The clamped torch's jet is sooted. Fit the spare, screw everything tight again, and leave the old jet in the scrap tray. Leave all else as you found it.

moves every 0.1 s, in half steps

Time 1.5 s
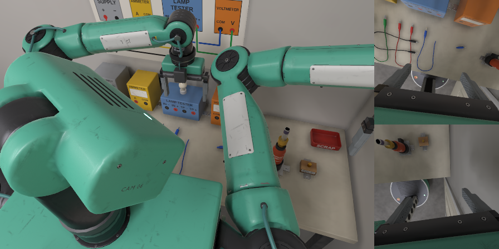C548 R597608321500600500597500474110e525587369 L493624391499600500597501475110e402582399

R499498498 L499498498
B501504504
B502515515
B504529528
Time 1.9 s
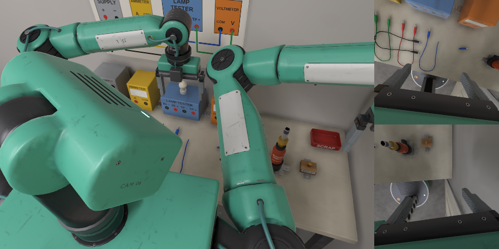C548 R596609324500600500597500476110e521587371 L490624392498600500597502477110e397582398

B506541541
R484492502 B507550550
B508557556
B508558558
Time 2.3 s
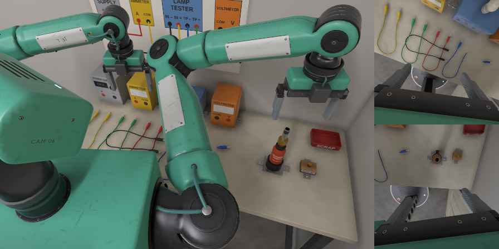C548 R559608355500600500600500493110e485587386 L443624404499600499600501494110e358582395

B507555556
B506550550
B505540540
B504527528
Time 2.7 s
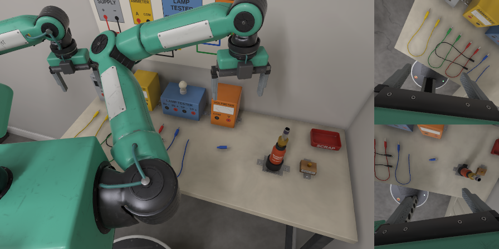C548 R526608374501600500600499507110e447587396 L405624407500600499600500508110e320582386

B502514515
hold
hold
hold
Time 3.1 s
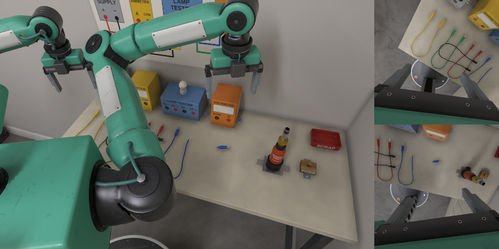C548 R526609376500600500600500508110e441587397 L404624407499600499600501509110e315581384

hold
hold
hold
hold
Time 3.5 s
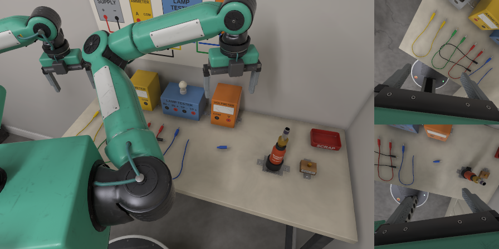C548 R524608376500600500600500508110e440587397 L402624407499600499600501509110e314582383

hold
hold
L499494498
R499500498e496500501 L499488498e501492502
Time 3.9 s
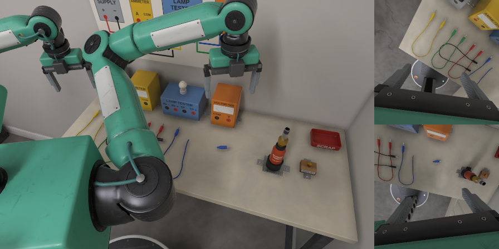C548 R525608376500600500600500508110e440587397 L402623407499600499600501509110e314581383

Re494498502 L499482498e501484502
Re494498502 L499478498e500482500
R499500496e494498502 L499476496e500480500
Re494494502 L499472498e501476502
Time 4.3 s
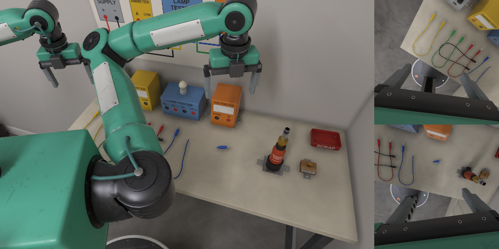C548 R525608376500600500600500508110e440585397 L402618407499600499600501509110e314577383

Re494492502 L499468498e501470502
Re494492502 L500466496e501468502
Re494492502 L500460496e501466502
Re494490502 L499460498e501464502
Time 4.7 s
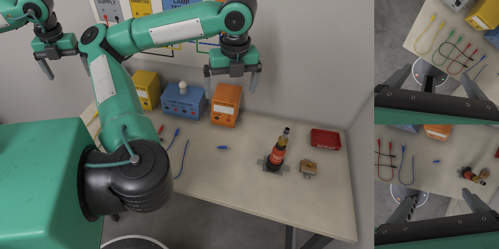C548 R525608376500600500600500508110e439583398 L403610407499600499600501509110e314569383

Re494490500 L499458498e501462502
Re494490500 L499456498e501460502
R499500496e494490500 L499454498e501458502
Re493488498 L499454498e501458502
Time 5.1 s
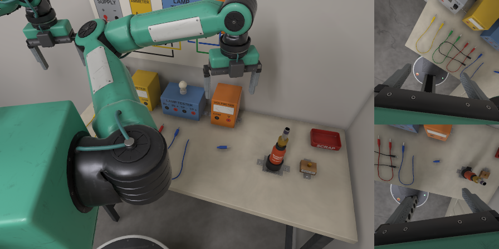C548 R525608376500600500600500509110e438579398 L402601407499600499600501509110e314560383

Re493488498 L501456497e501460502
Re493488498 L499456496e501460502
Re493488498 L499458496e500462500
R499498496e493490498 L499460498e500464500
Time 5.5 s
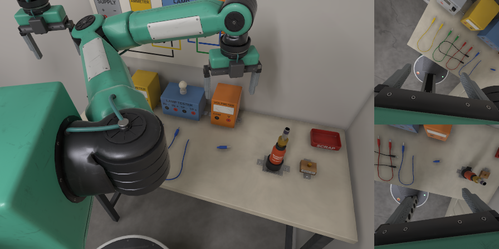C548 R525609376500600500600500509110e437576398 L402593407499600499600501509110e314550383

Re495490498 L501462497e503466501
Re495490498 L501464497e501468502
Re495492498 L499468498e501470502
Re495492498 L499472498e501476502
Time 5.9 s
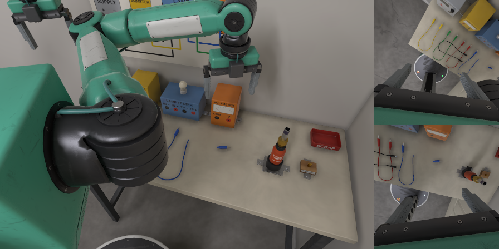C548 R525609376500600500600500509110e436574398 L403584407499600499600501509110e314543383

R499496496e495492498 L499476496e501480502
Re497494497 L499480496e500484500
R501496497e497496499 L499484498e500488500
L499488498
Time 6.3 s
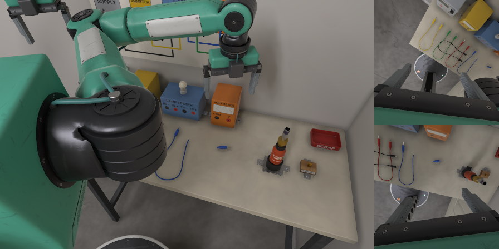C548 R525608376500600500600500509110e436572398 L402581407499600499600501509110e314539383

hold
hold
hold
R517506494500504500488
R540516491500508500466
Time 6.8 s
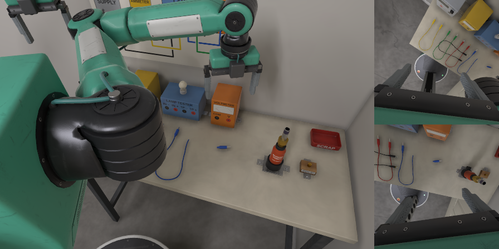C548 R526609376501600500600499508102e438572398 L402580407499600499600501509110e314538383

R562528489500510500500
R577534488500512500473
R584538485500514500500
R584540485500514500489
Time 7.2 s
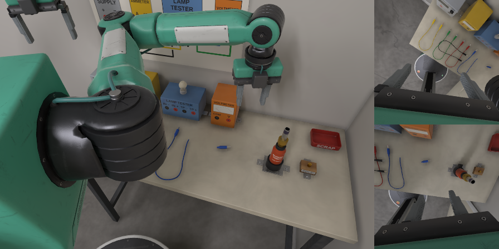C548 R542616373500600500600500499053e455577403 L403580407499600499600501509110e314538383

R583544483500514500500 L499496496
R582546484502514499500
R576546486502514499500
R568544487500514500500
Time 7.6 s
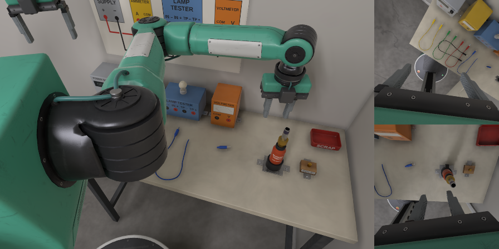C548 R560627370499600500599501488044e474582404 L403580407499600499600501509110e314538383

R551536489499510498500
R536524493501506497500
R516512496
hold
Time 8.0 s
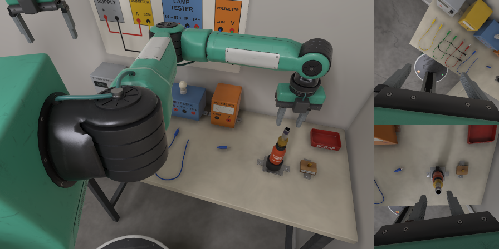C548 R569633369500600500598500483044e483585404 L403580407499600499600501509110e314538383

hold
hold
hold
hold
R497496497
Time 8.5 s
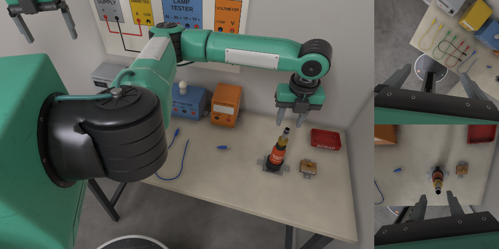C548 R569633369500600500598500483044e483585404 L403580407499600499600501509110e314538383

R496494495
hold
hold
hold
R501516497500540500497
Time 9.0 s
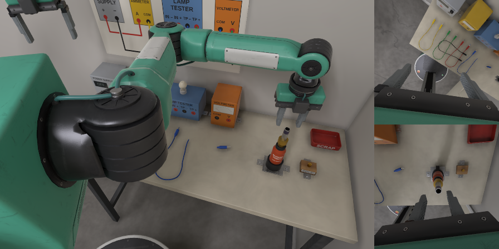C548 R569633368500600500598500483044e483585404 L403580407499600499600501509110e314538383

R504536499500578500500
R504546499500594500500
R501550497500600500496
R499550496499604498500
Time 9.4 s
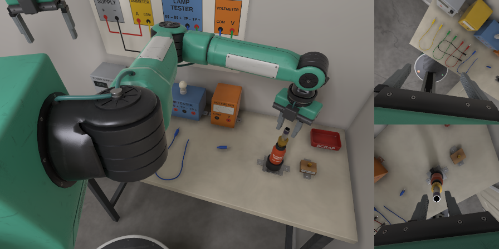C548 R570643368500600500566500425037e484585404 L403580407499600499600501509110e314538383

R499548496499600498500
R497542497500574500500
R497532497500544500500e499514496
R499518498500520500500
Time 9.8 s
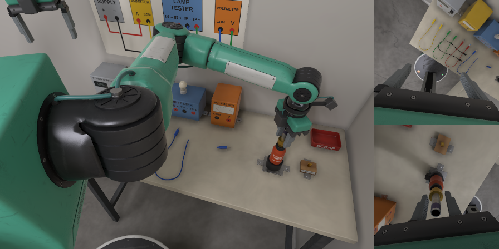C548 R570653368500600500516500401037e484586403 L403580407499600499600501509110e314538383

R499504498500506500500
hold
hold
R497496499500500500463
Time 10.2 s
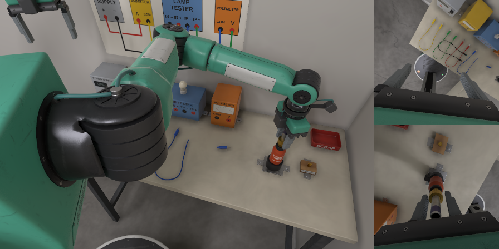C548 R570653368500600500513500401037e484586403 L403580407499600499600501509110e314538383

hold
R499498496
hold
R499498496500492500500
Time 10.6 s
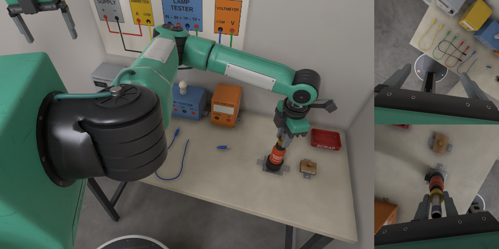C548 R570653369500600500514500401029e484586403 L403580407499600499600501509110e314538383

R499498496500456500500
R499498496502416499500
R499496496502398499500
R499496496500396500500e490536491
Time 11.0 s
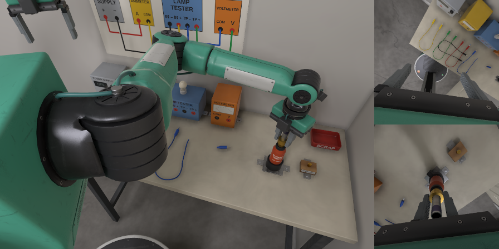C548 R570653368500600500569500427029e483590402 L403580407499600499600501509110e314538383

R499496496500396500500
R499496496503396501500e493540488
R499496496503396501500
R499496496500396500500
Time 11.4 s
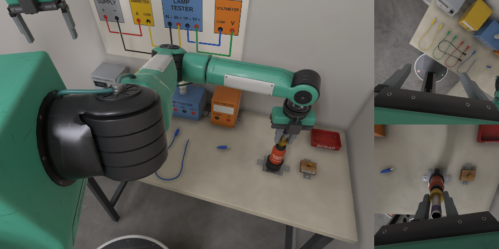C548 R570653368500600500599500488029e482599399 L403580407499600499600501509110e314538383

R497496497500396500500
R497496497500396500500e495544482
R496496495500396500500
R496496495500396500500
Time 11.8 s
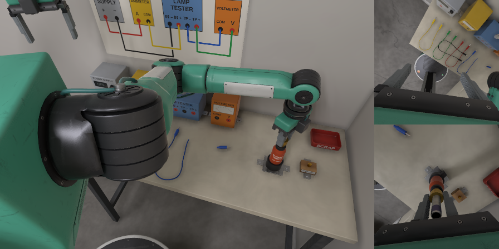C548 R570653369500600500571500570029e481608396 L403580407499600499600501509110e314538383

R496496495500394500500e498512494
R494494496501396502500e497502499
R493494494501396502500e498498501
R493494494501396502500e497502499
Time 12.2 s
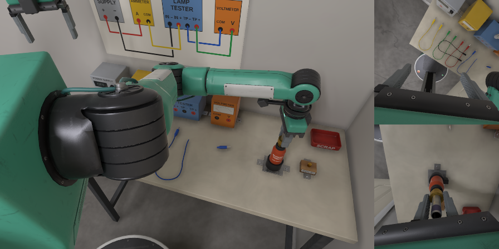C548 R570653369500600500499500600029e481610395 L403580407499600499600501509110e314538383

R493494494501394502500e499496503
R493494492501396502500e498500501
R493494492501396502500e499496503
R495494491501396502500e500500500
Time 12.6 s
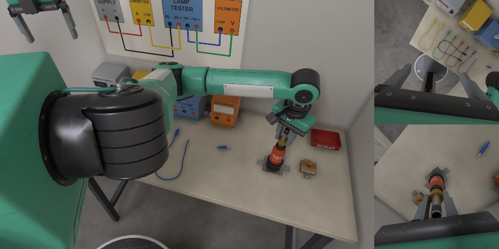C548 R570653369500600500428500569029e481610395 L403580407499600499600501509110e314538383

R495494491501396502500e500500500
R495494491500396500500e500490504
R496494491500396500500e500492504
R496492491498396501500e501494502
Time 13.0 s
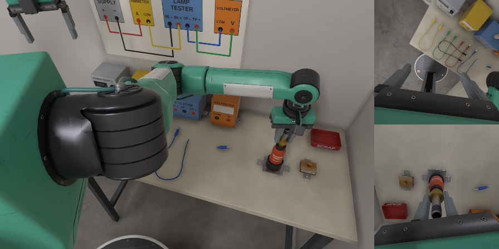C548 R570653369500600501400500497029e481609395 L403580407499600499600501509110e314538383

R496492491498396501500e500500500
R498492490500404500500e499516492
R498492490500440500500
hold
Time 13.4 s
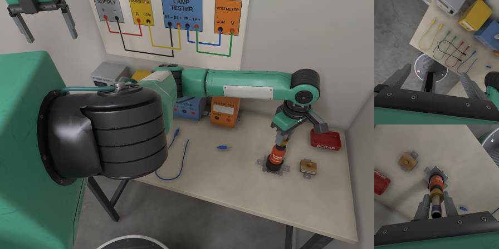C548 R570653369500600501417500444029e481611394 L403580407499600499600501509110e314537383

hold
hold
R499496492497500499510
R499498492497508499508
R498498494498546501500
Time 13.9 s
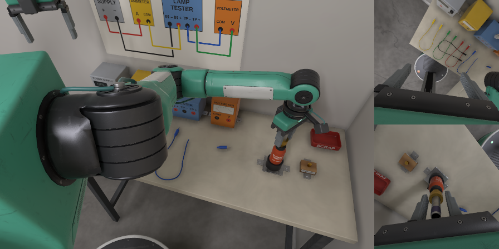C548 R570653368500600500416500445037e481612394 L403580407499600499600501509110e314538383

R499500498500584500500
R498500501500600500500
R498498501500604500500
R497496499498602501500
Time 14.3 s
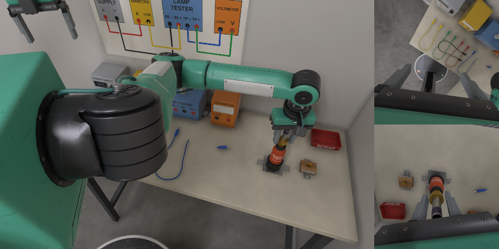C548 R570653369500600501401500513037e482603398 L403580407499600499600501509110e314538383

R497496497497602499500
R497496499499602498500
R497496499500602500500
R499498498500604500500
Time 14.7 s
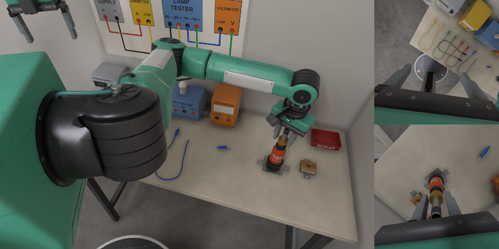C548 R570653369500600500439500579037e483594401 L403580407499600499600501509110e314538383

R499498498497604499500
R497496499497604499500
R497496499500602500500
R497498499500602500500
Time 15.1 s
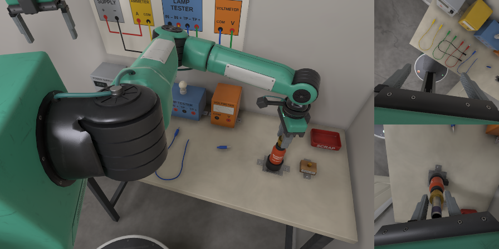C548 R570653369500600500513500599037e484586403 L403580407499600499600501509110e314538383

R499498496499602498500
R499496498499604498500
R497496499500604500500
R497496499500604500500e503478503
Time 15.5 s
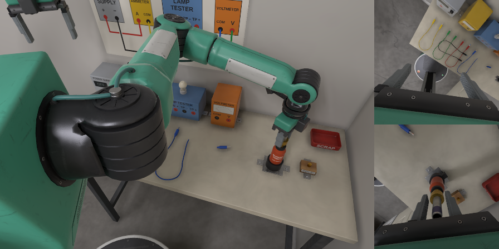C548 R570653369500600500580500560037e486579404 L403580407499600499600501509110e314538383

R497498499500602500500
R499498496498602501500
R499496498500602500500
R499496498499604498500
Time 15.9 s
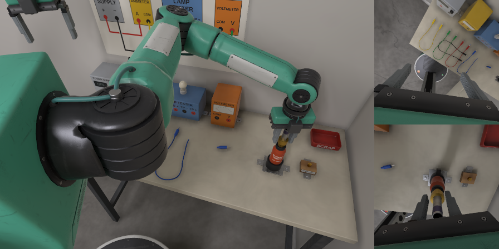C548 R570653369500600500599500486037e487574405 L403580407499600499600501509110e314538383

R497498499500604500500
R497498499500604500500
R499496496500602500500
R499496498500604500500
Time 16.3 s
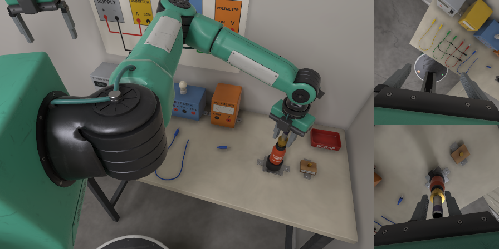C548 R570653369500600500560500420037e489569405 L403580407499600499600501509110e314538383

R497498499500596500500e500494500
R497498499500558500500
R497496499500520500500
R497496499500504500500
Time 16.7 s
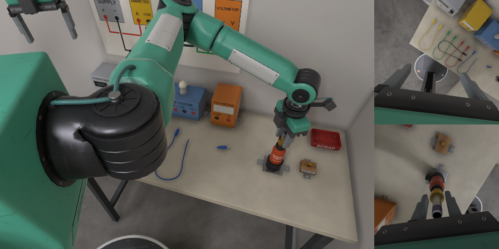C548 R570653369500600500518500402037e489568405 L403580407499600499600501509110e314538383

R499498496500500500486
R499498496
hold
hold
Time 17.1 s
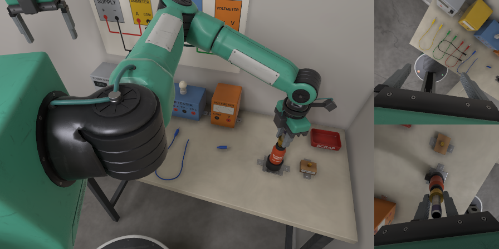C548 R570653368500600500517500402029e489568405 L403580407499600499600501509110e314538383

R498498501500492500500
R498498501500456500493
R498498501502414499504
R498496501502396499500
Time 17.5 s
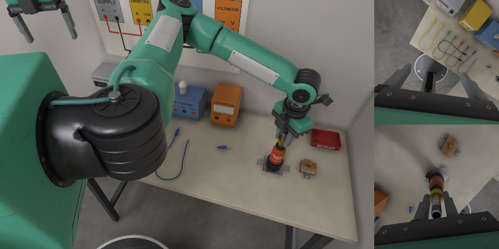C548 R570653368500600500548500412029e489570405 L403580407499600499600501509110e314538383

R498496501501392502500
R498496501501392502500
R498496501503392501500
R496496501503392501500
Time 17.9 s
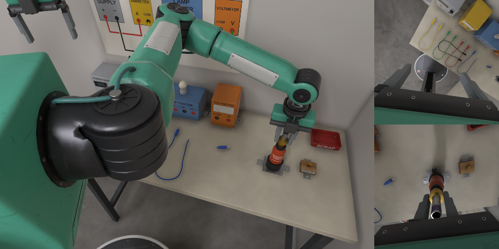C548 R570653368500600499597500474029e487574404 L403580407499600499600501509110e314538383

R496496501503394501500
R496496501503394501500
R494496502503394501500
R494496500503392501500
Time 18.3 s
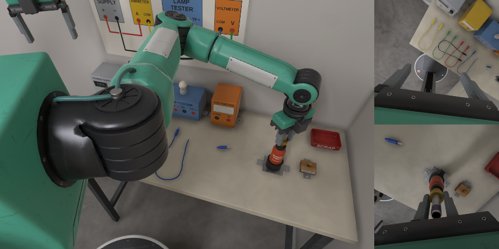C548 R570653368500600499586500551029e486579404 L403580407499600499600501509110e314538383

R494496500501392502500
R494496500501392502500
R493496498501392502500
R493496498501392502500
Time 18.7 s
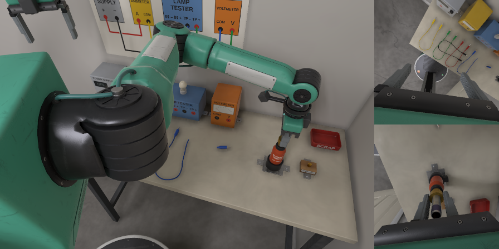C548 R570653369501600500522500598029e484585403 L403580407499600499600501509110e314538383

R495496498501394502500
R495496498501392502500
R495494498501392502500
R497494497501394502500
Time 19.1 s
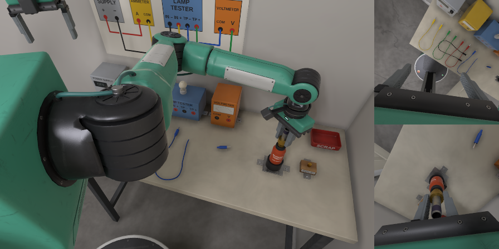C548 R570653369500600500445500583029e483592402 L403580407499600499600501509110e314538383

R497494497501394502500e493542488
R496494495502394499500
R496494495502394499500
R496494495501394502500
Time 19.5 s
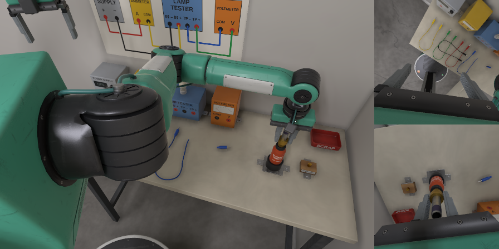C548 R570653369501600500404501528029e481601399 L403580407499600499600501509110e314538383

R496494495500394500500
R498494494500394500500
R498494494500402500500
R498494494500438500500
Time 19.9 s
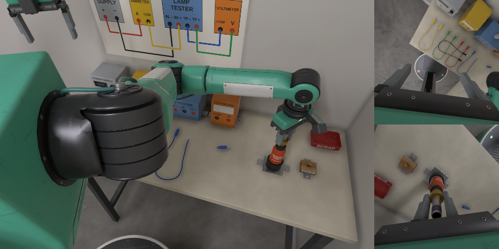C548 R570653369500600500418500443029e481610395 L403580407499600499600501509110e314538383

hold
hold
hold
R498496494500500500510
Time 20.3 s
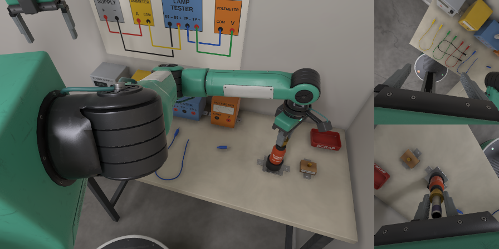C548 R570653369500600500424500435029e481611394 L403580407499600499600501509110e314538383

R498500494500508500508
R498500494498546501500
R497498499498586501500
R498498501500604500500
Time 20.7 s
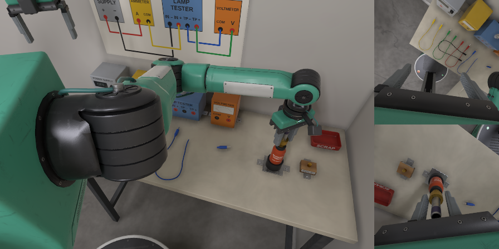C548 R570653368500600500407500464037e481607396 L403580407499600499600501509110e314538383

R497498499499606498500
R497498497499604498500
R499496498500604500500
R499496498500606500500
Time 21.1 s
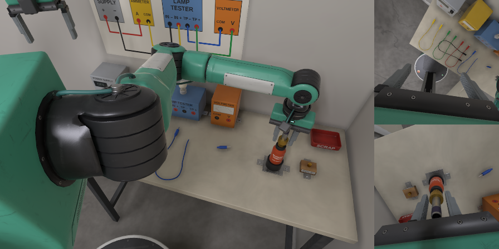C548 R570653369500600500414500551037e482598400 L403580407499600499600501509110e314538383

R499496498499606498500
R497496499497606499500
R497496499500604500500
R497498499500604500500
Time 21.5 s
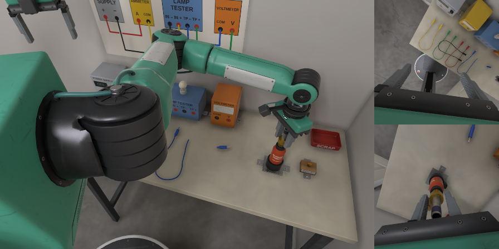C548 R570653369500600500477500597037e483589402 L403580407499600499600501509110e314538383

R499498496500606500500
R497498499500606500500
R497496499497606499500
R499496498497606499500
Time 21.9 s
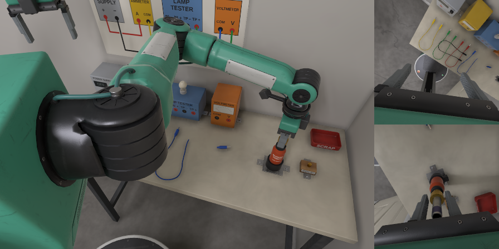C548 R570653369500600500555500584037e485582404 L403580407499600499600501509110e314538383

R499496498500606500500
R499498498500606500500e503480503
R497498499500604500500
R497498497500606500500
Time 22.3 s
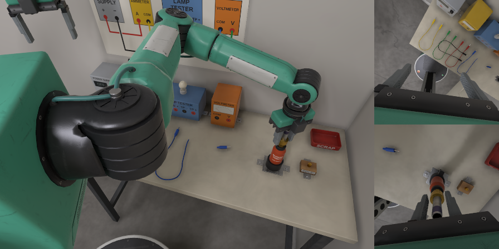C548 R570653369500600500598500519037e486577404 L403580407499600499600501509110e314538383

R497496497500606500500
R499496498497606499500
R497496499500606500500
R497498499500604500500
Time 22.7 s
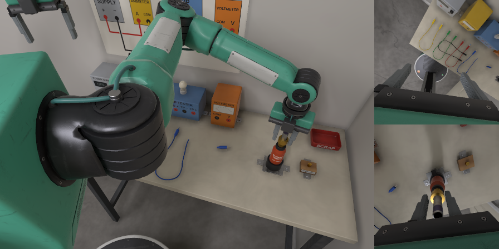C548 R570653369500600500581500442037e488571405 L403580407499600499600501509110e314538383

R499498498500606500500
R499498498500606500500
R497496497500598500500
R497496499500560500500
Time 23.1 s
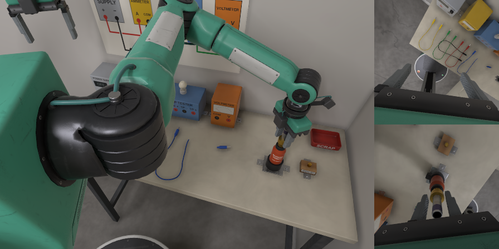C548 R570653369500600500521501402037e490567405 L403580407499600499600501509110e314538383

R499498498500520500500
hold
R499498496500500500486
hold
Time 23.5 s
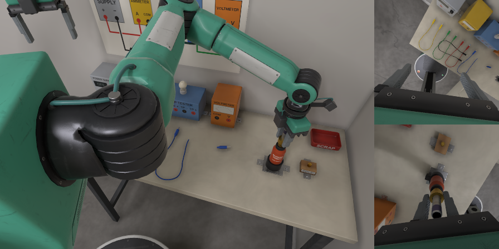C548 R570653368500600500517500402029e490566405 L403580407499600499600501509110e314538383

R497496499
hold
R498496501500492500500
R497496499500456500493e492514501
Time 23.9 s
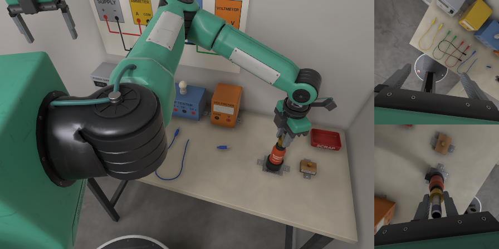C548 R570653368499600500524500403029e490566405 L403580407499600499600501509110e314538383

R497496499502416499504
R498496501502396499500
R498496501502394499500
R498496501502394499500
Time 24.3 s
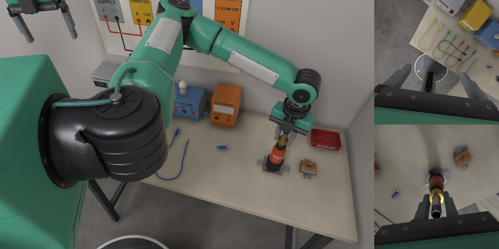C548 R570653368500600500585500447029e488571405 L403580407499600499600501509110e314538383

R496496501501394502500
R496496501501394502500
R496496501503392501500e487528499
R496494501503394501500
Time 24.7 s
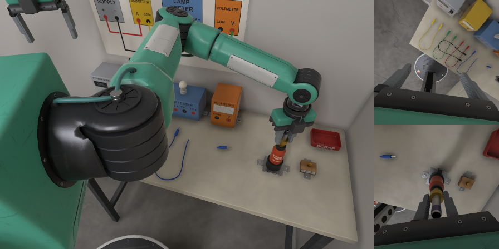C548 R570653368500600499597500524029e487576404 L403580407499600499600501509110e314538383

R496494500503394501500
R494494500503394501500
R494494500501394502500
R494494500501394502500
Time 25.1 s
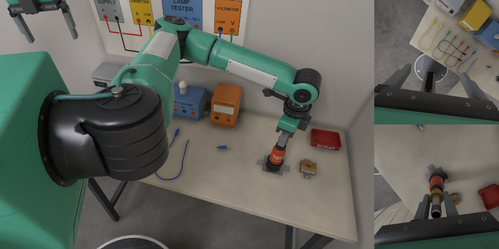C548 R571653368500600500550500586029e485581404 L403580407499600499600501509110e314538383

R493494498501392502500
R493494498501392502500
R493494498501394502500
R494494496501396502500
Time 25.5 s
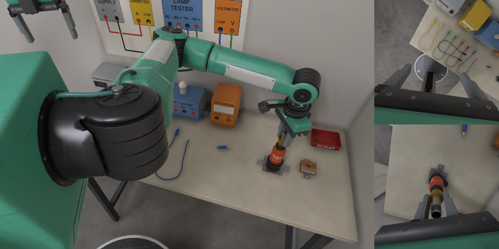C548 R570653369500600500472500596029e483588403 L403580407499600499600501509110e314538383

R494494496501394502500
R494494496501394502500
R494494496501394502500
R496494495500396500500
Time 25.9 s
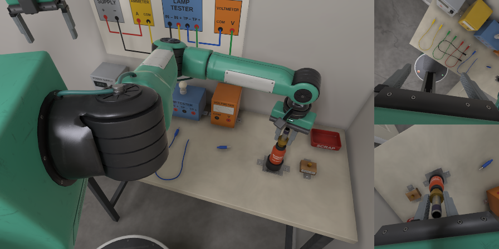C548 R570653369500600500411500546029e482595401 L403580407499600499600501509110e314538383

R496494495500394500500
R496494495500394500500
R496494495500394500500
R498494494501394502500
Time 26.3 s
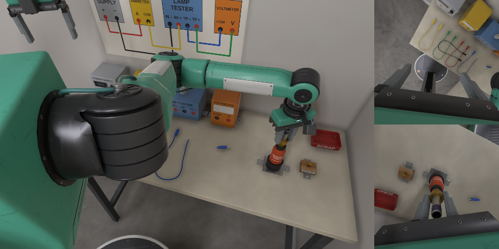C548 R570653369500600500405500468029e481603398 L403580407499600499600501509110e314538383

R498494494501402502500
R498494494500440500500
R498494494500480500500
hold
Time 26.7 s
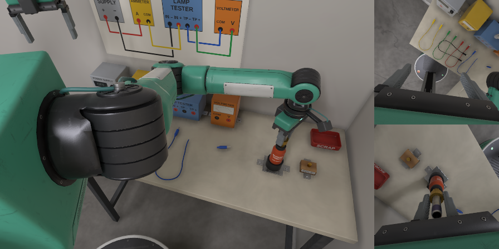C548 R570653369500600500424500435029e481609395 L403580407499600499600501509110e314538383

hold
R498496494500500500510
R498498494500508500508
R498500494500544500500
R499500498499580498500
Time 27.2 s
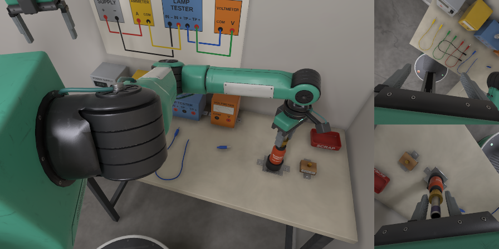C548 R570653368500600500415500447037e481607396 L403580407499600499600501509110e314538383

R498498501497596499500
R497498499500600500500
R499496496500598500500
R499496496500600500500
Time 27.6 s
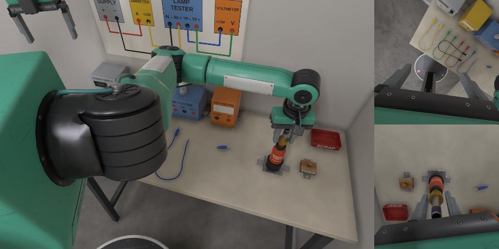C548 R570653369500600500402500518037e482599400 L403580407499600499600501509110e314538383

R497496499499600498500
R497498499497600499500
R497496499498600501500
R499496498500600500500
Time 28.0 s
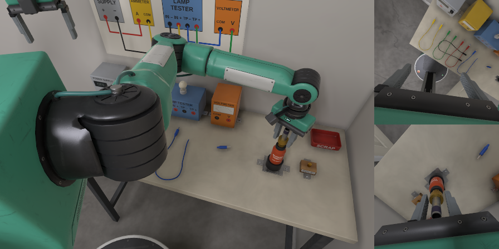C548 R570653369500600500442500581037e483590402 L403580407499600499600501509110e314538383

R499498498499598498500
R497498499499600498500
R497496499500600500500
R497496499500600500500
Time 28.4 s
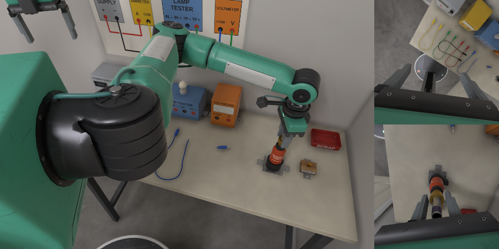C548 R570653369500600500513500599037e484583403 L403580407499600499600501509110e314538383

R499498496500600500500
R499498496500600500500e501482504
R499496498497600499500
R497496499498600501500
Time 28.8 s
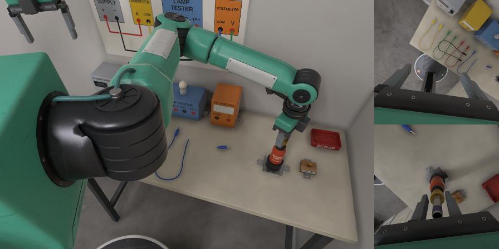C548 R570653368500600500578500562037e486579404 L403580407499600499600501509110e314538383

R497496499500598500500
R497498499500598500500
R497498499500600500500
R499498498499594498500
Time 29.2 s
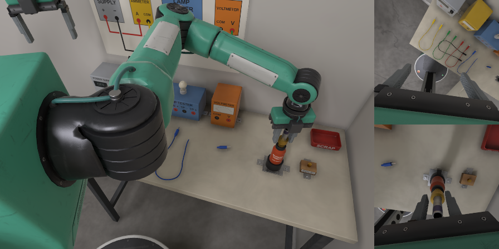C548 R570653369500600500600500491037e487573405 L403580407499600499600501509110e314538383

R499496498500558500500
hold
R499498496500502500500
R497498497500500500486
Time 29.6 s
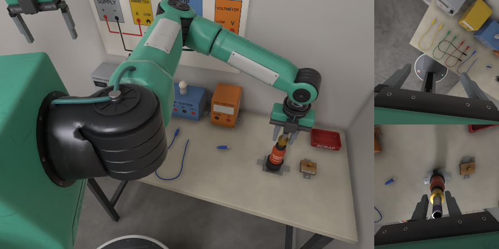C548 R570653369500600500594501466037e488572405 L403580407499600499600501509110e314538383

hold
R496496500
hold
R496496500500492500493
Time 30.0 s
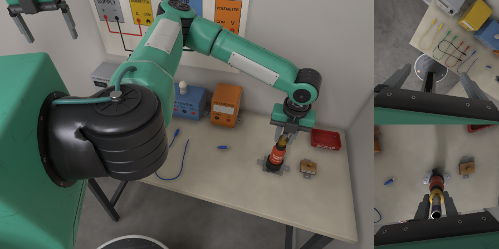C548 R570653368500600500594500466029e488572405 L403580407499600499600501509110e314538383

R496496500500456500504
R496496500500420500500
R496496500500404500500
R496496500501398502500
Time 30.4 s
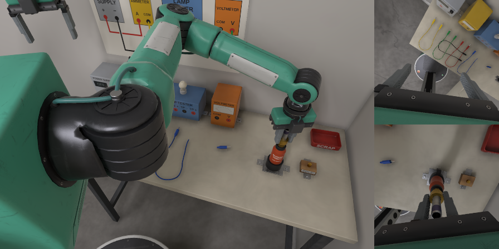C548 R570653368500600500600500505029e487575405 L403580407499600499600501509110e314538383

R496496500501398502500
R495496498501400502500
R495496498501398502500
R495496498501398502500e488534496
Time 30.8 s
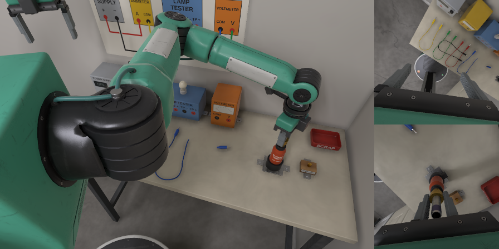C548 R570653368500600499562500579029e485579404 L403580407499600499600501509110e314538383

R495494498501398502500
R495494498501398502500
R495494498501398502500
R495494498501398502500
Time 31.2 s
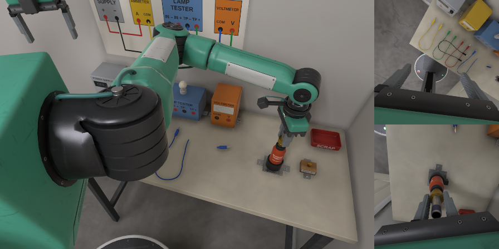C548 R570653369500600500490501600029e484586403 L403580407499600499600501509110e314538383

R495494498501400502500
R495494498503398501500
R494494496503398501500
R496494495501398502500
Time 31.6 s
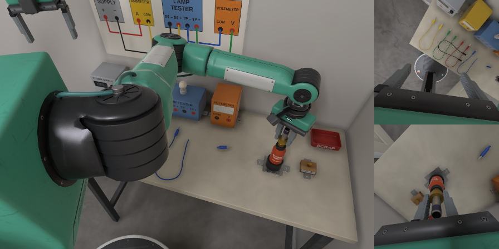C548 R570653369501600500424500565029e482593402 L403580407499600499600501509110e314538383

R496494495501400502500
R496494495501400502500
R496492495501398502500
R496494495500398500500
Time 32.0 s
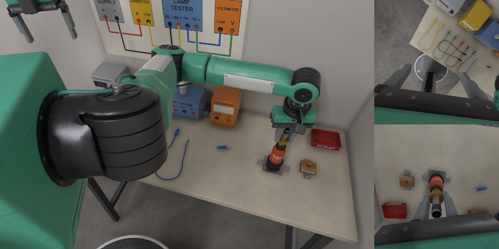C548 R570652369500600500400500495029e482600399 L403580407499600499600501509110e314538383

R499498496500398500500
R499498496501406502500
R497498497501442502500
R499496496500480500500
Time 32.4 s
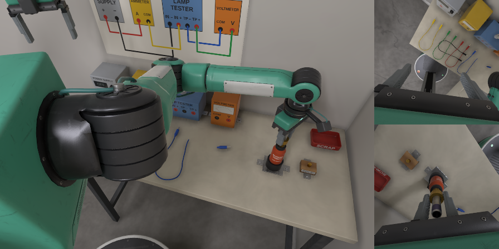C548 R570652369500600500422500438029e481607396 L403580407499600499600501509110e314538383

hold
R499498496
hold
R499502496
R499508496500500500510
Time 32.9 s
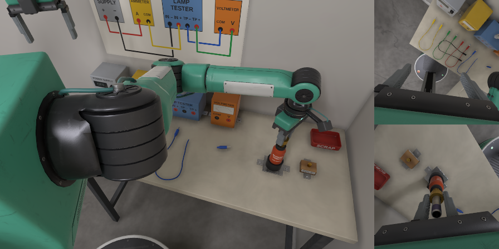C548 R570652369500600501423501436029e481608396 L403580407499600499600501509110e314538383

R498506494498500501508
hold
hold
R497494499
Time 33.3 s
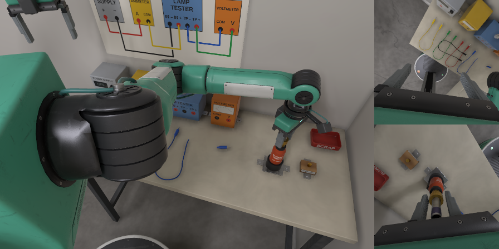C548 R570653368500600500423500436037e481608396 L403580407499600499600501509110e314538383

R497486499
R497476499500500500493
R499472498
R499474496
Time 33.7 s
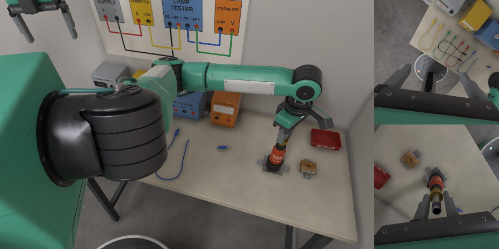C548 R570650369500600500423500436030e482607396 L403580407499600499600501509110e314538383

hold
hold
hold
R499496498502500499479
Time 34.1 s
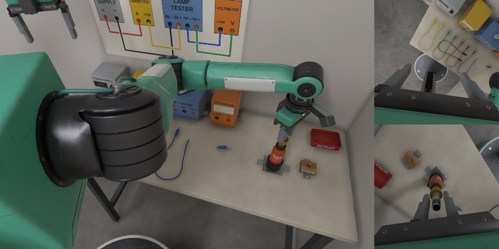C548 R570648369500600500423500436030e482606397 L403580407499600499600501509110e314538383

hold
hold
hold
R497496497
R497492497
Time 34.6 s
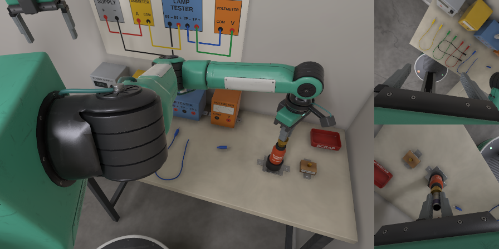C548 R570648369500600501423500436015e482606397 L403580407499600499600501509110e314538383

R497490497
hold
R497494497
hold
R497494497
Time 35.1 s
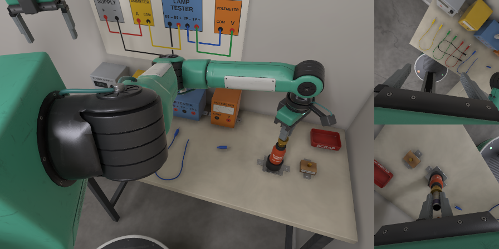C548 R570647369500600501423501436015e482605397 L403580407499600499600501509110e314538383

R497494497
R497494497
hold
hold
R497478499
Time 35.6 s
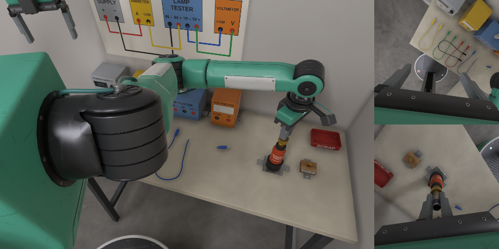C548 R570646369500600501423501436015e482605397 L403580407499600499600501509110e314538383

R495460498498504501500
R479446495500520500500e487444522
R459444492500540500500e468428527
R429468488500564500500e436450518
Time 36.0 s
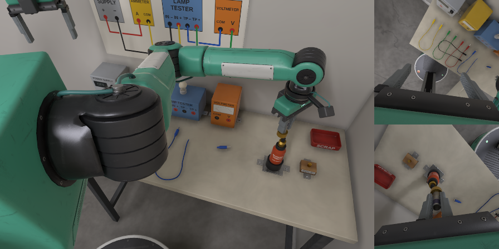C548 R565636368500600501414500449015e479595401 L403580407499600499600501509110e314538383

R408502484497580499500
R407530482498586501500
R419554484498588501500
R446576488498590501500
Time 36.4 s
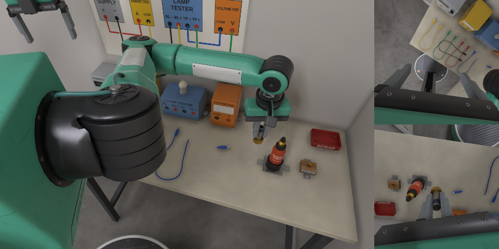C548 R546643365500600500401500511015e461593401 L402580407499600499600501509110e314538383

R471592492500588500500
R487600494500572500500
R495602498499554498500
R497598497499530498500e499532487
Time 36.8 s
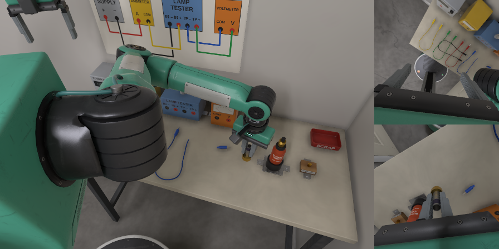C548 R543665365500600500421500562015e457599398 L403580407499600499600501509110e314538383

R499590496500510500500e501538487
R499570496e501536485
R499548498
R499532498
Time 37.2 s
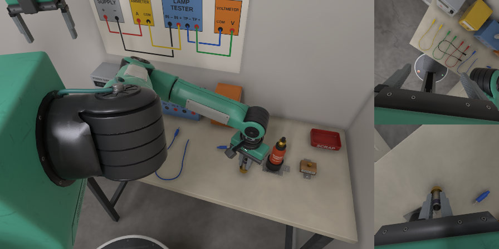C548 R543681365500600499424500565015e457606395 L403580407499600499600501509110e314538383

R497524497
R499512498
hold
hold
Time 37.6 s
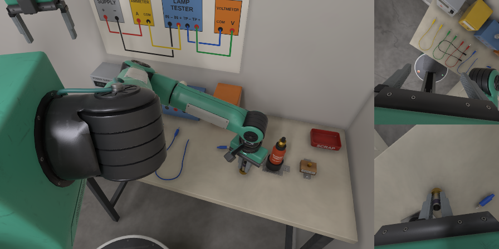C548 R543685364500600500424500565015e457608394 L402580407499600499600501509110e314538383

hold
R499498498
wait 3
R499500498500500500518
hold
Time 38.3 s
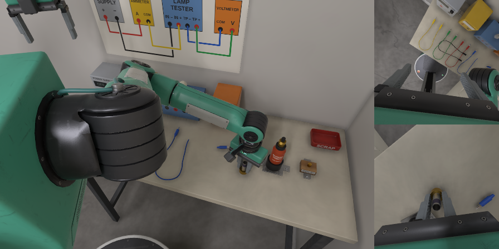C548 R543685364500600500424500565023e457608394 L402580407499600499600501509110e314538383

hold
hold
R499490498
R500470500
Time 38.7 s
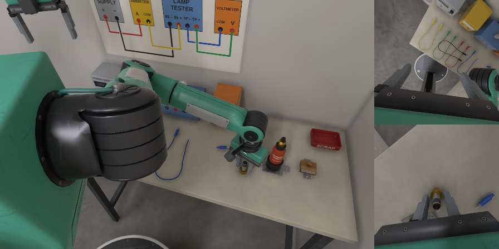C548 R543683364500600499424500565033e457607394 L403580407499600499600501509110e314538383

R500450500502510499500
R499436498502536499500
R499430498500564500500
R500430500498588501500
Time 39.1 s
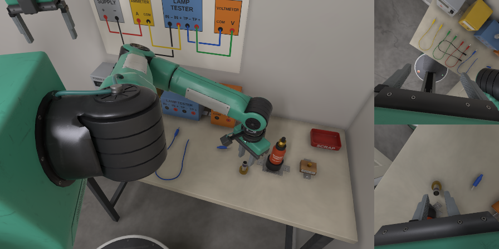C548 R543670365500600500451500587033e458597399 L403580407499600499600501509110e314538383

R500432500497604499500
R499432498499608498500
R502430499500608500497
R509432501500608500500
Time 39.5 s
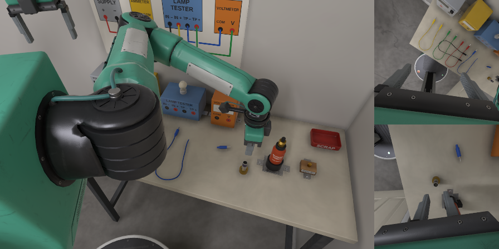C548 R543655365500600500531500595030e462578404 L402580407499600499600501509110e314538383

R520438503498610501500
R534446506498610501500
R548458507499608498495
R559474508499608498500
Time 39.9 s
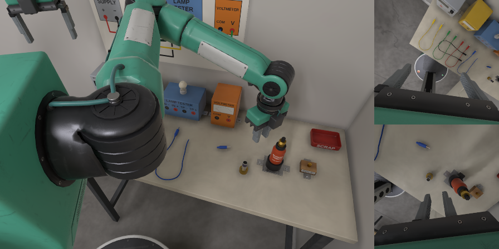C548 R552644366500600500591500540025e470564406 L403580407499600499600501509110e314538383

R563488508500608500500
R565498507500608500500
R561504509500604500500
R555504509499594498500
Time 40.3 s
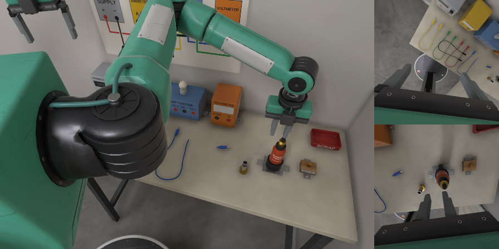C548 R566644368499600500593501463025e484561405 L403580407499600499600501509110e314538383

R541502506499572498500
R518500502502536499500
hold
R497496497
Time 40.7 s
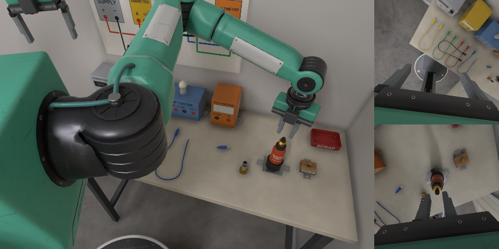C548 R570645369499600500581501442025e489561405 L403580407499600499600501509110e314538383

hold
hold
R499508498499536498495
R499516496499574498492
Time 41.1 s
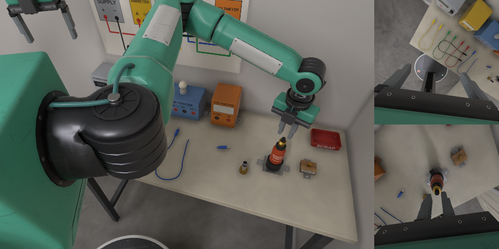C548 R570646369500600500569500427017e489562405 L403580407499600499600501509110e314538383

R497518497500586500500
R497518497500582500500
R499518496500560500500
R499518496500536500500
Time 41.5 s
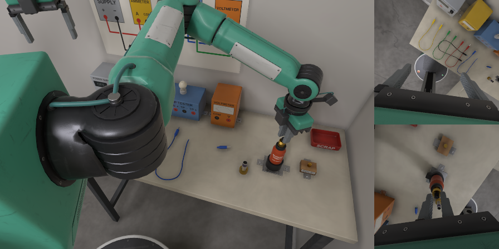C548 R570651368500600500523500403017e490563404 L403580407499600499600501509110e314538383

R499510498500516500500
R499502498
hold
hold
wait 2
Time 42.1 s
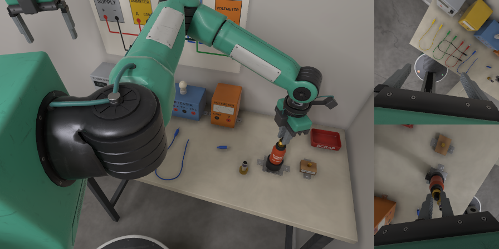C548 R570652368500600500519500402017e491563404 L403580407499600499600501509110e314538383

R497498499500500500482
hold
R497496499
hold
R497496499500478500500
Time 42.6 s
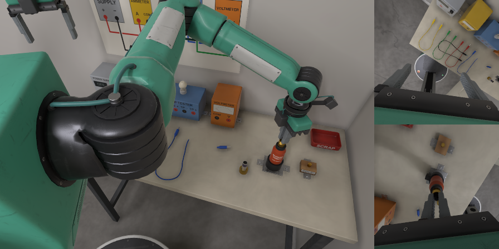C548 R570652368500600500519500402009e491563404 L403580407499600499600501509110e314538383

R497496499502436499500
R497496499502406499500
R497496499500398500500
R497496499500400500500
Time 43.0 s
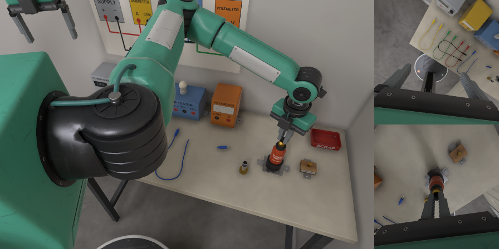C548 R570652368500600500572500431009e490566405 L403580407499600499600501509110e314538383

R497496499501398502500
R497496499501398502500
R497496499502398499500
R497496499502398499500
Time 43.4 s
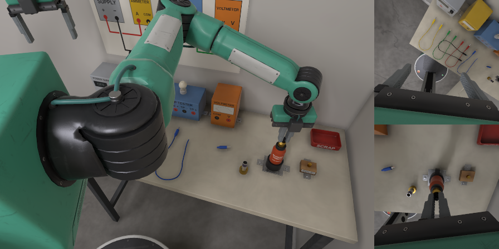C548 R570652368500600500600500501009e488569405 L403580407499600499600501509110e314538383

R497496499501398502500
R497496499501398502500
R497494499502398499500
R497494497502398499500
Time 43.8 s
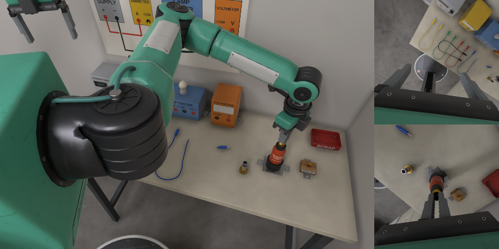C548 R570652368500600500570500571009e487574405 L403580407499600499600501509110e314538383

R497494497501398502500
R497494497501398502500
R497494497501396502500
R497494497500398500500
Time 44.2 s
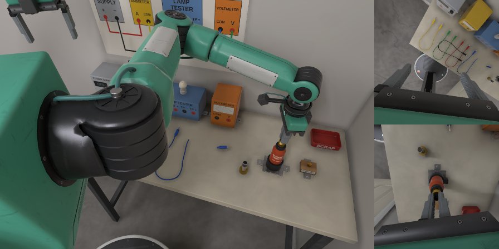C548 R570652369500600500500500600009e486578404 L403580407499600499600501509110e314538383

R497494497502398499500
R497494497501398502500e495518498
R497494497501398502500
R496494495500398500500
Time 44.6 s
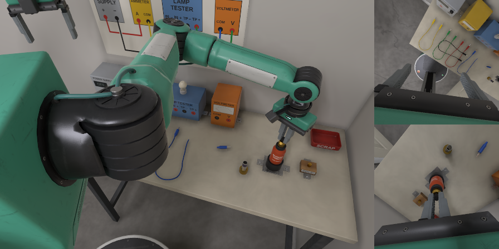C548 R570652369500600500429500571009e484583404 L403580407499600499600501509110e314538383

R498494494500398500500
R498494494501398502500
R498494494501400502500
R498494494500398500500
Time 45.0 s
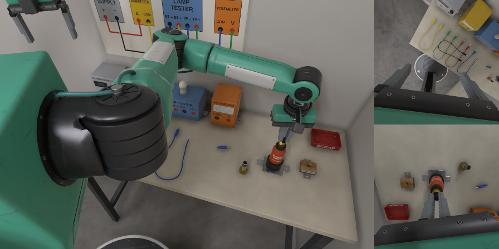C548 R570652369500600500400500501009e483590402 L403580407499600499600501509110e314538383

R498494494500398500500
R498494494500420500500
R498494494500462500500
hold
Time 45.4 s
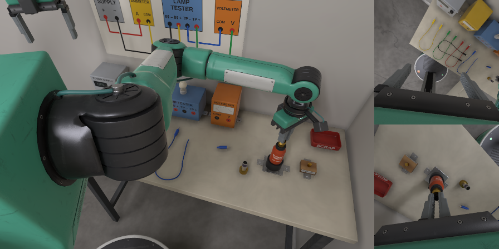C548 R570651369500600500415500448009e482595401 L403580407499600499600501509110e314538383

hold
R498496494500502500510
R498498494500508500508
R499500496500544500500
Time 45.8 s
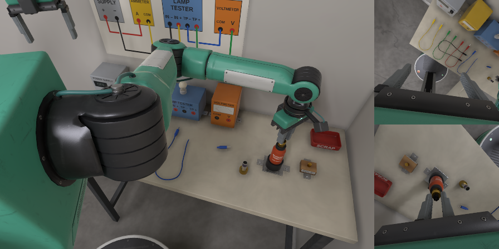C548 R570651368500600500414500449017e482595401 L403580407499600499600501509110e314538383

R499500498500582500500
R500498500500598500500
R499498498500600500500
R497498497500598500500
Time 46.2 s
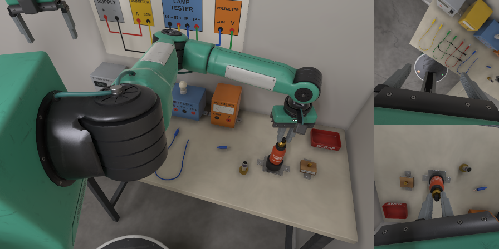C548 R570652368500600500401500515017e484589402 L403580407499600499600501509110e314538383

R497496499500598500500
R497496499497600499500
R497496499497600499500
R499496498500600500500
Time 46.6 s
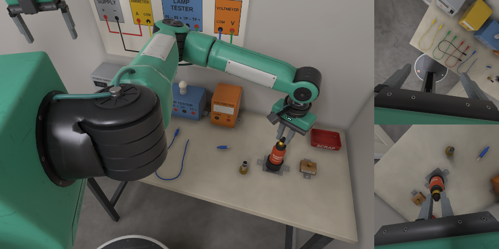C548 R570652369500600500438500579017e485582404 L403580407499600499600501509110e314538383

R499498498500600500500
R499498498500600500500
R497496499499600498500
R497496497499600498500
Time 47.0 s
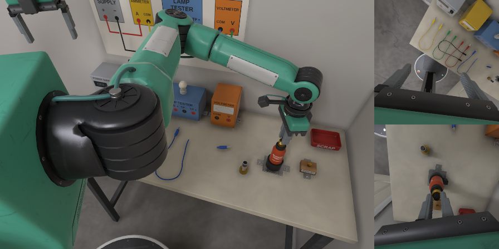C548 R570652368500600500510500599017e486577404 L403580407499600499600501509110e314538383

R497498499500600500500
R499498498500600500500
R499496498498600501500
R497496497498598501500
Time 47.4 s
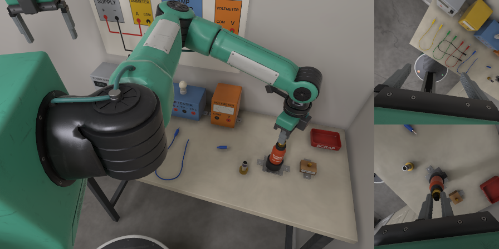C548 R570652368500600500570500572017e488572405 L403580407499600499600501509110e314538383

R497498497500600500500
R499498498499600498500
R499496498499598498500
R497496499500600500500
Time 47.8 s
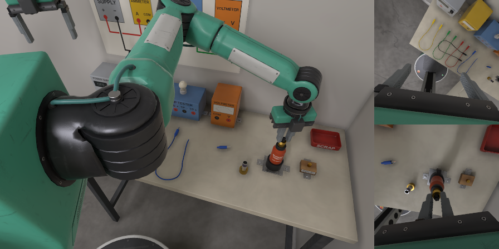C548 R570652368500600500600500495017e489568405 L403580407499600499600501509110e314538383

R497498499500594500500
R499498498500556500500
R499498496500518500500
hold
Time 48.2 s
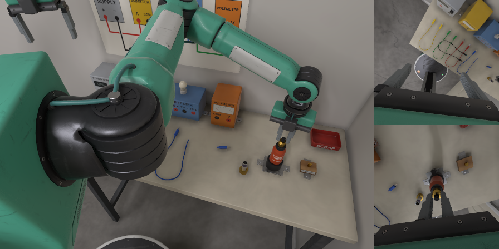C548 R570652368500600500588500452017e490566405 L403580407499600499600501509110e314538383

R497498499500500500482
hold
hold
hold
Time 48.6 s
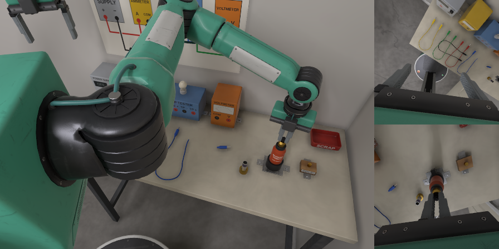C548 R570652368500600500588500452009e490566405 L403580407499600499600501509110e314538383

R497496499500492500500
R497496499500456500500
R497496499502418499500
R497496499502400499500
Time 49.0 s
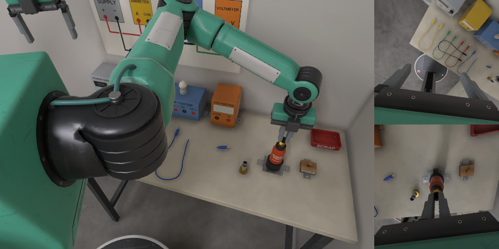C548 R570652368500600500598500482009e489567405 L403580407499600499600501509110e314538383

R497496499500398500500
R497496499501398502500
R497496497501398502500
R497496497502398499500
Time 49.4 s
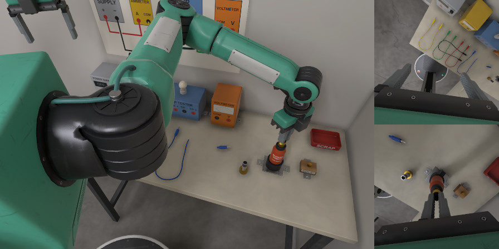C548 R570652368500600500582500557009e488571405 L403580407499600499600501509110e314538383

R497496497503398501500
R497494497501398502500
R497494497500398500500
R497494497500398500500
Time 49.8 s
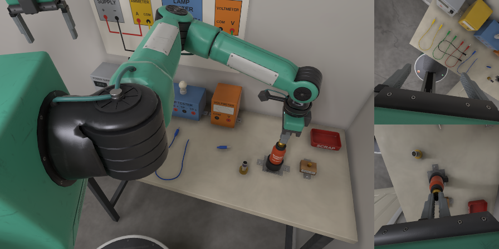C548 R570652368500600500528500596009e486575404 L403580407499600499600501509110e314538383

R497494497501398502500
R497494497501398502500
R497494497500398500500
R497494497500396500500
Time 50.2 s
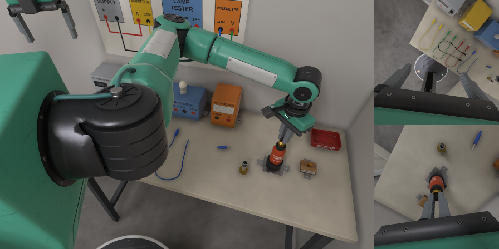C548 R570652369500600500444501583009e485581404 L403580407499600499600501509110e314538383

R497494497501396502500
R499494496501398502500
R499494496501398502500
R498494494500398500500
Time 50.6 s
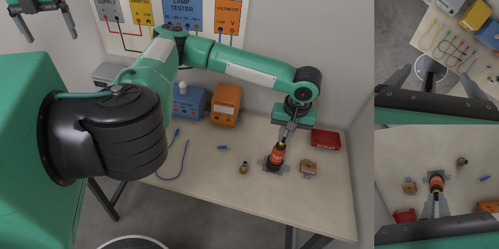C548 R570651369500600500404500528009e484587403 L403580407499600499600501509110e314538383

R498492494502398499500
R498492494500398500500
R498492494500406500500
R498492494500442500500
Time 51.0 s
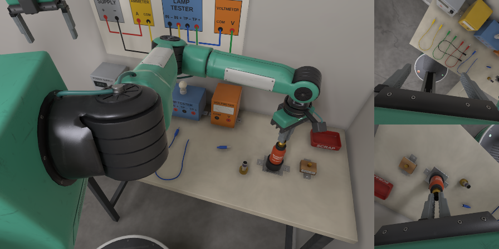C548 R570651369500600500416500446009e482594401 L403580407499600499600501509110e314538383

R498492494500480500500
hold
hold
R498496494500502500510
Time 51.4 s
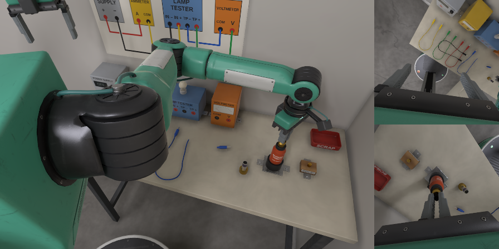C548 R570651369500600500421500439009e482595401 L403580407499600499600501509110e314538383

R498498494500508500508
R499498496500546500500
R499500498500586500500
R500500500500604500500
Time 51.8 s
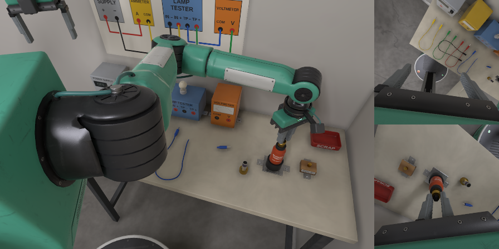C548 R570652368500600500405500468017e483592402 L403580407499600499600501509110e314538383

R497498499500604500500
R497496497498606501500
R497496499500606500500
R497496499499604498500
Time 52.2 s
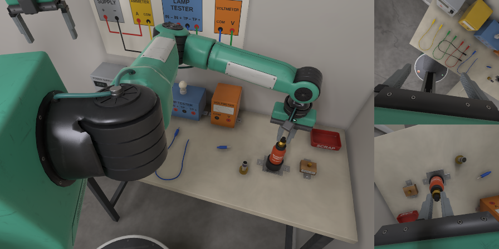C548 R570652368500600500411500546017e485584403 L403580407499600499600501509110e314538383

R499496498499606498500
R499498498500606500500
R499498496500606500500
R497496499500604500500
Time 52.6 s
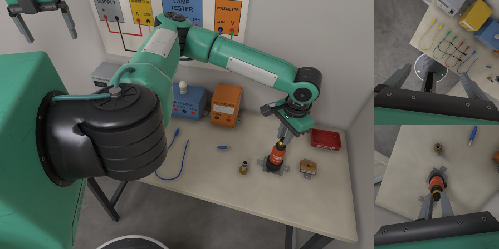C548 R570652368500600500472500596017e486578404 L403580407499600499600501509110e314538383

R497496499498606501500
R497498499498606501500
R499498498499604498500
R499496498499606498500
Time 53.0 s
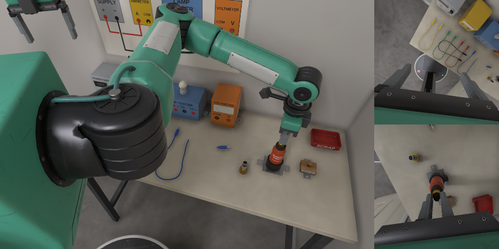C548 R570652368500600500541500591017e487573405 L403580407499600499600501509110e314538383

R497496499500606500500
R497498497500604500500
R499498496500604500500
R499496498500606500500
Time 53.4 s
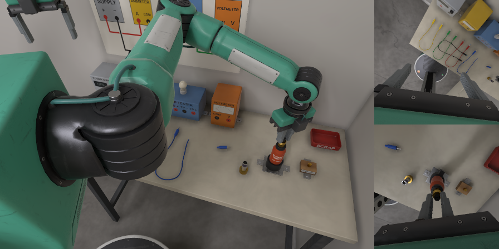C548 R570652368500600500597500524017e489568405 L403580407499600499600501509110e314538383

R499496498498606501500
R497498499498606501500
R497498499499606498500
R497496499499606498500
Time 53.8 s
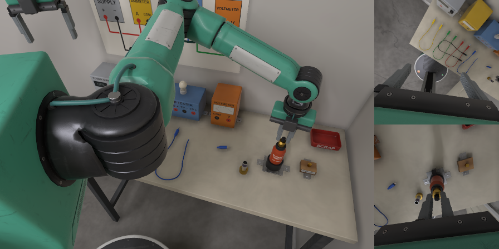C548 R570652368500600500585500447017e490565405 L403580407499600499600501509110e314538383

R497496499500606500500
R499498498500606500500
R499498496500598500500
R499498496500562500500
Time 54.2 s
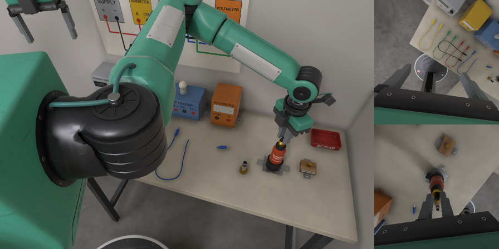C548 R570652368500600500523500403017e491562404 L403580407499600499600501509110e314538383

hold
hold
R497496499500500500482
hold
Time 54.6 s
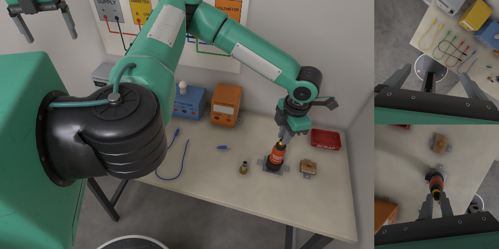C548 R570652368500600500513500401010e491562404 L403580407499600499600501509110e314538383

hold
hold
R497498499502492499500
R499498498502456499500
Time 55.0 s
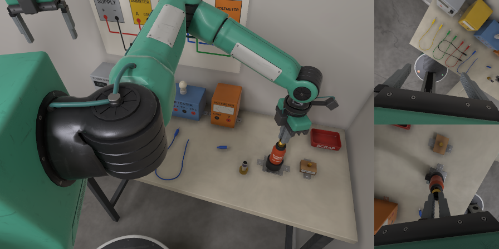C548 R570652368500600500515500401009e491562404 L403580407499600499600501509110e314538383

R499496498500416500500
R499496498500398500500
R497496499502394499500
R497496499502394499500
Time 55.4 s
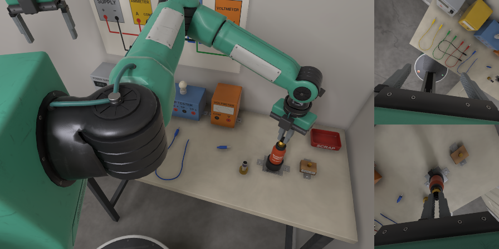C548 R570652368500600500569500428009e490564404 L403580407499600499600501509110e314538383

R497496499500394500500
R497496499501396502500
R497496499503394501500
R497496499503394501500
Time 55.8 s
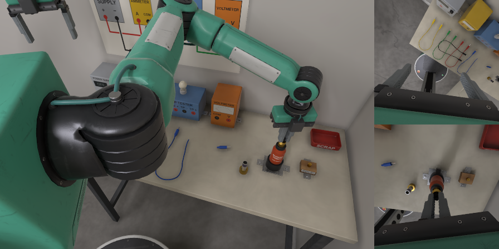C548 R570651368500600500599500510009e489568405 L403580407499600499600501509110e314538383

R497496499500394500500
R497496499500394500500
R496496500503394501500
R496496500503396501500
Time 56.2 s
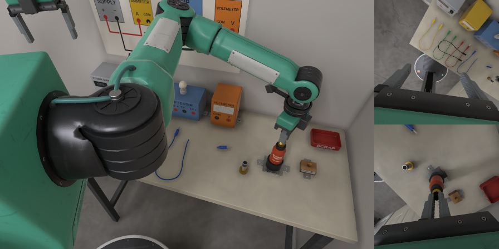C548 R570651368500600500562500579009e488572405 L403580407499600499600501509110e314538383

R495494498501394502500
R495494498501394502500
R497494497500394500500
R497494497500396500500
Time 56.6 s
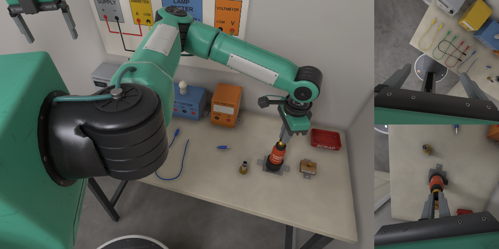C548 R570651369500600500486500599009e486576404 L403580407499600499600501509110e314538383

R497494497501394502500
R496494495501394502500
R496494495501394502500
R496494495500396500500
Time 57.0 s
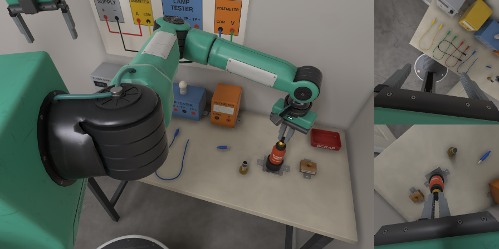C548 R570651369500600500419500558009e485582404 L403580407499600499600501509110e314538383

R496494495500394500500
R498494494501396502500
R498494494501394502500
R498494494500394500500
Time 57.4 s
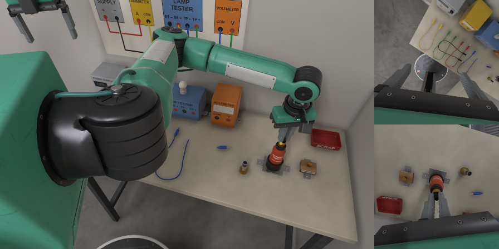C548 R570651369500600500402500482009e483589402 L403580407499600499600501509110e314538383

R498494494500402500500
R498494494500440500500
R498494494500480500500
hold
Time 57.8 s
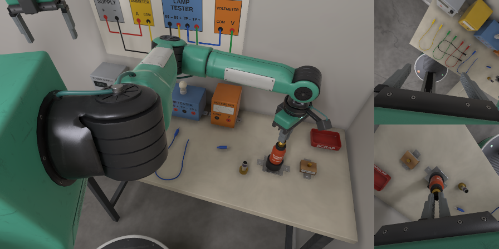C548 R570651369500600500421500439009e482593401 L403580407499600499600501509110e314538383

hold
R500496494500502500510
R500498494500508500508
R498500494500546500500
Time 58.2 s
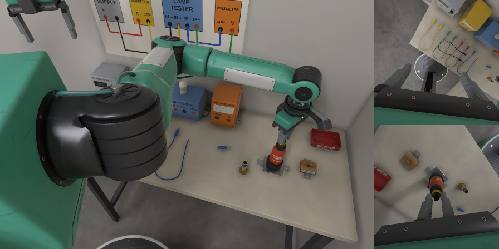C548 R570651368500600500420500440017e483593401 L403580407499600499600501509110e314538383

R499500498500586500500
R500498500500602500500
R497498499500604500500
R497496499500604500500
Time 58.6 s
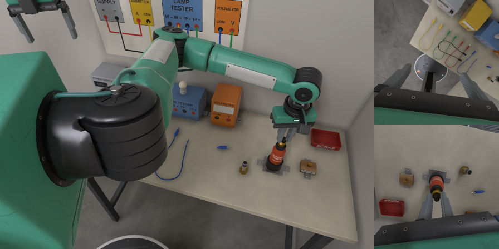C548 R570652368500600500400500508017e484587403 L403580407499600499600501509110e314538383

R497496497498606501500
R497496497498606501500
R499496498499606498500
R499498498499606498500
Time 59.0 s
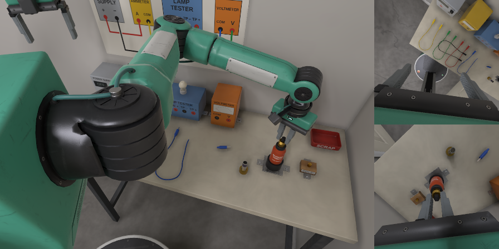C548 R570651368500600500437500577017e485580404 L403580407499600499600501509110e314538383

R497498499500606500500
R499496498500604500500
R497496499498606501500
R497498499497606499500
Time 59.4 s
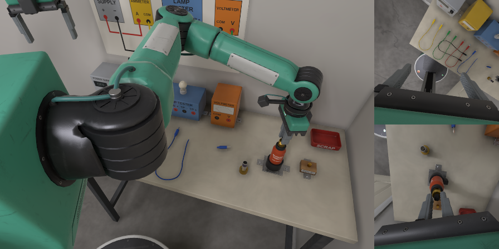C548 R570651368499600500512500599017e487574404 L403580407499600499600501509110e314538383

R499498498499604498500
R499496498500606500500
R497496497500606500500
R497498497500606500500
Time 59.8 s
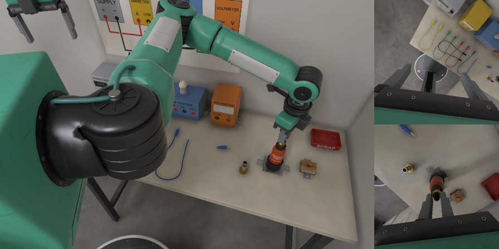C548 R570651368500600500580500560017e488570405 L403580407499600499600501509110e314538383

R497498499500604500500
R499496498498604501500
R499496498497606499500
R497498499499606498500
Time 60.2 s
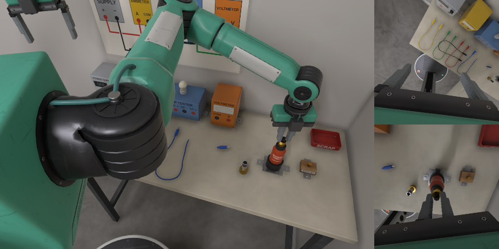C548 R570651368500600500599500484017e489566405 L403580407499600499600501509110e314538383

R497498499500606500500
R499498496500606500500
R499496498500604500500
R499496498500606500500
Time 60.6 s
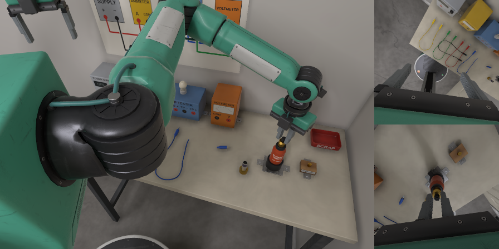C548 R570652368500600500565500424017e491563404 L403580407499600499600501509110e314538383

R499498498499598498500
R497498499500560500500
R497498497500522500500
hold
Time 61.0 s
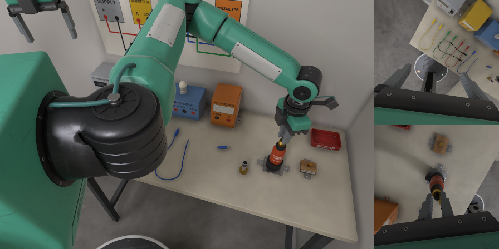C548 R570651368500600500513500401017e491561404 L403580407499600499600501509110e314538383

R497498499500498500482
R497496499
hold
hold
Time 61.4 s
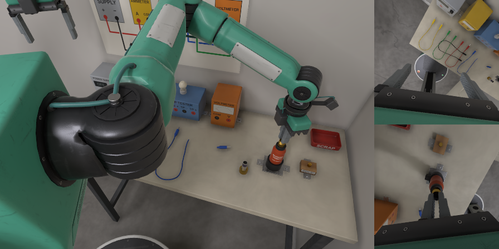C548 R570652368500600500514500401009e491561404 L403580407499600499600501509110e314538383

R499496498502494499500
R499496498502456499500
R499496498500414500500
R497496499500398500500
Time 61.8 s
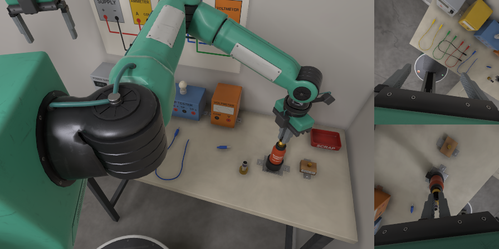C548 R570652368500600500545500411009e491563404 L403580407499600499600501509110e314538383

R497496499502396499500
R497496499503394501500
R497496499501392502500
R497496499500394500500
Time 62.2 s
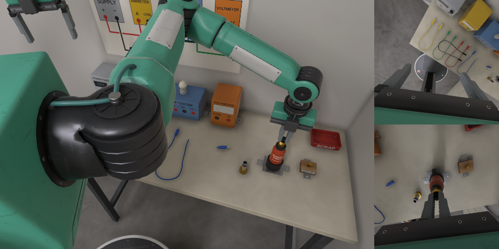C548 R570651368500600500596500471009e490566405 L403580407499600499600501509110e314538383

R497496499502394499500
R497494499503394501500
R497494499501394502500
R497494499500394500500
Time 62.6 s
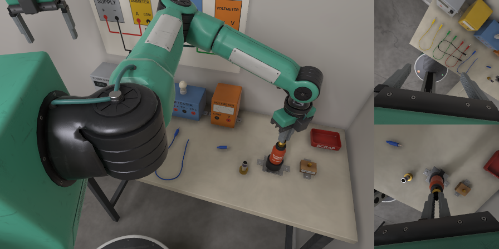C548 R570651368500600500587500549009e489569405 L403580407499600499600501509110e314538383

R496494500502392499500
R496494500503394501500
R495494498501394502500
R495494498501394502500
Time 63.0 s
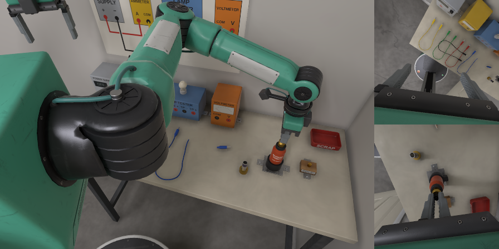C548 R570651368500600500525500597009e487573405 L403580407499600499600501509110e314538383

R495494498501394502500
R495494498501394502500
R497494497501394502500
R496494495501394502500
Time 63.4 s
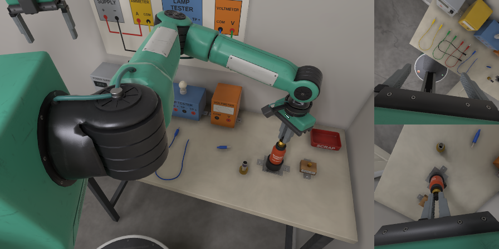C548 R570651369500600500446500584009e486579404 L403580407499600499600501509110e314538383

R496494495500394500500
R496492495500394500500
R496492495501396502500
R496492495501394502500
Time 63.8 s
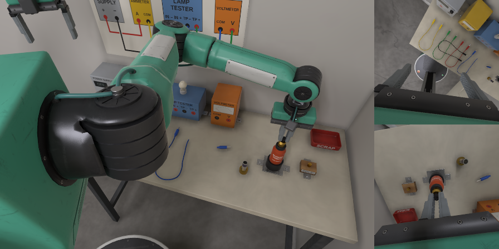C548 R570651369500600500402500520009e484584403 L403580407499600499600501509110e314538383

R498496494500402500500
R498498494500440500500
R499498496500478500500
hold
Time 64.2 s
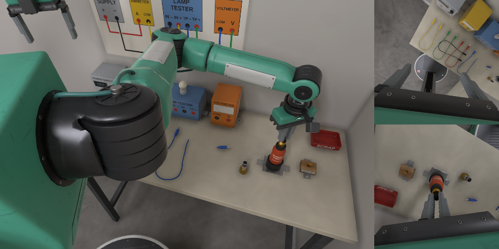C548 R570650369500600500404500472009e483588403 L403580407499600499600501509110e314538383

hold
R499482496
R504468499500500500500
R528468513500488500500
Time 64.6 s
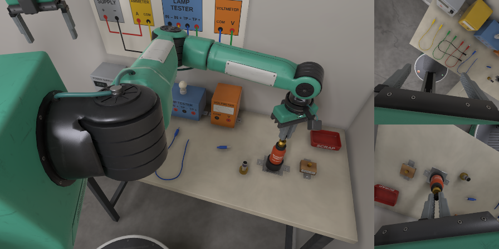C548 R570647369500600500404500472010e484587403 L403580407499600499600501509110e314538383

R556478528500476500500
R577492539500468500500
R588504546502462499500
R591510549502462499500
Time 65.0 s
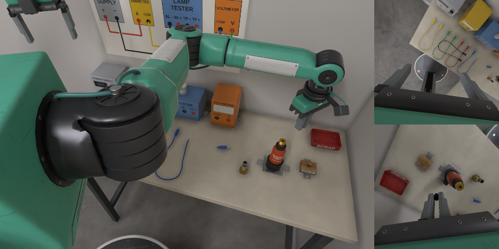C548 R586645377500600499413499451009e496587401 L403580407499600499600501509110e314538383

R589512548502462499500
R586522546504466499500
R581538544504472499500
R573556539502482499500
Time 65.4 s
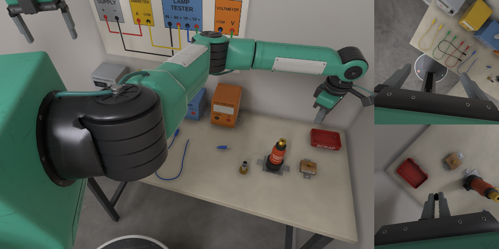C548 R606651387499600499428499430009e513590395 L403580407499600499600501509110e314538383

R562570534
R549580526
R535584519
R521568511
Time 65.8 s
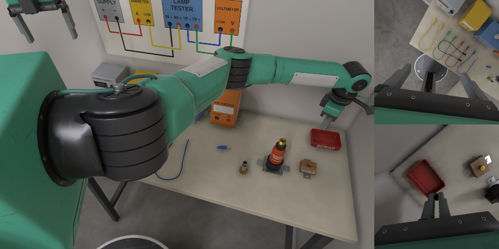C548 R617669393499600499431498428009e526597386 L403580407499600499600501509110e314538383

R511548506
R505524502
hold
hold
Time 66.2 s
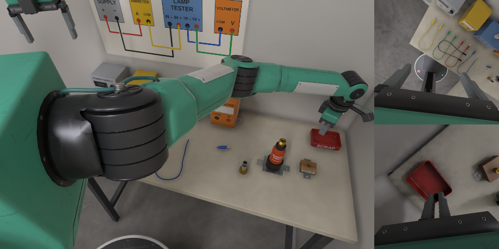C548 R619675394499600499431499428009e529600382 L403580407499600499600501509110e314538383

R497498497502500499500
hold
hold
R500514494
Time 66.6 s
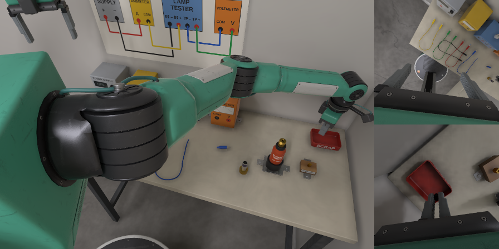C548 R619676394500600500431500428009e528600383 L403580407499600499600501509110e314538383

R503532490
R503534490
R500528496
R497522499
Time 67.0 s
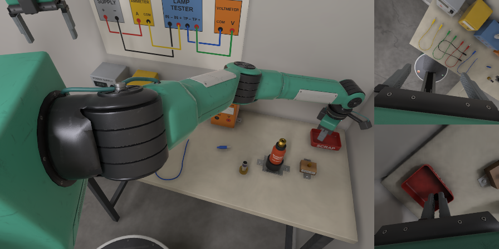C548 R620683393500600500431500428009e531603379 L403580407499600499600501509110e314538383

R497516497
R497508497
hold
hold
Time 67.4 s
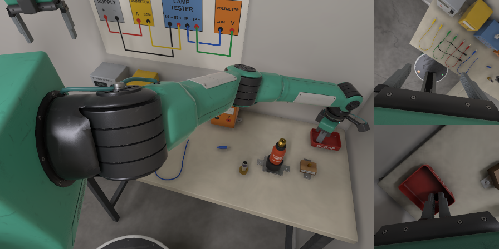C548 R620685393500600500431500428009e531605378 L402580407499600499600501509110e314538383

hold
R499498498
hold
hold
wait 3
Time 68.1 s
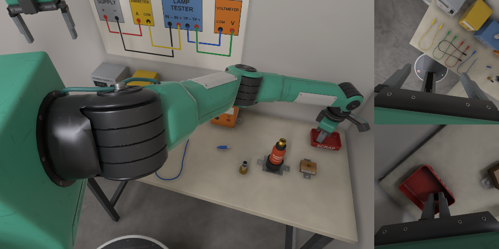C548 R620685393500600500431500428009e531604378 L403580407499600499600501509110e314538383

hold
hold
hold
R497496499500500500510
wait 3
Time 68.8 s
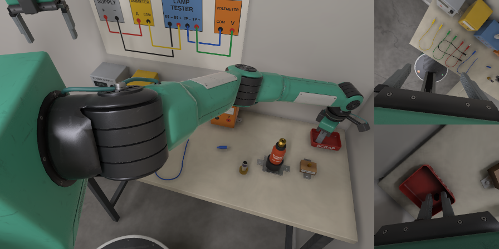C548 R620685393499600500431500428019e531604378 L403580407499600499600501509110e314538383

R499486496
R497468497
R489452487499506498500
R475440467499518498500
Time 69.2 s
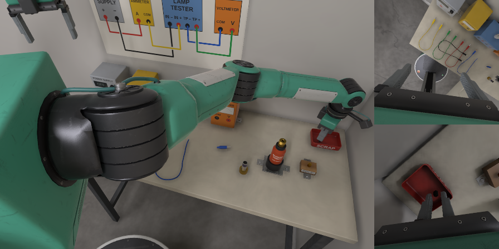C548 R619679392500600500429500429019e528602382 L403580407499600499600501509110e314538383

R459450443500532500500
R445478423498546501500
R439500412498554501500
R436506411498556501500
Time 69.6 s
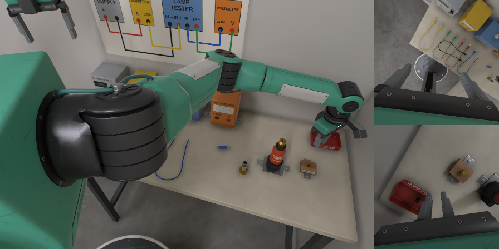C548 R608674377501600500411501455019e517599390 L402580407499600499600501509110e314538383

R445504423498550501500
R458502441499538503500
R472502461499524503500
hold
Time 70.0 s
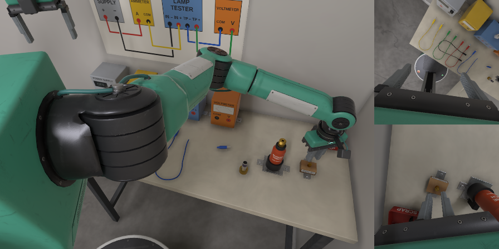C548 R599675365500600500401500483019e512599392 L403580407499600499600501509110e314538383

R498498494
hold
hold
hold
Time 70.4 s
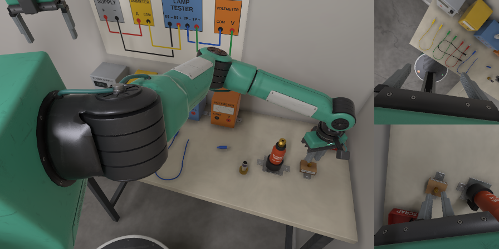C548 R599675364500600500401499483019e512599392 L403580407499600499600501509110e314538383

R498518494499498498500
R497536493499496498500
R498538494
R499528498502498499500
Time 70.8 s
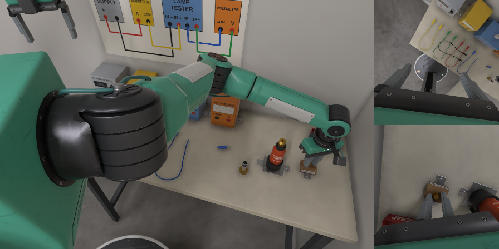C548 R599682364500600499402500481019e512602391 L403580407499600499600501509110e314538383

R499514498
hold
hold
R497498499500500500480
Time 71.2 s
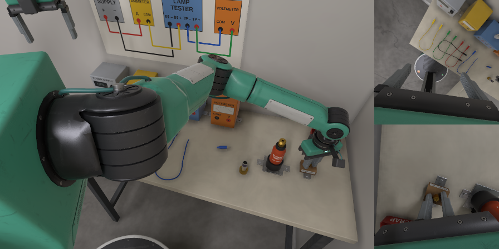C548 R599683364500600500402500481019e512603390 L403580407499600499600501509110e314538383

hold
hold
hold
R497496499
R497484499
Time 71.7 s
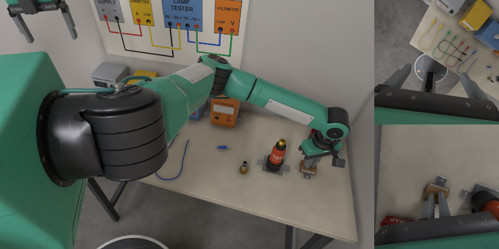C548 R599683364500600500402500481009e512603390 L403580407499600499600501509110e314538383

R497466499
R499442498
R499422496
R499406498
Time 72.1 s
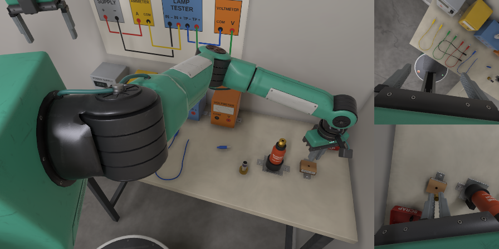C548 R599669364501600500402501481009e512598393 L403580407499600499600501509110e314538383

R497398499501498502500
R489398500501490502500
R473406502500482500500
R443430507500474500500
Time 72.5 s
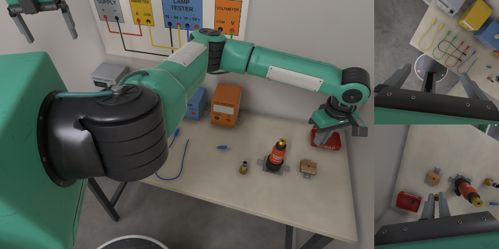C548 R595648364500600500404500472009e509588397 L403580407499600499600501509110e314538383

R414460509500468500500
R402488512498468501500
R405504510498470501500
R426508507498480501500
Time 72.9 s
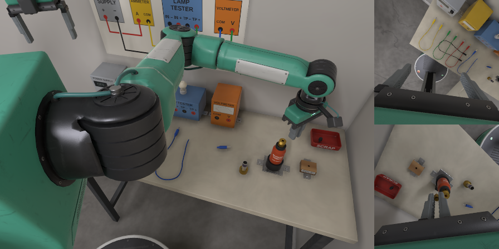C548 R575646368501600500413501451009e490587402 L402580407499600499600501509110e314538383

R450506504501492502500
R475504501501496502500
R491500499
hold
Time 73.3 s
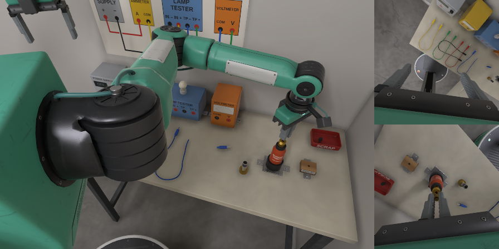C548 R570647368500600500414500448009e484587403 L403580407499600499600501509110e314538383

hold
hold
R499502498
R499506498
R499508498
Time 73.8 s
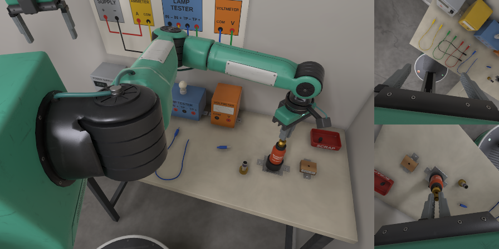C548 R570648369500600500414500448009e484588403 L403580407499600499600501509110e314538383

R499508498
R497508499
R497508499
R497508497
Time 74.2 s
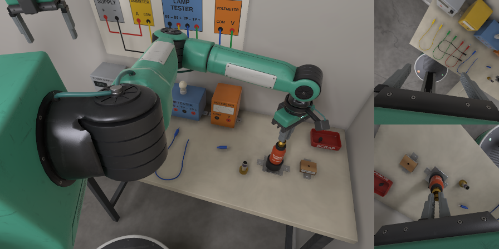C548 R570651369500600500414500448009e483589402 L403580407499600499600501509110e314538383

R499508496
hold
R499498498
hold
hold
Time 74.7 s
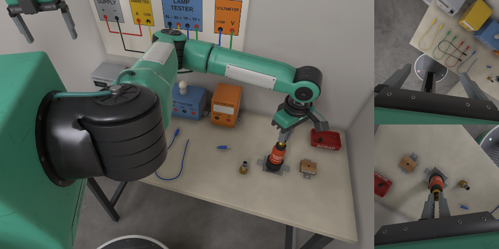C548 R570651369500600500414500448009e484589402 L403580407499600499600501509110e314538383

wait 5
R497500499
R497502499
hold
hold
R499504498
R497504497
R497502499
hold
hold
hold
R498502501
R500504500
hold
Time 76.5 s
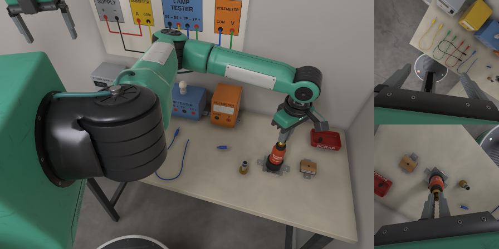C548 R570651369500600500414500448009e484589402 L402580407499600499600501509110e314538383

R501502497
hold
R499502496
hold
R498504494
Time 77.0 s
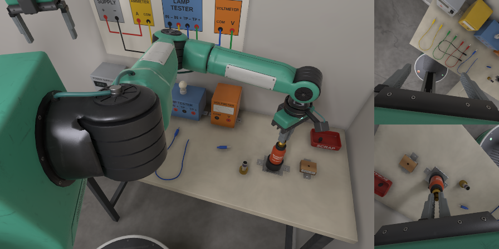C548 R570651369500600501414500448009e484589402 L403580407499600499600501509110e314538383

R496502495
hold
R494502496
R493502498
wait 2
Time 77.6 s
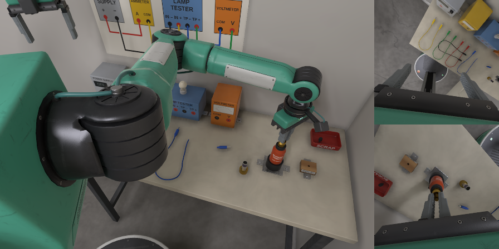C548 R570651369500600500414500448009e483589402 L403580407499600499600501509110e314538383

R494502500
R493502503
R494504502
R497502503
R499502503
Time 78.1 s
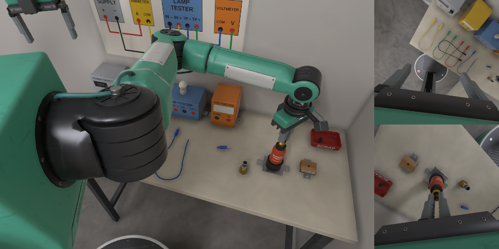C548 R570651369500600500414500449009e483589402 L403580407499600499600501509110e314538383

R499504503
R500504500
R499504498
R499502498
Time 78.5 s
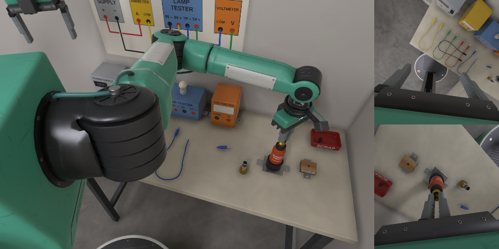C548 R570651369500600500414500448009e483589402 L402580407499600499600501509110e314538383

R499502496
R501504497
hold
R502502495
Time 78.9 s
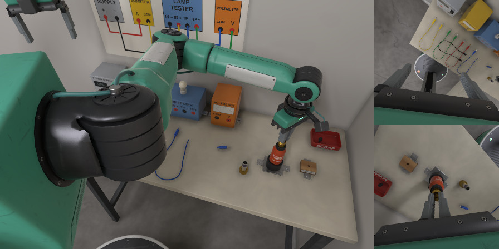C548 R570651369500600500414500448009e484589402 L402580407499600499600501509110e314538383

R504502494
R505502492
R505504490
hold
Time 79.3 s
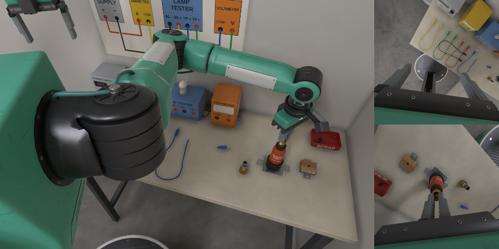C548 R570651369500600501415500448009e484589402 L402580407499600499600501509110e314538383

R501502491
R499502492
R498502494500502500500
R498500494
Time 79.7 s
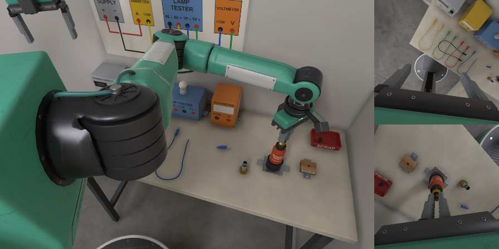C548 R570651369500600501414500449009e484589402 L403580407499600499600501509110e314538383

R497498497
R497496499
hold
R497500499
R497502499
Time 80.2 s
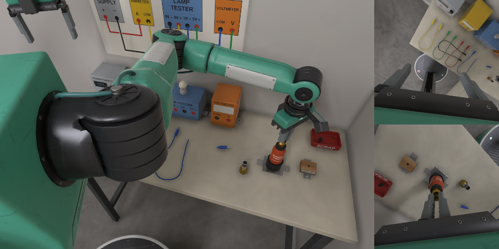C548 R570651369500600500414500449009e484589402 L403580407499600499600501509110e314538383

R497504499
hold
hold
R496504506
hold
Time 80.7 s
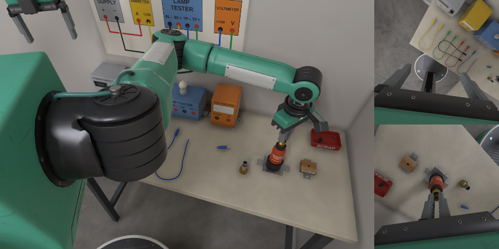C548 R570651369500600500414500449009e483589402 L403580407499600499600501509110e314538383

R498502505
hold
R499502503
R498504501500498500500
R500502500
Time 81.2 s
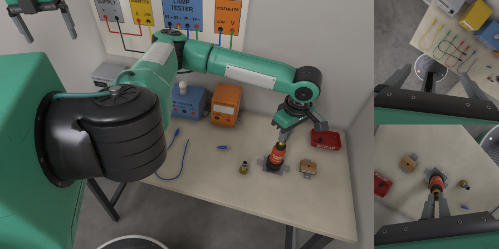C548 R570651369500600500414500449009e483589402 L402580407499600499600501509110e314538383

R499500498500500500500
R499498496
R499496496
R498498494
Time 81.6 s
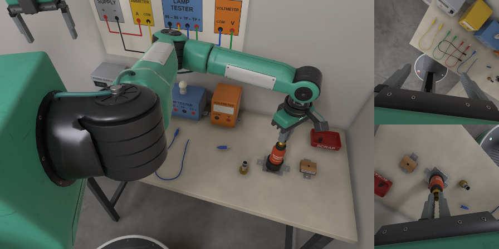C548 R570651369500600500414500449009e483589402 L403580407499600499600501509110e314538383

R498500494
R498502494
hold
R496502489
R492504486
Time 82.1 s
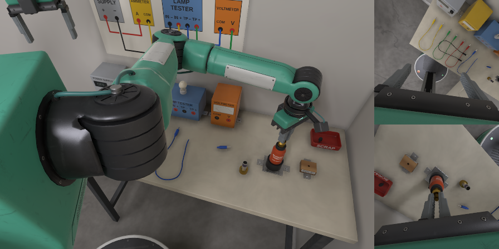C548 R570651369501600501414501449009e483589402 L403580407499600499600501509110e314538383

R491502486
R491500488
R493498492
R496496495
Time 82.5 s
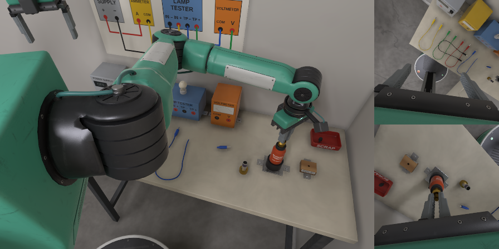C548 R570651369501600501414501449009e483589402 L403580407499600499600501509110e314538383

R499496498
R499498498
R499500498
R499502498
R499506498
hold
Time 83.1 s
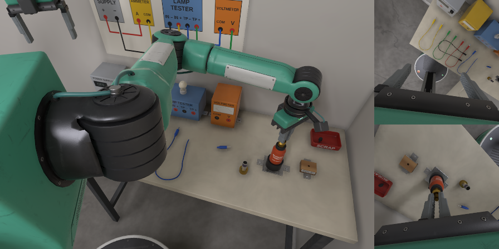C548 R570651369500600500414500449009e483589402 L402580407499600499600501509110e314538383

R499504498
hold
hold
R497502499
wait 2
R496504501
R494502502
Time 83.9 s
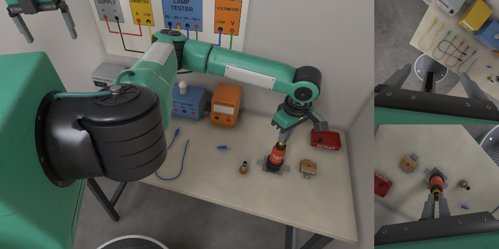C548 R570651369500600500414500449009e483589402 L403580407499600499600501509110e314538383

R493502503
R493504505
R492504507
R491502510
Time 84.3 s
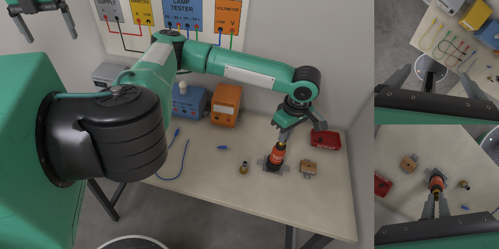C548 R570651369501600499414500449009e482590402 L403580407499600499600501509110e314538383

hold
R492498507
R495496504
R498496501
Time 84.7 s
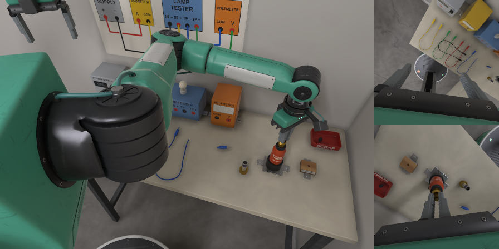C548 R570651369501600499414500449009e482590402 L403580407499600499600501509110e314538383

R497498499
R498500501
R498502501
R498504501
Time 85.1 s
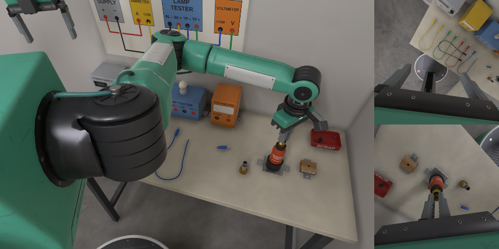C548 R570651369501600499414500449009e483590402 L402580407499600499600501509110e314538383

hold
R497504499
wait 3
R499502498
R500502500
R501502502
R503504501
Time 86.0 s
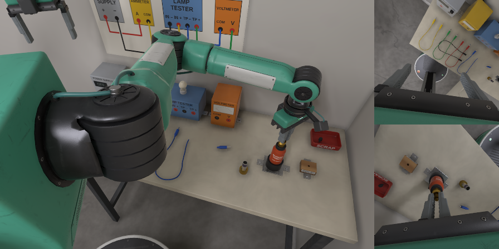C548 R570651369500600499414500449009e483590402 L402580407499600499600501509110e314538383

R503504503
R506502504
R510504503
R510502503
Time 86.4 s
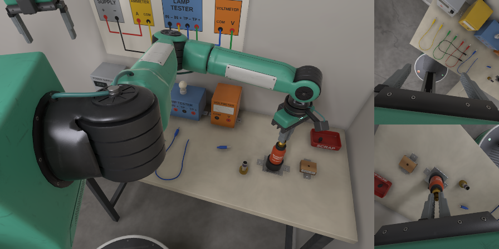C548 R570651369499600499414499449009e484590402 L402580407499600499600501509110e314538383

R507500502
R504498500
R499496498
R497498497
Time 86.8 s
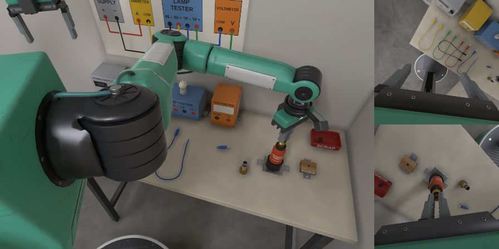C548 R570651369500600499414500449009e483590402 L403580407499600499600501509110e314538383

R497500497
R497502497
hold
R497504497
hold
R497502499
hold
R499504498
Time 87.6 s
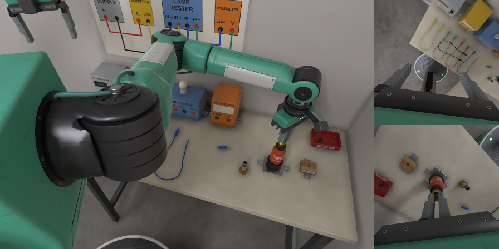C548 R570651369500600500414500449009e483590402 L403580407499600499600501509110e314538383

hold
R499502496
R500502496
R502504493
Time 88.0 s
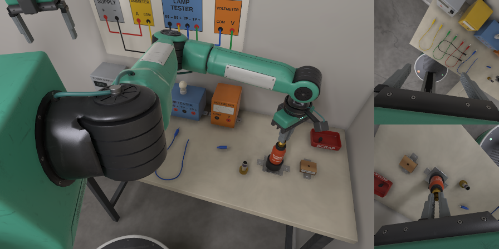C548 R570651369500600500414500449009e483590402 L402580407499600499600501509110e314538383

R501502491
R502502489
hold
R502502484
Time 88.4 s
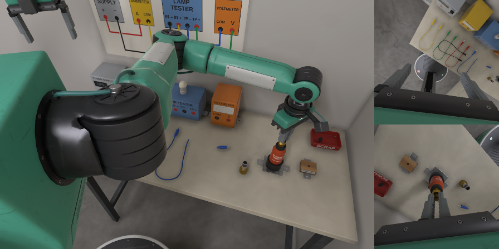C548 R570651369500600500414500448009e484590402 L402580407499600499600501509110e314538383

R501500487
R500498489
R499496492
R499498496
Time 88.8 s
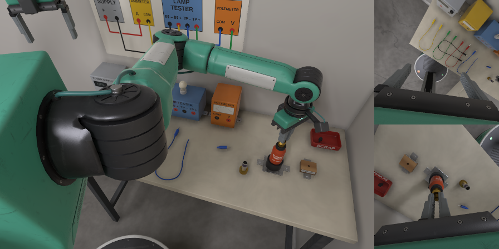C548 R570651369500600501414500449009e484590402 L403580407499600499600501509110e314537383

R499498496
R499502496
hold
R499504496
hold
R497504499
hold
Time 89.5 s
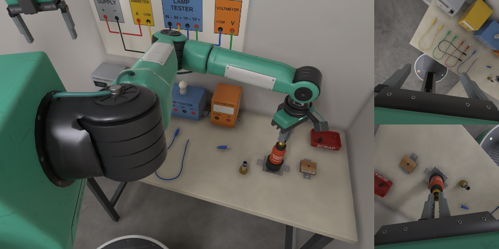C548 R570651369500600500414500449009e483590402 L403580407499600499600501509110e314538383

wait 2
R497502499
R495502498
R493502498
R491504499
R489502500
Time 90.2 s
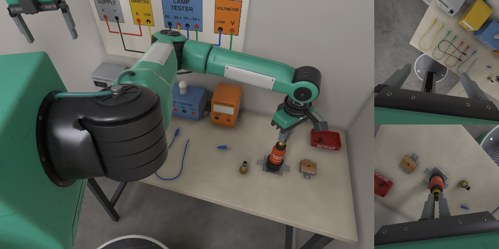C548 R570651369501600500414501449009e483590402 L403580407499600499600501509110e314538383

R487502501
hold
R491504499
R496502500
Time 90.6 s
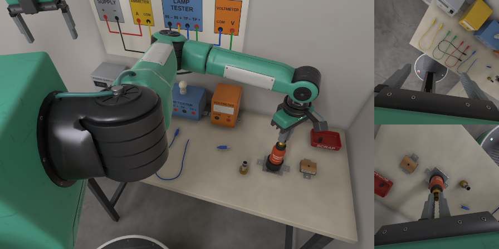C548 R570651369501600500414501449009e482590402 L403580407499600499600501509110e314538383

R497502499
R501504497
hold
R503504497
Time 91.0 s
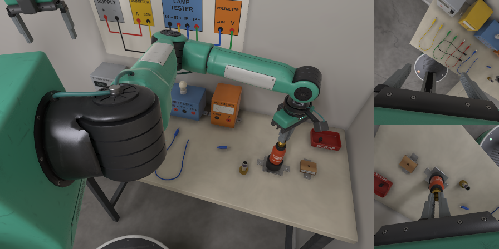C548 R570651369500600500414500449009e483590402 L402580407499600499600501509110e314538383

hold
R501502497500502500500
hold
R501504497
R504504499
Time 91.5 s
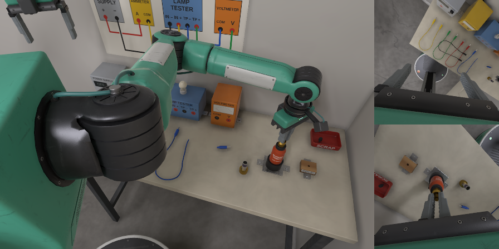C548 R570651369500600500414500450009e484590402 L402580407499600499600501509110e314538383

hold
R506502498500502500500
hold
hold
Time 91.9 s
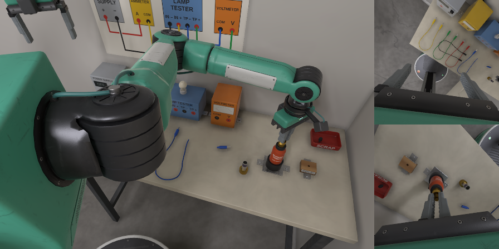C548 R570651369500600500413499450009e484590402 L402580407499600499600501509110e314538383

R504502499499542498500
R504502499499586498500
R504502499499602498500
R504502499499604498500
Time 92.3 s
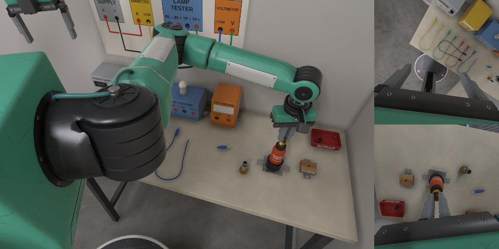C548 R570651369500600499400500509009e485585403 L402580407499600499600501509110e314538383

R504502499499604498500
R504502499499604498500
R504502499499604498500
R504502499499606498500
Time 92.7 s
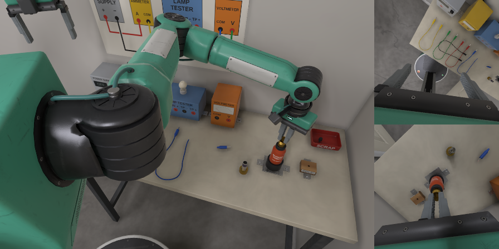C548 R570651368500600500436500577009e486579404 L402580407499600499600501509110e314538383

R504502500499606498500
R504502500499606498500
R504502500499604498500
R504502500500604500500
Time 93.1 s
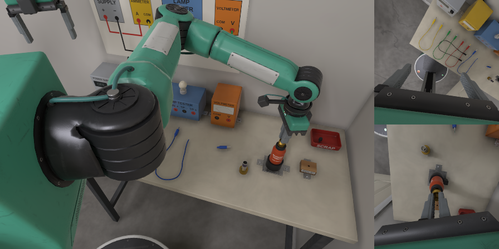C548 R570651368499600500510500600009e488574404 L402580407499600499600501509110e314538383

R504502500500604500500
R504502500499606498500
R504502500499606498500
R504502500499606498500
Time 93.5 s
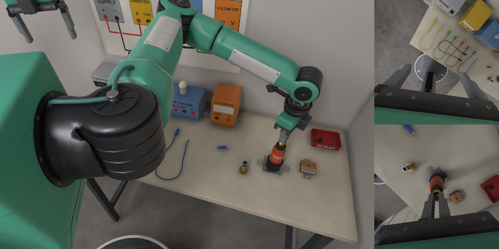C548 R570652368499600500578500563009e489570405 L402580407499600499600501509110e314538383

R504502500499606498500
R504502500499604498500
R504502500499604498500
R504502500500604500500
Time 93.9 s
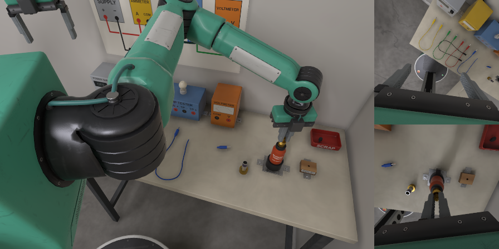C548 R570652368500600500600500499009e490566404 L402580407499600499600501509110e314538383

R504502500500606500500
R504502500499604498500
R504502500499606498500
R504502500499606498500
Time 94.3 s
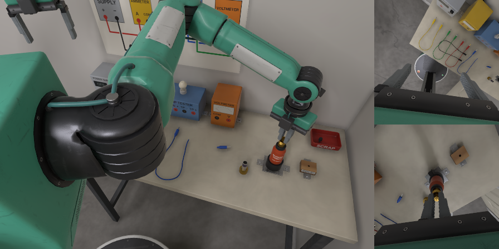C548 R570652368500600500562500422009e491563404 L402580407499600499600501509110e314538383

R504502500499606498500
R504502500502598499500
R504502500502560499500
R504502500499522498500
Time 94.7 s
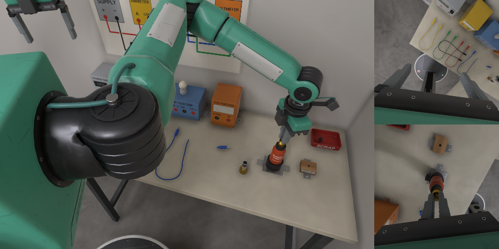C548 R570652368500600500511500401009e493561404 L402580407499600499600501509110e314538383

hold
hold
R503502501502500499510
R502500499502492499508
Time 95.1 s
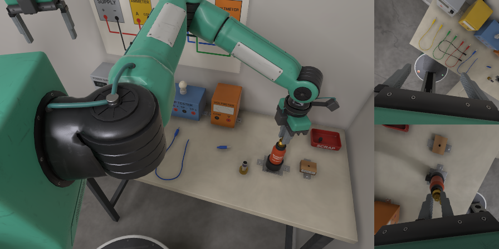C548 R571652369500600500510500401019e493561404 L402580407499600499600501509110e314538383

R501498497500458500500
R499496496500420500500
R497496497502402499500
R497498499502402499500
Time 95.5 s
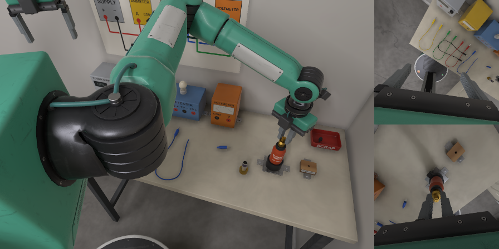C548 R571652368500600500564500423017e492562404 L403580407499600499600501509110e314538383

R497498499500400500500
R499498498500400500500
R499498496502400499500
R499498496502400499500
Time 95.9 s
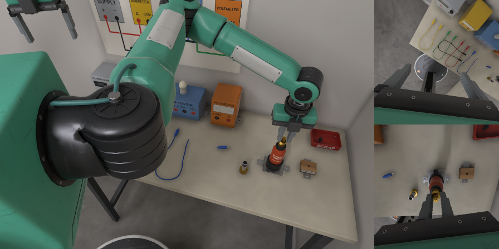C548 R571652368500600500599500489017e491565404 L403580407499600499600501509110e314538383

R497498497500400500500
R497498499500400500500
R499498498500400500500
R499498498502400499500
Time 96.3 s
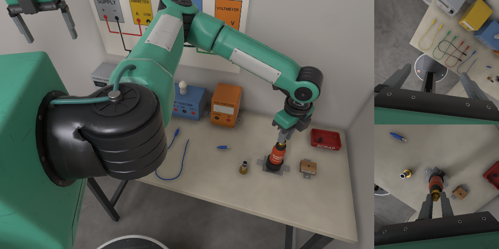C548 R571652369500600500579500561017e490569405 L403580407499600499600501509110e314538383

R499498496502402499500
R499498496500400500500
R497498499500400500500
R497498499500400500500
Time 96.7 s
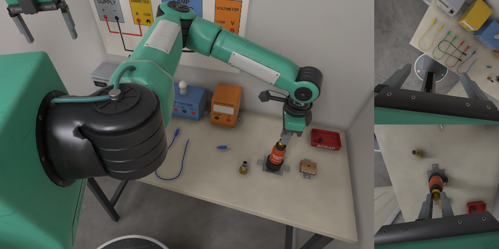C548 R571652369500600500515500599017e488573405 L403580407499600499600501509110e314538383

R499498496500400500500
R499498496503402501500
R499498496503402501500
R499498496500402500500
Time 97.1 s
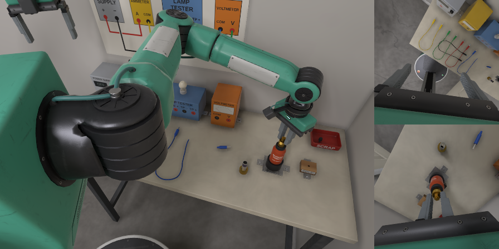C548 R571652368500600500444500583017e487577404 L403580407499600499600501509110e314538383

R499498498500400500500
R497498499502406499500
R499496498502440499500
hold
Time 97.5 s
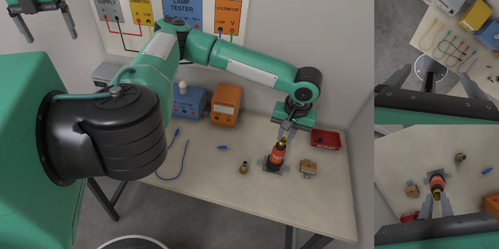C548 R571652369500600500409500541017e485582404 L403580407499600499600501509110e314538383

R499498496
R497498497500500500482
hold
hold
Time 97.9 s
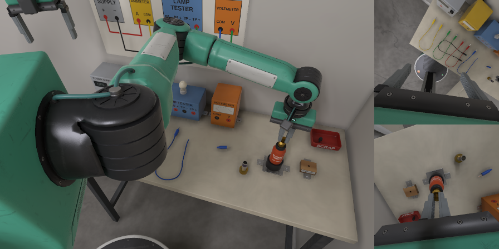C548 R570652369500600500409500541009e485582404 L402580407499600499600501509110e314538383

hold
R503498497500508500500
R503498497500544500500
R503498497499582498500
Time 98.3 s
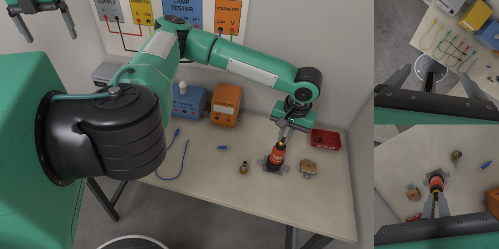C548 R570652369499600500415499553009e486581404 L402580407499600499600501509110e314538383

R501498497499600498500
R501498497499604498500
R501498497500606500500
R501498497500604500500
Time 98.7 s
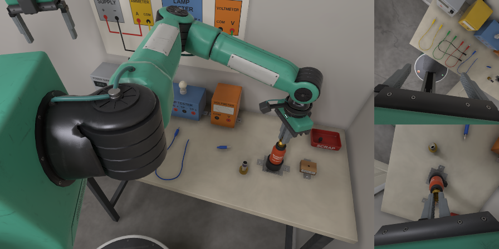C548 R570652368499600500485499599009e487576404 L403580407499600499600501509110e314538383

R501498497497602499500
R502498499497604499500
R502498499500604500500
R502498499500604500500
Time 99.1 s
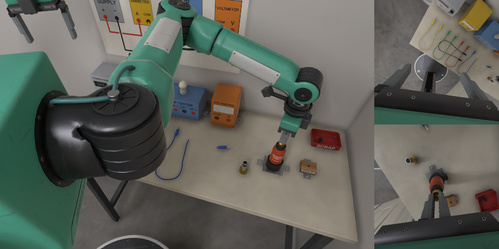C548 R570652368499600500559500581009e489571404 L402580407499600499600501509110e314538383

R502498499499604498500
R502496499499604498500
R502496499500604500500
R502496499500604500500
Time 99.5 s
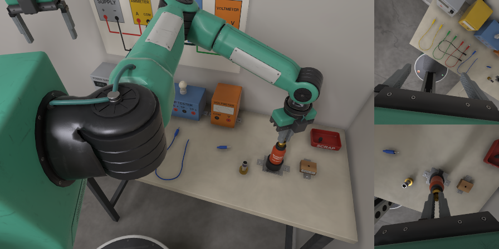C548 R570652368500600501599500516009e490567404 L403580407499600499600501509110e314538383

R503496501499604498500
R503496501499604498500
R503496501500604500500
R503496501500604500500
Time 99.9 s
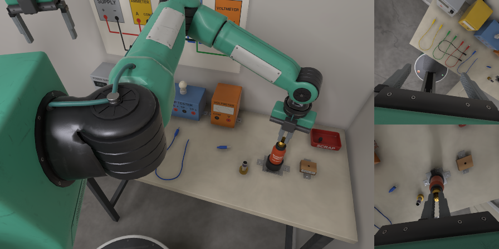C548 R570652368500600500581500441009e491564404 L402580407499600499600501509110e314538383

R503496501500604500500
R503496501499602498500
R503496501499604498500
R503496501500596500500
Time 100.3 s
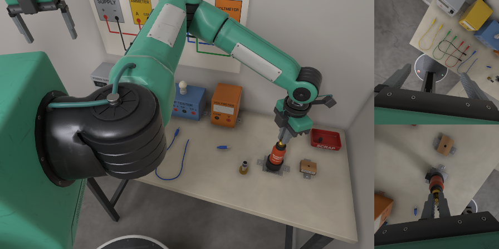C548 R570652368500600500517500402009e492561404 L403580407499600499600501509110e314538383

R503496501502560499500
R504496500501522497500
hold
hold
R499498498500500500500
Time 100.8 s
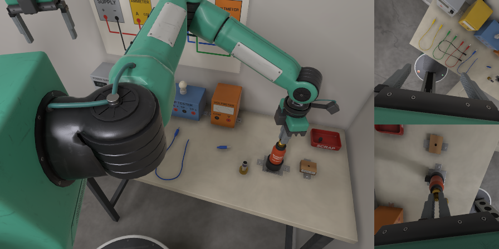C548 R570652368500600500500500400009e493560404 L402580407499600499600501509110e314538383

hold
hold
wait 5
R499498498500500500510
R499498498500500500508
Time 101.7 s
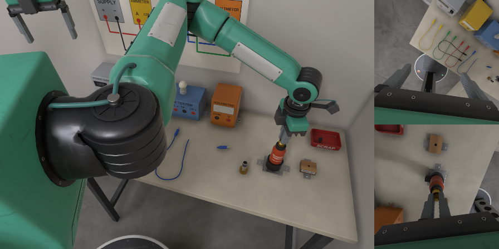C548 R570652368500600500500500400019e493560404 L403580407499600499600501509110e314538383

R499496498
R499496498502472499500
R499496498502430499500
R499498498500404500500
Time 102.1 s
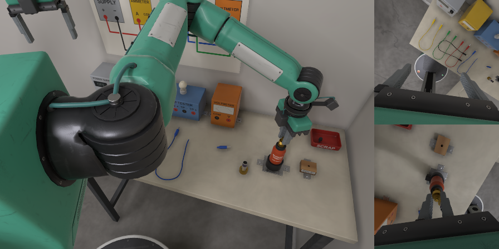C548 R571652368500600500525500403017e492561404 L403580407499600499600501509110e314538383

R499498498500396500500
R497498499502392499500
R497498497502394499500
R499498496500394500500
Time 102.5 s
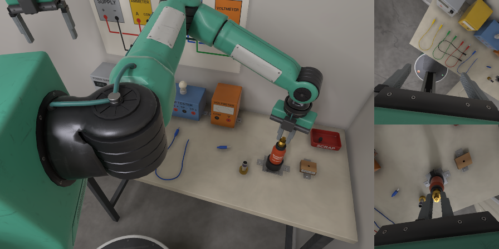C548 R571652368500600501587500450017e491564404 L403580407499600499600501509110e314538383

R499498496500394500500
R499498498500394500500
R499496498500396500500
R499496498502394499500
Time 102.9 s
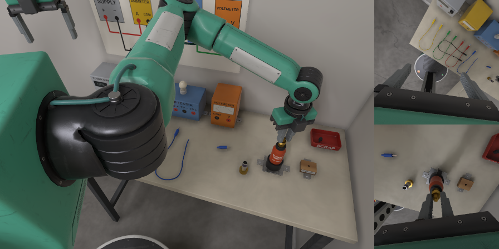C548 R571652368500600500596500528017e490567405 L403580407499600499600501509110e314538383

R497498497503394501500
R497498497500396500500
R499498498500394500500
R499498498500394500500
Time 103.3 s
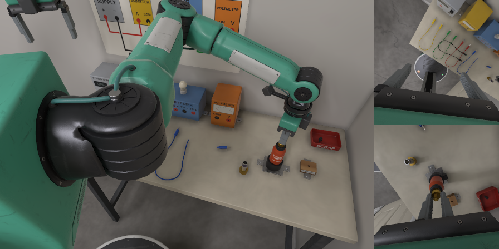C548 R571652368500600500555500583017e489571405 L403580407499600499600501509110e314538383

R499498496502394499500
R497498497502394499500
R497498497500396500500
R499498496500396500500
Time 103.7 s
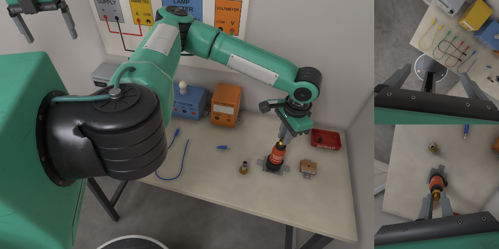C548 R570652368500600499468501595017e487576404 L403580407499600499600501509110e314538383

R499498498501394502500
R499498498501394502500
R499498498503394501500
R499498496502394499500
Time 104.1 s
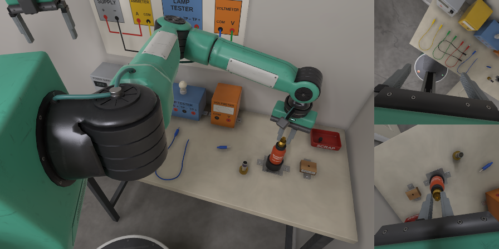C548 R571652369500600500409500542017e486582404 L403580407499600499600501509110e314538383

R499498496502396499500
R499498496500396500500e492522497
R499498498500396500500
R497498499501422502500
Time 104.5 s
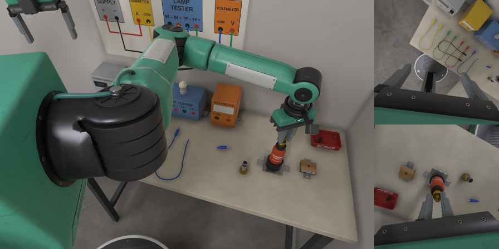C548 R571652368501600499406500465017e484587403 L403580407499600499600501509110e314538383

R497498497501464502500
hold
R499496498502500499482
hold
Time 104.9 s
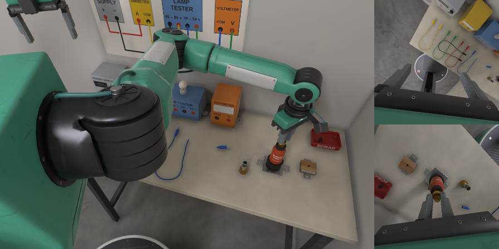C548 R571652368500600500413500450012e484589402 L403580407499600499600501509110e314538383

hold
hold
hold
R499498498499528498500
R499498498499572498500
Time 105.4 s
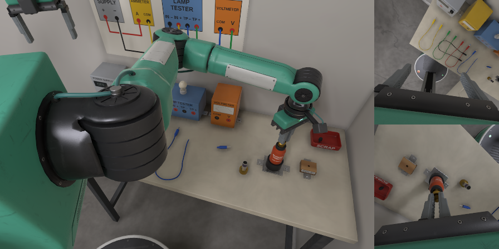C548 R570652368500600500409500458009e484588403 L403580407499600499600501509110e314538383

R500498500500598500500
R500498500500606500500
R500498500499606498500
R502498499499606498500
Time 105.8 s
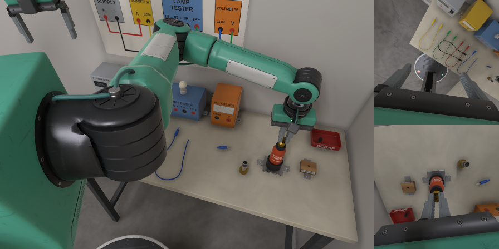C548 R570652368500600500403500523009e485582404 L402580407499600499600501509110e314538383

R502498499500606500500
R502498499500608500500
R502498499499608498500
R504498499499608498500
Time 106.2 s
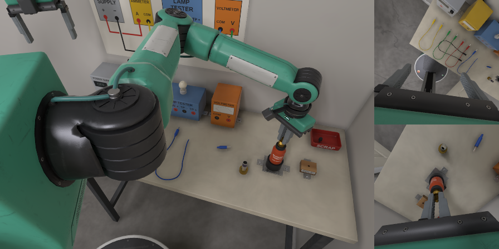C548 R570652368500600500458500591009e487576404 L402580407499600499600501509110e314538383

R504496499500606500500
R504496499498606501500
R504496499497606499500
R504496499499608498500
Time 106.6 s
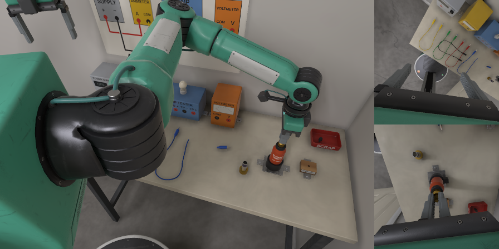C548 R570652369499600500536500593009e488571405 L402580407499600499600501509110e314538383

R503496497499608498500
R503496497499608498500
R503496497499606498500
R503496497497606499500
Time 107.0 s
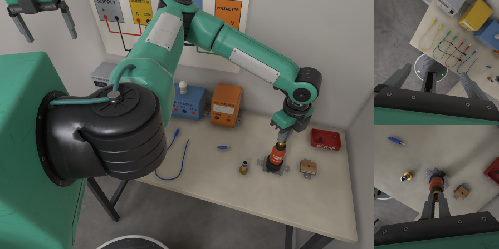C548 R570652369500600501592500538009e490567405 L403580407499600499600501509110e314538383

R502496495498606501500
R500496496500606500500
R500496496497608499500
R500496496498608501500
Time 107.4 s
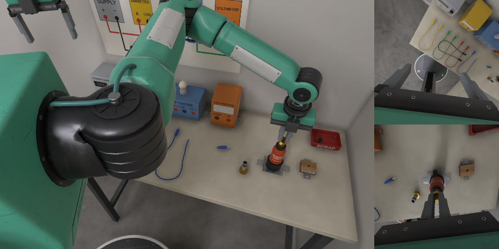C548 R570652369500600500591500459009e491564404 L403580407499600499600501509110e314538383

R499496496500604500500
R499496496499604498500
R499496496498606501500
R499496496500606500500
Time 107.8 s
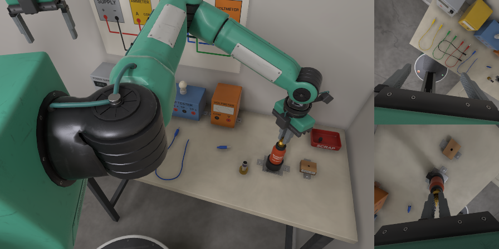C548 R571652368500600500534500406009e492561404 L403580407499600499600501509110e314538383

R497496499500578500500
R497496499500534500500
hold
hold
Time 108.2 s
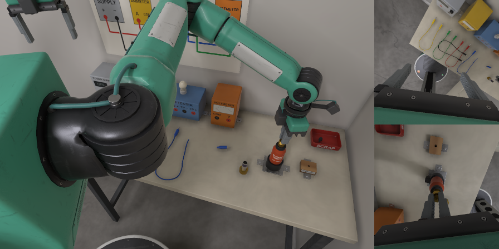C548 R571652368501600500499500400009e493560404 L403580407499600499600501509110e314538383

hold
R497496499500500500510
R497496499500500500508
hold
R499496498500472500500
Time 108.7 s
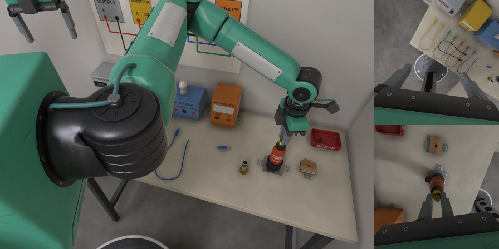C548 R570652369501600500499500400017e492560404 L403580407499600499600501509110e314538383

R499498496501428502500
R499498496501402502500
R499498496500396500500
R497498499502394499500
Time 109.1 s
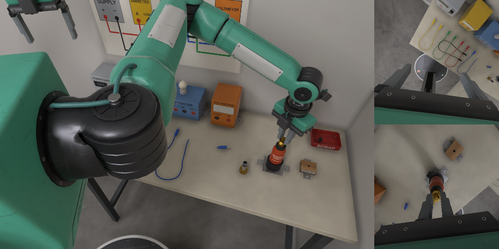C548 R571652368500600500560500420017e492562404 L403580407499600499600501509110e314538383

R497498499502394499500
R499498496500394500500
R499498496500394500500
R499498498500394500500
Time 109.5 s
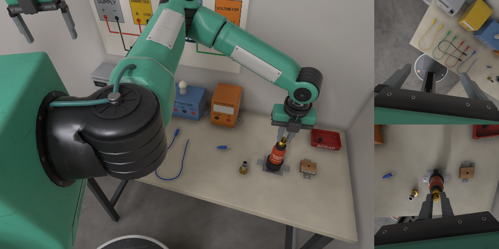C548 R571652368500600500599500488017e491565404 L403580407499600499600501509110e314538383

R499498498500394500500
R499498496502394499500
R497498497502394499500
R497496497500394500500
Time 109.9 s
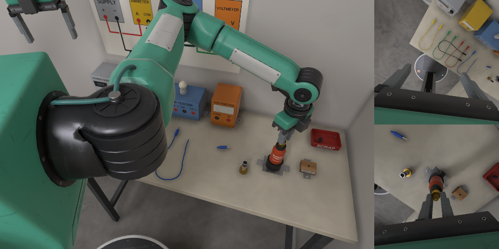C548 R571652368500600500583500555017e489569405 L403580407499600499600501509110e314538383

R499496498500394500500
R499498498500394500500
R497498499501396502500
R499498496501396502500
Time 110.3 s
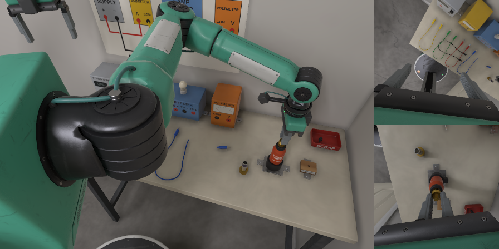C548 R571652369500600500508501600017e488573405 L403580407499600499600501509110e314538383

R499498496502394499500
R499498496502394499500
R499498496502396499500
R499498498500396500500
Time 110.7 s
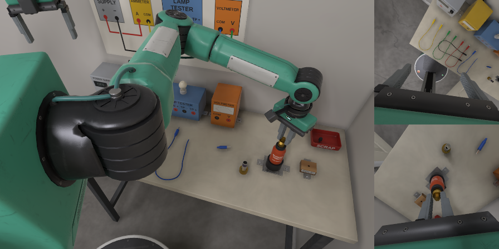C548 R571652368500600500434500575017e486578404 L403580407499600499600501509110e314538383

R497498499500394500500
R497498499503394501500
R499498496501394502500
R500498496500394500500e494522496
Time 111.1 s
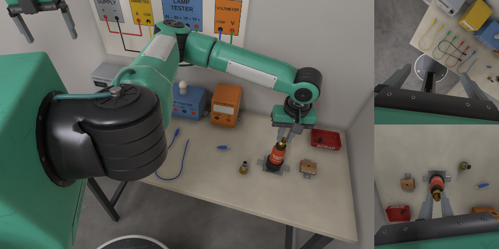C548 R571652368500600499400500504017e485585403 L403580407499600499600501509110e314538383

R499498498502396499500
R497498499502424499500
R497498497500466500500
R499498496500492500500
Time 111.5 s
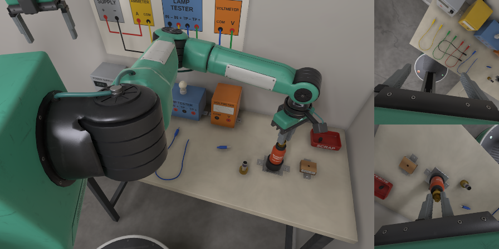C548 R570652368500600500413500451017e484588403 L403580407499600499600501509110e314538383

R499498498500500500482
hold
hold
hold
hold
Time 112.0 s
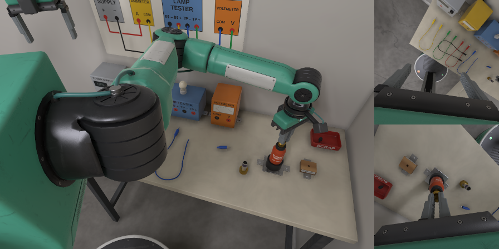C548 R570652368500600499413500451009e484588402 L403580407499600499600501509110e314538383

R499498498500526500500
R500498500500566500500
R500498500500592500500
R500498500500600500500
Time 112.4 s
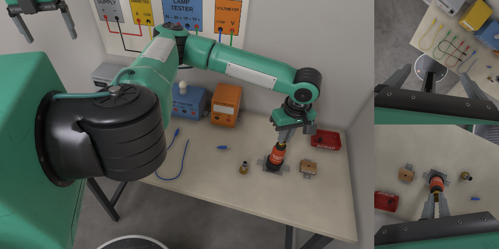C548 R570652368500600499401500490009e485585403 L402580407499600499600501509110e314538383

R500498500499602498500
R502498499499602498500
R502498499500602500500
R503498501499602498500
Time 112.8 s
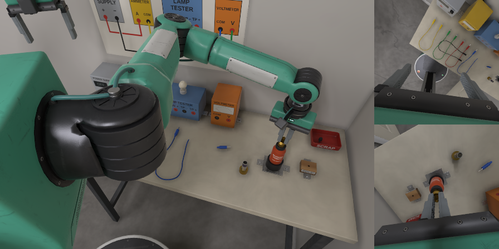C548 R570652368499600500421500561009e486579404 L402580407499600499600501509110e314538383

R503498501499602498500
R503498501499600498500
R504498499499600498500
R504498499499600498500
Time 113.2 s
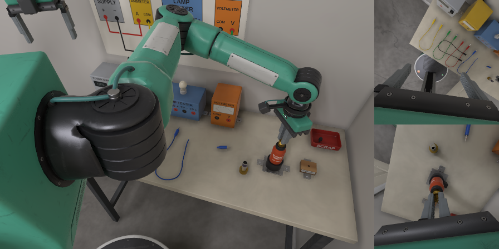C548 R570652368499600500475500597009e488574404 L402580407499600499600501509110e314538383

R504498499499602498500
R504498499499602498500
R504498499499602498500
R503498497499602498500
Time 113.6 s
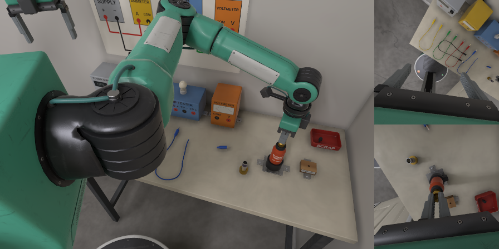C548 R570652369499600500557500582009e489570405 L402580407499600499600501509110e314538383

R503498497499602498500
R503496497498600501500
R503496497498600501500
R502498495497600499500
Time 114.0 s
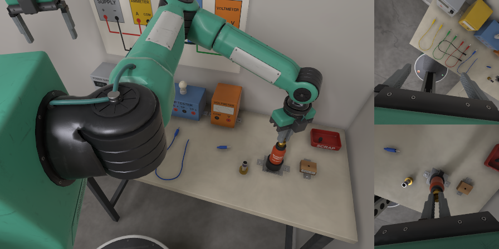C548 R570652369499600500598501521009e491566404 L403580407499600499600501509110e314538383

R500498496499582498500
R500498496500552500500
R500496496498534501500
R500496496497528499500
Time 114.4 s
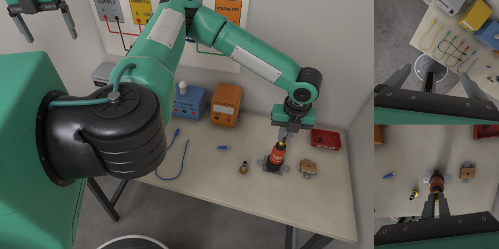C548 R570652369500600500597500476009e491564404 L403580407499600499600501509110e314538383

R500496496500526500500
R500496496500526500500
R500496496500526500500
R500496496500526500500
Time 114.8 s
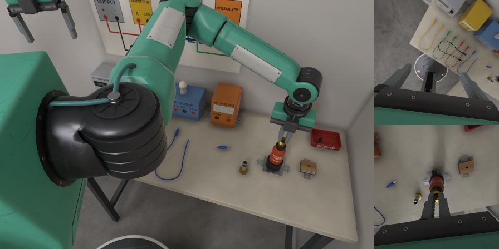C548 R570652369500600501591500458009e492563404 L403580407499600499600501509110e314538383

R499496496499528498500
R499496496500528500500
R499496496500520500500
hold
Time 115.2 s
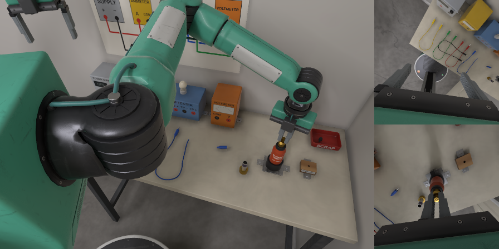C548 R570653369500600501582500443010e492563404 L403580407499600499600501509110e314538383

hold
R499496496500502500512
hold
hold
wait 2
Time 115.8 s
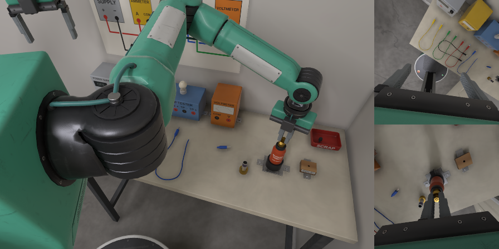C548 R571652368500600501582500442020e492563404 L403580407499600499600501509110e314538383

R499498498
R497494499500498500500
R497476499500492500500
R495460498500476500505
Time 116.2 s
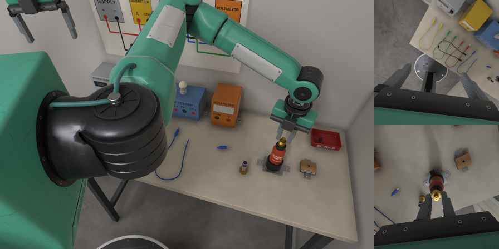C548 R571650368500600500583500444022e491562404 L403580407499600499600501509110e314538383

R479460495500440500500
R460470492500408500503
R450486491500396500500
R444500489500394500500
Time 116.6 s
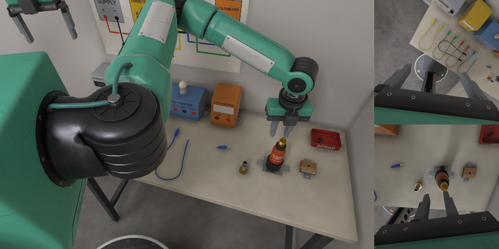C548 R563644368500600500600500502030e484559405 L403580407499600499600501509110e314538383

R442508488500394500500
R442510488501394502505
R446516488501394502500
R451526491500394500500
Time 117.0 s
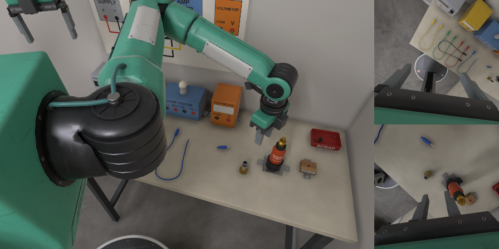C548 R551647366500600500568500573035e473563406 L403580407499600499600501509110e314538383

R459538492500394500500
R467546493500394500500e464552495
R481552494500394500500
R490554495501394502500
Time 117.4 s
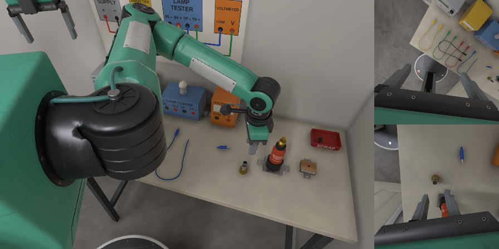C548 R544657365500600500494501600035e464575405 L402580407499600499600501509110e314538383

R494556496501394502500
R497556497500400500500
R499550496500426500500
R499540496502456499500
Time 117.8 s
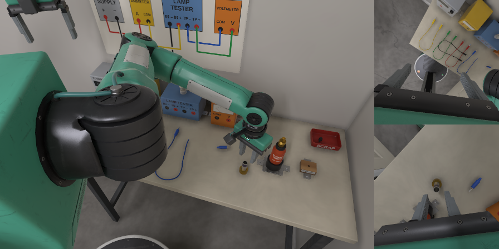C548 R544669365500600499434501575035e460592401 L403580407499600499600501509110e314538383

R499520498502480499500
R499504498
hold
hold
hold
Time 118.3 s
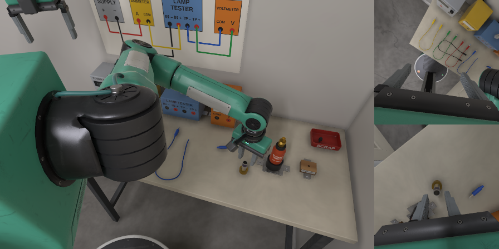C548 R544673365501600499424501565035e460595400 L403580407499600499600501509110e314538383

hold
R501498497
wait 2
R499500498
R498512494
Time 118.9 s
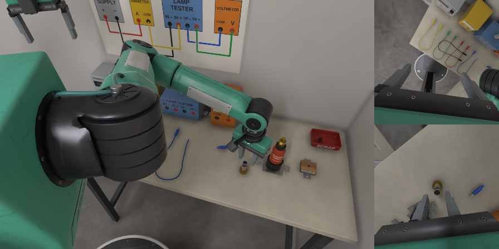C548 R544673365501600499424501565035e460595400 L403580407499600499600501509110e314538383

R495526493500500500497e501508497
R496538495
R497542497
R497538497
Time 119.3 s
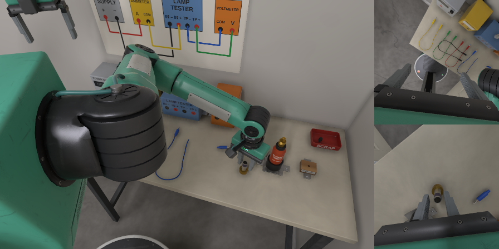C548 R543681364500600499424501565032e461599399 L403580407499600499600501509110e314538383

R497526499
R497512499
hold
hold
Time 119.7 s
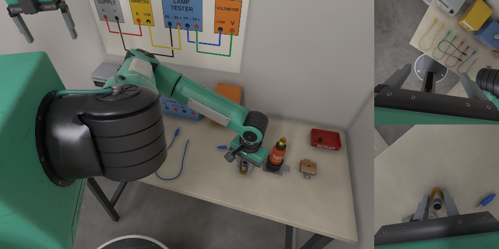C548 R543685364501600499424501565032e461601398 L403580407499600499600501509110e314538383

hold
R499498498500500500478
hold
hold
hold
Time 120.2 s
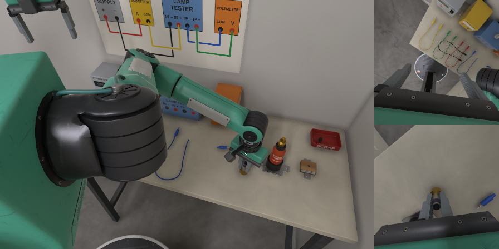C548 R543685364500600499424501565015e461601398 L403580407499600499600501509110e314538383

R499490498
R501474497500500500494
R499450498
R499428498
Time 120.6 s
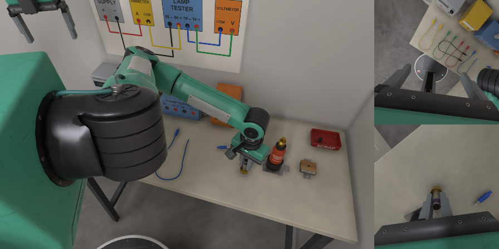C548 R543679364500600499424501565015e460598399 L403580407499600499600501509110e314538383

R500414500500498500500
R500408500501496502500
R500404500501492502500e499440515
R501404497500488500500
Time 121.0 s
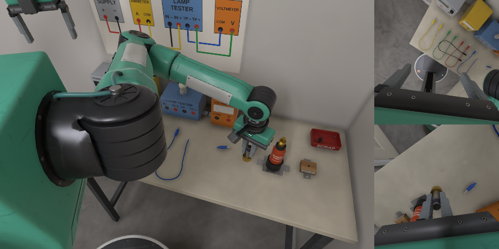C548 R543660364500600500422500563015e460587402 L403580407499600499600501509110e314538383

R510406498500486500500
R522412502500484500500
R545430506500484500500
R573460511502484499500
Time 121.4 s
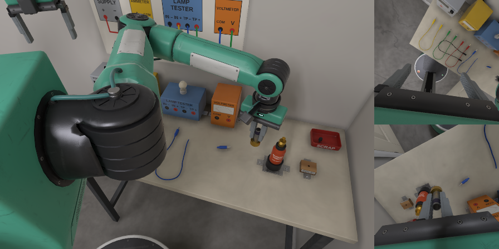C548 R548641365500600499415501553015e464578404 L402580407499600499600501509110e314538383

R586488512503484501500
R586504512500486500500
R570508510500490500500
R550504507502494499500
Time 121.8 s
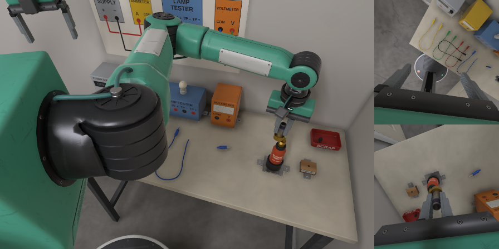C548 R567641368499600499410500544015e481579404 L403580407499600499600501509110e314538383

R527500505
R509498501
hold
hold
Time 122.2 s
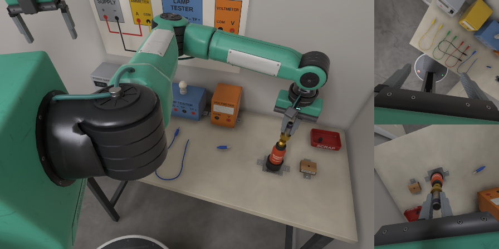C548 R570641368500600500410500543015e485579404 L403580407499600499600501509110e314538383

hold
hold
hold
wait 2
R497500499
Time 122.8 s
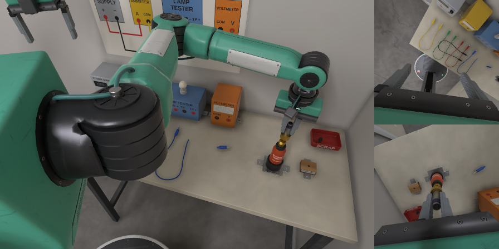C548 R570641368500600500410500543015e485579404 L403580407499600499600501509110e314538383

R497504499
R500506500
R500506500
R499506498
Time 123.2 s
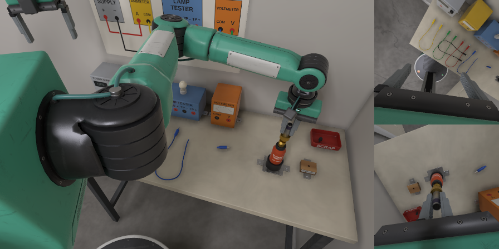C548 R571643369500600500410500543015e485580404 L403580407499600499600501509110e314538383

R497508497
R497508497
R499506496
R499504496499492498500
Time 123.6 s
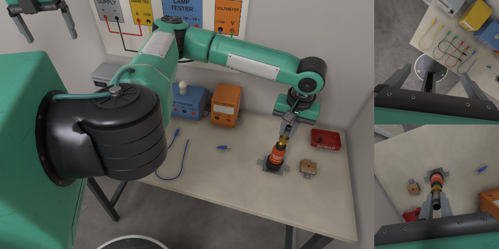C548 R571645369500600500410500543016e485581404 L403580407499600499600501509110e314538383

R499504496499476498500
R499506498500464500500
R499508498500462500500
R501498497500504500500
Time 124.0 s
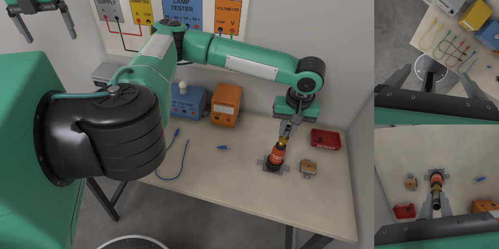C548 R570645369500600500403500523015e484583404 L402580407499600499600501509110e314538383

R501498497
hold
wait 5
R497498497
hold
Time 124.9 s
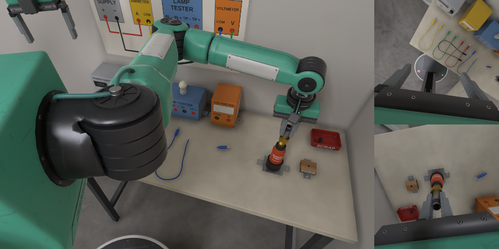C548 R571645369500600500405500531015e484583404 L403580407499600499600501509110e314538383

R495498498
hold
R497500499500498500500
R499502498500488500500
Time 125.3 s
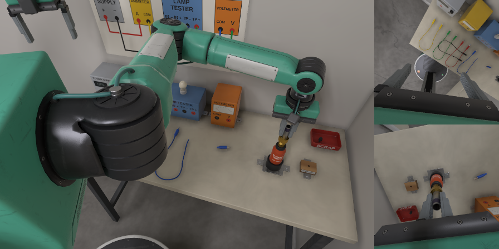C548 R570645369500600499405500530015e484583404 L403580407499600499600501509110e314538383

R499502498502474499500
R499500498502466499500
R497500499500464500500
R497502499500464500500
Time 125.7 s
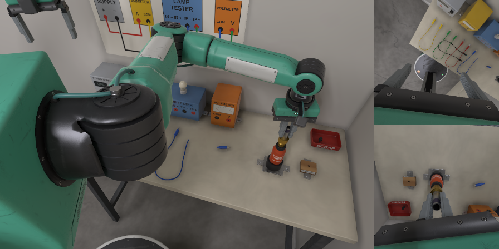C548 R570646369500600500400500507015e483585403 L403580407499600499600501509110e314538383

R499502498500466500500
R499500498502466499500
R499500496502466499500
R497502497500464500500
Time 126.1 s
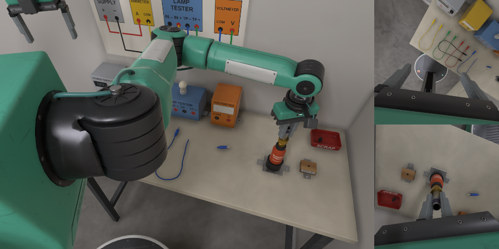C548 R570647369500600500402501481015e483587403 L403580407499600499600501509110e314538383

R497502499500464500500
R499500498500466500500
R499500496500466500500
R499502496502466499500
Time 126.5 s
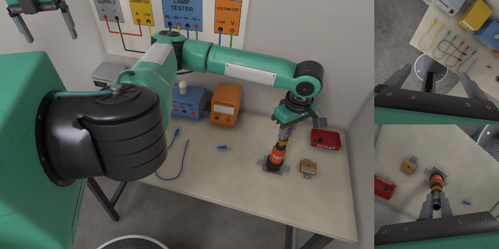C548 R570648369500600500411500455016e483591402 L403580407499600499600501509110e314538383

R499500498502468499500
R497500499500478500500
hold
hold
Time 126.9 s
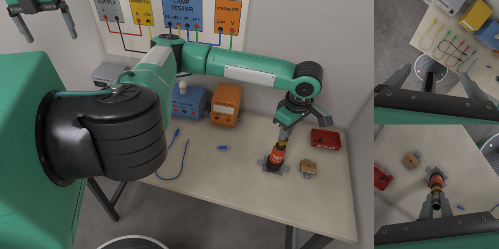C548 R570648369501600500420500441015e482592402 L403580407499600499600501509110e314538383

R499500496501500502521
hold
hold
hold
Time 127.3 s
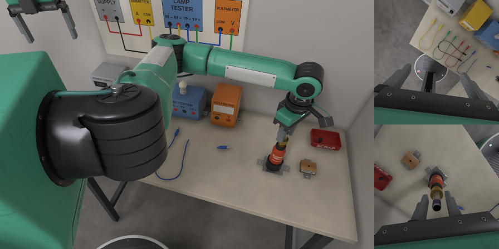C548 R570648369500600500420500440036e483592402 L403580407499600499600501509110e314538383

R497498499
R497506499500504500500
R499518496500506500500
R499522496500506500500
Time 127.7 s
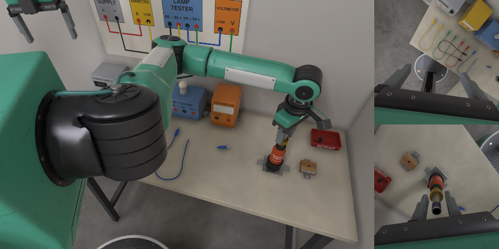C548 R570651369500600500418500443036e483593401 L403580407499600499600501509110e314538383

R499520496500506500500
R499512498
hold
hold
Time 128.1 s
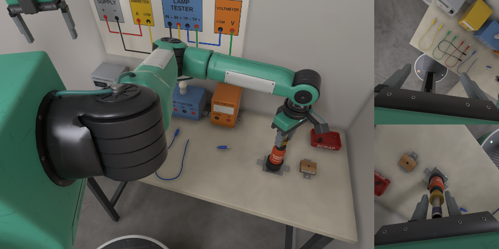C548 R570654369500600500417500445036e483595401 L403580407499600499600501509110e314538383

R497496497502500499486
hold
R497498499500500500500
hold
R497498497500504500493
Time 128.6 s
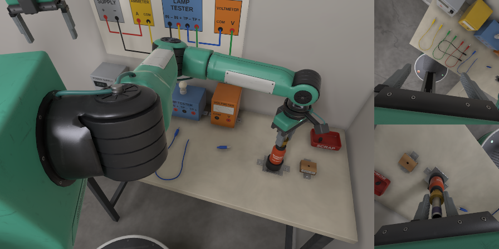C548 R570653369500600500417500445029e483594401 L403580407499600499600501509110e314538383

R497498499500536500504
R497498499500578500500
R497498499500598500500
R497498499500604500500
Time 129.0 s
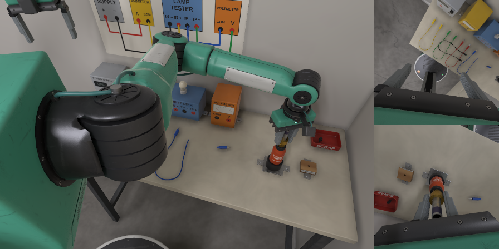C548 R570654368500600500400500490029e484590402 L403580407499600499600501509110e314538383

R497498499498604501500
R497498499498604501500
R497498499499606498500
R497498499499606498500
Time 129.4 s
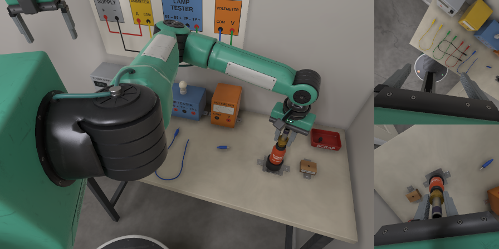C548 R570654368500600500423500564029e485583404 L403580407499600499600501509110e314538383

R497498499500606500500
R499498498500604500500
R499498498500604500500
R499498498500604500500
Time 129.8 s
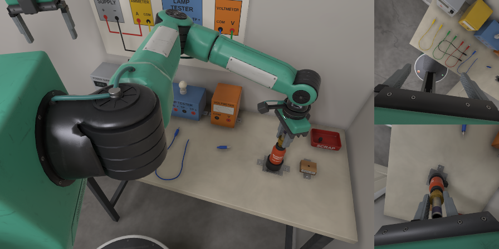C548 R570654368500600500483500599029e487577404 L403580407499600499600501509110e314538383

R499498498498604501500
R499498498498606501500
R497498499497606499500
R497498499497604499500
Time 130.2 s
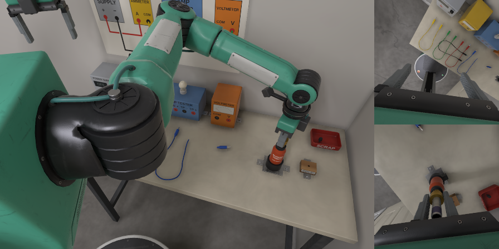C548 R570654369500600500567500574029e488572405 L403580407499600499600501509110e314538383

R497498499500604500500
R497498499500604500500
R497498499500604500500
R497498499500606500500
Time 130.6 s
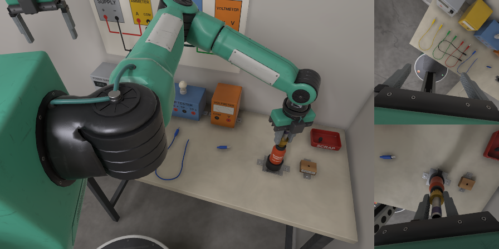C548 R570654369500600499599500515029e490568405 L403580407499600499600501509110e314538383

R497498499500606500500
R497498499500604500500
R497498499500604500500
R497498499500606500500
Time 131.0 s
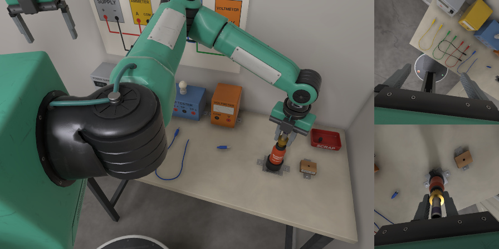C548 R570654368500600500573500431029e492564404 L403580407499600499600501509110e314538383

R496498500500604500500
R496498500500602500500
R496498500500570500500
R496498500500528500500
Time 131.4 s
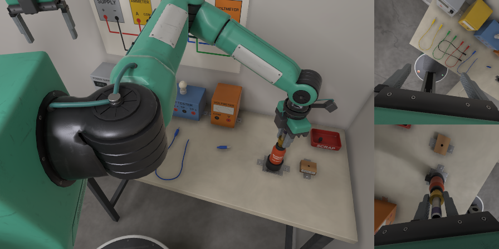C548 R570654368500600500513500401029e493561404 L403580407499600499600501509110e314538383

hold
hold
R496496500500500500510
R496494500500492500508
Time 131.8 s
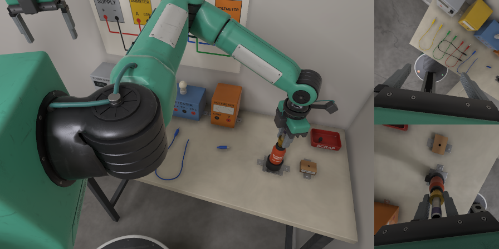C548 R570654368500600500510500400037e493561404 L403580407499600499600501509110e314538383

R496494500500454500500
R497496499500416500500
R499498496500400500500
R500498496500396500500
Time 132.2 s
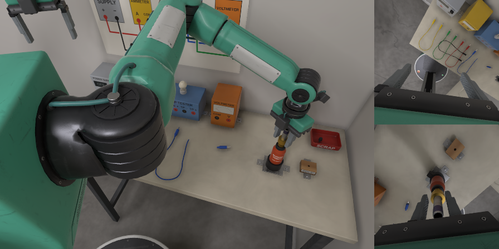C548 R570654369500600500558500419037e491563404 L403580407499600499600501509110e314538383

R500498496500396500500
R499498498500396500500
R497498499502396499500
R497498499503396501500
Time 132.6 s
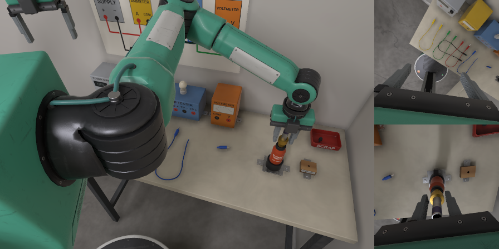C548 R570654369500600499597500475037e490566405 L403580407499600499600501509110e314538383

R499498496500396500500
R499498496500396500500
R499498498500396500500
R499498498500396500500
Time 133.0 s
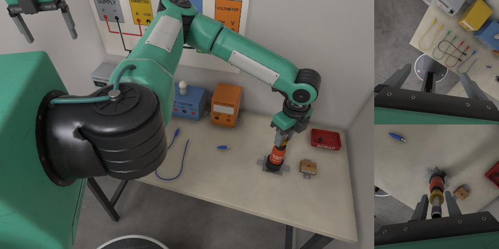C548 R570654369500600499580500560037e489570405 L403580407499600499600501509110e314538383

R497498497502396499500
R497496497503396501500
R499496496500398500500
R499498498500398500500
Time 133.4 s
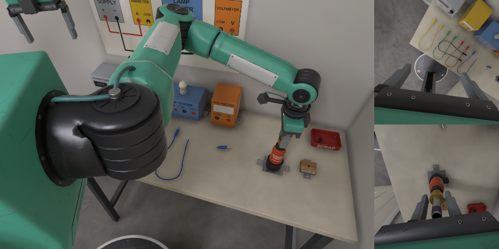C548 R570653368500600500514500599037e487575404 L403580407499600499600501509110e314538383

R499500498500396500500
R499498498502396499500
R499498496503398501500
R499498496501396502500
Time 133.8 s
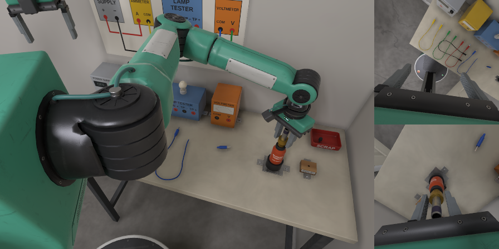C548 R570654369500600500439500579037e486581404 L403580407499600499600501509110e314538383

R499498498500396500500
R499498498502396499500
R497498497502398499500
R497498497500398500500e492524495
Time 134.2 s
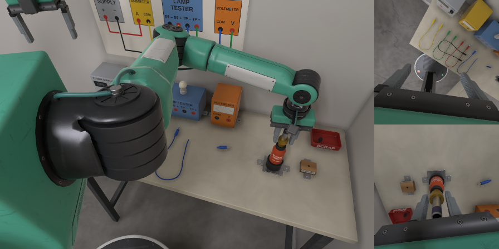C548 R570654369500600500401500513037e484587403 L403580407499600499600501509110e314538383

R499498498500396500500
R499498498501402502500
R499498496501440502500
hold
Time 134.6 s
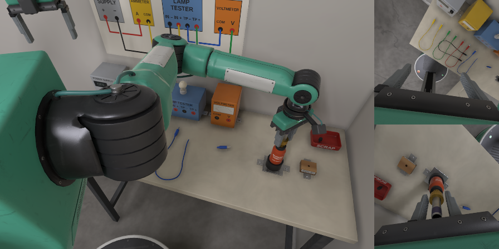C548 R570654369500600500414500450037e483592401 L403580407499600499600501509110e314537383

R499498498502498499500
R497498499502500499486
R497496497500500500500
hold
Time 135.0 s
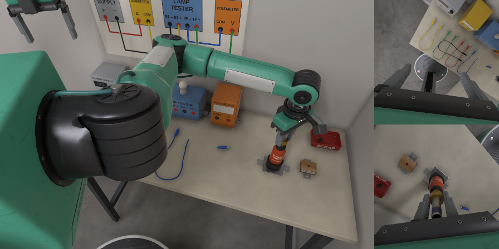C548 R570654369500600500414500448029e483592401 L403580407499600499600501509110e314537383

hold
R499496496500508500493
R499496496500544500504
R497496497500584500500
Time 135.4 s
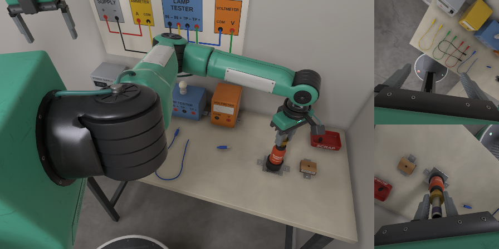C548 R570654369500600500408500461029e483591402 L403580407499600499600501509110e314537383

R497496499500602500500
R497496499498606501500
R497496499498606501500
R497496499500606500500
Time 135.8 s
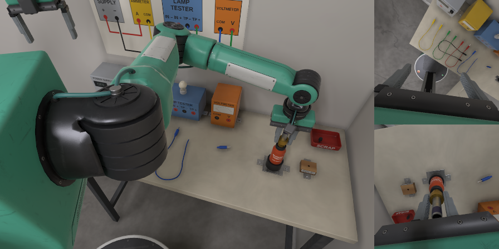C548 R570654369500600500408500539029e485584403 L403580407499600499600501509110e314537383

R497496499499606498500
R497496499499606498500
R497496499500604500500
R497496499500604500500
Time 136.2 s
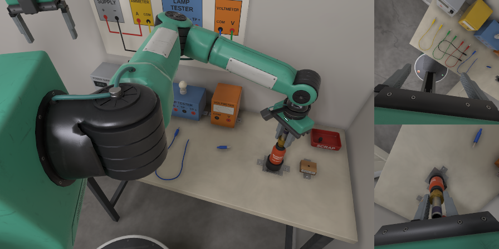C548 R570654368500600500464500593029e486578404 L403580407499600499600501509110e314537383

R497496499500604500500
R497496499500606500500
R497496499498606501500
R497496499498606501500
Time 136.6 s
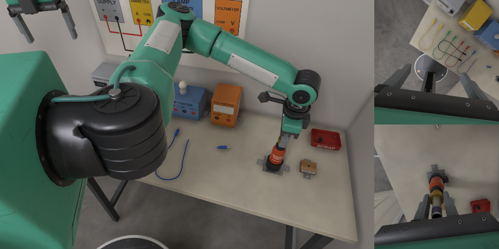C548 R570654368500600500542500591029e488572405 L403580407499600499600501509110e314537383

R497496499500606500500
R497496499500606500500
R497496499500606500500
R497496499498606501500
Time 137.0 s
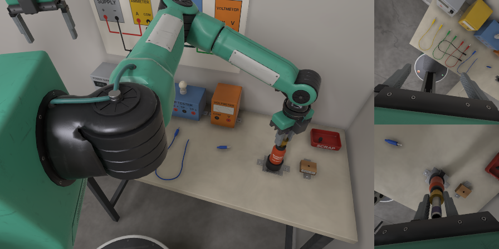C548 R570654368500600500595500532029e490568405 L403580407499600499600501509110e314537383

R497496499498606501500
R497496499500606500500
R497496499500604500500
R497496499500606500500
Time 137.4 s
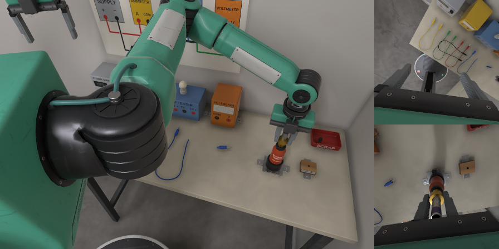C548 R570654368499600500589500454029e491564404 L403580407499600499600501509110e314537383

R497496499499606498500
R496496500499604498500
R496496500500606500500
R496496500500598500500
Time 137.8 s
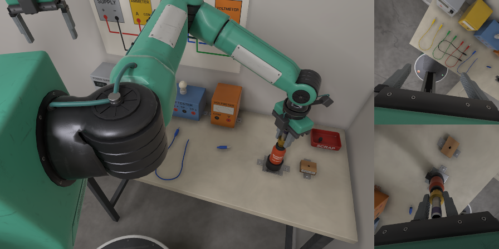C548 R570654368500600500528500404029e493561404 L403580407499600499600501509110e314537383

R496496500500560500500
R496496500500520500500
R496496500500504500500
hold
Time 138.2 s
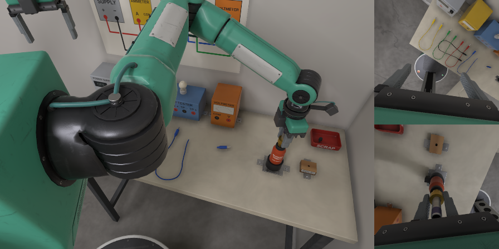C548 R570654368500600500501500400029e493560404 L403580407499600499600501509110e314538383

hold
R497498499500500500500
hold
hold
hold
R499498498500500500500
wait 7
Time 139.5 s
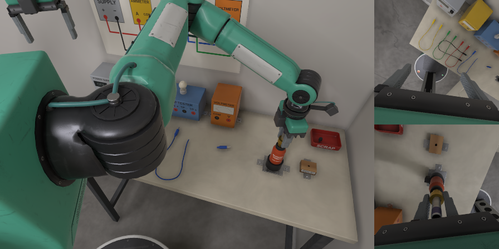C548 R570654368500600500500500400029e493561404 L403580407499600499600501509110e314537383

hold
R499498498500500500510
R497496499500498500508
R497494499
hold
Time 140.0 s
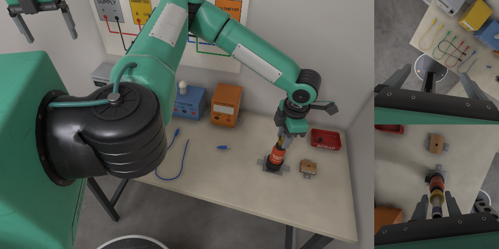C548 R570654368500600500501500400037e493560404 L403580407499600499600501509110e314537383

R497498499500480500500
R497498499500436500500
R497498497503406501500
R499498496503396501500
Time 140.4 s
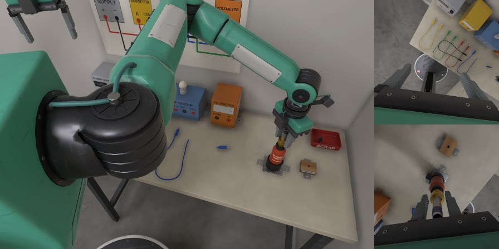C548 R570654369500600500542500409037e492562404 L403580407499600499600501509110e314537383

R499498498500394500500
R499498498500394500500
R497496497500394500500
R499496496502396499500
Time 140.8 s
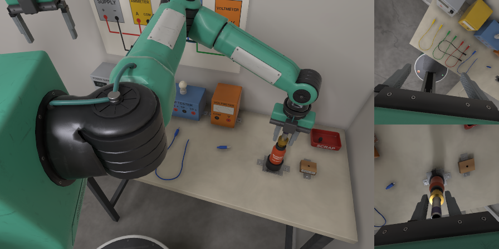C548 R570654369499600500594500467037e491565404 L403580407499600499600501509110e314537383

R499498496502394499500
R499498496500394500500
R499498498500394500500
R499498498500396500500
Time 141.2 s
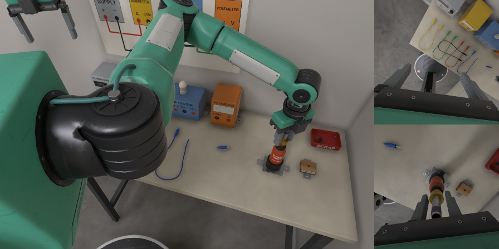C548 R570654368500600500589500545037e490569405 L403580407499600499600501509110e314537383

R497498499500394500500
R497498499502394499500
R499498496503394501500
R499498496500394500500
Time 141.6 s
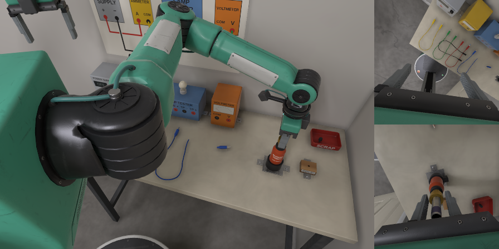C548 R570654368500600500529500596037e488573404 L403580407499600499600501509110e314537383

R499498498500394500500
R497498497502394499500
R499498496503394501500
R499498498500396500500
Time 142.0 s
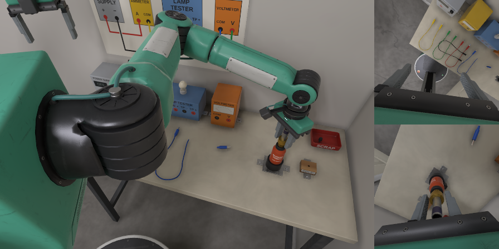C548 R570654368500600500451500587037e486579404 L403580407499600499600501509110e314537383

R499498498500394500500
R497498497501394502500
R499498496503394501500e492524497
R499498498502394499500
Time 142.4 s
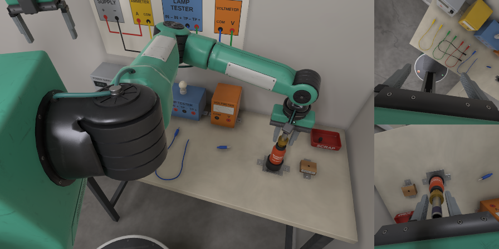C548 R570654369500600500403500524037e485585403 L403580407499600499600501509110e314537383

R499498498502396499500
R499498496500394500500
R499498496500414500500
R499498498501458502500
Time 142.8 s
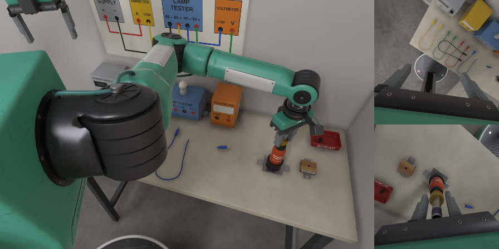C548 R570654368500600500412500452037e483592401 L403580407499600499600501509110e314537383

hold
hold
R497498497502500499486
hold
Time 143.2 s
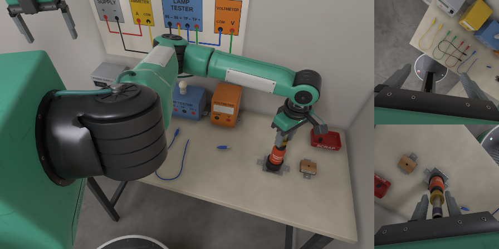C548 R570654368500600500415500448029e483592401 L403580407499600499600501509110e314537383

hold
hold
R497496499499520498493
R497496499499562498504
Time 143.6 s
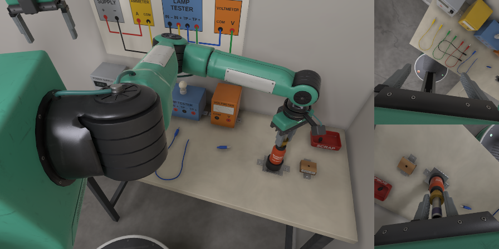C548 R570654368500600500409500459029e483592402 L403580407499600499600501509110e314537383

R497496499500594500500
R497496499500606500500
R499496498500608500500
R500496500500606500500
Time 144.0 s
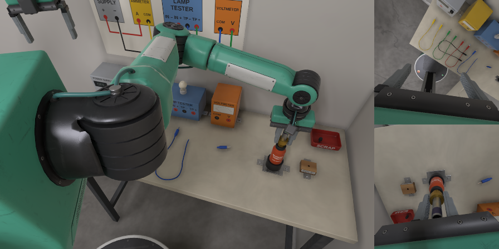C548 R570654368500600500407500536029e485585403 L403580407499600499600501509110e314537383

R500496500500606500500
R500496500500606500500
R500496500499604498500
R500496500499604498500
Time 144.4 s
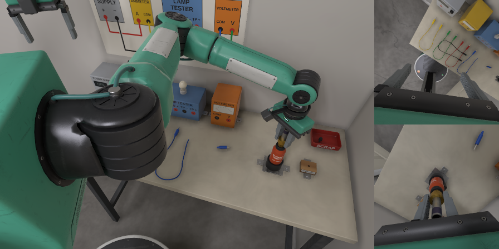C548 R570654368500600500461500592029e486579404 L403580407499600499600501509110e314537383

R500496500499606498500
R499496498499606498500
R499496498499606498500
R499496498500606500500
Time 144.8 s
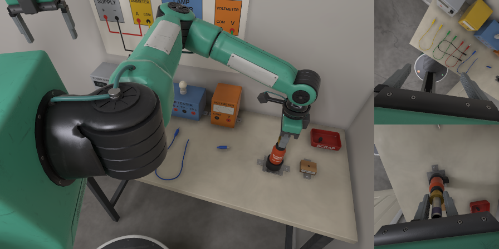C548 R570654369500600500540500592029e488573404 L403580407499600499600501509110e314537383

R499496498500606500500
R499496498499606498500
R499496498497606499500
R499496498500606500500
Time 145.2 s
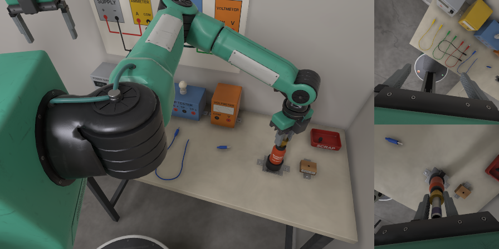C548 R570654369500600500594500535029e489569405 L403580407499600499600501509110e314537383

R499496498500606500500
R499496498500604500500
R499496498500606500500
R497496499500606500500
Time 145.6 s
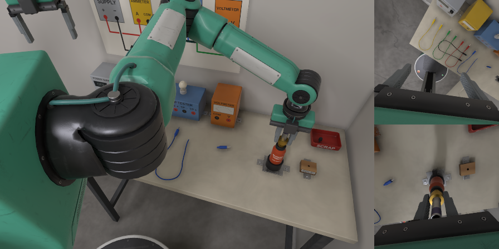C548 R570654368500600500590500457029e491565404 L403580407499600499600501509110e314537383

R497496499500606500500
R497496499500606500500
R497496499500604500500
R497496499498606501500
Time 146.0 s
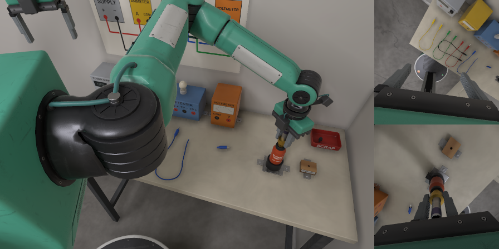C548 R571654368500600500531500405029e493562404 L403580407499600499600501509110e314537383

R497496499498586501500
R496494500500544500500
hold
hold
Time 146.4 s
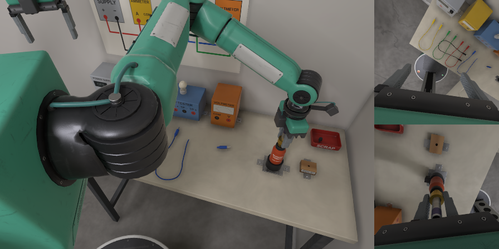C548 R571654368499600500502500400029e493560404 L403580407499600499600501509110e314537383

hold
R497496497500500500500
hold
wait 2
R497496499500498500510
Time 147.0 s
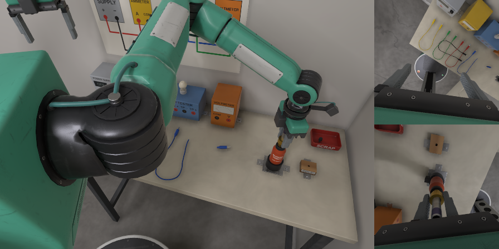C548 R571654368499600500501500400029e494560404 L403580407499600499600501509110e314537383

R496496500500498500508
R497494499
hold
R499498498500486500500
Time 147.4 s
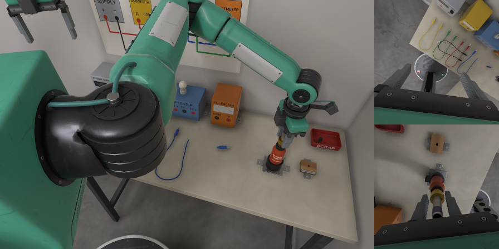C548 R570654369499600500503500400037e493560404 L403580407499600499600501509110e314537383

R499498496500448500500
R499498496502414499500
R497498499502400499500
R497498499500398500500
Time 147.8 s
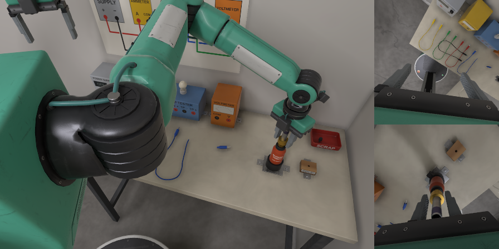C548 R570654369500600500563500422037e493562404 L403580407499600499600501509110e314537383

R497498499500400500500
R499498496500400500500
R499498496500398500500
R499498498502398499500
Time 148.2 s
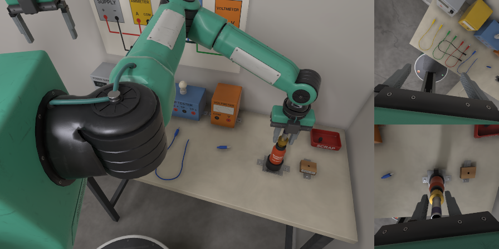C548 R570654368500600499598500478037e491565404 L403580407499600499600501509110e314537383

R499496498502400499500
R499498496500398500500
R497498497500398500500
R497498499500400500500
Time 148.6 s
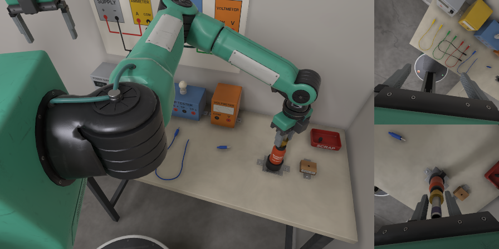C548 R570654368500600500580500561037e489569405 L403580407499600499600501509110e314537383

R499498498500398500500
R499498498501398502500
R499498496501398502500
R499498496502400499500
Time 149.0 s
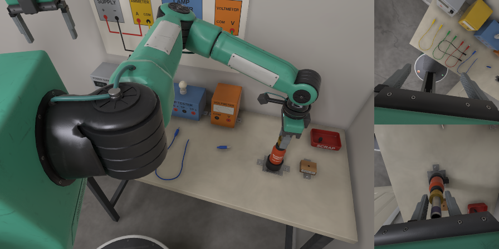C548 R570654368500600499515501599037e488573404 L403580407499600499600501509110e314537383

R499496496502400499500
R497496497502398499500
R497498499500398500500e493516498
R499498498500398500500
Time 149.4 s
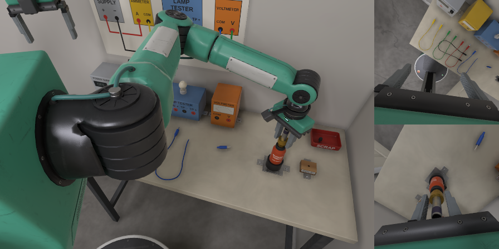C548 R570654369500600500441501581037e486578404 L403580407499600499600501509110e314537383

R499498498501398502500
R499498496503412501500
R497498499502450499500
hold
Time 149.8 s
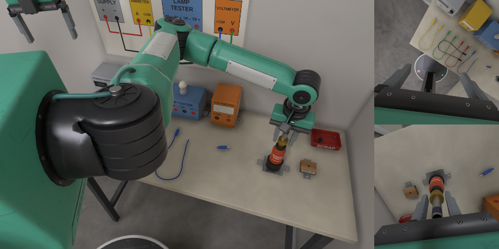C548 R570654369500600500409500542037e485582404 L403580407499600499600501509110e314537383

R499498498500498500500
R499498496500500500463
hold
hold
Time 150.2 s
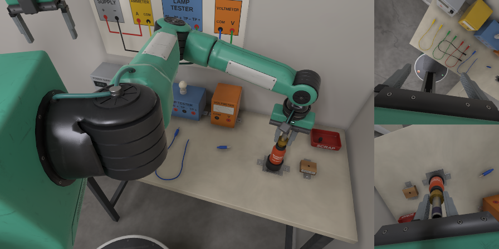C548 R570654369500600500409500541029e485582404 L403580407499600499600501509110e314537383

hold
R499496498500514500500
R499496498500554500500
R499496498500588500500
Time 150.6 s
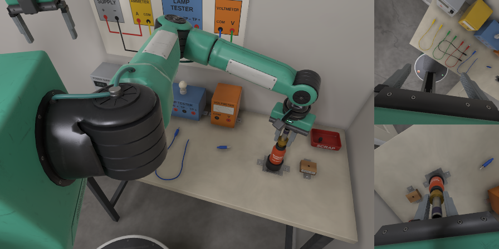C548 R570654368500600500423500564029e486581404 L403580407499600499600501509110e314537383

R499496498499602498500
R499496498499606498500
R499496498499606498500
R499496498497604499500
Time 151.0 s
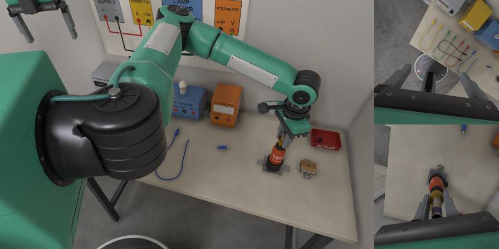C548 R570654368500600500493500600029e488575404 L403580407499600499600501509110e314537383

R499496498498604501500
R499496498498606501500
R499496498498606501500
R499496498498604501500
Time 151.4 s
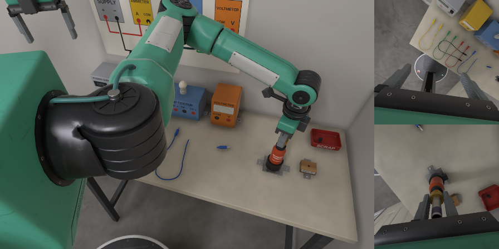C548 R570654368500600500559500581029e489570404 L403580407499600499600501509110e314537383

R499496498498604501500
R499496498498604501500
R499496498498606501500
R497496499498596501500
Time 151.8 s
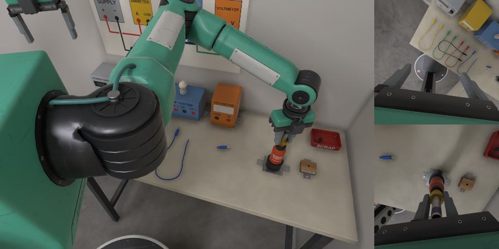C548 R570654368500600500600500505029e491566404 L403580407499600499600501509110e314537383

R497496499498568501500
R497496499498544501500
R497496499500536500500
R497496499500534500500
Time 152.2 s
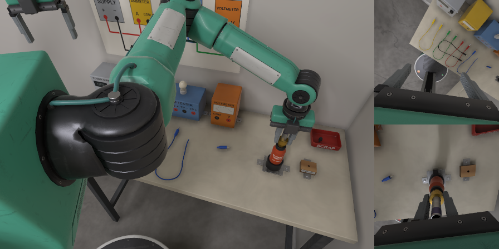C548 R570654368500600500596500473029e491565404 L403580407499600499600501509110e314537383

R497496499500532500500
R497496499500532500500
R497496499500534500500
R497496499500536500500
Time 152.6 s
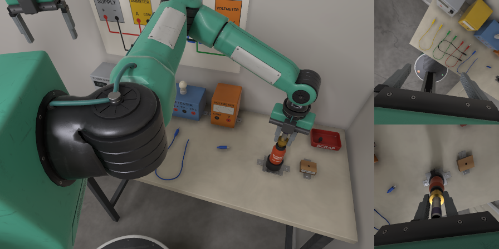C548 R570654368500600499585500448029e492564404 L403580407499600499600501509110e314537383

R497496499500536500500
R497496497500536500500
R497496497500536500500
R497496497500532500500
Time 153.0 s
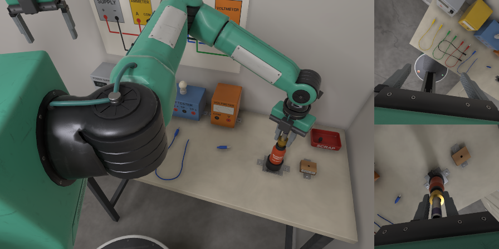C548 R571654368500600499569500428029e492563404 L403580407499600499600501509110e314537383

hold
hold
R497496499502512499500
R497496499502520499500
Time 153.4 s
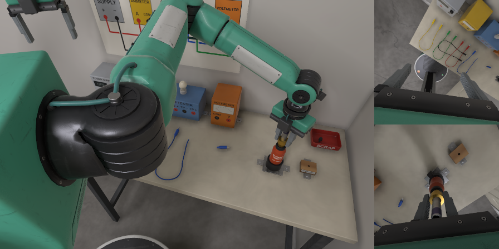C548 R571654368500600500562500422029e492562404 L403580407499600499600501509110e314537383

R497496497500524500500
R497498499500496500500
hold
hold
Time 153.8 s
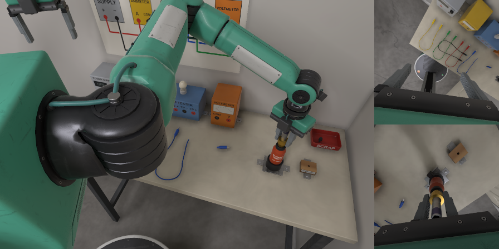C548 R571654368500600500562500421029e492562404 L403580407499600499600501509110e314537383

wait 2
R497498497500506500500
R497498497500516500500
R497498499500522500500
R497498499500524500500
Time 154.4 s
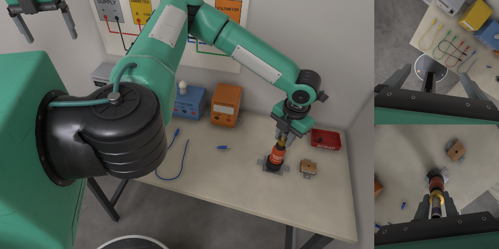C548 R571654368500600500557500418029e492562404 L403580407499600499600501509110e314537383

R499498498500518500500
R497498499502512499500
R497498499502510499500
R497498499500510500500
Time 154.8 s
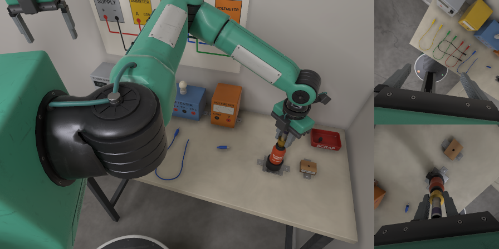C548 R571654368501600500547500412029e493562404 L403580407499600499600501509110e314537383

R497498499500510500500
R497498499500510500500
R497498499500516500500
R497498499500520500500
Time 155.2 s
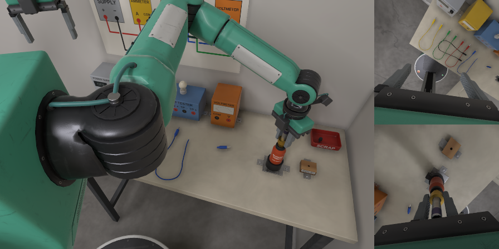C548 R571654368500600500542500409029e493561404 L403580407499600499600501509110e314537383

R497496499500522500500
R497496499500524500500
R497496499502524499500
R497498499502522499500
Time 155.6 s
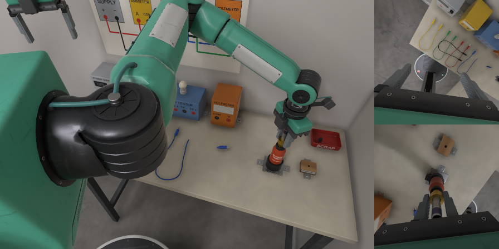C548 R571654368500600500527500404029e493561404 L403580407499600499600501509110e314537383

R497498499500524500500
R500498500500524500500
R500498500500518500500
R497498499500512500500
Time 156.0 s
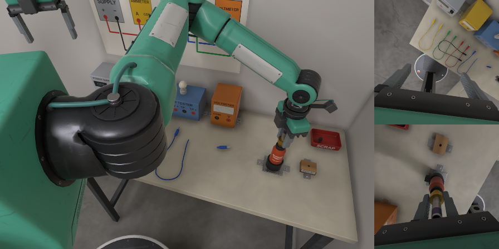C548 R571654368500600499512499401029e493560404 L403580407499600499600501509110e314537383

R497498499502510499500
R497498499502510499500
R498496501500510500500
R500496500500508500500
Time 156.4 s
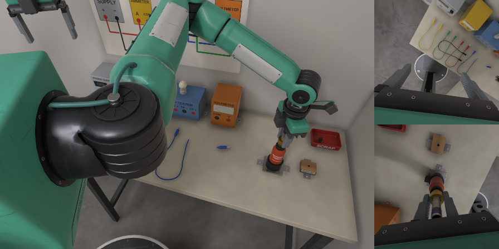C548 R570654368500600500506500400029e493560404 L403580407499600499600501509110e314538383

hold
hold
R500496500502504499515
hold
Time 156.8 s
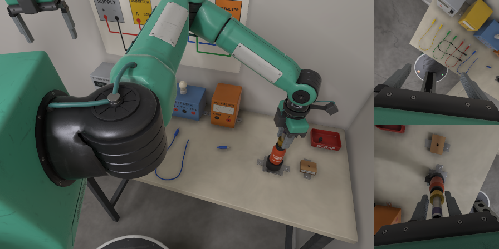C548 R570654369500600500503500400044e493560404 L403580407499600499600501509110e314537383

R499498498
R499498496499500498500
R499484496499500498512
R499462496500500500500
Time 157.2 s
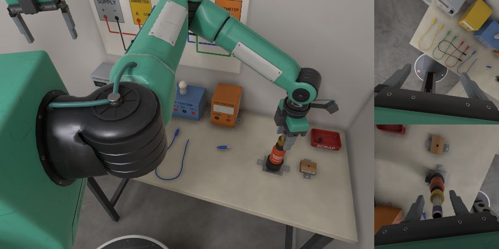C548 R571652368501600500503500400056e493559404 L403580407499600499600501509110e314537383

R497436499500500500522
R497412499
R497400499500500500513
R497398499
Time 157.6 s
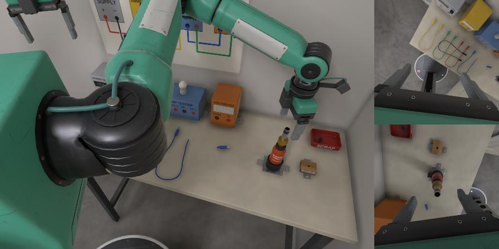C548 R570636369501600500503500400090e489549403 L403580407499600499600501509110e314537383

R497412499
R499434496
R499458496
R499482498
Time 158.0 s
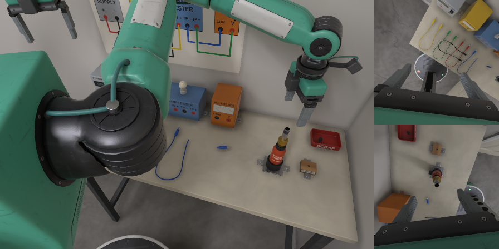C548 R570621368501600500503500400090e486541402 L403580407499600499600501509110e314537383

hold
hold
hold
hold
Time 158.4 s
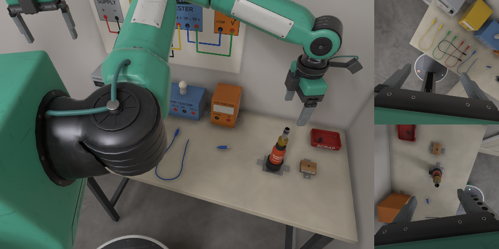C548 R570621369500600500503500400090e486541402 L403580407499600499600501509110e314537383

hold
hold
hold
hold
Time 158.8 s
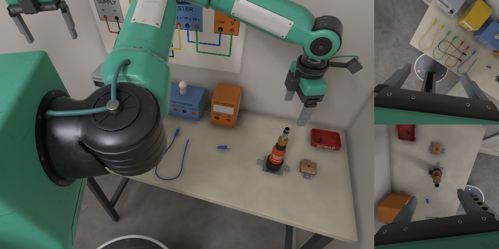C548 R570621368500600500503500400090e486541402 L403580407499600499600501509110e314537383

done
